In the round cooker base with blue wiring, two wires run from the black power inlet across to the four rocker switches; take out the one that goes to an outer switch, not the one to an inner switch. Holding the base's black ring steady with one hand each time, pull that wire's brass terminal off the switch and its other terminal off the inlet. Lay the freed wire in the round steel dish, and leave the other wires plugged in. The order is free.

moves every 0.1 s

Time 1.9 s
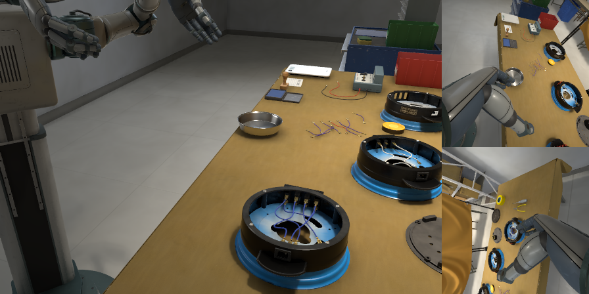C526 R443526430596515524509564424093t515490622i521603619m504605623r487605619l472601598e315489415 L494542510562563453479456413093t515510622i521397619m504395623r487394619l472398598e433546578

hold
R500502500 L500502500
R500507500e500507500 L500507500e500507500
R500515500e500515500 L500514500e500515500
R500521500e500520500 L500521500e500520500
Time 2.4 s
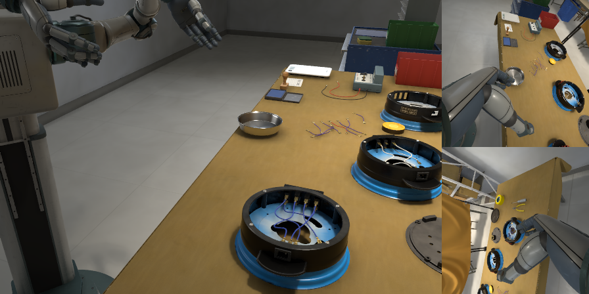C526 R443530430596515524509564424093t515490622i521603619m504605623r487605619l472601598e315492415 L494545510562563453479456413093t515510622i521397619m504395623r487394619l472398598e433549578

R500525500e501521499 L500526500e499524501
R500523500e501520500 L500523500e499522500
R500520500e500520500 L500520500e500520500
R500519500e500520500 L500519500e500519500
R500520500e500520500 L500520500e500520500
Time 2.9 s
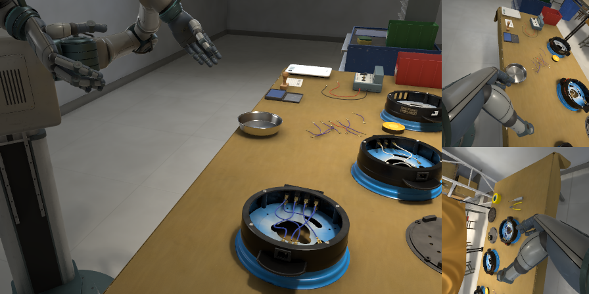C526 R443542430596515524510564424093t515490622i521603619m504605623r487605619l472601598e315503415 L494557510562562453479456413093t515510622i521397619m504395623r487394619l472398598e433561578

R500520500e500520500 L500520500e500520500
R500520500e500520500 L500520500e500520500
R500521500e500520500 L500520500e500520500
R500520500e500520500 L500520500e500520500
R500519500e500520500 L500519500e500519500
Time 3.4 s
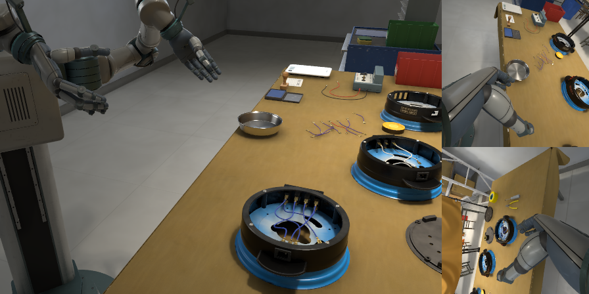C526 R443554430596515524510564424093t515490622i521603619m504605623r487605619l472601598e315514415 L494570510562563453479456413093t515510622i521397619m504395623r487394619l472398598e433572578

R500517500e499520500 L500518500e500518500
R500513500e499519501 L500513500e502515499
R500506500e499511501 L500506500
hold
hold
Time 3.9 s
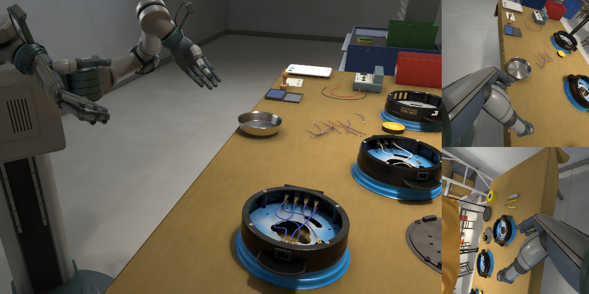C526 R443558430596514524510564424093t515490622i521603619m504605623r487605619l472601598e315522415 L494574510562563453479456413093t515510622i521397619m504395623r487394619l472398598e433578578

hold
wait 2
Rt511507502i500505498m500502500
Rt540529500i502515493m500511497r499505498l499501499
Rt558559485i504527483m500522492r498513494l497506496
Rt547582465i505531476m500538479r496528482l493512490
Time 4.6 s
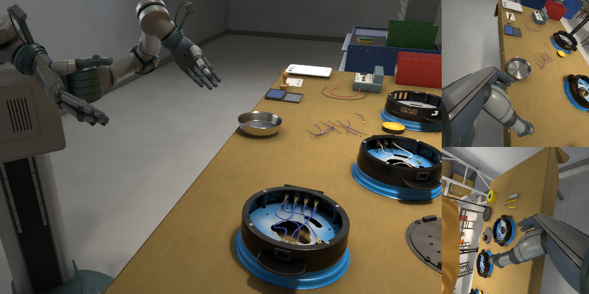C526 R443559430596515524509564424087t553515622i523618612m504616620r487611617l471603597e315522415 L494574510562563453479456413093t515510622i521397619m504395623r487394619l472398598e433578578

Rt506586454i504521481m501530482r496529478l491514488
Rt485559465i502511489m501520484r497519483l492513486
Rt479529483i501503497m500508491r499509491
Rt488509496i500501498m500505494
Rt493504499m500502497r500503496l499501499
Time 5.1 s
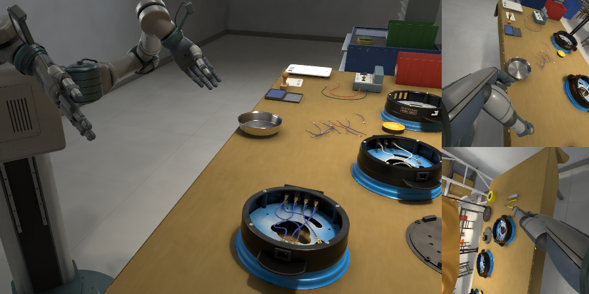C526 R443559430596515524509564424029t560601576i527640593m504649598r483639595l461620581e315522415 L494574510562563453479456413093t515510622i521397619m504395623r487394619l472398598e433578578

Ri500501498 Li499500500m500503500
Ri500500499r500502497 Li498500500m500515501r500513503l500504502
Rt499501499 Li496500500m500547490r500539500l501523507
Li495500500m501557474r502564478l505550499
Rt501500499 Lm503549465r503557462l509558480
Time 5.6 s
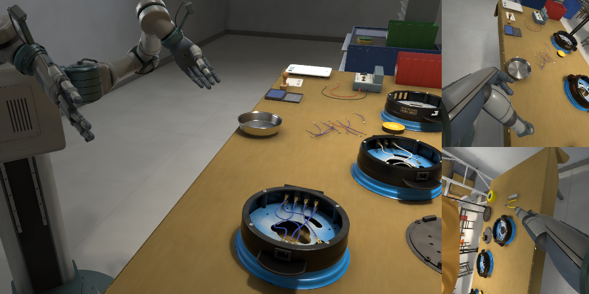C526 R443559430596515524509564424026t556604575i527640592m504650597r483642592l460620581e315522415 L494574510562563453479456413078t515510622i517397619m504438615r488433619l473422605e433578578

Rt500500499 Lm502525473r503534461l508545468
Lr501511479l505520475
Lm500503495r501503494l503506488
Ri500500501 Lr501501497l502501497
Re502508489 Lr501501497l502501498
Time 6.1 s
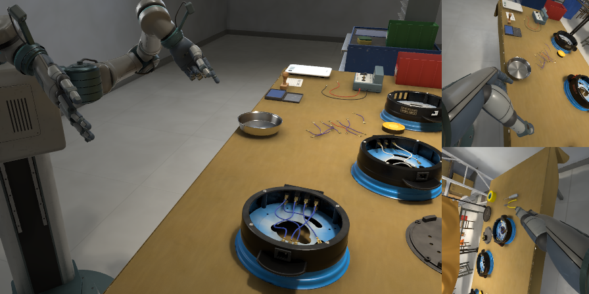C526 R443559430596515524509564424026t556604574i527640592m504650597r483642592l460620581e315522415 L494574510562563453479456413065t515510622i515397619m506463588r491468583l481467575e433578578

Re505519477 Lr500501497l501501498
Re507525472 Lr500501497l501501498
R500500499i500500499e509527472 Ll501500498
Ri500501499e510528474
R500500499e511529477
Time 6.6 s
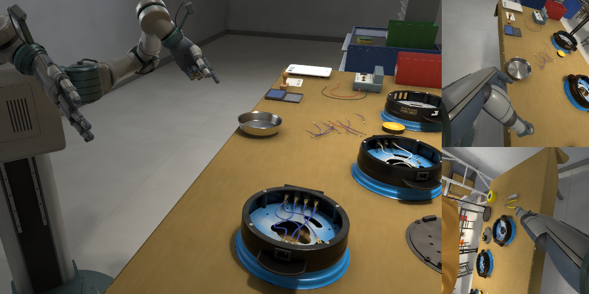C526 R443559430596515524509564424026t556604574i527640592m504650597r483642592l460620581e319534402 L494574510562563453479456413065t515510622i515397619m506464587r491469579l482468571e433578578

Re512530479 Lr500500499
Ri500499501e513531481
R500501500i500499500e514532483
Re515533485
Re516532488
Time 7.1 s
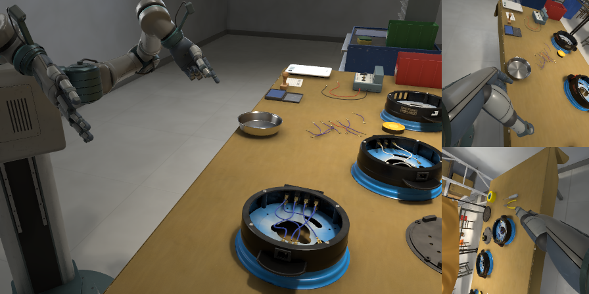C526 R443559430596515524510564424026t556604574i527640592m504650597r483642592l460620581e326551392 L494574510562563453479456413065t515510622i515397619m506464587r491469579l482468571e433578578

R501501499499500500500e513528491 L501501498501501500500t500495500i500504501
R504504498496498501500i500499501e509517496 L504502493503504500500
R508508496493495502500i500499502 L508502486506507500500t500495500
R512511495489493503500 L512503479509511500500t500495500
R514514493486492504500 L515505474511513500500t500495500
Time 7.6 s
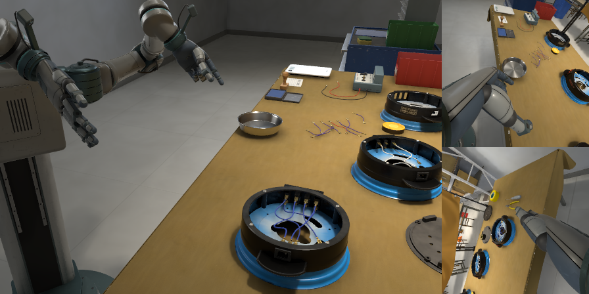C526 R446562429594520529513556418026t556604574i527639593m504650597r483642592l460620581e330559390 L497575505557567452470463412057t515504622i516401620m506464587r491469579l482468571e438576576

R515515493485492505500i500501499 L516505472512514500500t500495500
R515515494485492505500 L515504472511514500500t500495500i500496499
R515515494485491505500 L515504472511515500500t500495500
R515514494485491504500 L515505473512515499500t500496500
R515514494485491504500 L515505472512514499500t500496500
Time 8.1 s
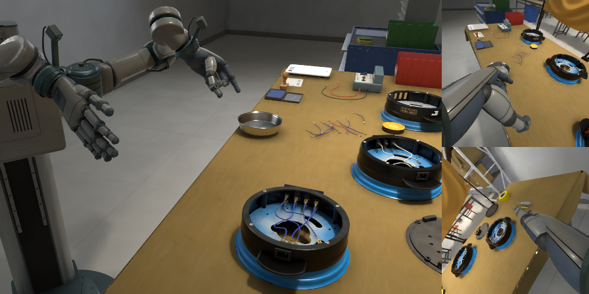C526 R454571425586538535524532408026t556604574i527640592m505650597r483642592l460620581e333559390 L505578489544578455446483417051t515497622i515397619m506464587r491469579l482468571e450571567

R515515494485492505500 L515505471511514500500
R515515494485492505500 L515505471511514500500t500497500e524507476
R516514494485491504500 L516505472511514500500e524512474
R516515494486491504500 L516504472511514500500t500497500i500506502m500500499r500500499l500500499e522512473
R515515494486492505500 L515505471512514500500t500503500i500501500l501500500e520511473
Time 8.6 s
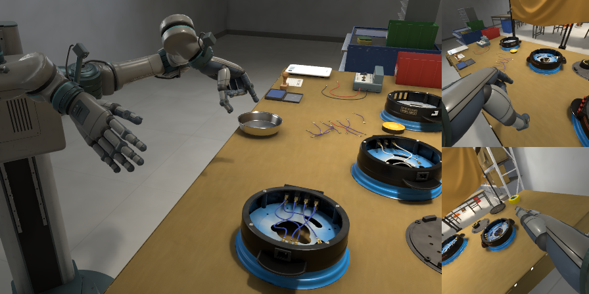C526 R462580422575555536538509408026t556604574i527640592m505650597r483642592l460620581e338559392 L514581474533587463426499432047t515493622i515398619m506464587r491469578l482468571e463575553

R515514495485492505500 L514505471511514499500t500499500i500504501e517509474
R515514495485492504500 L515504471511515499500i500503501l501500500e514508474
R515515495485491504500 L515504472512515499500t500499500i500501501e513506473
R515515495485491505500e506499503 L514505471512514500500t500499500e511503474
R515515494485492505500e513502506 L514505471511514500500i500503501
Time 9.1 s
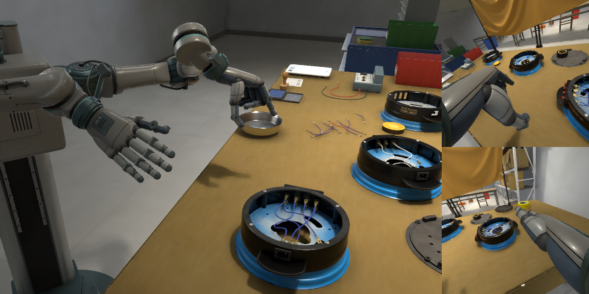C526 R470588419564571530553487416026t556604574i527640592m505650597r483642592l460620581e345558395 L521584459524594476411512456045t515493622i516401620m506464586r492469578l482468570e471579538

R515515495485492504500 L515504471511514499500t500504500
R516515496485491504500 L515506471511514499500i500504501
R515515495485492505500 L514505471511514500500i500505501
R515515495485492504500 L514505471511514500500t500502500
R515515495486492504500 L515505472511514500500
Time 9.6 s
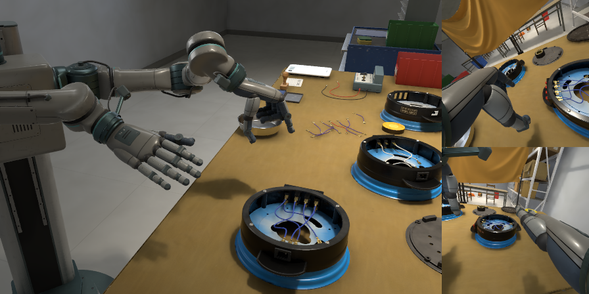C526 R478597416554583517567470432026t556604574i527640592m505650597r483642592l460620581e352559399 L529587444520598491403518485046t515496622i516408622m506464586r492469578l482468570e475580522

R516516495486492505500 L514506472511514500500
R517515495485491504500 L514506471511514499500
R520516495485491504500 L514507471511515499500t500501500
R522517493485492504500 L514508471511515500500t500498500i500499500
R524517492485492504500 L515510472511514500500t500481499i500516501m500501498r500501497l501500498
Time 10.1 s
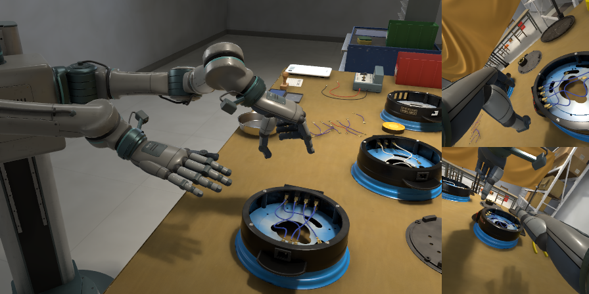C526 R488606412545590501580461454026t556604574i527640592m505650597r483642592l460620581e362561406 L537590428519598508403518516046t515497622i516408622m506464586r492469578l482468570e476579506

R523516492487493504500 L514512473511514500500t500496500i500501500m500500501r499500500l500500501
R519513493490494503500 L513515473511514500500t500499500i500502500m500500501l500500501e494492474
R513508495494496501500 L512515475509512499500t500504500i500508500r500500501e494488477
R506503497497499500500 L509511481506509499500i500511501e495487482
L506508488504506500500t500498500i500510501e495490490
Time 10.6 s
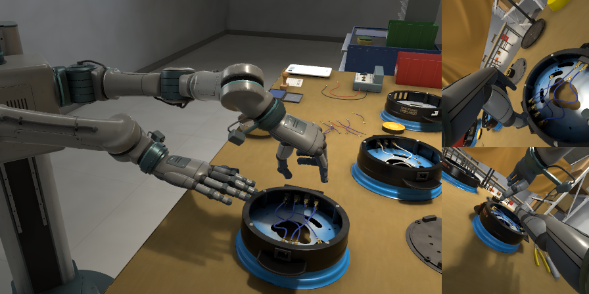C526 R497612409541591490585459469026t556604574i527640592m505650597r483642592l460620581e370566413 L544597415523595522410513541033t515490622i516421623m506464587r491469578l481468571e473574492

L503504496502503500500t500496500i499505500e498494496
Li499499500
Lt500496500i500510499
Lt500496500
Lt500496500
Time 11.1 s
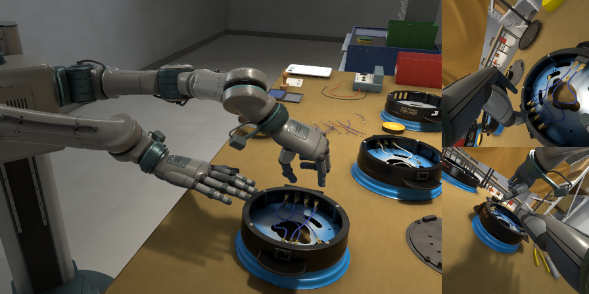C526 R497612409541591490585458468026t556604574i527640592m505650597r483642592l460620581e370566413 L545598414524594523411512543022t515485622i515432623m506464587r491469578l482468571e472573491

Lt500496500
Lt500496500
Lt500495500
Lt500494500
Lt500494500
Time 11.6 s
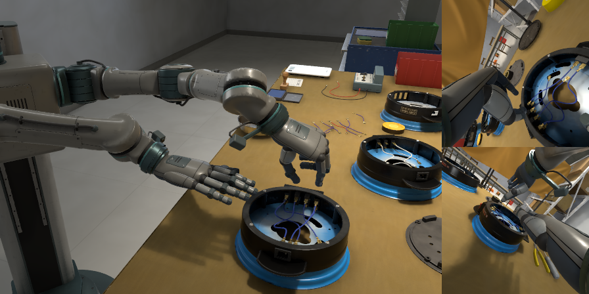C526 R497612409541591490585458468026t556604574i527640592m505650597r483642592l460620581e370566413 L545598414524594523411512543014t515478622i516434622m506464587r491469578l482468571e472573491

Lt500494500i500495501
Lt500494500
Lt500494500
Lt499495500i499499500
Lt499495500
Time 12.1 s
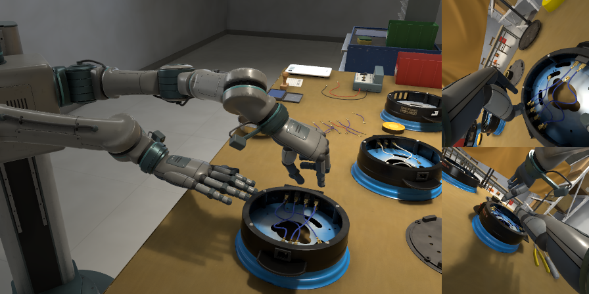C526 R497612409541591490585458468026t556604574i527640592m505650597r483642592l460620581e370566413 L545598414524594523411512543008t515470622i515429623m506464587r491469578l482468571e472573491

Lt500495500
Lt500495500
Lt500496500
Lt500497499i500503500
Lt502484493i503522496m500501497r500501497l501500498
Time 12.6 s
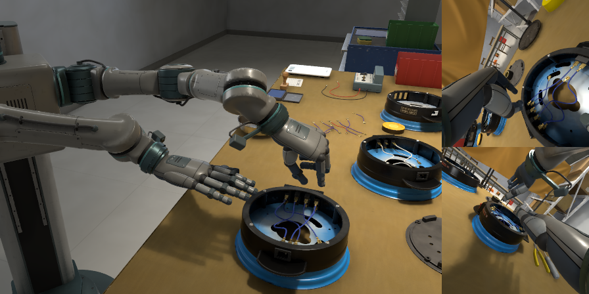C526 R497612409541591490585458468026t556604574i527640592m505650597r483642592l460620581e370566413 L545598414524594523411512543001t515463622i515430623m506464587r491469578l482468571e472573491

Lt500498500i501506500m501500500r500500499l501500500
Li501505499m500500501
Lt499502501i500504499m500501500r500500499l501500500
R502503499500499500500 Lt499502501i500501500m500500501r500500501l500499501
R507509495500497500500 Li500501500
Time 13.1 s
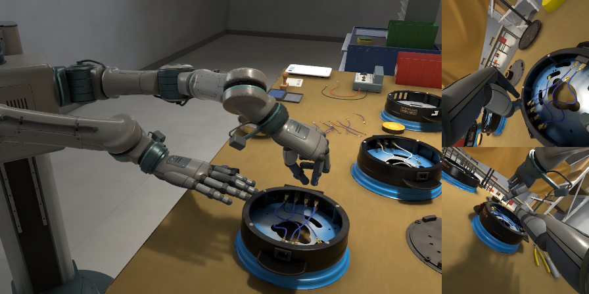C526 R497612409541591490585458469026t556604574i527640592m505650597r483642592l460620581e371567413 L545598414524594523411512543000t516461622i517443621m506464587r492469577l482468570e472573491

R513516491500495500500 Li500499500
R517521488500493500500
R516523489500494500500 Lr500500499
R509521493500497500500
R503517497
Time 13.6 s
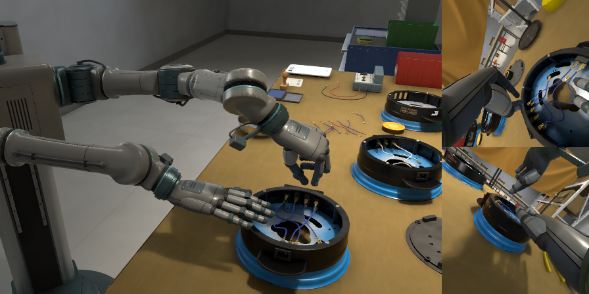C526 R504623404541591495588459477026t556604574i527640592m505650597r483642592l460620581e377580420 L545598414524594523411512543000t515462623i517443621m506464587r492469578l482467571e472573491

R501512499
R500509500
hold
hold
Rr499500500
R500502500t500500501 Lm500500499
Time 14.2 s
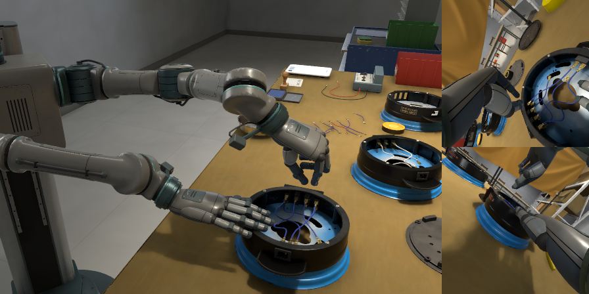C526 R504626404541591494588458477026t556604574i527640592m505650597r483643591l460620581e377582420 L544598414524594523411512543000t515462623i517443621m506464587r492469578l482467571e472573491

R500505500
R500507500
R500509500r499499501
R500511500r499498502 L501501499
R500513499
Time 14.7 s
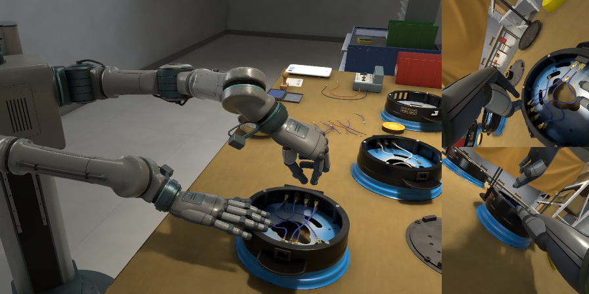C526 R504628404543590494588457478024t556605571i527640592m505650597r483645588l460620581e378584421 L544598414524594523411512543000t515462623i517443621m506464587r492469578l482467571e472573491

R500514499r499495505
R500516500t500497506
R500518500
R499520500t500495508r498493508
R499521500t500495509r498493509
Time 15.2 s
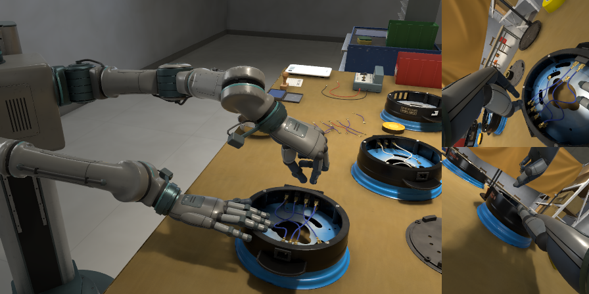C526 R505629404545589495587455478024t556607568i527640592m505650596r483646586l460620581e378585421 L544597414524594523411512543000t515462623i517443621m506464587r492469578l482467571e472573491

R499522499t500494510r498492510
R499523500t500494511m500499502r498491511
Rt499493512i500499501r498490512
Rt499493513m499498503r498490513 L504504498
Rt499493513i500499501m499498503r498489513
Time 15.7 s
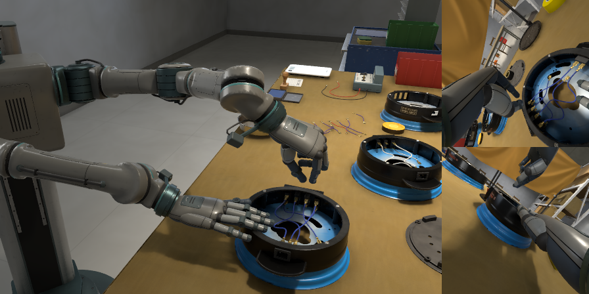C526 R505629404546588494586454478025t555606569i527640592m505652594r483645587l460620581e378586422 L544597415524594523411513543000t515462623i517443621m506464586r492469578l482467571e472573491

R498523500t498493513r498490513
Rt499492514
Rm500498503r498490512
R498525499t499491514i500501500r499488514
R498526499t498491515m501498503r499488514
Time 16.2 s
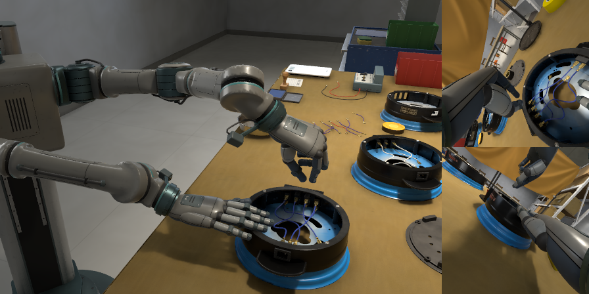C526 R505628404547588494586453478025t555606570i527640592m504651595r481645589l460620581e378586421 L544597415524594523411513543000t515462623i517443621m506464586r492469578l482467571e472573491

Rt499491514r500487514
Rt499490514i500501499m501497503
Rt500491513r500487515
Rr499485516
Rt501491513
Rt499492513m500501499r499483517
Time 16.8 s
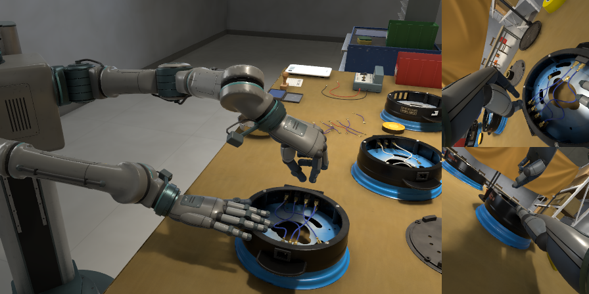C526 R505628404547588494585453478025t556605572i527641591m505648599r483644589l460620581e378586422 L544597415524594523411513543000t515462623i517443621m506464586r492469578l482467571e472573491

Rt499491513m500502498r498483517
Rt498491513
Rt499492513
Rt498492513
Rr498483516
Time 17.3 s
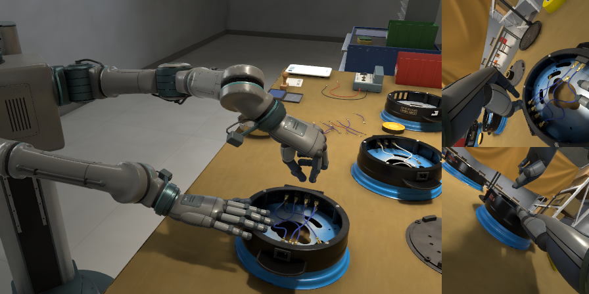C526 R505628404548588494585452479026t555605572i527641591m505650597r482643591l460620581e378586421 L543597415524594523411513543000t515462623i517443621m506464586r492469578l482467571e472573491

hold
Rt499492513r499482517
Rt500492511
Rt501492511r500481517
Rr500481518
Rt499492513r499480518
Rt499491513r499481518
hold
Rt500491513r498480518
Rt501491512
Rr498480519
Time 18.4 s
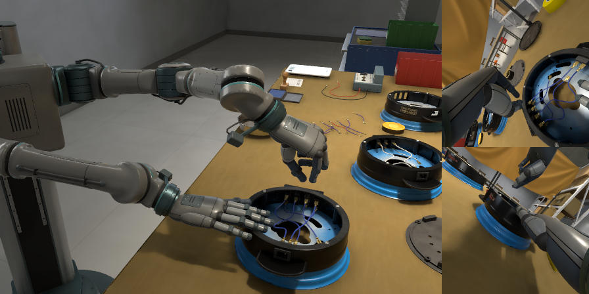C526 R505628404547588494585453479026t556605572i527641591m505650597r483643591l460620581e378586421 L544597415524594523411513543000t515462623i517443621m506464586r492469578l482467571e472573491

Rt499492512r498480519
Rt500491512r498479519
Rr498478520
Rt498492513
Rt499491513
Rt498491513r498478520
Rr498478519
Rt498492512
R497527501t498492512r498479519
Rr498478519
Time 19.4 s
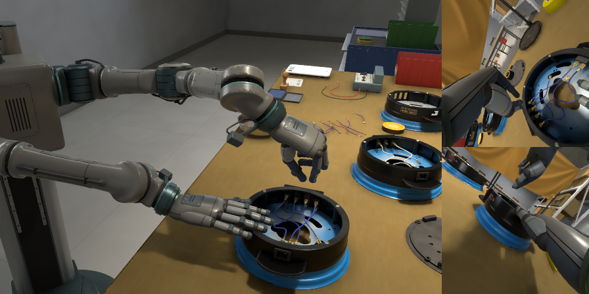C526 R505628404548588494585452479027t555604574i527641591m505650597r482642592l460620581e378586421 L544597415524594523411513543000t515462623i517443621m506464586r492469578l482467571e472573491

Rt499491512
Rt497492512r498479518
R497528500r498478518
R497527500r498478518
Rt496492512
Rt496493512
Rt495493512r498478519
Rt495493511
Rt493494511
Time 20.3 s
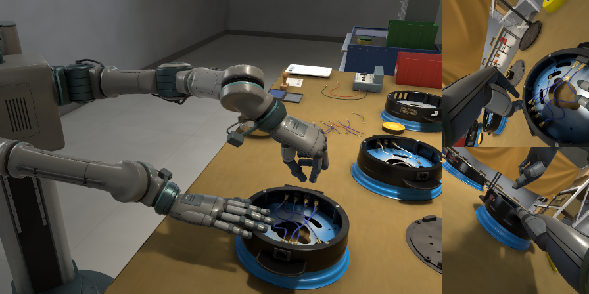C526 R505627404547588494586453479026t554604574i527641591m505650597r481641593l460620581e378585421 L544597415524594523411513543000t515462623i517443621m506464586r492469578l482467571e472573491

hold
Rt495494511r500478519
Rt494494510
Rt494495510
hold
Rt495494510
Rt494495510
Rr501478519
Rt495495510
Rt494495510
L504506497
L508512497503500501500
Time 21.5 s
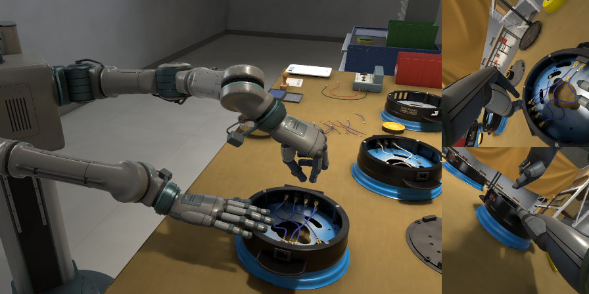C526 R505628404547588494586453479026t554605574i527641591m505650597r482642593l460620581e378585421 L544597415524594523411513543000t515462623i517443621m506464586r492469578l482467571e472573491

L513519497506499502500
L516524497508497503500e488485476
Rr501478519 L516524498508497503500e485482470
L514521500507497503500e483489473
Rt494495509 L511520501505498502500e487495479
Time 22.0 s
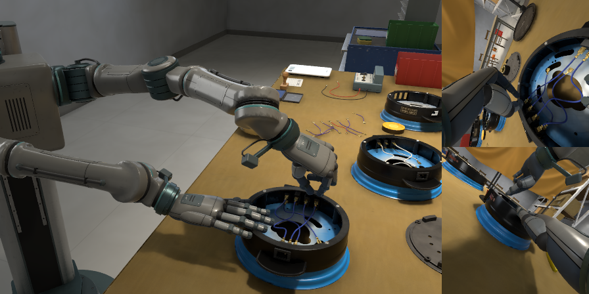C526 R505628404547588494586452479026t554605574i527641591m505650597r482642593l460620581e378585421 L549606416519592535409503541000t515462622i517443621m506464586r492469578l482467571e466567478

L508517501503499501500e494498489
L506514500
Rt496495510 L505514500
Rt497495510r501477519 L505516500501500501500
Rt496495510 L505514500
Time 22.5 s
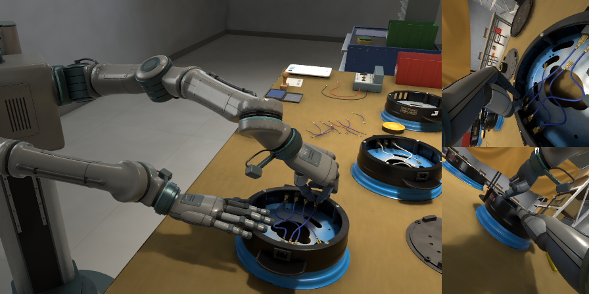C526 R505628404547588493586453479026t554605573i527641591m505650597r482642592l460620581e378585421 L550611417519591538408502540000t515462623i517446620m506464586r492469578l482467571e465568476

Rt493495510r501477519 Li499496501
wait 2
Rt492496510
Li499497501
Li499496500
Rt493495510r501478519
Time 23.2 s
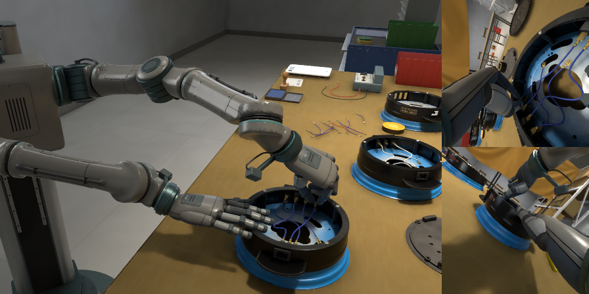C526 R505628404547588493586452479026t554605573i527641591m505650597r482641593l460620581e378585421 L550611417518591538408502540000t515462623i517444621m506464586r492469578l482467571e465568476

Li500497500
L505507498i500499500
Rt492496510 Li500501500
L504508498i500502500
L504508498i500504499
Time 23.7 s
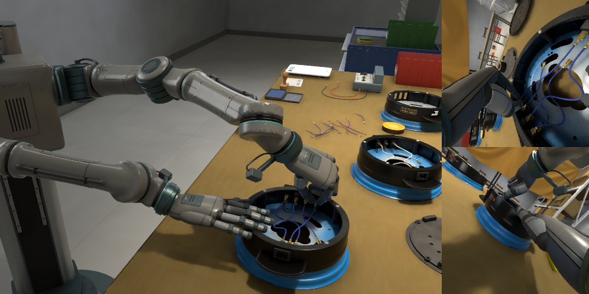C526 R505628404547588494585452479026t554605573i527641591m505650597r482642592l460620581e378585421 L550612417518591538408502540000t515462622i517445620m506464586r492469578l482467571e465568476

Rt493495510 Li500502500
Rt494495510 L503507497t501491497i499493502l501500500
Li499491503m500501498r500501497l501501498
Rt493495510 Lt501491497m500501497
Li500497501m500502497r500501496l501501498
Lt501489498i500501500m500502497l501500498
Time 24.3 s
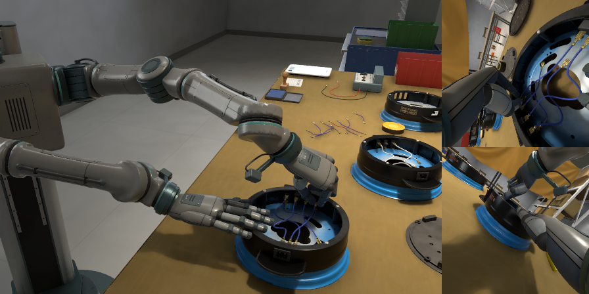C526 R505628404547588493586453479026t554605573i527641591m505650597r482642592l460620581e378585421 L550612417518591538408502540000t515459621i517441622m506464585r492470575l482469568e465568476

Rt494495510r502477519 L505507498t501489497i500502499
Lt501488497
hold
L505508498i500501500
L506509498r500500499
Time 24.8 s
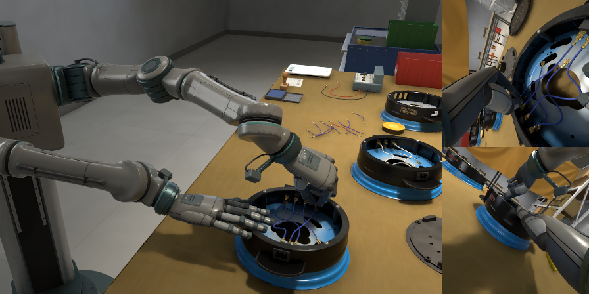C526 R505628404547588493586453479026t554605573i527641591m505650597r482641593l460620581e378585422 L550612417518591538408502540000t515458623i517442621m506464584r492470574l482468567e465568476

hold
L505510498m500502498
Rr502478519
L506510498
Lt501487495i500503499
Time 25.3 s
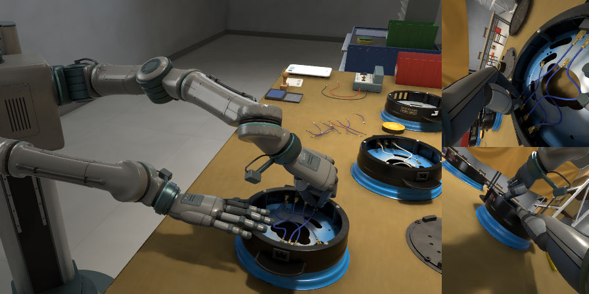C526 R505628404547588493586453479026t554605573i527641591m505650597r482641593l460620581e378586422 L550613417518591538408502540000t515459623i516441622m506464583r492470574l482468567e465568476

Lt501486494i500504499r500500498l501500499
Lt502484494i501506499m501502498
Lt502483493i501507498r500500498
hold
Lt502481492i502509497m500502498r500500498l501500499
hold
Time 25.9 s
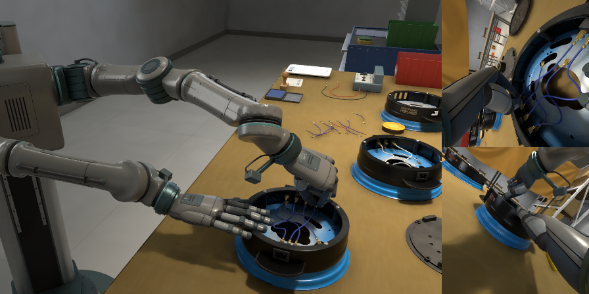C526 R505628404547588493585453479026t554605573i527641591m505650597r483641593l460620581e378586422 L550613417518591538408502540000t515458623i517442621m506464582r492470573l483469565e465568476

L505510498
L504511497t501487495i500501500m500502498
L504511496t501491497i499498501m500502499l500500501
L504511495
L504512494m501501500r499500501l500500502
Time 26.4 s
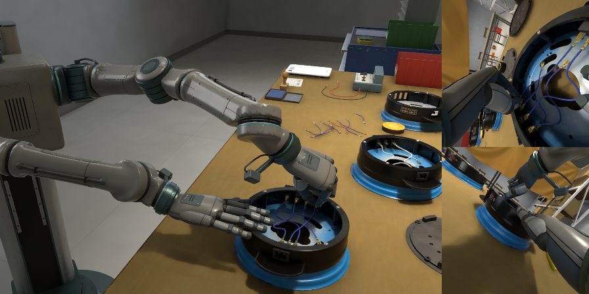C526 R505628404547588493585453479026t554605573i527641591m505650597r482641593l460620581e378586422 L549612416519591538408502540000t515457622i517444621m506464581r492470572l482469565e464568475

L504511494
hold
Rt493495511r501478519 Lt500487496i501505499m500502500
Lt500485495i501507498r500500499
Rt492495510 Lt500484494i501508498m500502499l501500500
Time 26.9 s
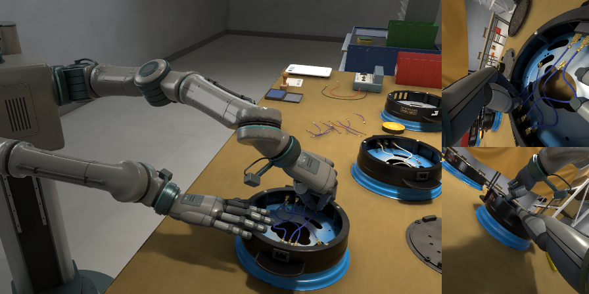C526 R505628404547588493585452479026t554605574i527641591m505650597r482641593l460620581e378586422 L549613415518591538408502540000t516456623i516442622m506464582r492470573l482469566e464569474

Rt493494510 Lt500483493i501509497r500500498l501500499
Rr502479518 Lt501482492i502511497
L505506499t501481492i502512497m500502498
Rt496494511 L506506500t501479491i502513496r500501498l501500499
Rt497494511 Lt501478490i502514495
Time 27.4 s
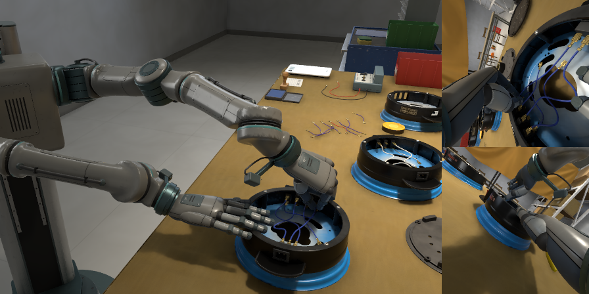C526 R505628404547588493585452479026t554604573i527641591m505650597r483641593l460620581e378586422 L549613415518591538408502540000t517456623i516442621m506465581r492470572l482469564e464569474

Lt500477490i502516495m501502498r500500498
Rt494495510 Lt501476488i503517494m501502497r500500498l501500499
Rt492495510
Lt501474487i504520493r500500498
Rt494495510 Lt501473486i504521492m500502497r500500498l501500499
L506507499t501472485i504522491r500500498
Rr502479518 Lt501471484i504523491m500501496r500500498
Rt494495510 Lt502470483i505524490m501501496r499500498l501500499
Lt502469482i504525489r499500498
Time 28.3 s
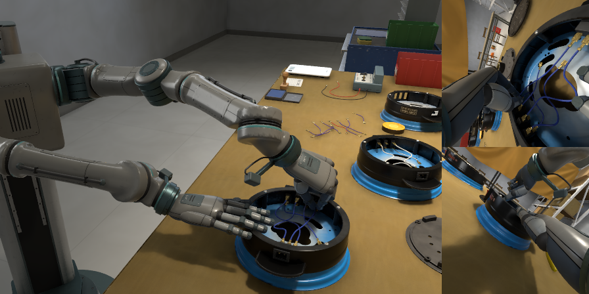C526 R505628404547588493585453479026t554605574i527641591m505650597r482641593l460620581e378585422 L549613416518591538408502540000t518455623i517443621m506465579r492471568l482469561e464569474

Lt502468482i504526489r499500498
Lt502467481i505527488m500501496r500500498l501500499
Lt502466480i505528487r500500497
Lt503465479i505529486
Lt503464478i506530485
Lt503463477i506531485m501501497r500500498l501500499
Lt504462476i507532484m501501496
Rr502479517 Lt504461475i507533483r500500497
hold
Lt504460473i507535481l501499499
Rr501480517 Lt505459472i508536480m500501496
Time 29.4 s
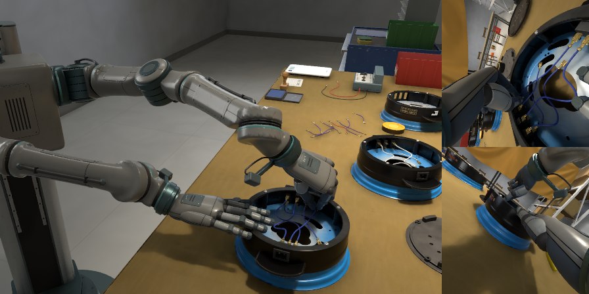C526 R505628404547588493586453479026t554605573i527641591m505650597r483641593l460620581e378585422 L549613415518591538408502540000t517455623i516443621m506465577r492471565l483469558e464569474

L505506497
L504506496
L503507494
Rt494495509r501480518 L503506493t505459471i508537479m501501496l501500500
L502506492
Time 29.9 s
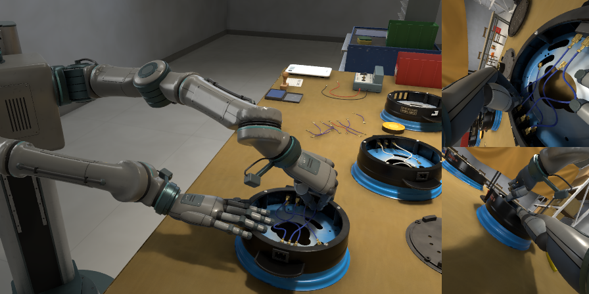C526 R505628404547588493585453479026t554605573i527641591m505650597r482641593l460620581e378585422 L549613415518591538408502540000t517455623i516443621m506466575r492471564l483469557e463570473

L501506492
Rt496495510r502479518
R497527501t497495510 L502506494
hold
Rt494495509r502480517
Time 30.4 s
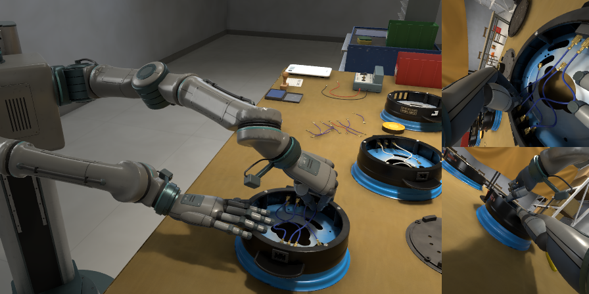C526 R505628404548588493585452478026t554605574i527641591m505650597r482641593l460620581e378586422 L549613414518591538408502539000t516454623i516442621m506466574r492471564l483469557e463570472

Rt493495509
R497527501503499508500 L501507492
R497527502503497508500t495495510r502481517 L501507491
R496527502504497509500t497495510 L500507490
R496527502504497509500 L500507490
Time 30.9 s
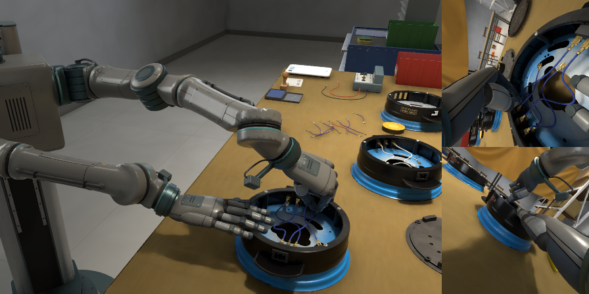C526 R505628404548588495586452480026t553605574i527641591m505650597r481641593l460620581e378587422 L549614414518591538408502539000t515454623i516442621m506466574r492471564l483469557e462571471

Rt495495509r504481517 L500508490
Rt494495509 L500508490
Rr505481517
R497527504t495495509l501499502 L500507491
Rt496495509r506481518
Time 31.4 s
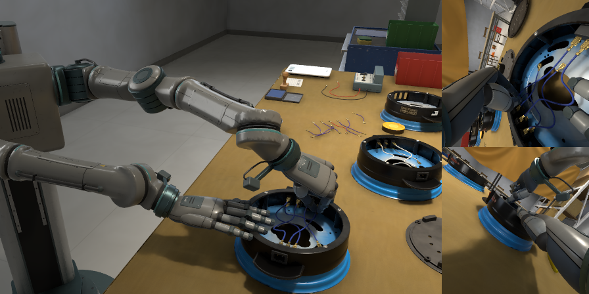C526 R505628403548588496586452480026t552605574i527641591m505650597r480641593l460620581e378587422 L549614413518591538408502539000t514454623i516442621m506466574r492471564l483469557e461572469

hold
Rr506481518l500501499 L501507494
R497527507r506482517 L501507495r499500499
R497527508e500510502 L501507494
R498527509r507481518e499512504 L500507493
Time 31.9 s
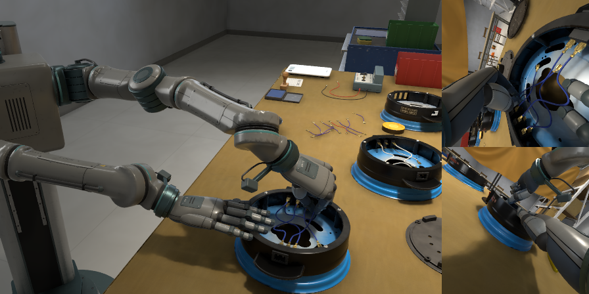C526 R505628403548588496586452480026t552605574i527641591m505650597r481642592l460620581e378588422 L548614412518591538408502539000t513453622i517445621m506466573r492471564l483469557e461572469

Rt496495509l500498502e500511505 L499507493
R498527509r509481518l501499502 L499507493
Rl501499500 L498507492
Rt497495509r509480518l501501499
Rr509480518l501501498
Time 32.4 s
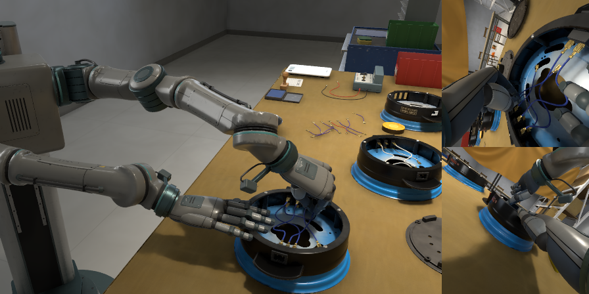C526 R505628404548588497585452480025t550605574i527641591m505650597r481642592l460620582e378589422 L547614412519590538408502539000t513452622i517445621m506465573r492471564l483469557e462571470

Rr509479518
Rl501502497
Rr508479518l502502497
Rr507478518 L500507491500501501500
Rr506480517l502501498 L500506490499501500500
L500506489
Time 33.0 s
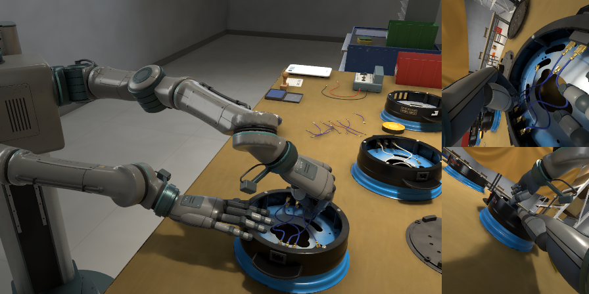C526 R505627404548588497586453479025t551605574i527641591m505650597r484640594l459620581e377589422 L547614411519591538408503539000t513452622i517445621m506465573r492471564l483469557e461571470

Rr505481517l503501498 L500505490499501500500
L500506490500501500500
Rr504481517l504501499 L500506491
Rl504503496
Rr504481517
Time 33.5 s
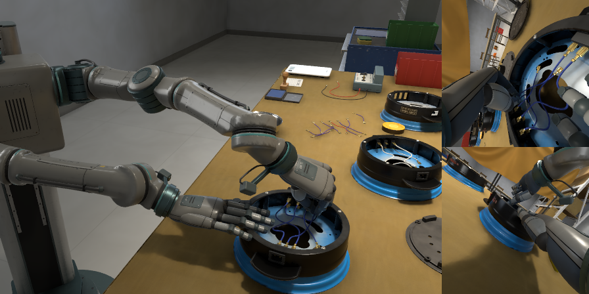C526 R505628404548588497585452479025t551605574i527641591m505650597r484641594l459619581e378589422 L548614411520590538408505539000t513452622i517445621m506465573r492471564l483469557e461572469

R498527508t497495508r504481517l504504496 L499506492
R498527509500496509500l505501500e502501506 L498506492
Rr504481517l505501500e502496505 L497506492500501502500
R497526509r504481517l505503497 L496506491
R497526509l505503497 L495506490501501503500t509462473
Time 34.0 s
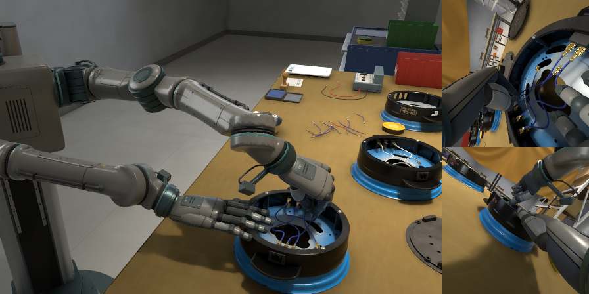C526 R505628404548588496585452480026t551605574i527641591m505650597r484641594l459619581e378587422 L547614411520590538408504539000t512451621i517444621m506465573r492471564l483469557e461572470

R497526510501496509500r503482516l506503498 L495506490
Re502502504 L494506490
Rt498496508r502483516l507502499 L495506490500501502500
R497526510500496509500 L496506490t510464474
Rt497496508
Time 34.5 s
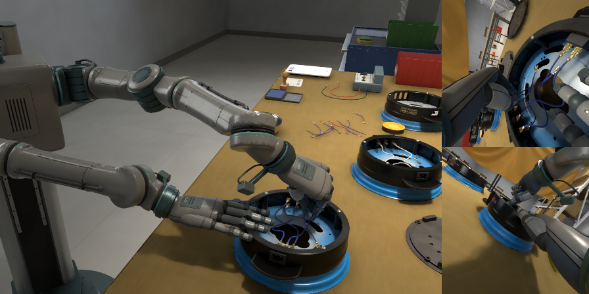C526 R505628403549587496585451480026t552605574i527641591m505650597r484642593l460619582e378586422 L546614411519590539408502538000t512450621i516442621m506465573r492471564l483469557e461571469

Rr502483516l507503497
Rr502482517
R497526512r502482516 L496506489
R497526513r501482516l507503496 L495506488
R497526513500495509500t497496507 L494506488
R497526513l507503496e502503503 L494506488
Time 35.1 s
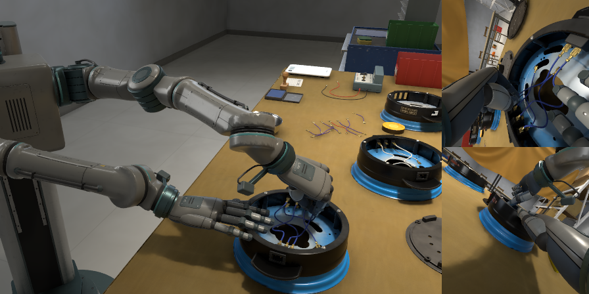C526 R505628404549587497585452480025t551605574i527641591m505650597r483641593l459620582e377586421 L546614411519590539408502538000t511449621i516442621m506465573r492471564l483469557e461571469

R498525514r502484515l508502497e503502505 L493506487
R498525514e504503505 L493506487
Rl509502497
hold
Rl509504496 L494506487
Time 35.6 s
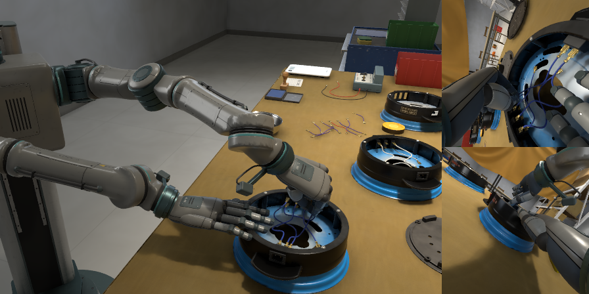C526 R505628404549587497585452480025t550606574i527641591m505650597r482641593l459620581e378584421 L546614410519590539408503538000t511449620i516442621m506465573r492471564l483469557e461570469

hold
Rl510504496
Rl511502498
Rl511501499
hold
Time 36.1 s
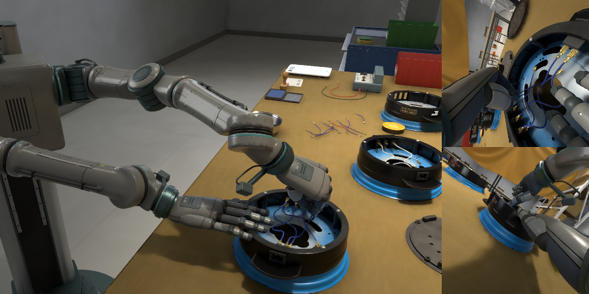C526 R505628404549587497585452480025t551605574i527641591m505650597r483641593l459620581e378584421 L545614410518590539408503538000t511449620i516442621m506465573r492471564l483469557e461571469

Rl511501499
Rl511502498 L494506486
L494505485499502501500
L494505484
L493505483
Rl511501499 L493506482
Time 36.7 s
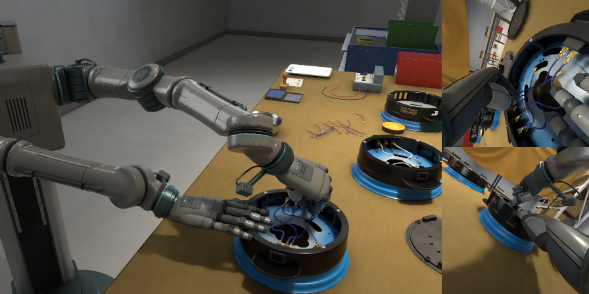C526 R505628404549587497585452480025t551605574i527641591m505650597r483641593l460620581e378584421 L545614410519590539407503538000t511449620i516442621m506465573r492471564l483469557e460571469

Rl512501499 L493505482499502501500
hold
R498525514l512501500
Rt497496507
Rr501484515l512502498
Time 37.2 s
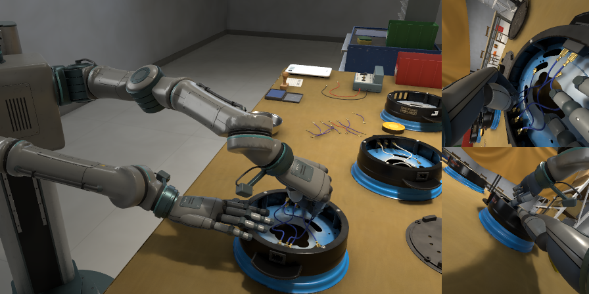C526 R505628404549587497585451480026t551605574i527641591m505650597r483641593l460620582e378584421 L545614410519590538407504537000t511449620i516442621m505465573r492471564l483469557e460571468

Rl512501499 L493506484
L495505486
R498525513 L498505488
R497525512 L500505490
R497526511500496510500t498496507l512501498 L502505492
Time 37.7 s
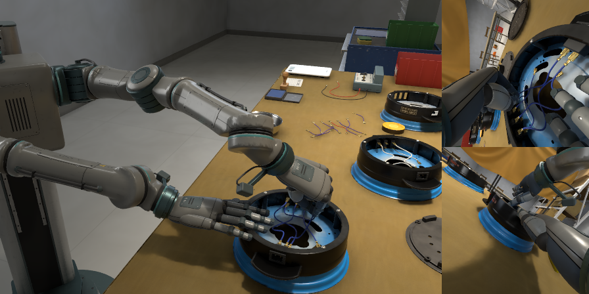C526 R505628404549587497585451480026t551605574i527641591m505650597r484641593l460620582e378585422 L546614409519590538408504538000t511449620i516443621m506465573r492471564l483469557e460571468

R497525509500498510500r499485515l512502497 L504505496500502501500t510469479i507533483
R496525508501499509500t497496508 L507505498t508474484i505528487m501502499l501500501
R495525507501499509500t497496508l510501499 L508505500t507478488i504523491r499500500l501500502
R495525505500500509500r497483517l509501499e498504497 L509505501t506479489i504521492m501502501r500500502l501500503
R496525505500500508500t495496508r497482517e499505498 Lt506476487i503522491l501500503
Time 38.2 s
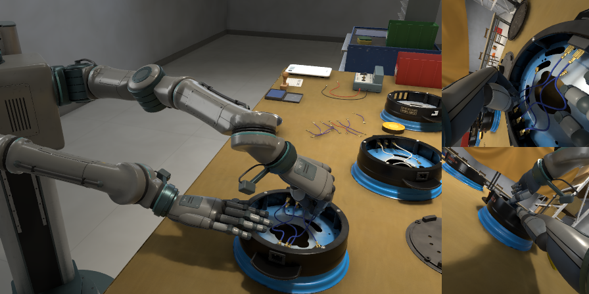C526 R504628403547588495586454478026t553605573i527641591m505650597r485643591l464620581e378583421 L547614410519591538408503539000t513453622i517445621m506466574r492471565l482469558e461571469

Rr496482518l508501498e501504500 L507504500t506473485i504522490m501501501l501500503
Rt495496508r495482517 Lt506472484i504523490
Rl507501498 Lt506470483i504523489
R498526505r495481518 L503505498t506469482i504524488
Rl506501500 Lt506468481i504525488l501500500
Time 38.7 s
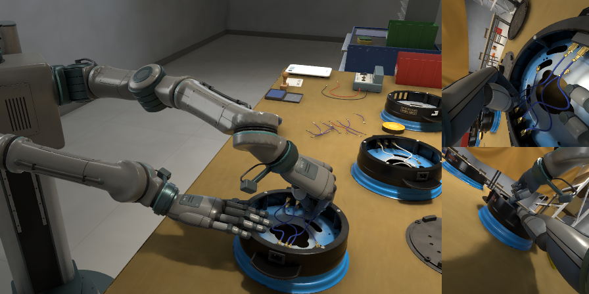C526 R504628404546589495586454478025t553605573i527641591m505650597r485643591l464621580e378582421 L548614411519591538408503539000t513454623i517446621m506466574r492471567l483469560e461571470

Rt496495509r494481517l506501499 L504504498i505526487m501501500
Rl505501499 Lt507467479i505527486r499500498
Rt496495510r494480518l505501499 L503505498t507466479i505528486m501501499
Rt497495510r493480517l504500500 Lt508465478i506529485l501499500
Rt496495510r493480518 Lt508465477i506528484r500500498l501500499
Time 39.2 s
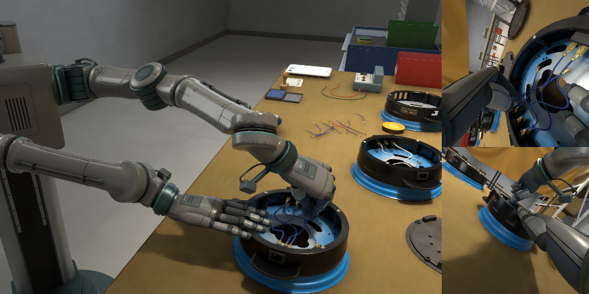C526 R504628404546589495586454478025t552606573i527641591m505650597r483642592l463621581e378582421 L547614411519591538408503539000t513453622i517447620m506466574r492471566l482469559e462570470

Rl504500500 Lt508464476i506529483m501501498
Rr494480518l503501499 Lt508463475i506531482r500500498
Rl503501498 Li507531482
Lt509462473i507533480m501501498r500500498l501499500
Rt497494510l503502498 Lt509461473i507534480l501499499
Rr496479518 L504505498m501501497
Lt509464475i507531482m501501499r499500500l500500501
Rr497479518 Lt506479487i504519491m501500502r499500503l500499504
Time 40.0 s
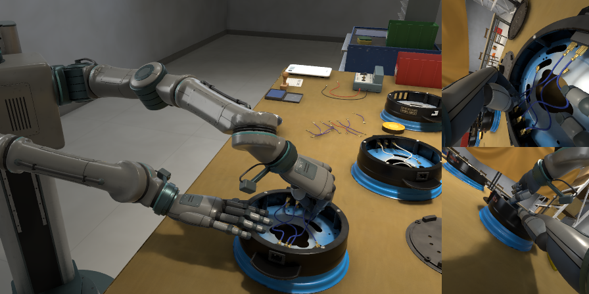C526 R504628404547588495586453479025t550606573i527641591m505650597r481642592l461620581e378582421 L547614411519591537408503539000t512453622i517447620m506466573r492471564l482469557e462570471

Rr497479518 Lt503500497i500503499m501499509r499499507l501501508
Rl503501499 Lt503510500i499495501m501500511r499498512l500499511
Rt497494511r497479518 Lt504510500i499493502m500498512
Rr498479518 Lt503509501i499492502m500498510r500499506
Rt497493511 Lm500498506l501499502
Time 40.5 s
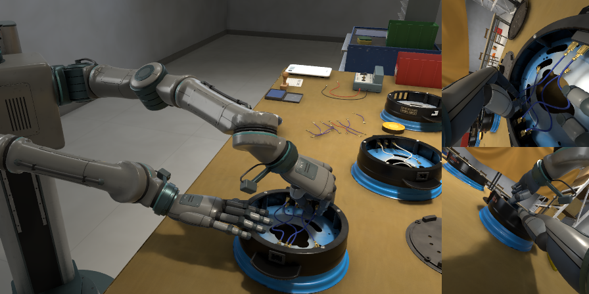C526 R504628404547588495586453479025t550606574i527641591m505650597r481641593l461620582e378582421 L548614411520591537408504540000t516461621i516440622m506465585r491469577l482468569e462570471

Rr498479518 Lt500506501i500499500l501499502
Rt498493511l503502497 Li500502500
Rt496494511r498479518
Rl503501498 L503504497t499506502l500500501
Rt498492511 L504503496
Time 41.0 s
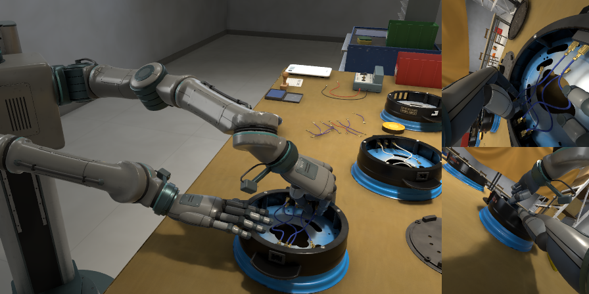C526 R504628404547588495586453479025t550606574i527641591m505650597r481641593l460620581e377582421 L548614411520591537408504540000t516462621i516441622m506464587r492469578l482468570e462571470

Rr499480518 L505504496t499506502
Rt499492510l503502497 L505505497e494503490
Rt500492511r499480518 L505505497t499504502e492501491
Rt499493510r499480518l502503497 Le493498494
R497527503r499481517l502500501 L505504498
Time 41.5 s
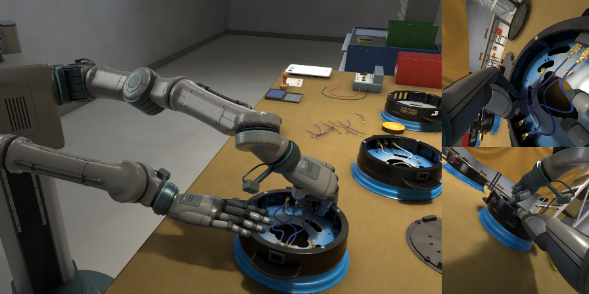C526 R504628404547588495586453479026t550605575i527641591m505650597r482641593l462621579e377582421 L549614410520591538408503540000t515465623i516441622m506464587r492469578l482468570e458572466

Rt499494509l501499502 Lt499502500
Rt498494509l500498503 L504505498t499501500
Rt498495509 Lt498500500
Rr499482516l499498503 Lt498500500
Rt497495508l499498502 Lt499499500
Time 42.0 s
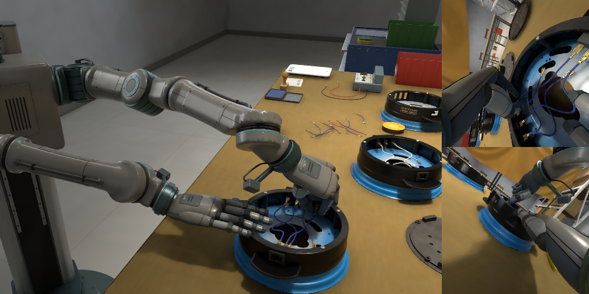C526 R504627404547588495586453480025t550605575i527641591m505650597r482641594l462622579e377582420 L549613411520591537408504540000t515465623i516441622m506464587r492469578l482468570e458572465

Rt498495508l499498503 Lt499499499
Rt497495508
Rt498495508l500498503 Lt500499499
Rr500483515l500497503 L504505499t501499500
Rl500497504 L506504500
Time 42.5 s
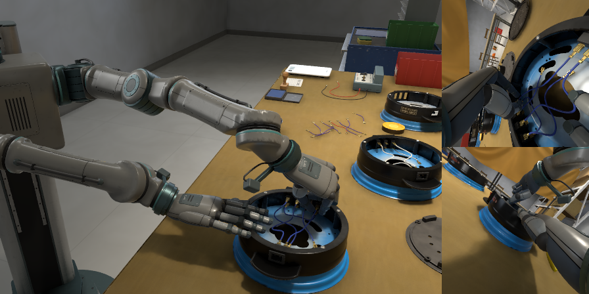C526 R504628404547588495586453480025t550605574i527641591m505650597r481641594l460621580e377582420 L549613411520591537408503540000t514464622i516441622m506464587r492469578l482468570e458572465

Rr501483515l500497503 L506504501
Rl501499501 L506505501
Rr500483515l501499501 L505505500
Rl501500500
Rr500484515 Lt499498499
Rr500483515
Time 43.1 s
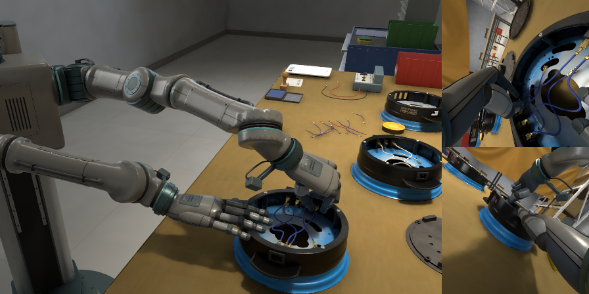C526 R504628404547588495586454479025t550606574i527641591m505650597r483641593l460619583e377582420 L550613412520591537408503540000t516464622i516441622m506464587r492469578l482468570e459572466

Rl502500500
Rr500483516l502500499
Rr500483516 Lt500499500i501504499
hold
Rr500483516 Lt499500500
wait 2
Lt499499500i499496501
Lt500489496i500505498m500500498r500500498l501500499
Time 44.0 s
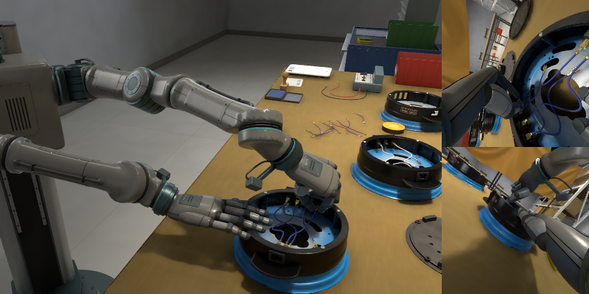C526 R504628404547588495586453479025t550606574i527641591m505650597r483642592l461619582e377582420 L550613412520591537408503540000t515465622i517444621m506464587r492469578l482468570e459572466

Rl501501500 Lt502476489i503519492m500501496r500501496l501500497
Lt505465480i507532484m500502496l501501496
Lt506463477i507532481m500502496r500501496l502501496
Rr500482517 Lt506464479m501502496r500501496l502501496
Rl501501499 L504508499t508461477i507529480m501502496r500501496l501500496
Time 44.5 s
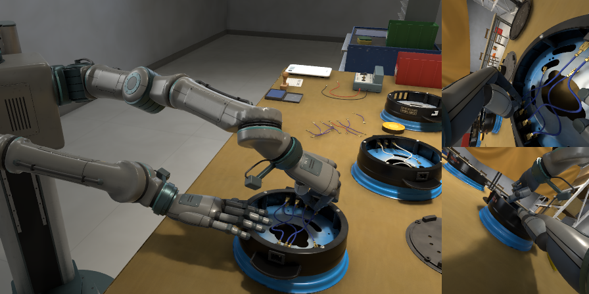C526 R504628404547588495586454479025t550606574i527641591m505650597r483642592l461619582e377582420 L550612412520591537408504540000t513459621i518454618m506465583r492470574l483469565e458571466

Rr499482517l500501499 Lt509460476i507529479m501501496r500501496l501501496
L504508500t509459475i507530479m500501496r500501496l501501496
Rl500501499 L504508500i507530478r500501496l501500496
Rl500501498 Lt510459474m500501496r500501496
Rl500500499 Lr500501496
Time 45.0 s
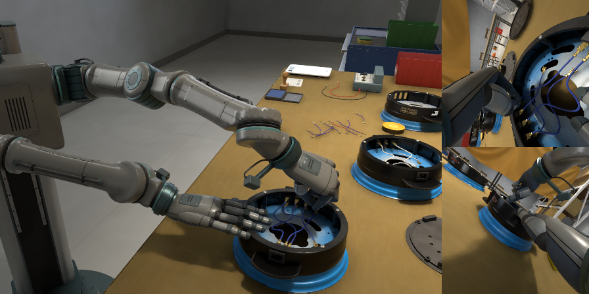C526 R504628404547588495586453480025t550606574i527641591m505650597r483642592l460620581e377582420 L549612412520591537408504540000t511457621i518454618m506463581r492472568l484470559e459569467

Rl500501499 Lm501501496r500500496l500499499
hold
Rl501500500 Ll500500499
Rl500501499 Lm500501496r500500497
L504506498m500501496
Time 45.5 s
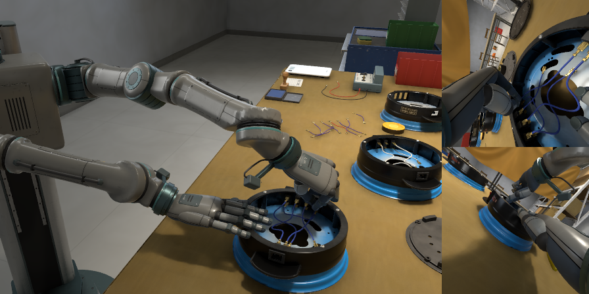C526 R504628404547588495586453480025t550606574i527641591m505650597r483642592l460621580e377582420 L549612412520591537408504539000t510456621i519454618m506462579r492472565l483469556e459569467

Rl501500500 Lr500499498
Lt512461475i507531478
Rr498482516 Li507531477
L504506498
Rr498482516 Lt512461474
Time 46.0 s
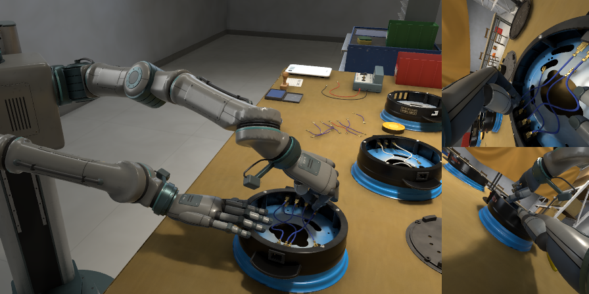C526 R504628404547588495586453480025t550606574i527641591m505650597r483641593l460621580e377582420 L549612412520591537408504539000t509455621i519454618m506461578r492471564l483469556e459569468

hold
Rl501499501
Rr498483515 Lt512462475i507531477m500501499l500500501
Lt510471483i505523486m500502500r499500502l500499504
Rl501499502 Lt507491495i500504498m500502504r499499506l500500505
Lt506506501i498490503m500502508r499500509l500500511
Lt506508501i498488503r499498510l499499511
Rr497484514l501500501 L504506497
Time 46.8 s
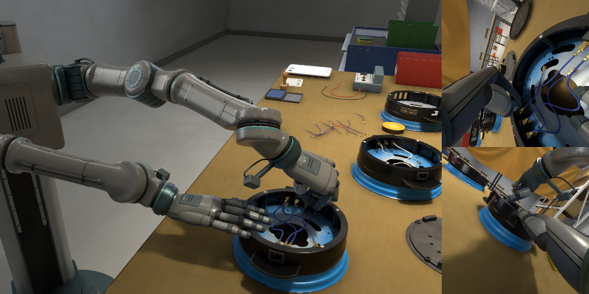C526 R504628404547588495586453480025t550606574i527641591m505650597r483640594l460620581e377582420 L549612412520591538408504540000t513461622i517447620m506463584r491470574l482469566e459568468

Rl501500500 Lm500500503r500499503l500498505
Lr500499501
Rr497484515
Rr497485514
Rr497484515l502499501 Ll500500501
Rr497484514
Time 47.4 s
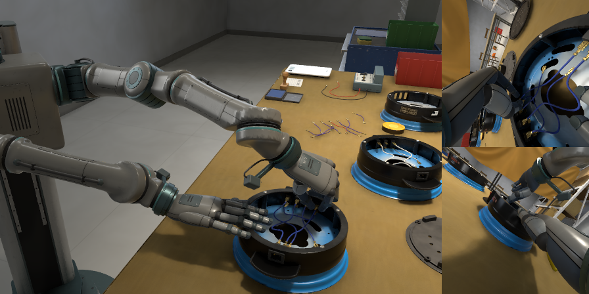C526 R504628404547588495586453480025t550606574i527641591m505650597r483641593l460620581e377582420 L549612412520591537408503540000t515463622i516442621m506463586r491468578l482468570e459569468

Rl502500500
Rr497485514l502499501
Rr497484514
Rr497485514
Rl502498502
hold
Rr497485514l502498502
L504506498
Rl502500501 L505508498
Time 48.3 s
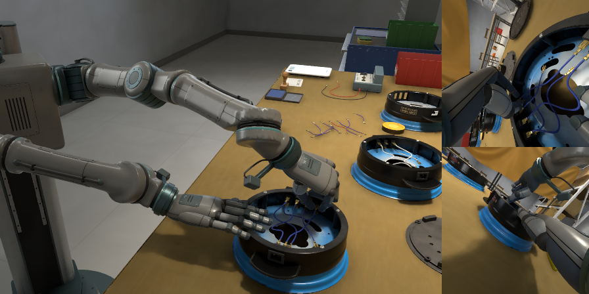C526 R504628404547588495586453480025t550606574i527641591m505650597r482641593l460619582e377582420 L549613412520591537408504540000t515463622i516442621m506463586r491468578l482468570e459569468

Rr497485514l502500501
L505507497
Rr497486514l502499502
Rl502500501 L504507497t500499500
Rl502500500 L504507497
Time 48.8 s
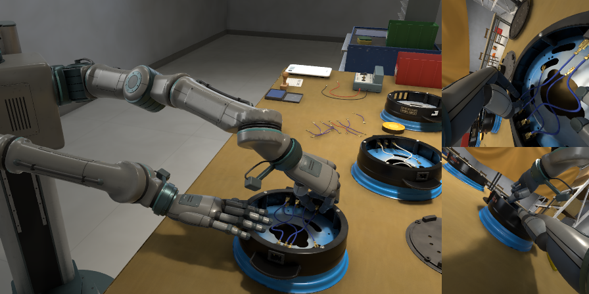C526 R504628404547588495586453479025t550606574i527641591m505650597r482642592l460619583e377582420 L550613412520591537408504540000t515464622i516442621m506463586r491468578l482468570e459571467

Rr498486514
Rr498487514l502500501 L504507498
Rl502501499
hold
Rr498485515l501501499 Lt500499500
Rr499485515l501502498
hold
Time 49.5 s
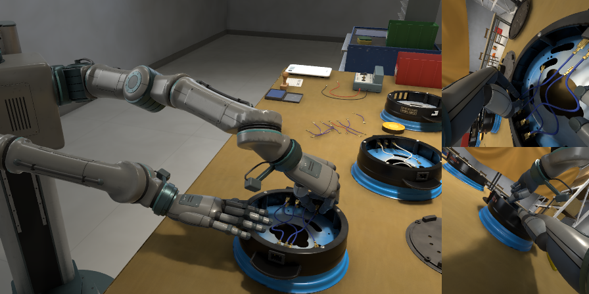C526 R504628404547588495586453479025t550606574i527641591m505650597r482642592l461620582e377582421 L550614412520591537408503540000t515463622i516442621m506463586r491468578l482468570e459571467

Rr499485514
Rr499486514
Rr499485514l501501498
Rt497494510r499484515l501501499 Li499494502
hold
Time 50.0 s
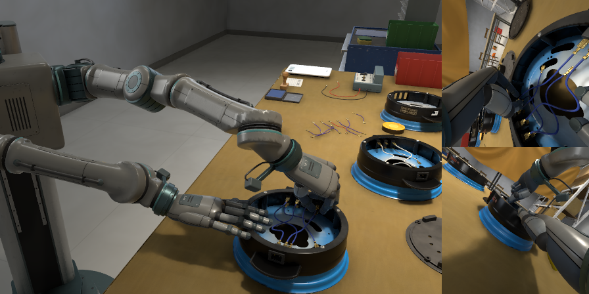C526 R504628404547588495586453479025t550606573i527641591m505650597r482642592l460621581e377582420 L550614412520591537408503540000t515463622i516440622m506463586r491468578l482468570e459571467

Rr499484515
Rl501500499 Li500502500
Li501504499
Rr499484515 Li501505499
hold
Rl501502498 Li499496501
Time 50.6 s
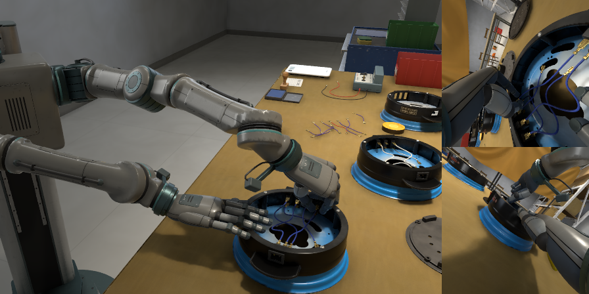C526 R504628404547588495586453479025t550606573i527641591m505650597r482642592l460620581e377582420 L550614412520591537408503540000t515463622i516441621m506463586r491468578l482468570e459571467

hold
Li499497501
Rl501500500 Li501503500
Rr499484516 Li501504499
Li501505499
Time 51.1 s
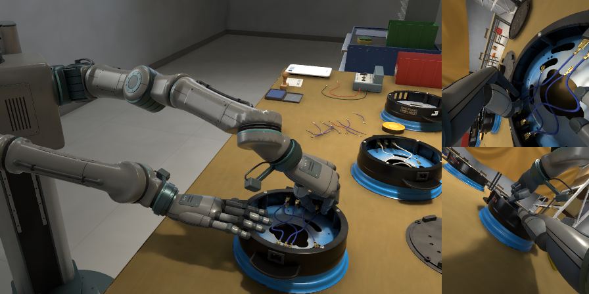C526 R504628404547588495586453479025t550606573i527641591m505650597r482642592l460620580e377582420 L550614412520591537408503540000t515463622i516439622m506463586r491468578l482468570e459571467

hold
Rr500483516 Li499496501
Rr500482517
Li500501500
Rr499484515
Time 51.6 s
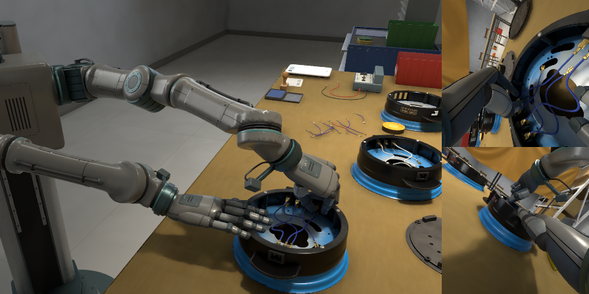C526 R504628404547588495586453479025t550606574i527641591m505650597r482642593l460620581e377582421 L550614412520591537408503540000t515463622i516438622m506463586r491468578l482468570e459571467

Li501504499
Rr500483515 Li501504499
Li500503499
Rl501501499 Li499500500
Li500499500
hold
Rr499484515
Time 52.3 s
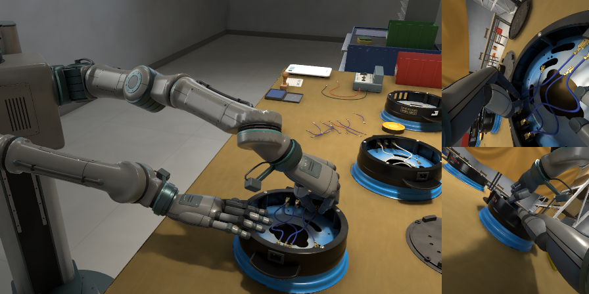C526 R504628404547588495586453479025t550606574i527641591m505650597r483641593l460620580e377582420 L550614412520591537408503540000t515463622i517443621m506463586r491468578l482468570e459571467

Rl501501500 Li498489502
Lt501494498i499494501m500501499r500501499l501500500
Rl501499501 Lt501487495i500503499m501502496r500501496l501501497
Rr498484515l501500501 Lt502482492i502514496l502501496
Lt502483492i502512497m500502496r500501496
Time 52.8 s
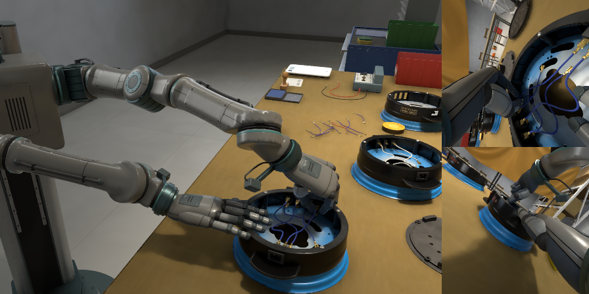C526 R504628404547588495586453479025t550606574i527641591m505650597r483641593l460620581e377582421 L549614412519591538408503540000t516460621i517443621m507465584r491469576l482469568e459571467

Lm500502496r500501496l502500496
Lm500502496r500501496l501501496
Rl502499502 Lm500502496r500501496l501501496
Lm500501496r500501496l501501496
Lm500501496r500501496l501500497
Rl502499502 Lm501501496r500501496l501500497
L505506498m501501496r500501496
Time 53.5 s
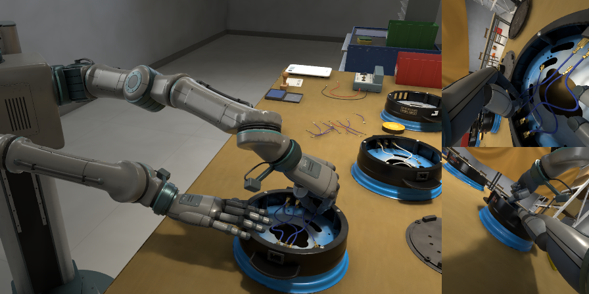C526 R504628404547588495586453479025t550606574i527641591m505650597r483641593l460619582e378582421 L549614412519591538408503540000t516459621i517445621m507467577r492471569l484470559e459571467

Lm500501496r500500496l500499498
Rr498485515 Lm500501496r500500496
Lm500501496
Rr498485515l502499501 Lm500500496r500500497
Rr499482517 Lr500500497
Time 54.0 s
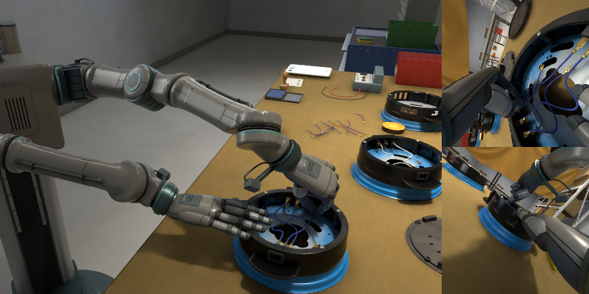C526 R504628404547588494586453479025t550605574i527641591m505650597r482642592l461619583e378582421 L549614412519591538408503540000t516459621i517445621m507468572r492471565l483469557e459570467

Rl502500499 L505505498m500500498
Rl501503496 L505505499
Rr499483515 Lt501485494m500500499
Rt497495509l501501498 L505505500
Rr498485514l501501499
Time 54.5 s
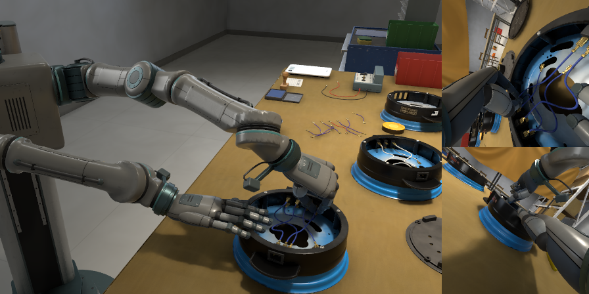C526 R504628404547588495586453479025t550606574i527641591m505650597r483641594l460620581e378582421 L549614412520591538408503540000t516458621i517444621m507467570r492471564l483469556e460569468

Rl501501499
Li501507498
Rr498485514
Rt498494509 Lt501485493i501509497
Rl502501499 Lt503471485i504523490m500500501r500499499l500500502
L505506499t505463477i506532483
Ll501500501
Rt497495509 L505505500t506462476i507532483r500500498l501500500
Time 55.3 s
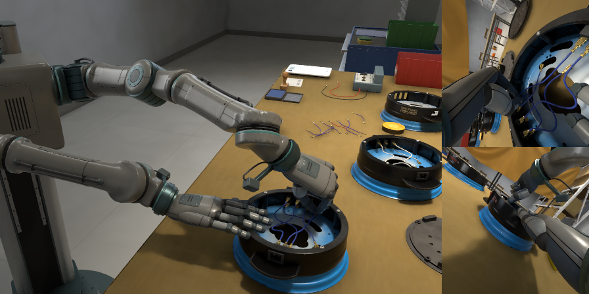C526 R504628404547588495586453479025t550606574i527641591m505650597r482641593l460621580e377582421 L549614412520591537408503540000t516457621i517444621m507467571r492471565l483469557e460568468

Li507533482m500500499
Rl502501500 L505506500t506462475
Li507535481
hold
Rl501501498
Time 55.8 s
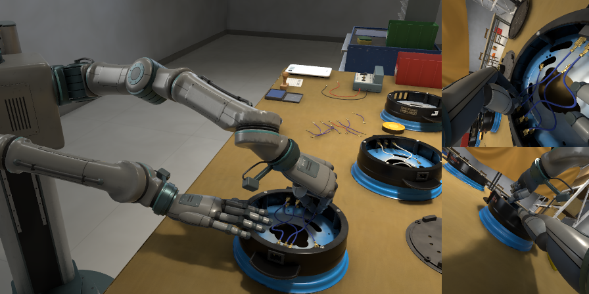C526 R504628404547588495586453479025t550606574i527641591m505650597r482642592l460621581e377582421 L549614412520591537408503540000t516455621i517443621m507467570r492471564l483469557e460567469

R498526503502500507500 L505506498t505461474i507536480
Rl502501499 L503506495500500500500
R499526503502499507500l502501499 L502506493500500499500
R499526504501497507500 L501506491t507460474
R499526505502497507500 L499506489500500499500
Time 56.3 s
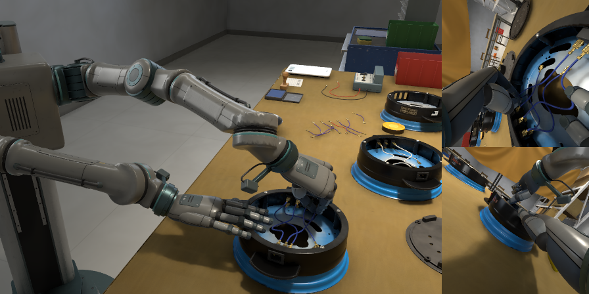C526 R504628404547588496586453480025t550606574i527641591m505650597r481641593l459621580e378584421 L548614412521590537408505539000t514455622i517443621m507467571r492471564l483469557e460567468

R499526506502497507500 L498506488
R499526506501497508500 L500505489499500500500t508460474i507532480
R498526507r500485514l504501499 L500505488499501500500
Rl505501499 L499505488499501500500t509461473
R497526508502496510500l505502498 L498505487t509463475i507532481
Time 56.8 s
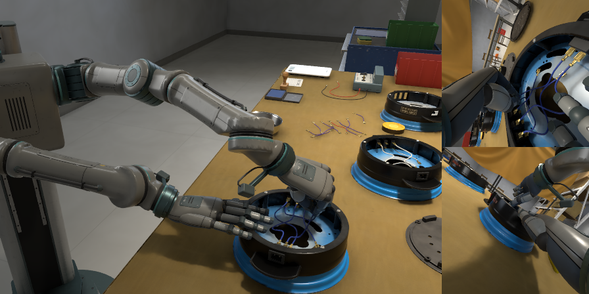C526 R505628404549587496585451481025t549606574i527641591m505650597r481640594l458620581e378585421 L547614410523590537408507539000t511453621i517448620m506466572r492471564l483469557e459567467

Rr501486513l506500500
R497525508501497510500l507500500 Lt510462475i507533480
Lt511462474i507534479
Rt499494508r502486513l508500500
Rr502487513l508500501 L498505489
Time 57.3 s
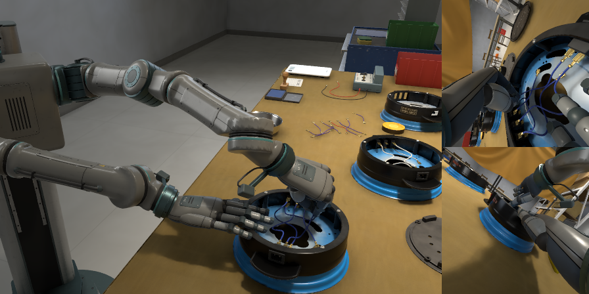C526 R505628404549587496585451481025t550605574i527641591m505650597r482640594l459620580e378585421 L547614409523590537408508539000t510452621i517447620m506466572r492471564l483469557e459568467

Rt498495508r502488512
Rr501487513
Rt499495509r501487513l508500502
Rt497495508l508500501
hold
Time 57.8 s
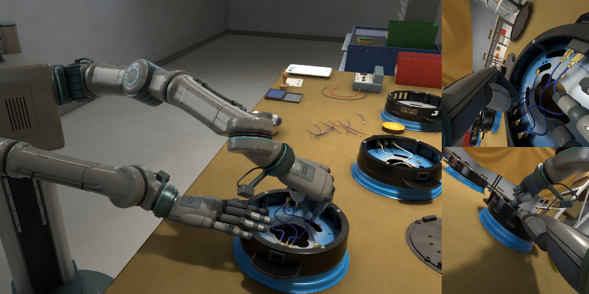C526 R505628404549587496585451481026t551605574i527641591m505650597r483641593l460620581e378585421 L547614409523590537408508539000t510452621i517447620m506466572r492471564l483469557e459568467

hold
Rt498496508r500487513l508499502
Rt500495508
Rt498495508
Rr500488512
Rt497496508l508499501
Rt498496508
Rl508500500
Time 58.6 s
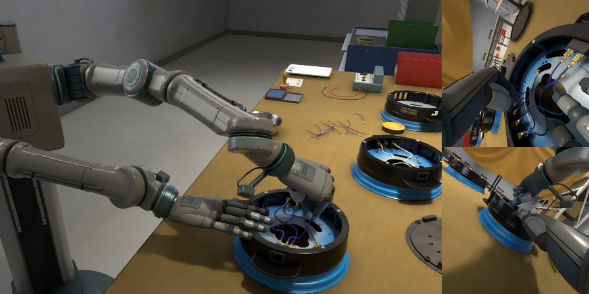C526 R505628404549587496585451481025t550605574i527641591m505650597r483641593l460620582e378585421 L547614409523590537408508539000t510452621i517447620m506466572r492471564l483469557e459568467

Rl507501498
Rr499488511l507501499
Rl508500500
L498505489
Rt498495508r500488512l508499501
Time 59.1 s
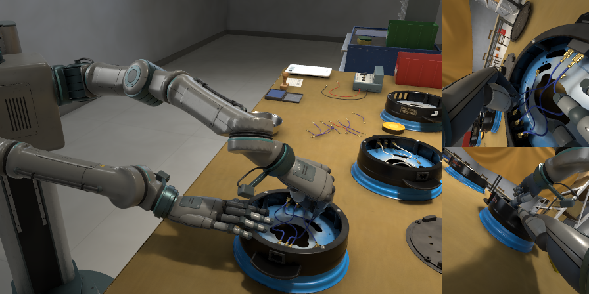C526 R505628404549587497585452481025t550606574i527641591m505650597r483641593l460620580e378585421 L547614409523590537408508539000t510452621i517447620m506466572r492471564l483469557e459568467

R497525509
Rr499489512
Rr499488512l508500501
hold
hold
R497525508t498495508l508500502 L500505492
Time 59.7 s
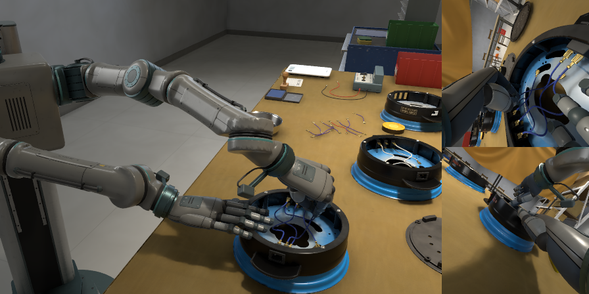C526 R505628404548587497586452481025t550606574i527641591m505650597r482642592l460621580e378585421 L547614409523590537408508539000t510452621i517447620m506466572r492471564l483469557e459568467

R496525508501498509500 L501505494500501502500
R496525507501500509500 L502504496501501503500
R496525505500501509500t498495509r499487513l508500500 L503505497501501503500
R495525504500501508500t497495509l507499501 L503505498500501503500i507534478
R495525504 L504504498
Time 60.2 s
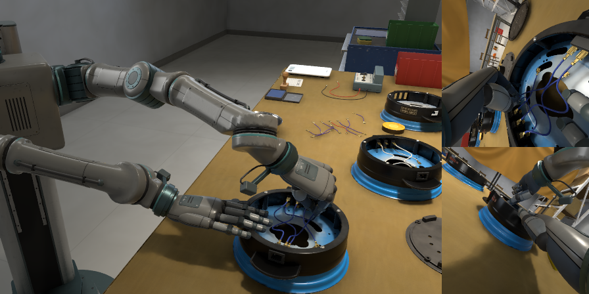C526 R504628404547588495585453479025t549606573i527641591m505650597r485642591l463621580e377582420 L548614410520591537408504539000t511452621i518448620m506466572r492471564l483469557e459569467

Rl505500501 L504504498
R496525503501500507500r496486514l504498502 L504504499501500501500
Rr495485515l504498503 L503504499i507533479
Rt498494510
Rr494484516l503498503 L504504499
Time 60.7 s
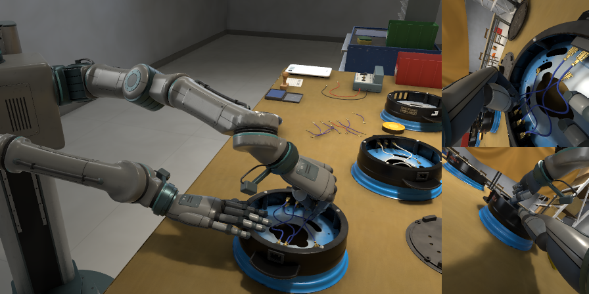C526 R504628404546588495586454479024t549606573i527641591m505650597r485643591l463621581e377582420 L548614410519591538408503539000t511452621i518449620m506466572r492471564l483469557e458570466

Rl502499501
Rr494483516l502498502
R497525503l502499502 Lt511464475i507532480m501501499r499500499
Rr494483517l502498503 Lt508477486i504522489m501500502r499500503l500499504
Rt499493510r495483517l501498502 Lt505498497i500504499m501500508r499500506l500501508
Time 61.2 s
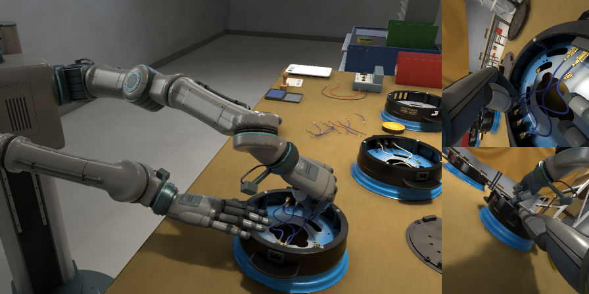C526 R504628404546589495586454479024t548607573i527641591m505650597r483643590l462620581e377581420 L548614410519591538408503540000t510453621i518449620m506466572r492471566l483469558e458570466

Rt499493511r495482517l501499502 Lt504511501i499493502m500498513r499498511l500499509
Rr495483517l501499501 Lt505512501i498491502l500500506
Lt506512501i498490502r500498506l500499504
Rl500499501 Lt505512502i499496501m501499506
Rl500499500 Lt504513502i500499500m501499506r500499502l500499505
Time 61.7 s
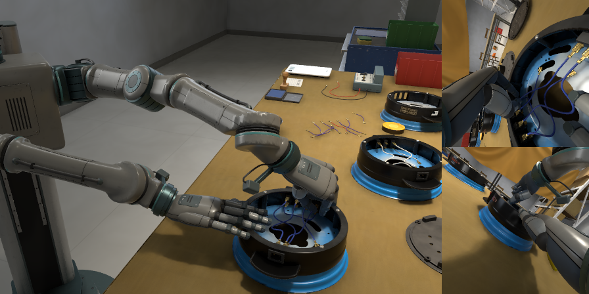C526 R504628404548588495586452480024t548606574i527641591m505650597r481643591l461619583e377581419 L549614411520590538408504539000t514458619i516439622m506465583r491469577l482469567e459570466

Rt500493510r497484516 L500504495t504514503i500501500
R497525503r497483516l500500499 Lt504514504m500499503r500500501
Rr498483516 L500504494t503515504m500499502
Rl500502499 L501504494t504515504
Rt501493510r498482516l500501500 Lt504515504
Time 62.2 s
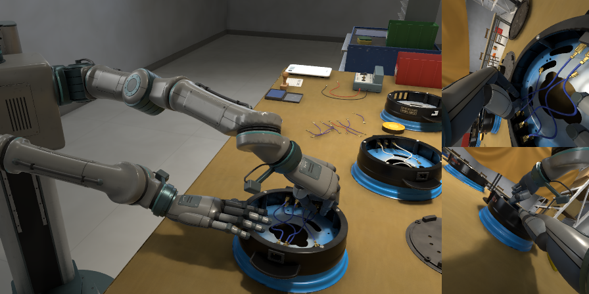C526 R504628404548588495585452480024t548606574i527641591m505650597r481642592l461620582e377582419 L550614411520590538408504539000t515461620i516440622m506464586r491468579l482468570e458572465

L500504495t504515504
Rr498482516 L500504495t504515504
Rt501492510 Lt504515504
Rl500501499
Lt502506501
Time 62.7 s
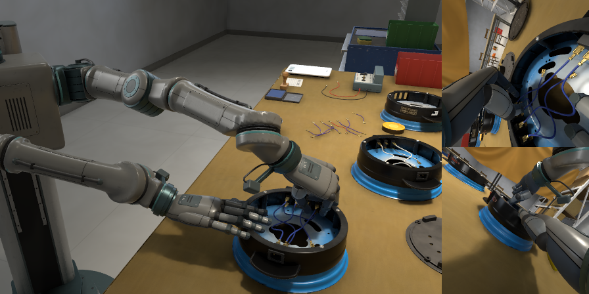C526 R504628404548588495586453480025t548606574i527641591m505650597r482641593l461620582e377582420 L549614410520591538408504540004t516471624i516440622m506463587r491468579l482468570e458573465

Rt501493510r499482516 Lt502504501
Rl500499500 Lt501500500i500502499
Rl500499501 L502503497t500491497i501506498r500500499
Rt499494510l500500499 L502501497t501477491i503519494m500502497r500501496l501500498
L502499498500500500500t499498499i499495501m500501500r500500499l500500499
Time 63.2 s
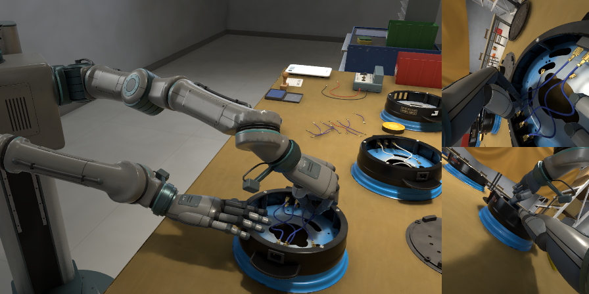C526 R504628404547588495586453480024t548606574i527641591m505650597r482641593l460619582e377582420 L549613410520591537408504540000t516461620i517449620m506464585r491469577l482468569e458572465

L503499499t499500501m500500501l500499501
L504498500t500499500i501504499m500499501
Rt500493509l500500501 L504501500t501485494i504522492m500501497r500501497l501500499
Rt501493509 L504502500t499501501i500501500m500500499r500501500l501500500
Rl500501500 L504504500t499501501i499494501m500500501l500500501
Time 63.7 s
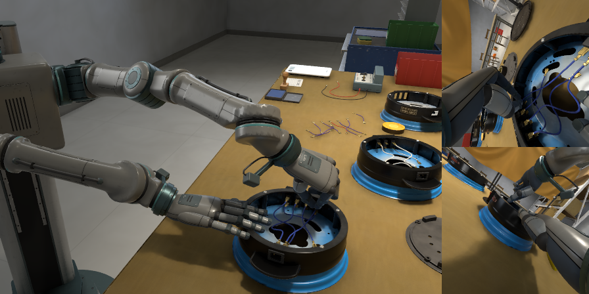C526 R504628404547588495586453479025t548606574i527641591m505650597r482641593l460620582e377581420 L549610411520591537408504540000t516461621i518450619m506464585r492469577l482468568e459568467

L504504500i499493502r500500501
hold
Rt500494509r499482516
hold
Rt499494509l500500499
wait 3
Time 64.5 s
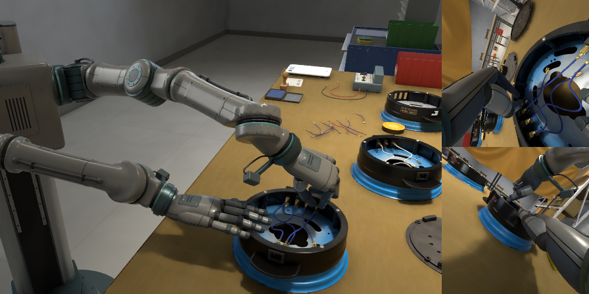C526 R504628404548588495586453479025t548606574i527641591m505650597r482641593l460621581e377582420 L549610412520591537408504540000t515462622i517443621m506464587r492469578l482468570e459567468

Rt499495509 L504506500
L505507501
L506507502
Rt500494509 L506508502
L505508501
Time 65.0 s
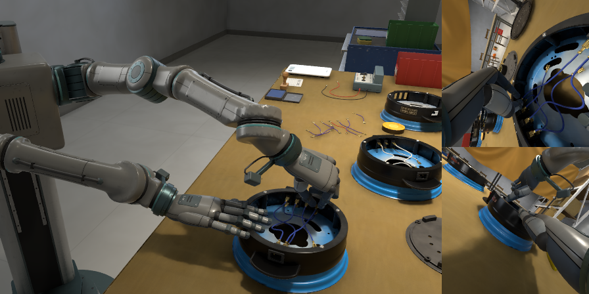C526 R504628404548588495586452479024t548606574i527641591m505650597r482641593l460621581e377582420 L550611413520591537408504540000t515462622i517444621m506464587r492469578l482468570e460566470

L505509500
Rt501493509r500483517 L504509499
Rt502493509
Rr500483517 L504506498
Rr500480518
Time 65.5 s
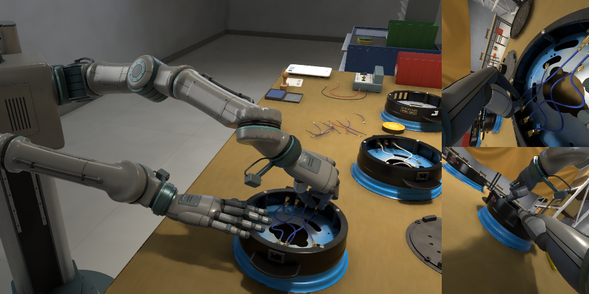C526 R504628404548588494585452479025t549606574i527641591m505650597r483642593l460621580e377582420 L550612414520591537408504540000t515462622i517443621m506464587r492469578l482468570e461566470

Rr499480518
hold
Rt501494508r499481517 L504506498
Lt500498500
L504506498t500501500i500498500
Rr499482516 L504507498
Rt500495508 L504508498
Rr498484515 L505509499i499498501
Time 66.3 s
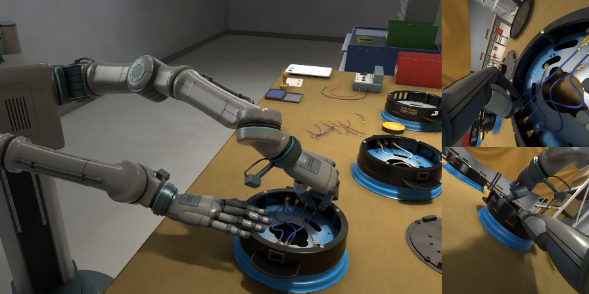C526 R504628404548588495585452479025t549606574i527641591m505650597r483641593l460621580e377582420 L550613414520591537408504540000t515462622i517443621m506464587r492469578l482468570e461566470

R497526503r498483515 L505509499
Rt500495508
Li499498500
hold
Rt501494508
Li500504499
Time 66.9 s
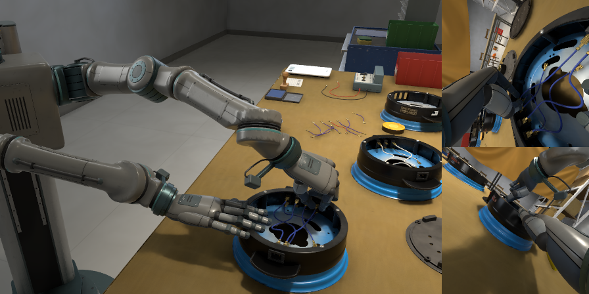C526 R504628404547588495586453479024t548606573i527641591m505650597r482642592l460621580e377582420 L550613414520591537408504540000t515463622i516442621m506464587r492469578l482468570e461566470

L504508499
L504509499
Rt501494509 Lt500499500i500501500
Lt501493498i501507498m500501498r500500498l500500499
Rt500494509 Lt502486495i502513496m500502496r500501496l501501496
L504508499501500501500t502483493i503516494m500502496r500501496l502501496
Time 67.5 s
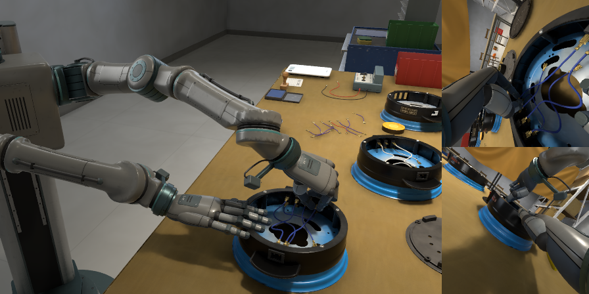C526 R504628404547588495586453480025t549606573i527641591m505650597r483641592l460621580e377582420 L550614414520591537408504540000t516462622i517446620m506464585r492469577l482468568e461566471

Lt502481492i503517493m500502496r500501496l502500496
Lm500502496r500501496l502500496
Rt499495509 Lm500502496r500501496l501501496
Lm500501496r500501496l501501496
Lt502473486i504527486m500501496r500501496l500501497
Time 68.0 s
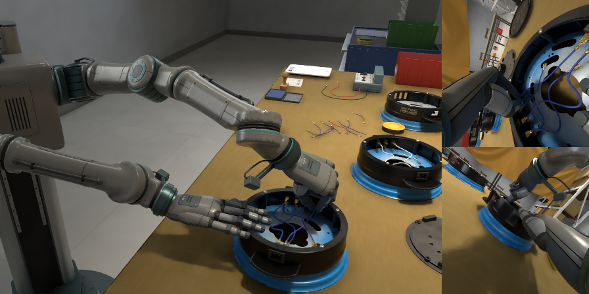C526 R504628404548588495586452480024t549607574i527641591m505650597r482641593l460621580e377582420 L550614414520591537408504540000t517460621i518447620m506467580r492471571l484470561e461566470

Rt500494509 L505506498500500501500t504464477i507536477m501501496r500501496l500500497
Rt499494509 Lt504463477m501501496r500501496
Li508536476m500501496r500501496l500499498
Rt501493509 Lt504463476m500501496r500500496
Lt505462475i508536476m500501496
hold
Rr498483516 Lm500500497r500499497
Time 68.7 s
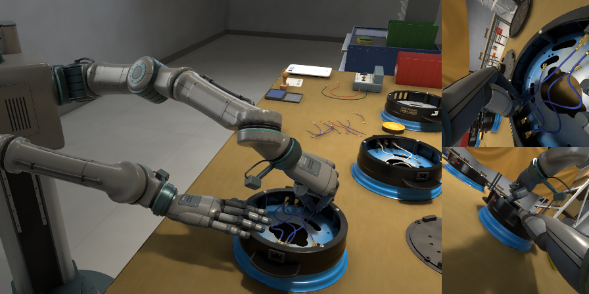C526 R504628404548588495586452480025t549606573i527641591m505650597r483641593l460621580e377582420 L550614414520591537408504540000t517460621i517448620m507468573r492472565l483469557e461566470

Rt500494510
hold
Rt499494509 Lm500499498l501500500
Rt500493509 L503506497
R498525503502500508500 L502506494500500500500
R498525504502499508500 L501506492e495499495
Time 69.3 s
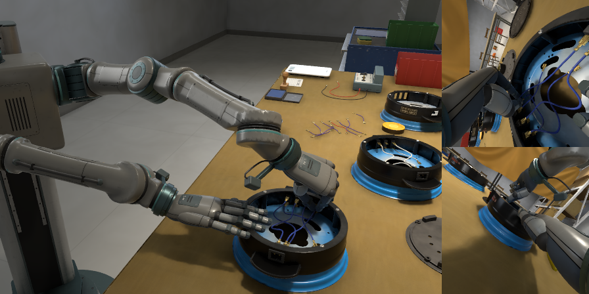C526 R504628404547588495586453480025t548606573i527641591m505650597r482642592l460621580e377582420 L550614413520591537408504539000t516460621i517448620m507467570r492471564l483469556e461567470

Rt499494510 L499506490500500499500e495497495
R499526505502498507500t501494509 L497505488
R499526506502497508500t499495509 L497505487499501500500
R499526507502497509500 L496506486499501500500
R499525508502497509500t500494509r501483516l502500500 L496505487
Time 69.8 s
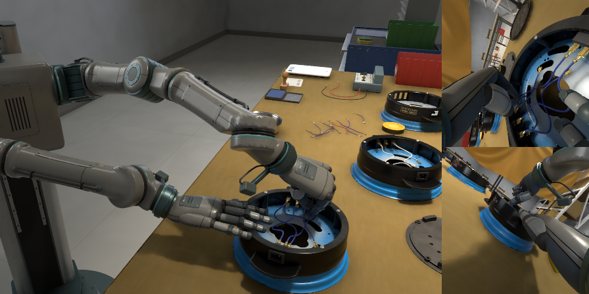C526 R505628404549587496586451482024t546607574i527641591m505650597r480641593l458621580e377584420 L548614411522590537408507539000t512455620i518452619m507467570r492471564l483469556e459566468

Rl503500500 L498504487500501500500t509465477i508532477
R498525508 L498505487499501500500t510466478
R497525508t501494509r503483516l504499501 L498505488499501500500t510472483i507530481l500500501
Rl505499501 Lt511472483i507531480m501501500
R497525508501497510500t502494508 Lt511471482i507532478
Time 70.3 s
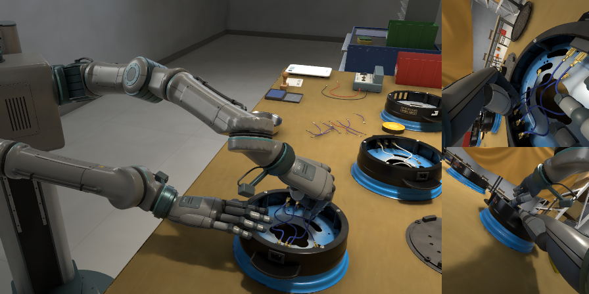C526 R505628404550587497585451482024t547606575i527641591m505650597r481641593l459620580e377585420 L548614410523590536408508539000t509451618i518452619m506467570r492471564l483469557e459566468

Rt502494508r503483515l505501499 Lt512469480i508533476
Rr504484515l505502499 Lt512468480i508534476
Rt503494508l506500502
Rl506499503 Lt512468479
L498506488
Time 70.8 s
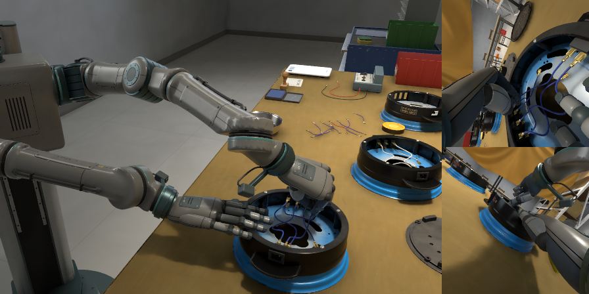C526 R505628404549587497585451482025t548606574i527641591m505650597r483641593l459621581e377585420 L548614410523590536408508539000t509451618i518452619m506467571r492471564l483469557e459566467

Rl506500501 L497506487499501500500
Rt503493508 L496505486
R497526510r502485514l506499501 L495505485499501500500
R497525511l506499502 L495505484499502500500m501501499
Rt503494508l506500501 L494505483499502500500
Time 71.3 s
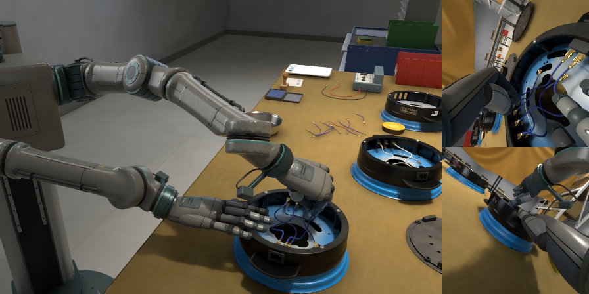C526 R505628404549587497585451481025t548606574i527641591m505650597r483641594l460620581e377585420 L547614409525590536408511538000t508451618i518452619m506467571r492471564l483469557e458565468

Rl506498502 L494505483
Rl506499501 L494505482499502500500
R498525512t502495507r501486514 L493505482
Rr501486513l507498503 L493504482
Rl507499501
Rl507499502
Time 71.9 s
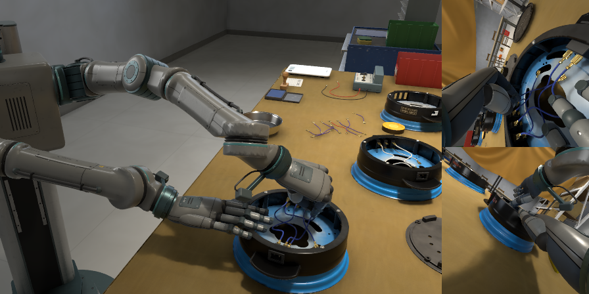C526 R505628404549587497585451481025t548606574i527641591m505650597r483641593l460620580e377585420 L547614409527589536408512538000t508451618i518452619m506467571r492471564l483469557e458564468

hold
R497525511l507500501 L493504482499502501500
Rr501487513l507499502
Rt503495507l508498503
hold
Rt503495507l508498504
hold
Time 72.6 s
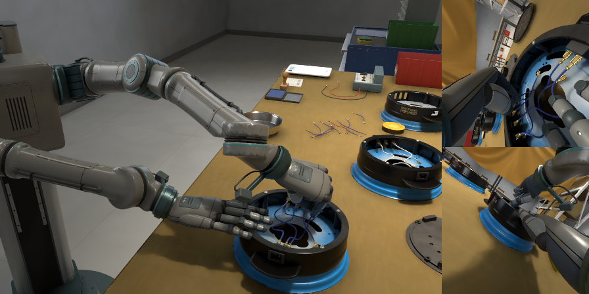C526 R505628404549587497585451481024t548606574i527641591m505650597r483642592l460621580e377585420 L547614409527590536408512538000t508451618i518452619m506467571r492471564l483469557e458564468

Rt503494507l508497504
Rt504494507
Rl508496504
Rl508498503
Rt504494507l508498503
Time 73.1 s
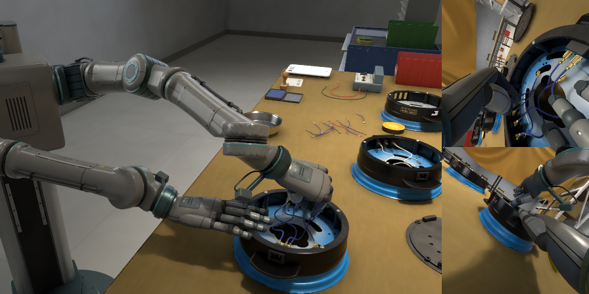C526 R505628404549587497585451481025t548606574i527641591m505650597r483642593l460620581e377585420 L547614409527590536408512538000t508451618i518452619m506467571r492471564l483469557e458564468

Rr500486513l508497504
hold
L493504480
L492504479
Rt503495507r500486513 L491504479
L491504479
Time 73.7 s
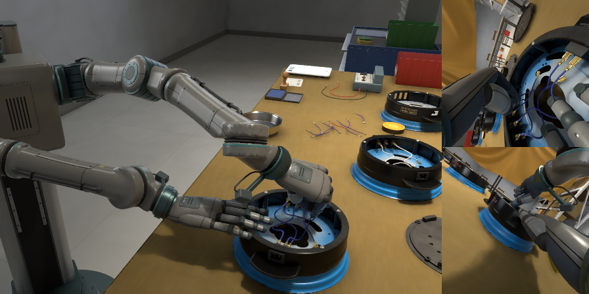C526 R505628404549587497585451481025t548606574i527641591m505650597r483641593l460620581e377585420 L547614408527590536408512538000t508451618i518452619m506467571r492471564l483469557e458565467

Rr499486513
Rl509497504
Rt503494507
hold
L492503480
Rt503495507 L493501482m501501499
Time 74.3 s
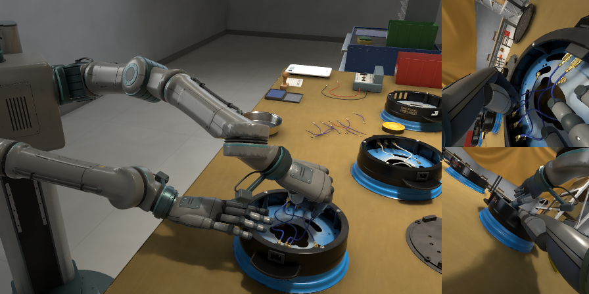C526 R505628404550587497585451481025t548606574i527641591m505650597r483641594l460620581e377585420 L547614408527589536408513538000t508449617i518452619m506467571r492471564l483469557e458565467

L494501482
Rt501496507 L495500483
L496499483
Rt501495507 L497498484
Rt502494507r499487513 L501500492t510474483i505521483
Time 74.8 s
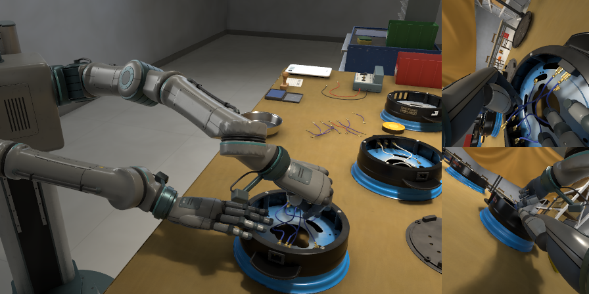C526 R505628404549587497585451482024t549606574i527641591m505650597r484641593l461620581e377585421 L546612403527590535409512540000t511445615i521465612m506466571r492471564l483469557e457567465

R496525511l509497504 Li504518485
L505505500
Rr498486514 Lt506492498i500501500m501501500l501500501
R498525511t501496508r498485515l508497504 L503505498t506491498m501501502r499500501l501500503
Rt502495508l508497503 Lm501501503r499500502l501500504
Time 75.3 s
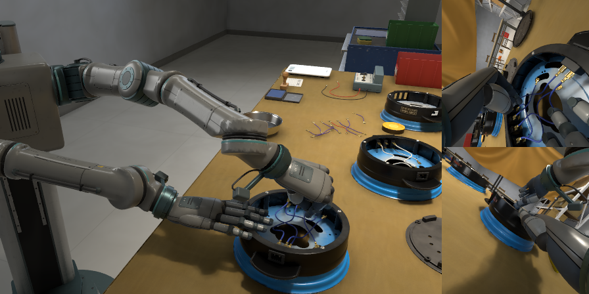C526 R504628404549587497586452482024t548607573i527641591m505650597r483643591l461621581e377585420 L546612404527590534409512539000t511447616i520462614m506466571r492471565l483469558e457567465

R498525512t499496508 Lt506497500i500497501m501501499r500500499l501500501
Rt500495508r498484515l508497504 Lt505503503i499491504m501501498r500500496l500500497
Rt501494508l508496505 Lt505506504i499488505r500500497l500500499
R504504499500500501500r499484516 Lt504508504i499486506m501500504r499499502l501500504
Rt502494508 Lt504509504i499486505m501499508r499499507l501500509
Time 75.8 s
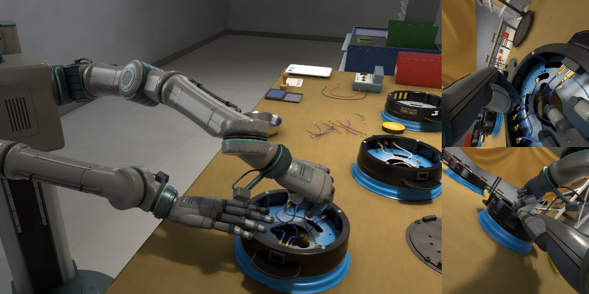C526 R506627403552586497584449481028t550603578i527641591m505650597r485636599l463617584e377585420 L547612404527590534409512539000t510449618i520460615m505466572r492471566l483469559e457567465

Rt500496506r497488511 Lt503508504m501499511r499499509l500499510
Rt498497505r495491508 Li500487505m501498512r500499507l500499508
Rt497498504r495492507l505501499 L502502500t503506503i501488505r500499504l500499506
Rt498499503r495493506l504501499 Lt502504503i501490505m501499510r500500501l500499502
Rt498499502r495493505l503502498 Li502490505r500500499
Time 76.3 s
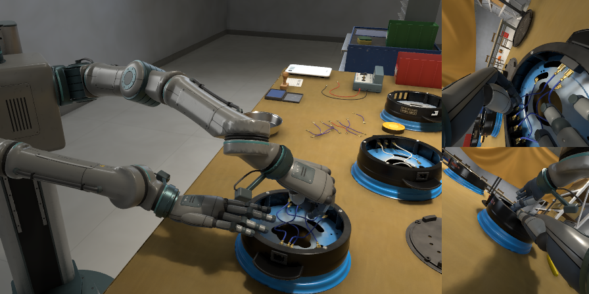C526 R506626403550586497585450482027t548603579i527641591m505650597r482636599l466619583e377584420 L547612405527590534409512539000t510449618i520460615m505465573r492469576l482468568e457567465

Rr496494505l503501499 L501502499m501500508r500501497l501500499
Rt502498501r498495504 Lt501506503i502489505m501499508r500500498
Rt499500501r499493506l501500500 Lt500507503i502489505m501499510r500500499l501500501
Rt500501500r499494506l499500500 Lr500500501l500500502
Rt500501500r499495505l498500501 Lt500501500i503494502r499500500
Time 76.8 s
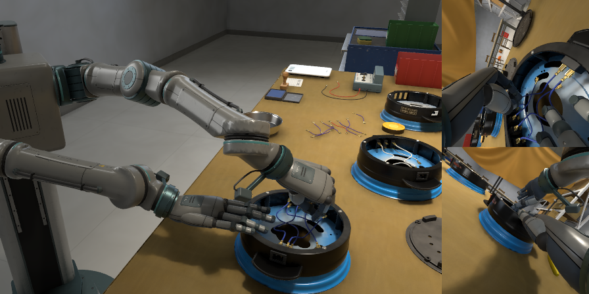C526 R506627403550587497585451483026t547605577i527641591m505650597r481637597l467621581e377584420 L547612404527590534409512539000t510455621i522452618m506465574r492469575l482469567e457567465

Rt503499499r500495504l497499501 Li502498500m500500507r500500497l500500499
Rt502499499r500495505l497499501 Li501501499m500500504r500501496l501500498
Rt502499499r500496504l497499501e500507501 Lm500500503l501500497
R499509501t505499500l497499502 L501499498t498498499m500500501r500501497l501500499
R499509500t505499500r500497503l497498502 L500490497t498506501i499494502m500500506r500499500l501500501
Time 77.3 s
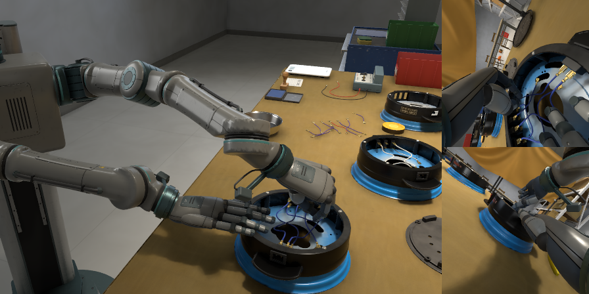C526 R506627403550587496585451483025t548606574i527641591m505650597r481639595l464622580e377586420 L547612404527590534409512539000t511456621i524450619m506465574r492470572l482469565e457567465

R500510500502501502500r500498503l496498502 L499484496498501501500t498519501i497481504m500500506r500499503l500499502
R500512500t505497501r500498503l495498502 L497484496493501503500t499525501i496475504m500500510l499498504
R499513500t505497501r500497503l495496504 L497489496489502505500t501519500i496481502m500499507r500499503
R500514500502501503500t503497502r499497504 L497493496487503506500i496491501m500498506r500499503
R500515500t502498503l500498502 L496496495486503507500t502503500
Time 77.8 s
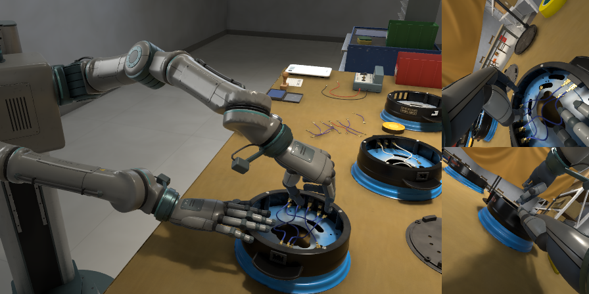C526 R506628403551586496584450482025t551606571i527641591m505650597r484643591l458618583e377587421 L544603402521596518410512541021t511480622i518425623m506464585r492469577l481467568e459558472

R500516501t502498504l502501499 L496496495486503507500t502501500i498499500l501501502
R500516500501501504500r497496505 L497497495485503507500t502500500
Rt500498504 L497497495485503507500
Rt501496505r496495506l501501499 L497497495486503507500t501499500i499500500m501500500l500500501
R499515501t502496505r496494506 L497497495486503506500t501499500
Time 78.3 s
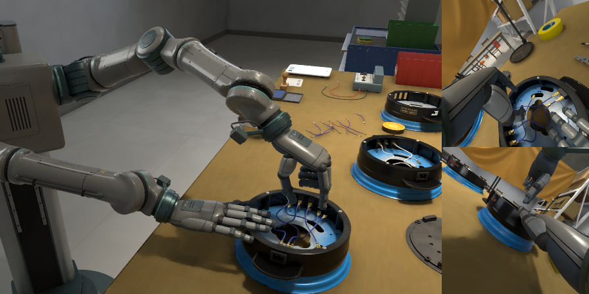C526 R506629403552585496584449481024t551607570i527641591m505650597r483644589l459620581e378588422 L540599399510599490410513542022t513480622i517424623m506463586r492468578l482468570e464552485

Rt502496506r496494507 L498498495487503506500i499500500
Rt501496507r496492508 L499500496490503505500t501500500
L500500497493502504500t502500500i499501500
Rt499496508l502500500
Rt499496508r496492509 L502503498499500501500
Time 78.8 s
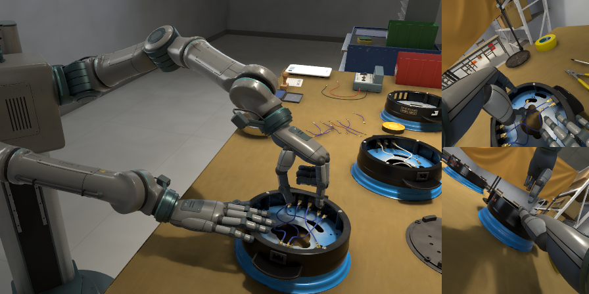C526 R506629403551586497584449481024t550607570i527641591m505650597r483643590l460620581e378588421 L539598397503597476411514544021t515480622i515425623m507463586r492468578l482468570e467552492

Rt498496509i500499500r496492509
Rt498495510l502500501
Rt498495509i500498501r496493508l502501500
Rt499494509i500499501
Rt499494510i500499502r497492509l502500500 L504505498
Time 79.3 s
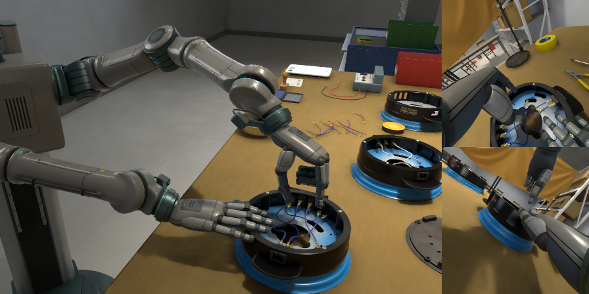C526 R506628403551586497584449481023t549607572i527640592m505650597r482643591l460620582e378587421 L539598397503597475411514543021t515480622i515425623m507463586r492468578l482468570e467552492

Rt498494510i500499502l503499501 L505506498
Rt498494510i500500501r497491510 L505506497
Rt498494510i500501499l503501499
Rt497495510r497491509
hold
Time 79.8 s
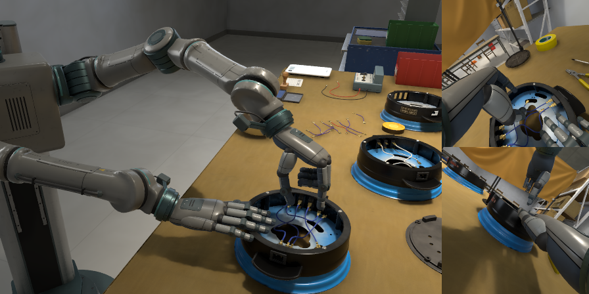C526 R506628403551586497584449481024t550606574i527640592m505650597r482641593l460619582e378587421 L539598397503597475411514543021t515480622i515425623m507463586r492468578l482468570e467553491

Rt497494509l502502498
Rt497494509 Li500499500m500500501
Rr497491509 Lt500505501i501493500m499497505
Rt496495509 Lt500515502i502483499m498482525
Rl503502498 Lt500523501i505477497m497456535
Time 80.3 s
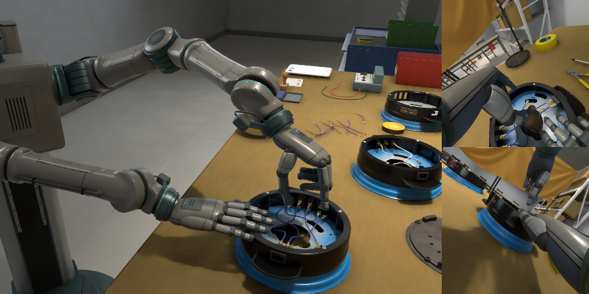C526 R506628403551586497584449481025t550606574i527640592m505650597r482641593l460620582e378587421 L539598397503597475411514543032t515485623i516418623m506459595r492468578l482468570e467553491

Rt496496509 Lt500524499i506478496m499441529
Rl503502497 Lt500517498i506486497m502455513
Rl503501499 Lm502472501
Rt498494508l503502498 Lm502487499
Rt497495508 Li501500500
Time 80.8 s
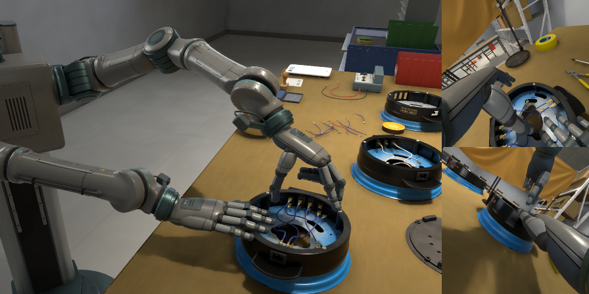C526 R506628403551586497584449481025t550606574i527640592m505650597r482641593l460620581e378587421 L539598397503597475411514543093t515510622i523396619m506397623r492468578l482468570e467553491

Rt499494508r498491509 Lt500491500i500509503m500511500
Rt500494509l503501499 Lt500488500i500511503m500511500
L502505498t500489500i500510503m500511500
Rt499494509 Lt500490500i500510502m500511500
L503505497500500501500t500489500i500510501m500511500
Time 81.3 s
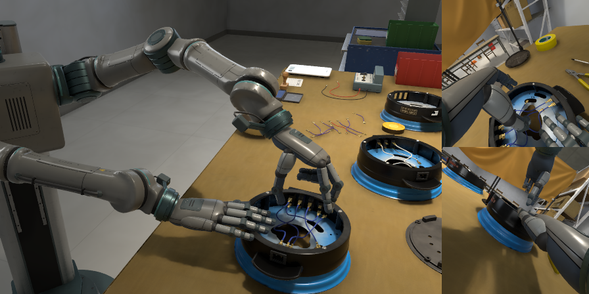C526 R506628403551586497584449481025t551605574i527640592m505650597r483641593l461620581e378587421 L539599397503597475411514543074t515497622i523409622m506409623r492468578l482468570e467553491

L502505497t500490500i500512501m500511500
Rt498495509l502500499 L502506497499501501500t500492500i500511500m500512500
L502506497t500494500i500510500m500513500
Rt497495508r497491510l502501498 L502506497500500502500t500494500i500508500m500513500
Rl502501499 L501506496500500502500t500494500i500513500m500513500
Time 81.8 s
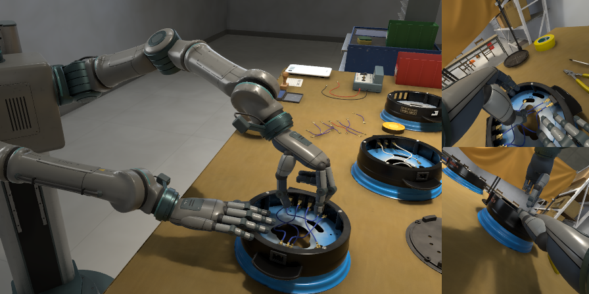C526 R506628403552586497584449481025t550605575i527640592m505650597r483641593l461620581e378587421 L538600396501597474411513544040t515484622i523426623m506431623r492468578l482468570e468554491

Rr497492509 L502506496499500501500t500493499i500514499m500506499
Rt498495508r497492508 L502507497499500501500t500492499i500509499m500506499
L502507497499500502500t500491500i500505500
Rt497496508r497493508l501501499 L502507496t500489500
Rr497492508 L502506496t500497500i500499500
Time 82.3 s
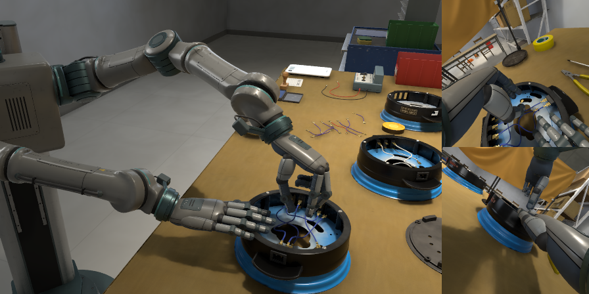C526 R506628403552586496584449481025t550605575i527640592m505650597r482642593l461621580e378587422 L538601395499596472411512544017t515471622i524438623m506439622r492468578l482468570e468555491

Rt498496507 L502506496500500501500t501488496i499507498m500507498r500501497l501500499
Rr497491509 L502506497499500502500t500497500i500501500m500499500r499500500l500500501
Rr497492508 L502506497t501486496i499507499m500505498r500501498l501500499
Rr497493508 L502506497t499503502i501497501m500497501r500500501l500499501
Rl501500500 L502506497500501501500t500495499i500501500m500502500r500500499
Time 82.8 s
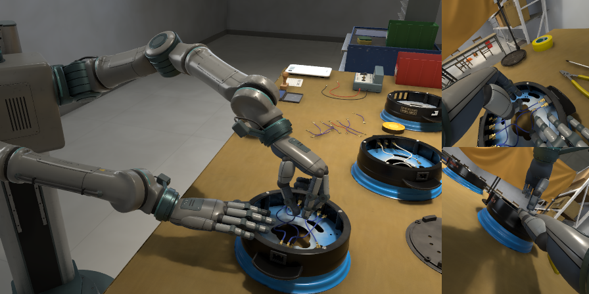C526 R506628403552585496584449481025t550605574i527640592m505650597r482642593l460621580e378587422 L537602394498596471411511544006t516463620i523442622m506442622r492469578l482468570e468556491

Rr497493508 Lt499505503i501496501m500497502r500500501
Rr497490510l501500501 L503505498500500501500t500503501l500500501
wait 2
Rr497493507l501500500 Lm500499500r500500499
hold
Rr498494506
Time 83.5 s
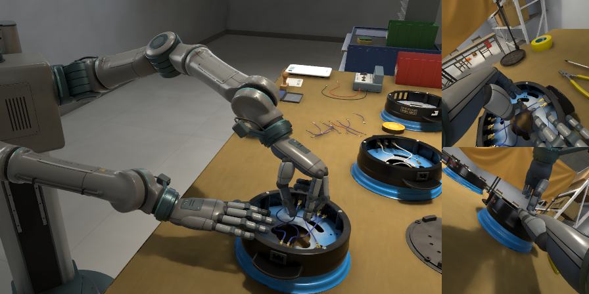C526 R506628403552585496584448481025t550605574i527640592m505650597r482641593l460621580e378587422 L537602394497596471411511544012t515466622i524439623m506439623r492469578l482468571e468556491

Rt498496507 L503507498
L502515497
L502523497
Rt499496507r498494506 L502525496500500501500
L502524496
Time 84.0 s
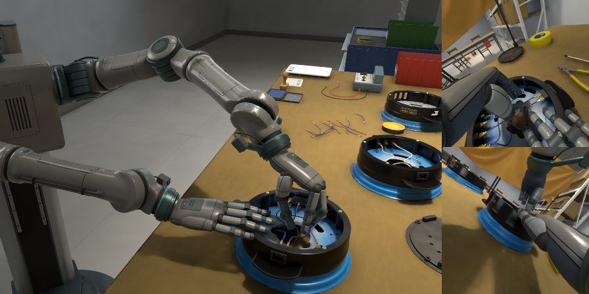C526 R506628403552586496584449481025t550606574i527640592m505650597r482641593l460621580e378587422 L537610393497596471411510544012t515466622i524439623m506439623r492469578l482468571e469558490

L502519496
Rr498494507l501499501 L502516496
Rr498494506 L501514497
Rr498494507l501499500 L501512498
Rl501498502
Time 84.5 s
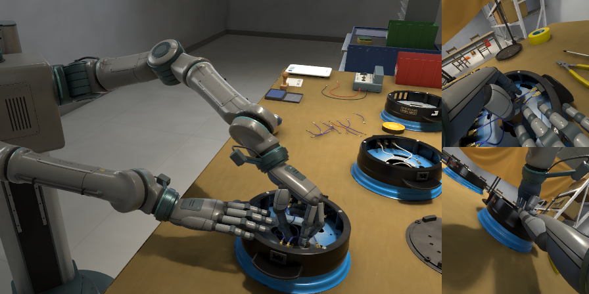C526 R506628403552586496584449481024t550606574i527640592m505650597r482641593l460621579e378587422 L536616392497596471411510544012t516466622i524439623m506439623r492469578l482468571e469560489

Rt499495507 Lt499500501
Rr498494507l502497504
Rr498494506
Rt499496507r498495506
Rt498496507
Rr498494507 L503505498t500501500
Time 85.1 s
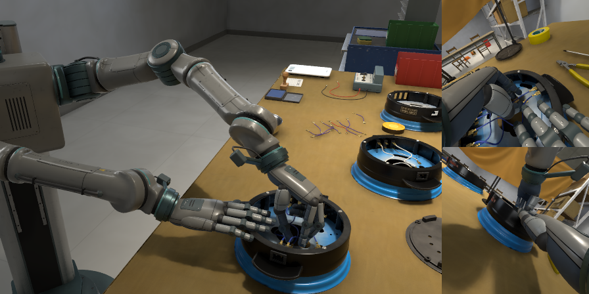C526 R506628403552586496584449481025t550606574i527640592m505650597r482643592l461619582e378587422 L536616392497596471411510544012t515465622i524439623m506439623r492469578l482468571e469560489

Rr498492508l501499502
Rr498492509 L502505497
Rr498492508l501499501
Rt498496508r498493506l501501499
Lt500496500i500504499m500504500
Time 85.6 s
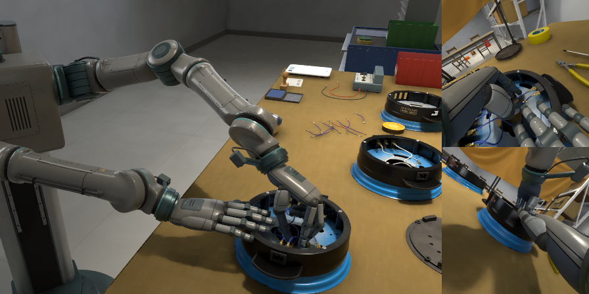C526 R506628403552586496584449481025t550605574i527640592m505650597r482641593l460618583e378587422 L536616392497596471411510544012t515466622i524439623m506439623r492469578l482468571e469561489

Rr498494506 L503504498t500494500i500505499m500506500
Rr498496505l501501499
Lt501495500m500506500
Rt498495508r498495506l502501499 Lt501495500i500504499m500506500
Rr498493507l502501499 Lt501495500i500505499m500506500
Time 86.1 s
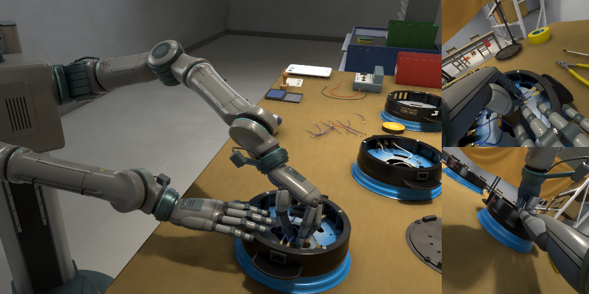C526 R506628403551586497584449481024t550606574i527640592m505650597r482642592l460620582e378587421 L536616392497596471411510544000t515459623i524445621m506447624r492469578l482468571e469561489

Rr498493507l502501498 Lt500494499m500506499
Lt500493499i500505499
Rr498494507 Lt501486494i498506498m499509496r500500498l501500499
Rl501502498 Lt504472485i496512495m497517491r500501496l501501497
Rl501503497 Lt506463476i494516492m496522487l502501496
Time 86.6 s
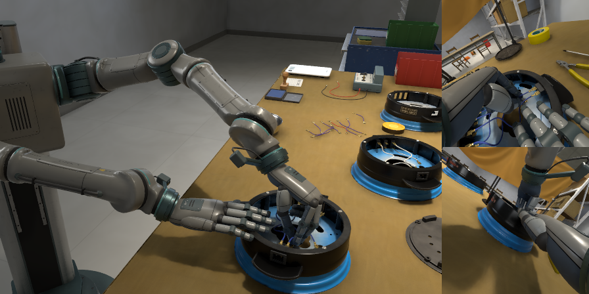C526 R506628403551586497584449481025t550606574i527640592m505650597r482642592l461620581e378587421 L536616392497596471411510544000t515458623i524450620m507448624r492469578l482468570e469561489

Li495516492r500501496l502501496
Rl501500500 Lt506463476r500501496l502500496
Lm496522486r500501496l501501496
Rt498495508 Lt507463475r500501496l501501496
Li494515492m496523486r500501496l501501496
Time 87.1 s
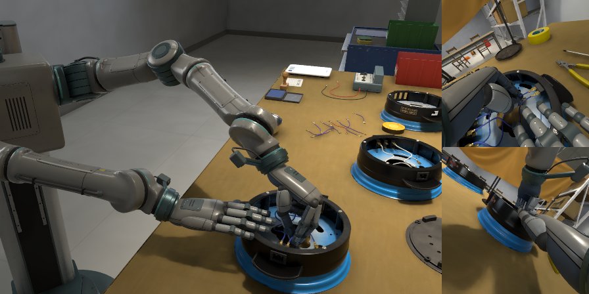C526 R506628403552586496584449481025t550606574i527640592m505650597r482642593l461622579e378587422 L536616392497596471411510544000t515456622i524451619m507449624r492470572l483470563e469561489

Lt507462474r500501496l501500497
Rl501499502 L503504499t507461473i494516491m496524485r500501496l501500497
L503503500r500501496
R499518499501501505500t497496508 L504501501r500500496l500499498
R498518499501502505500l501498503 L505501503
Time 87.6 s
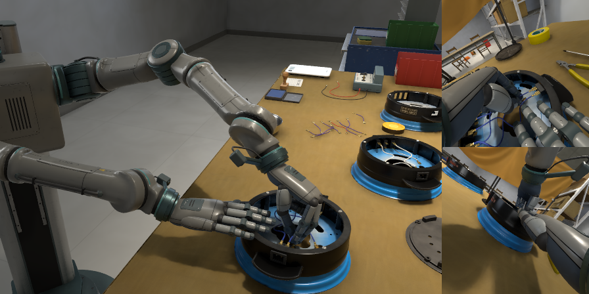C526 R506628403552586496584449481025t550605574i527640592m505650597r483641593l461621580e378587422 L536616392497596471411510544000t514455622i523452619m507449624r492472567l484470558e469560489

R498517498l500498503 L506501504r500500497l500499499
R498517498501502505500t497495508l500498503 L507501505r500500497
Rt497495508l500497503 L507500506
R498517497501502504500r497493508l500499500 L508500507
R498517496501503504500l500501498 L508501507
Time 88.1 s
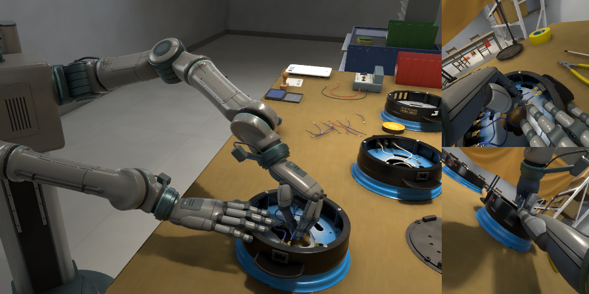C526 R506628403551586496584449480025t551605574i527640592m505650597r483642592l461618584e377586421 L537614394497596471411510544000t514455622i524451619m507449624r492472564l483469556e470560491

Rt497495509 L508501507i494517491
R498517496t497495509r496492509 L507501507
R498517496501503504500r496491509 L507502505
Rr496490510
Rr495491509
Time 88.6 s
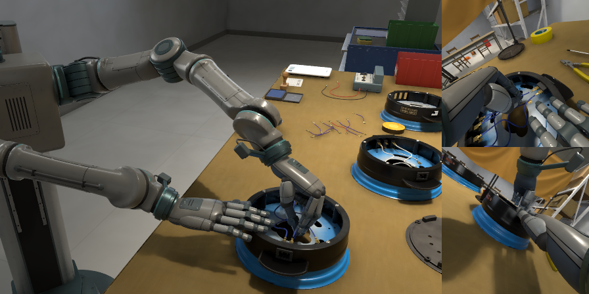C526 R506628402551586495583449478026t554604574i527640592m505650597r484643591l461620581e377585420 L538614396497596471411510544000t515455622i524451619m507449624r492472564l483469556e470560493

hold
Rr495491509
Rr495490510
hold
hold
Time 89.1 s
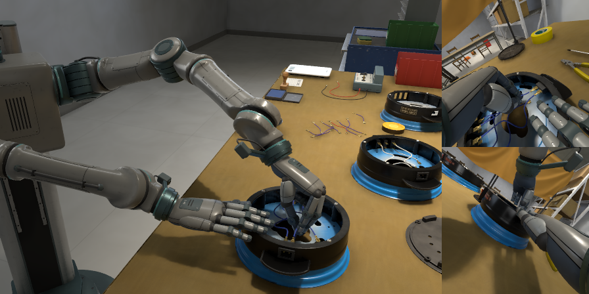C526 R506628402551586495583449478026t554604574i527640592m505650597r483642591l461620581e377585420 L538614396497596471411510544000t515455622i524451619m507449624r492472564l483469556e470560493

hold
hold
Rt495496508r496490511
hold
Rr496489511
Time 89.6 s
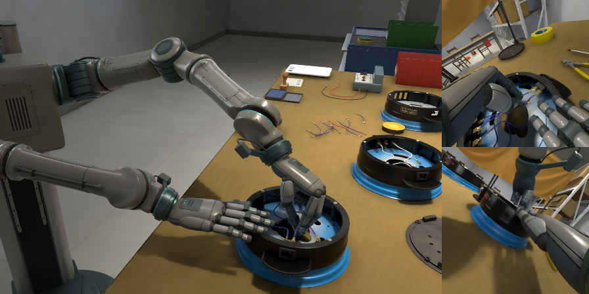C526 R506628402551586495583449478026t554604574i527640592m505650597r482643591l461620581e377585420 L538614397497596471411510544000t515455622i524451619m507449624r492472564l483469556e470560493

Rt496496508
R499519498502502505500
R498520499504502506500r496489512
R498521499505503507500r496488512
R498522498505503507500t495496508 L504503501
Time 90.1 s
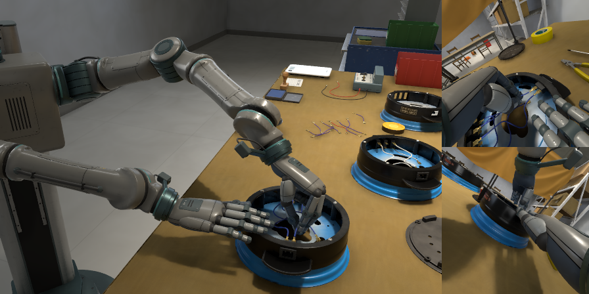C526 R506628402551586497583450477026t554604574i527640592m505650596r483644590l461620581e378586421 L538614397497596471411510544000t515454622i524451619m507449624r492472564l483469556e470560493

Rr495488513 L504503502
R498522498t495496508m499499501r495486515 L505504502
Rt496496508r495485516 L505504503
Rm499498502 L505503505
R498522498503503506500 L506503505
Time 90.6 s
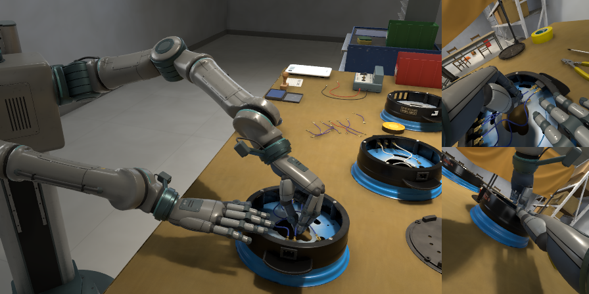C526 R506628403551586498583450476026t554604574i527640592m505650596r483644589l461620581e378586421 L538614398497596471411511544000t515454622i524451620m507449624r492472564l483469556e471559495

Rr494485516 L506503505
R497523497504504507500m498498503r494484516 L506503505
R497523496505506508500t495497507 L506503505
R497524495505507507500r493483517e502507504 L506504505t507463474
Rt495497507r493481518
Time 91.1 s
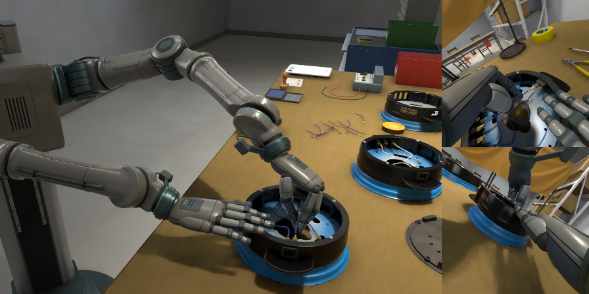C526 R506628403550586497583451473027t556604574i527640592m505652594r484645589l461620581e378586421 L538614400497596471411511544000t515454622i524450620m507449624r492472564l483469556e471559496

Rr492480519
Rr492479519
Rt495497507r491478519
Rm497496505r491478520 L506504502
R496524495505505508500r490478519 L506503503
Rm497495506 L506503505
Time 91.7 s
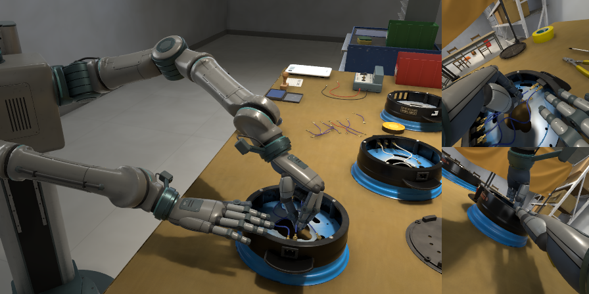C526 R506628402550586497583451473028t557603574i527640592m504652595r485644589l461620581e378586421 L538614400497596471411511544000t515454621i524450620m507449624r492472564l483469556e471559497

R496524495t495497507m498495506 L507503506
R496524495505505507500r490476521 L505503503
Rm499495506r490475521 L504504500
Rm499494506r490475522 L504504500e499496501
Rt496497507m499494507r489476520
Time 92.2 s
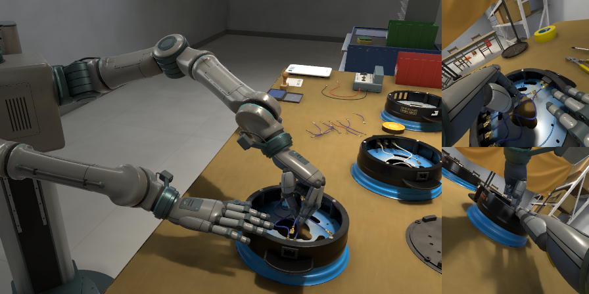C526 R506628402550586496583451473027t556603574i527640592m504651596r484644590l461620581e378586421 L539613403497595470411511544000t515454621i524451619m506450624r492472564l483469556e471558499

R496524494506506507500r489476521 L503504498
Rm500494506r489474522
Rm500494507
Rr489472523
Rm499494507
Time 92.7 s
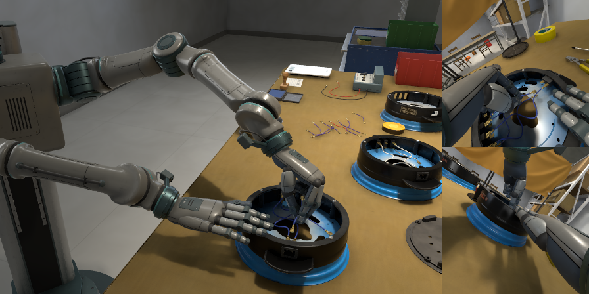C526 R505628402550586495582451472027t557603574i527640592m505650597r484644590l461620581e378585421 L539613403497595470411511544000t515454621i524451619m506450624r492472564l483469556e471558499

Rm499494506r488472523
Rr488471523 L504506497
hold
R496525494t495498506m499496505r489470523 L504506496
hold
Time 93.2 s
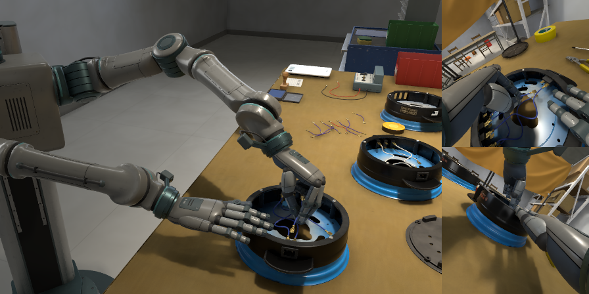C526 R506628402550586495582450473027t557603574i527640592m504648598r483643591l461620581e378586421 L540613403497595470411511544000t515453621i524451619m506450624r492472564l483469556e471558499

Rt495498505r488470523
Rr488471522
Rt492499505 L503504496
Rt497498505 L503499495
Rm499496505r488471522 L502493494
L502489494
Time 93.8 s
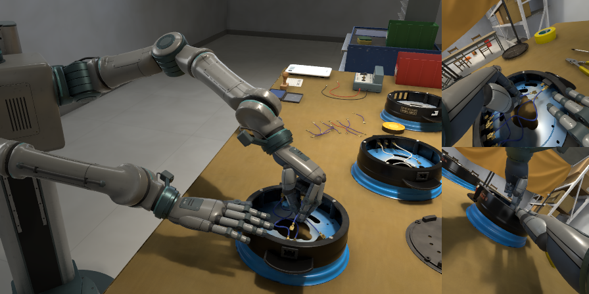C526 R506628402551586495582450473027t557603574i527640592m504650597r483643591l461620581e378586421 L539610403497595470411511544000t515454621i524451619m506450624r492472564l483469556e471557498

L502487494
Rm500494507 L502484494
Rt497498504m500493507r488471522 L502481493
L503482494
Rm500495505 L503486495
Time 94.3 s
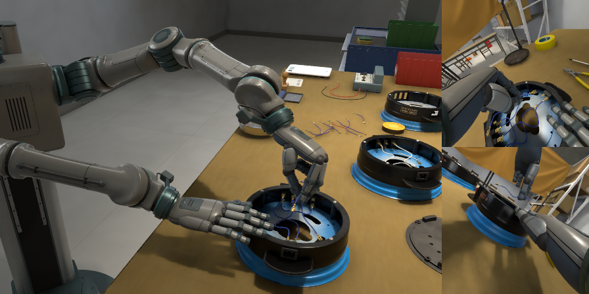C526 R506628402551586494582450472027t556603574i527640592m504648598r482643591l461620581e378586422 L538598401497595470411511544000t515454621i524451619m506450624r492472564l483469556e469554497

Rt498498504 L503494495
Rt493501504m500496504 L504501496
hold
Rt498499504
Rt494500503
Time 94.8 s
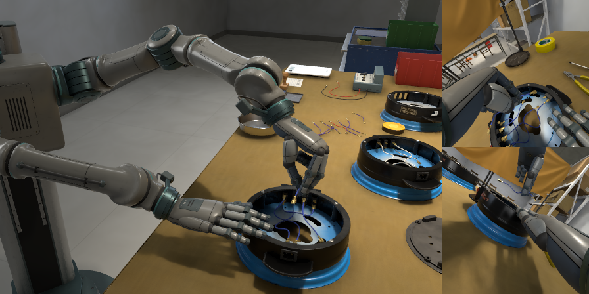C526 R506628402551586494582450472025t555604574i527640592m504648599r480643591l461620581e378586422 L538595401497595470411511544000t515454621i524451619m506450624r492472564l483469556e469553497

Rt495499503r492471523
hold
Rr493471523
Rt498498504m499497504r494470524
Rt498498505
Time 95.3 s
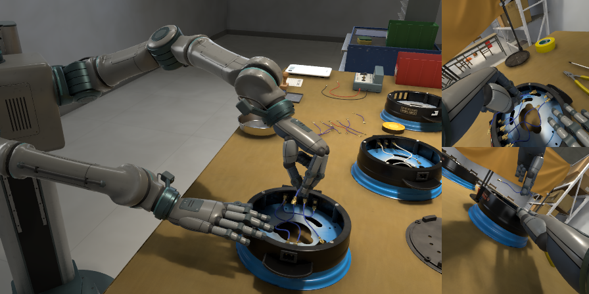C526 R506628401551586494582450472025t553605573i527640592m505648598r479643590l461620581e378586422 L538595401497595470411511544000t515454621i524451619m506450624r492472564l483469556e469553497

Rr495470524
Rm499498503
Rt497498505r496470524
Rt496498504
R496521499507501508500m499498503r497470524 L505505505501498499500
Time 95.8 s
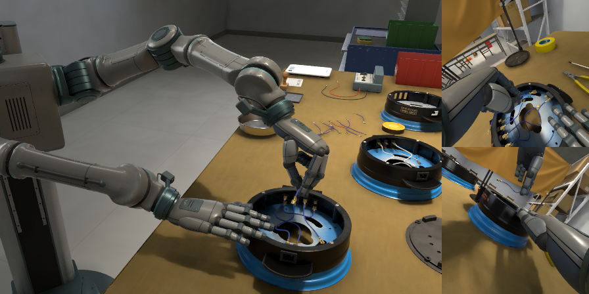C526 R506628401551586494582450472026t553605574i527640592m505651596r479643590l461620581e378586422 L538595401497596471411511544000t515454621i524451619m506450624r492472564l483469556e469553497

R496516500507499508500t497498504m498497504 L507504516501495497500
R496512502507498507500t499498505r498471523 L508501528501492495500
R496508504506496507500t500498504m499497504r498471523 L508500539501490493500
R496502505506496507500t499499502m500498502r499471522 L508498545501489492500
R495495506506497506500t497500501m501500500 L508498547502489492500
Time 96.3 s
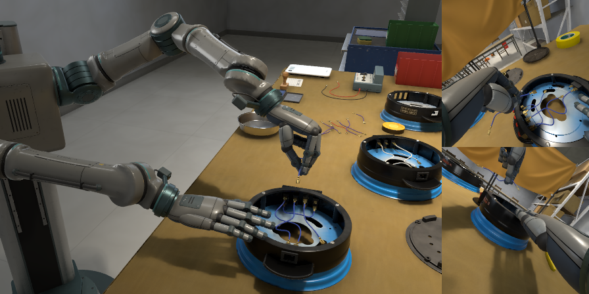C526 R505625401549587498585452476027t552602578i527640592m503648600r475639595l461620581e377586421 L542594418512595472407521530000t515453621i524451619m506450624r492472564l483469556e468547514

R492486506505498505500t501501498m501502497r503475519 L508498548502488492500
R488479507t503502497m501503497r505477516 L506498548502488492500
R485480507r505483511 L504498541501490494500
R483487506t503501498m500501498r504489506 L502499531501493496500
R483492505501500501500r505509495 L502500525502494497500e503519524
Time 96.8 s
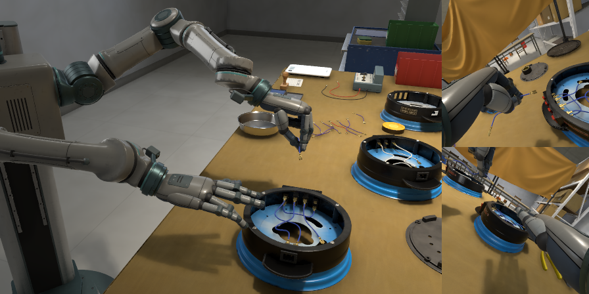C526 R498616404545589502587457475027t555604575i527640592m504651596r480613614l461620581e370575411 L545593443530593478406533512000t515453621i524451619m506450624r492472564l483469556e464546531

R483493505t501500499r504520487 L501501522502495497500e514554529
R477492508t498501500r502521486 L502501531501493496500
R470492511t501500500 L503500544501490495500
R465491511r500509491 L501499549501489494500e496579520
R463491511t502499500r500507492e468489479 L500500551501489495500e489560517
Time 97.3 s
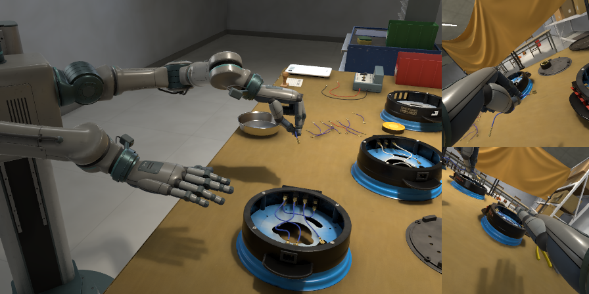C526 R483611409545589502587457475027t556604574i527640592m504651596r483637597l461620581e358565401 L546592464541590484409541498000t515453621i524451619m506450624r492472564l483469556e468584545

R467492510 L500502553501489496500e484540519
R474494508t499500500 L499503552501489496500e482527520
R485496505r500501499 L499503550501489496500e481522519
R494499502 L498503551501490497500
L497505550501490498500
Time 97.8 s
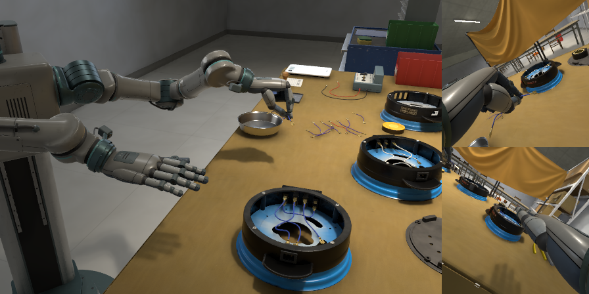C526 R474609412545589503587457475027t555604574i527640592m504651596r482641593l461620581e348562395 L545593492549587493414547481000t515453621i524451619m506450624r492472564l483469556e458602555

L496506549500490499500
L494505549500491499500
L493505550500491499500
L493506549500491500500e477520509
L493508548499492501500e476513512
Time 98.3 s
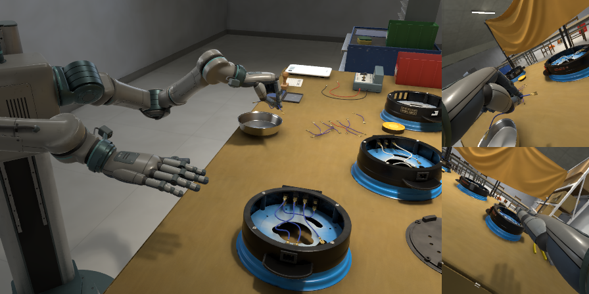C526 R474609412545589503587457475027t555604574i527640592m504651596r482641593l461620581e348562395 L541596519551586500419548466000t515453621i524451619m506450624r492472564l483469556e445613562

L493508547499492501500e474504517
L492506545499492500500e474495520
L493505536499494500500e478491519
L496504526500495500500e485494512
L498502515
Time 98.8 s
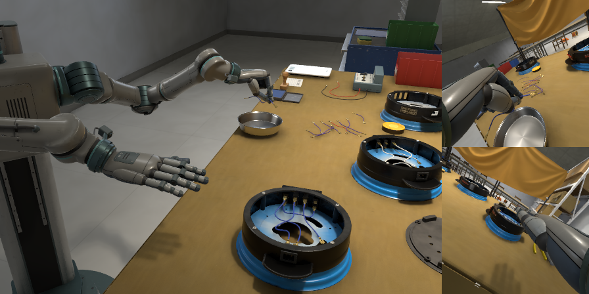C526 R474609412545589503587457475027t555604574i527640592m504651596r482641593l461620581e348562395 L538599538550586504423547456000t515453621i524451619m506450624r492472564l483469556e433612570

hold
hold
hold
hold
hold
L499499500
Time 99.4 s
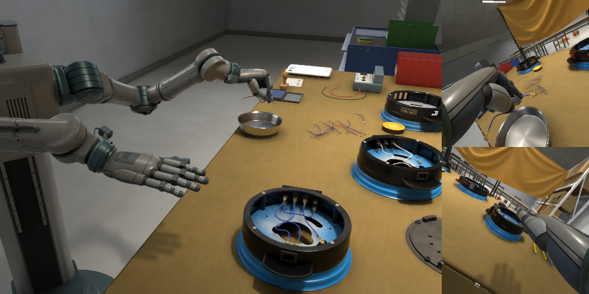C526 R474609412545589503587457475027t555604574i527640592m504651596r482641593l461620581e348562395 L538599539550586505423547456000t515453621i524451619m506450624r492472564l483469556e432612571

L498498501
L498497502
L499497502
hold
hold
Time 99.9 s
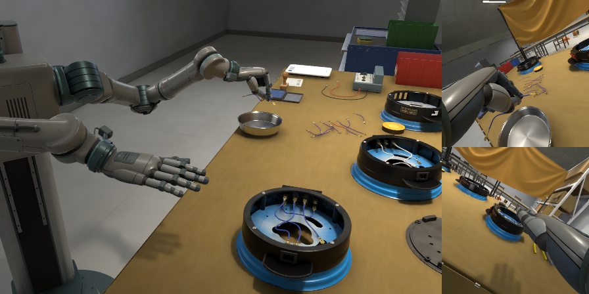C526 R474609412545589503587457475027t555604574i527640592m504651596r482641593l461620581e348562395 L537598540550586505423547456000t515453621i524451619m506450624r492472564l483469556e432612571

hold
L503510505497500498500
L507519510495500495500e486513499
L509525513494500494500e482513500
L509528512494500494500e481511501
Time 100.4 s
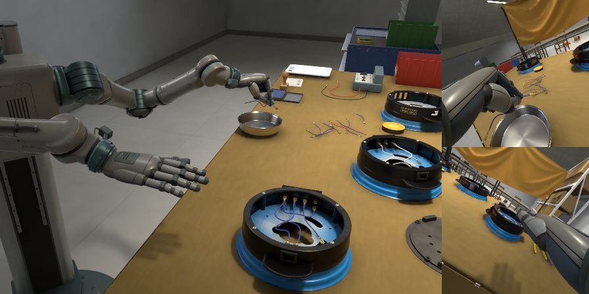C526 R474609412545589503587457475027t555604574i527640592m504651596r482641593l461620581e348562395 L540604543555584500426548453000t515453621i524451619m506450624r492472564l483469556e427616571

L505527509495500495500e482506503
L500525506497500497500e483501505
L497520504500500499500e487498505
L496517504502500501500e491493506
L497514504503500503500e495489508
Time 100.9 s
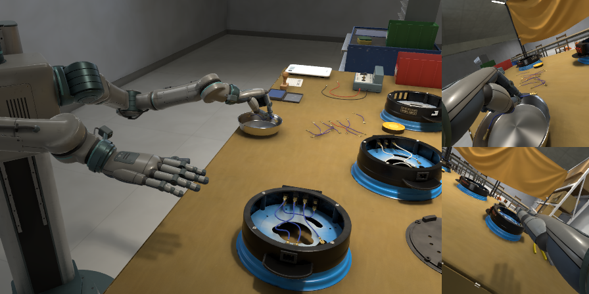C526 R474609412545589503587457475027t555604574i527640592m504651596r482641593l461620581e348562395 L541617546558581497428550452000t515453621i524451619m506450624r492472564l483469556e419617573

L497512503503500504500e498487508
L498508501503500504500e501487507
L500506500503500503500e503487506
L501505500503500503500e504487505
L501505500503500503500e505488504
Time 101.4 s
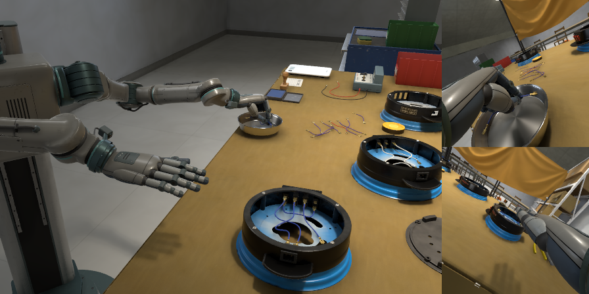C526 R474609412545589503587457475027t555604574i527640592m504651596r482641593l461620581e348562395 L540621547553585501425548454000t515453621i524451619m506450624r492472564l483469556e419610577

L501504499503500503500e505491503
L501504499502500503500
hold
L500501499
hold
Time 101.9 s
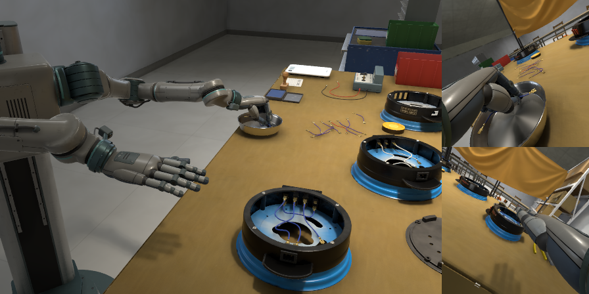C526 R474609412545589503587457475027t555604574i527640592m504651596r482641593l461620581e348562395 L540623547550587504423546456000t515453621i524451619m506450624r492472564l483469556e421607577

hold
Lt507465475i494516491m497522485
Lt504476485i497508496m498512491r499499502l501500503
Lt501503498i500493502m500493498r499499506l500500505
Lt500523502i501480504m501481500r499498512l499499512
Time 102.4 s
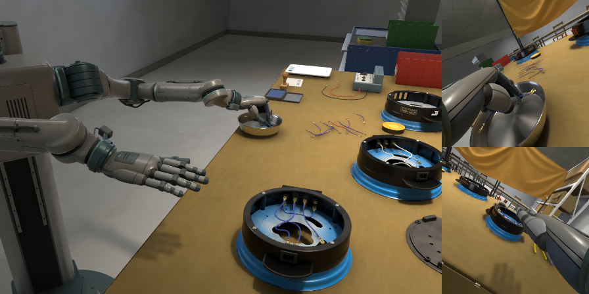C526 R474609412545589503587457475027t555604574i527640592m504651596r482641593l461620581e348562395 L540623547550587504423546456000t515452620i524449620m507448623r492471567l483469558e421607577

Lt500527502i499479503m501479500l500499508
Li500484502m499483500l500500504
Lt499517501i499493500m499493499r500499503l500499502
Lt499516501l499499505
Lt499516502
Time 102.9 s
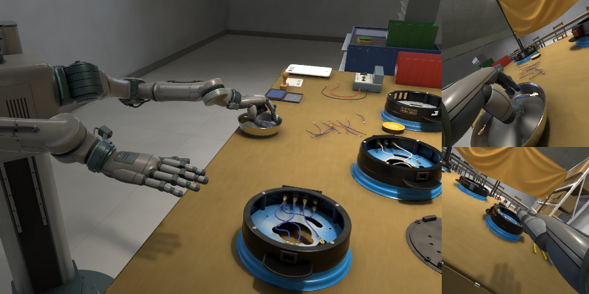C526 R474609412545589503587457475027t555604574i527640592m504651596r482641593l461620581e348562395 L540622547550586504423546456028t516470619i524428623m506427622r491469577l482468568e421607577

Lt498517503
Lt498517503
Lt498517503m500500501
Lt498517503
Lt498517503
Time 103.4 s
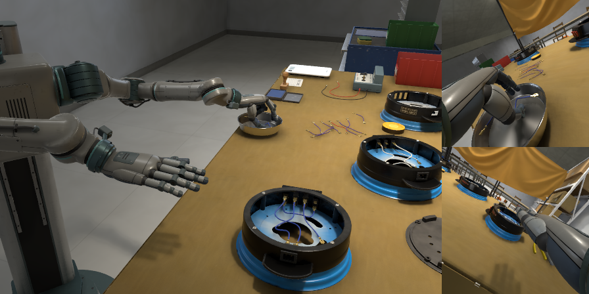C526 R473609412545589503587457475027t555604574i527640592m504651596r482641593l461620581e348562395 L540622547550586504423547456032t516474620i524428623m506427623r491469578l481468571e421607577

Lt498517503
Lt498517503
L500506501t498518503
L500501501
L500496501
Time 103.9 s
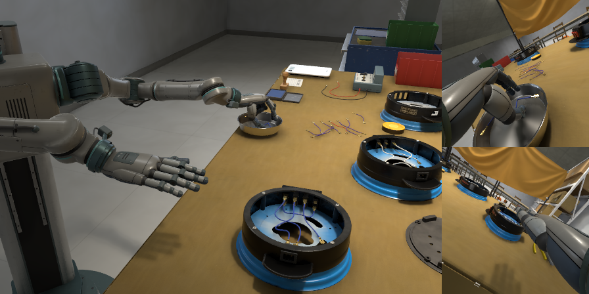C526 R473609412545589503587457475027t555604574i527640592m504651596r482641593l461620581e348562395 L540621547550587504423546456035t516477622i524428623m506427623r491469578l481468571e421606577

L500491500t497516502
L500488499
L499483499t499500500
L497479499t501488499
L494472497t502486498
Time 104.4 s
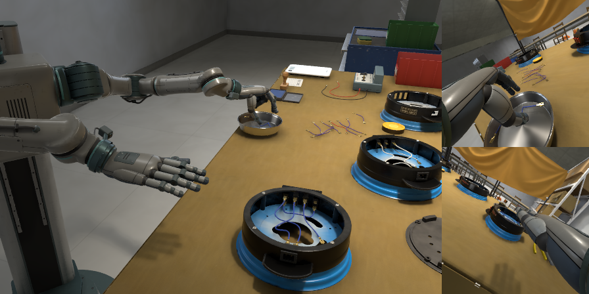C526 R474609412545589503587457475027t555604574i527640592m504651596r482641593l461620581e348562395 L539613546550587504423546456046t513488624i524428623m506427623r491469578l481468571e423603578

L493465495t502489498e505491501
L492462495e506491501
L492463495e507488501
L493471496t500499500e505491501
L496479497
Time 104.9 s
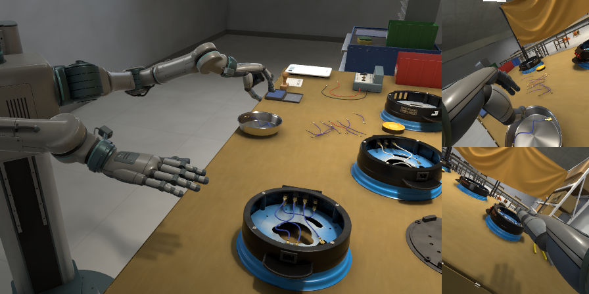C526 R474609412545589503587457475027t555604574i527640592m504651596r482641593l461620581e348562395 L535596544550587504423546456035t515478622i524428623m506427623r491469578l481468571e425598579

L498490499
hold
hold
hold
hold
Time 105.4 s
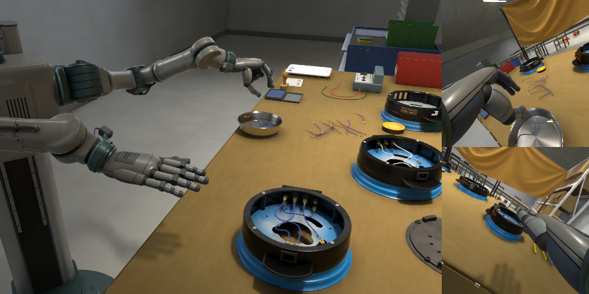C526 R474609412545589503587457475027t555604574i527640592m504651596r482641593l461620581e348562395 L534592544550587504423546456035t515477622i524428623m506427623r491469578l481468571e426597579

hold
hold
hold
hold
hold
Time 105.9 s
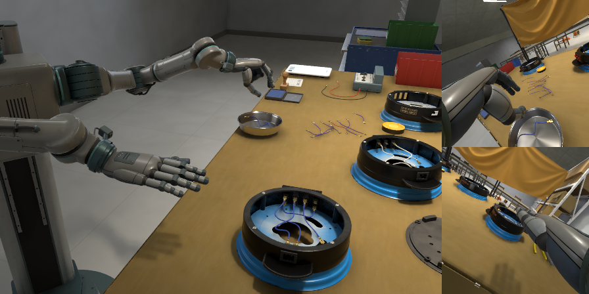C526 R474609412545589503587457475027t555604574i527640592m504651596r482641593l461620581e348562395 L534592544550587504423546456035t515477622i524428623m506427623r491469578l481468571e426597579

done
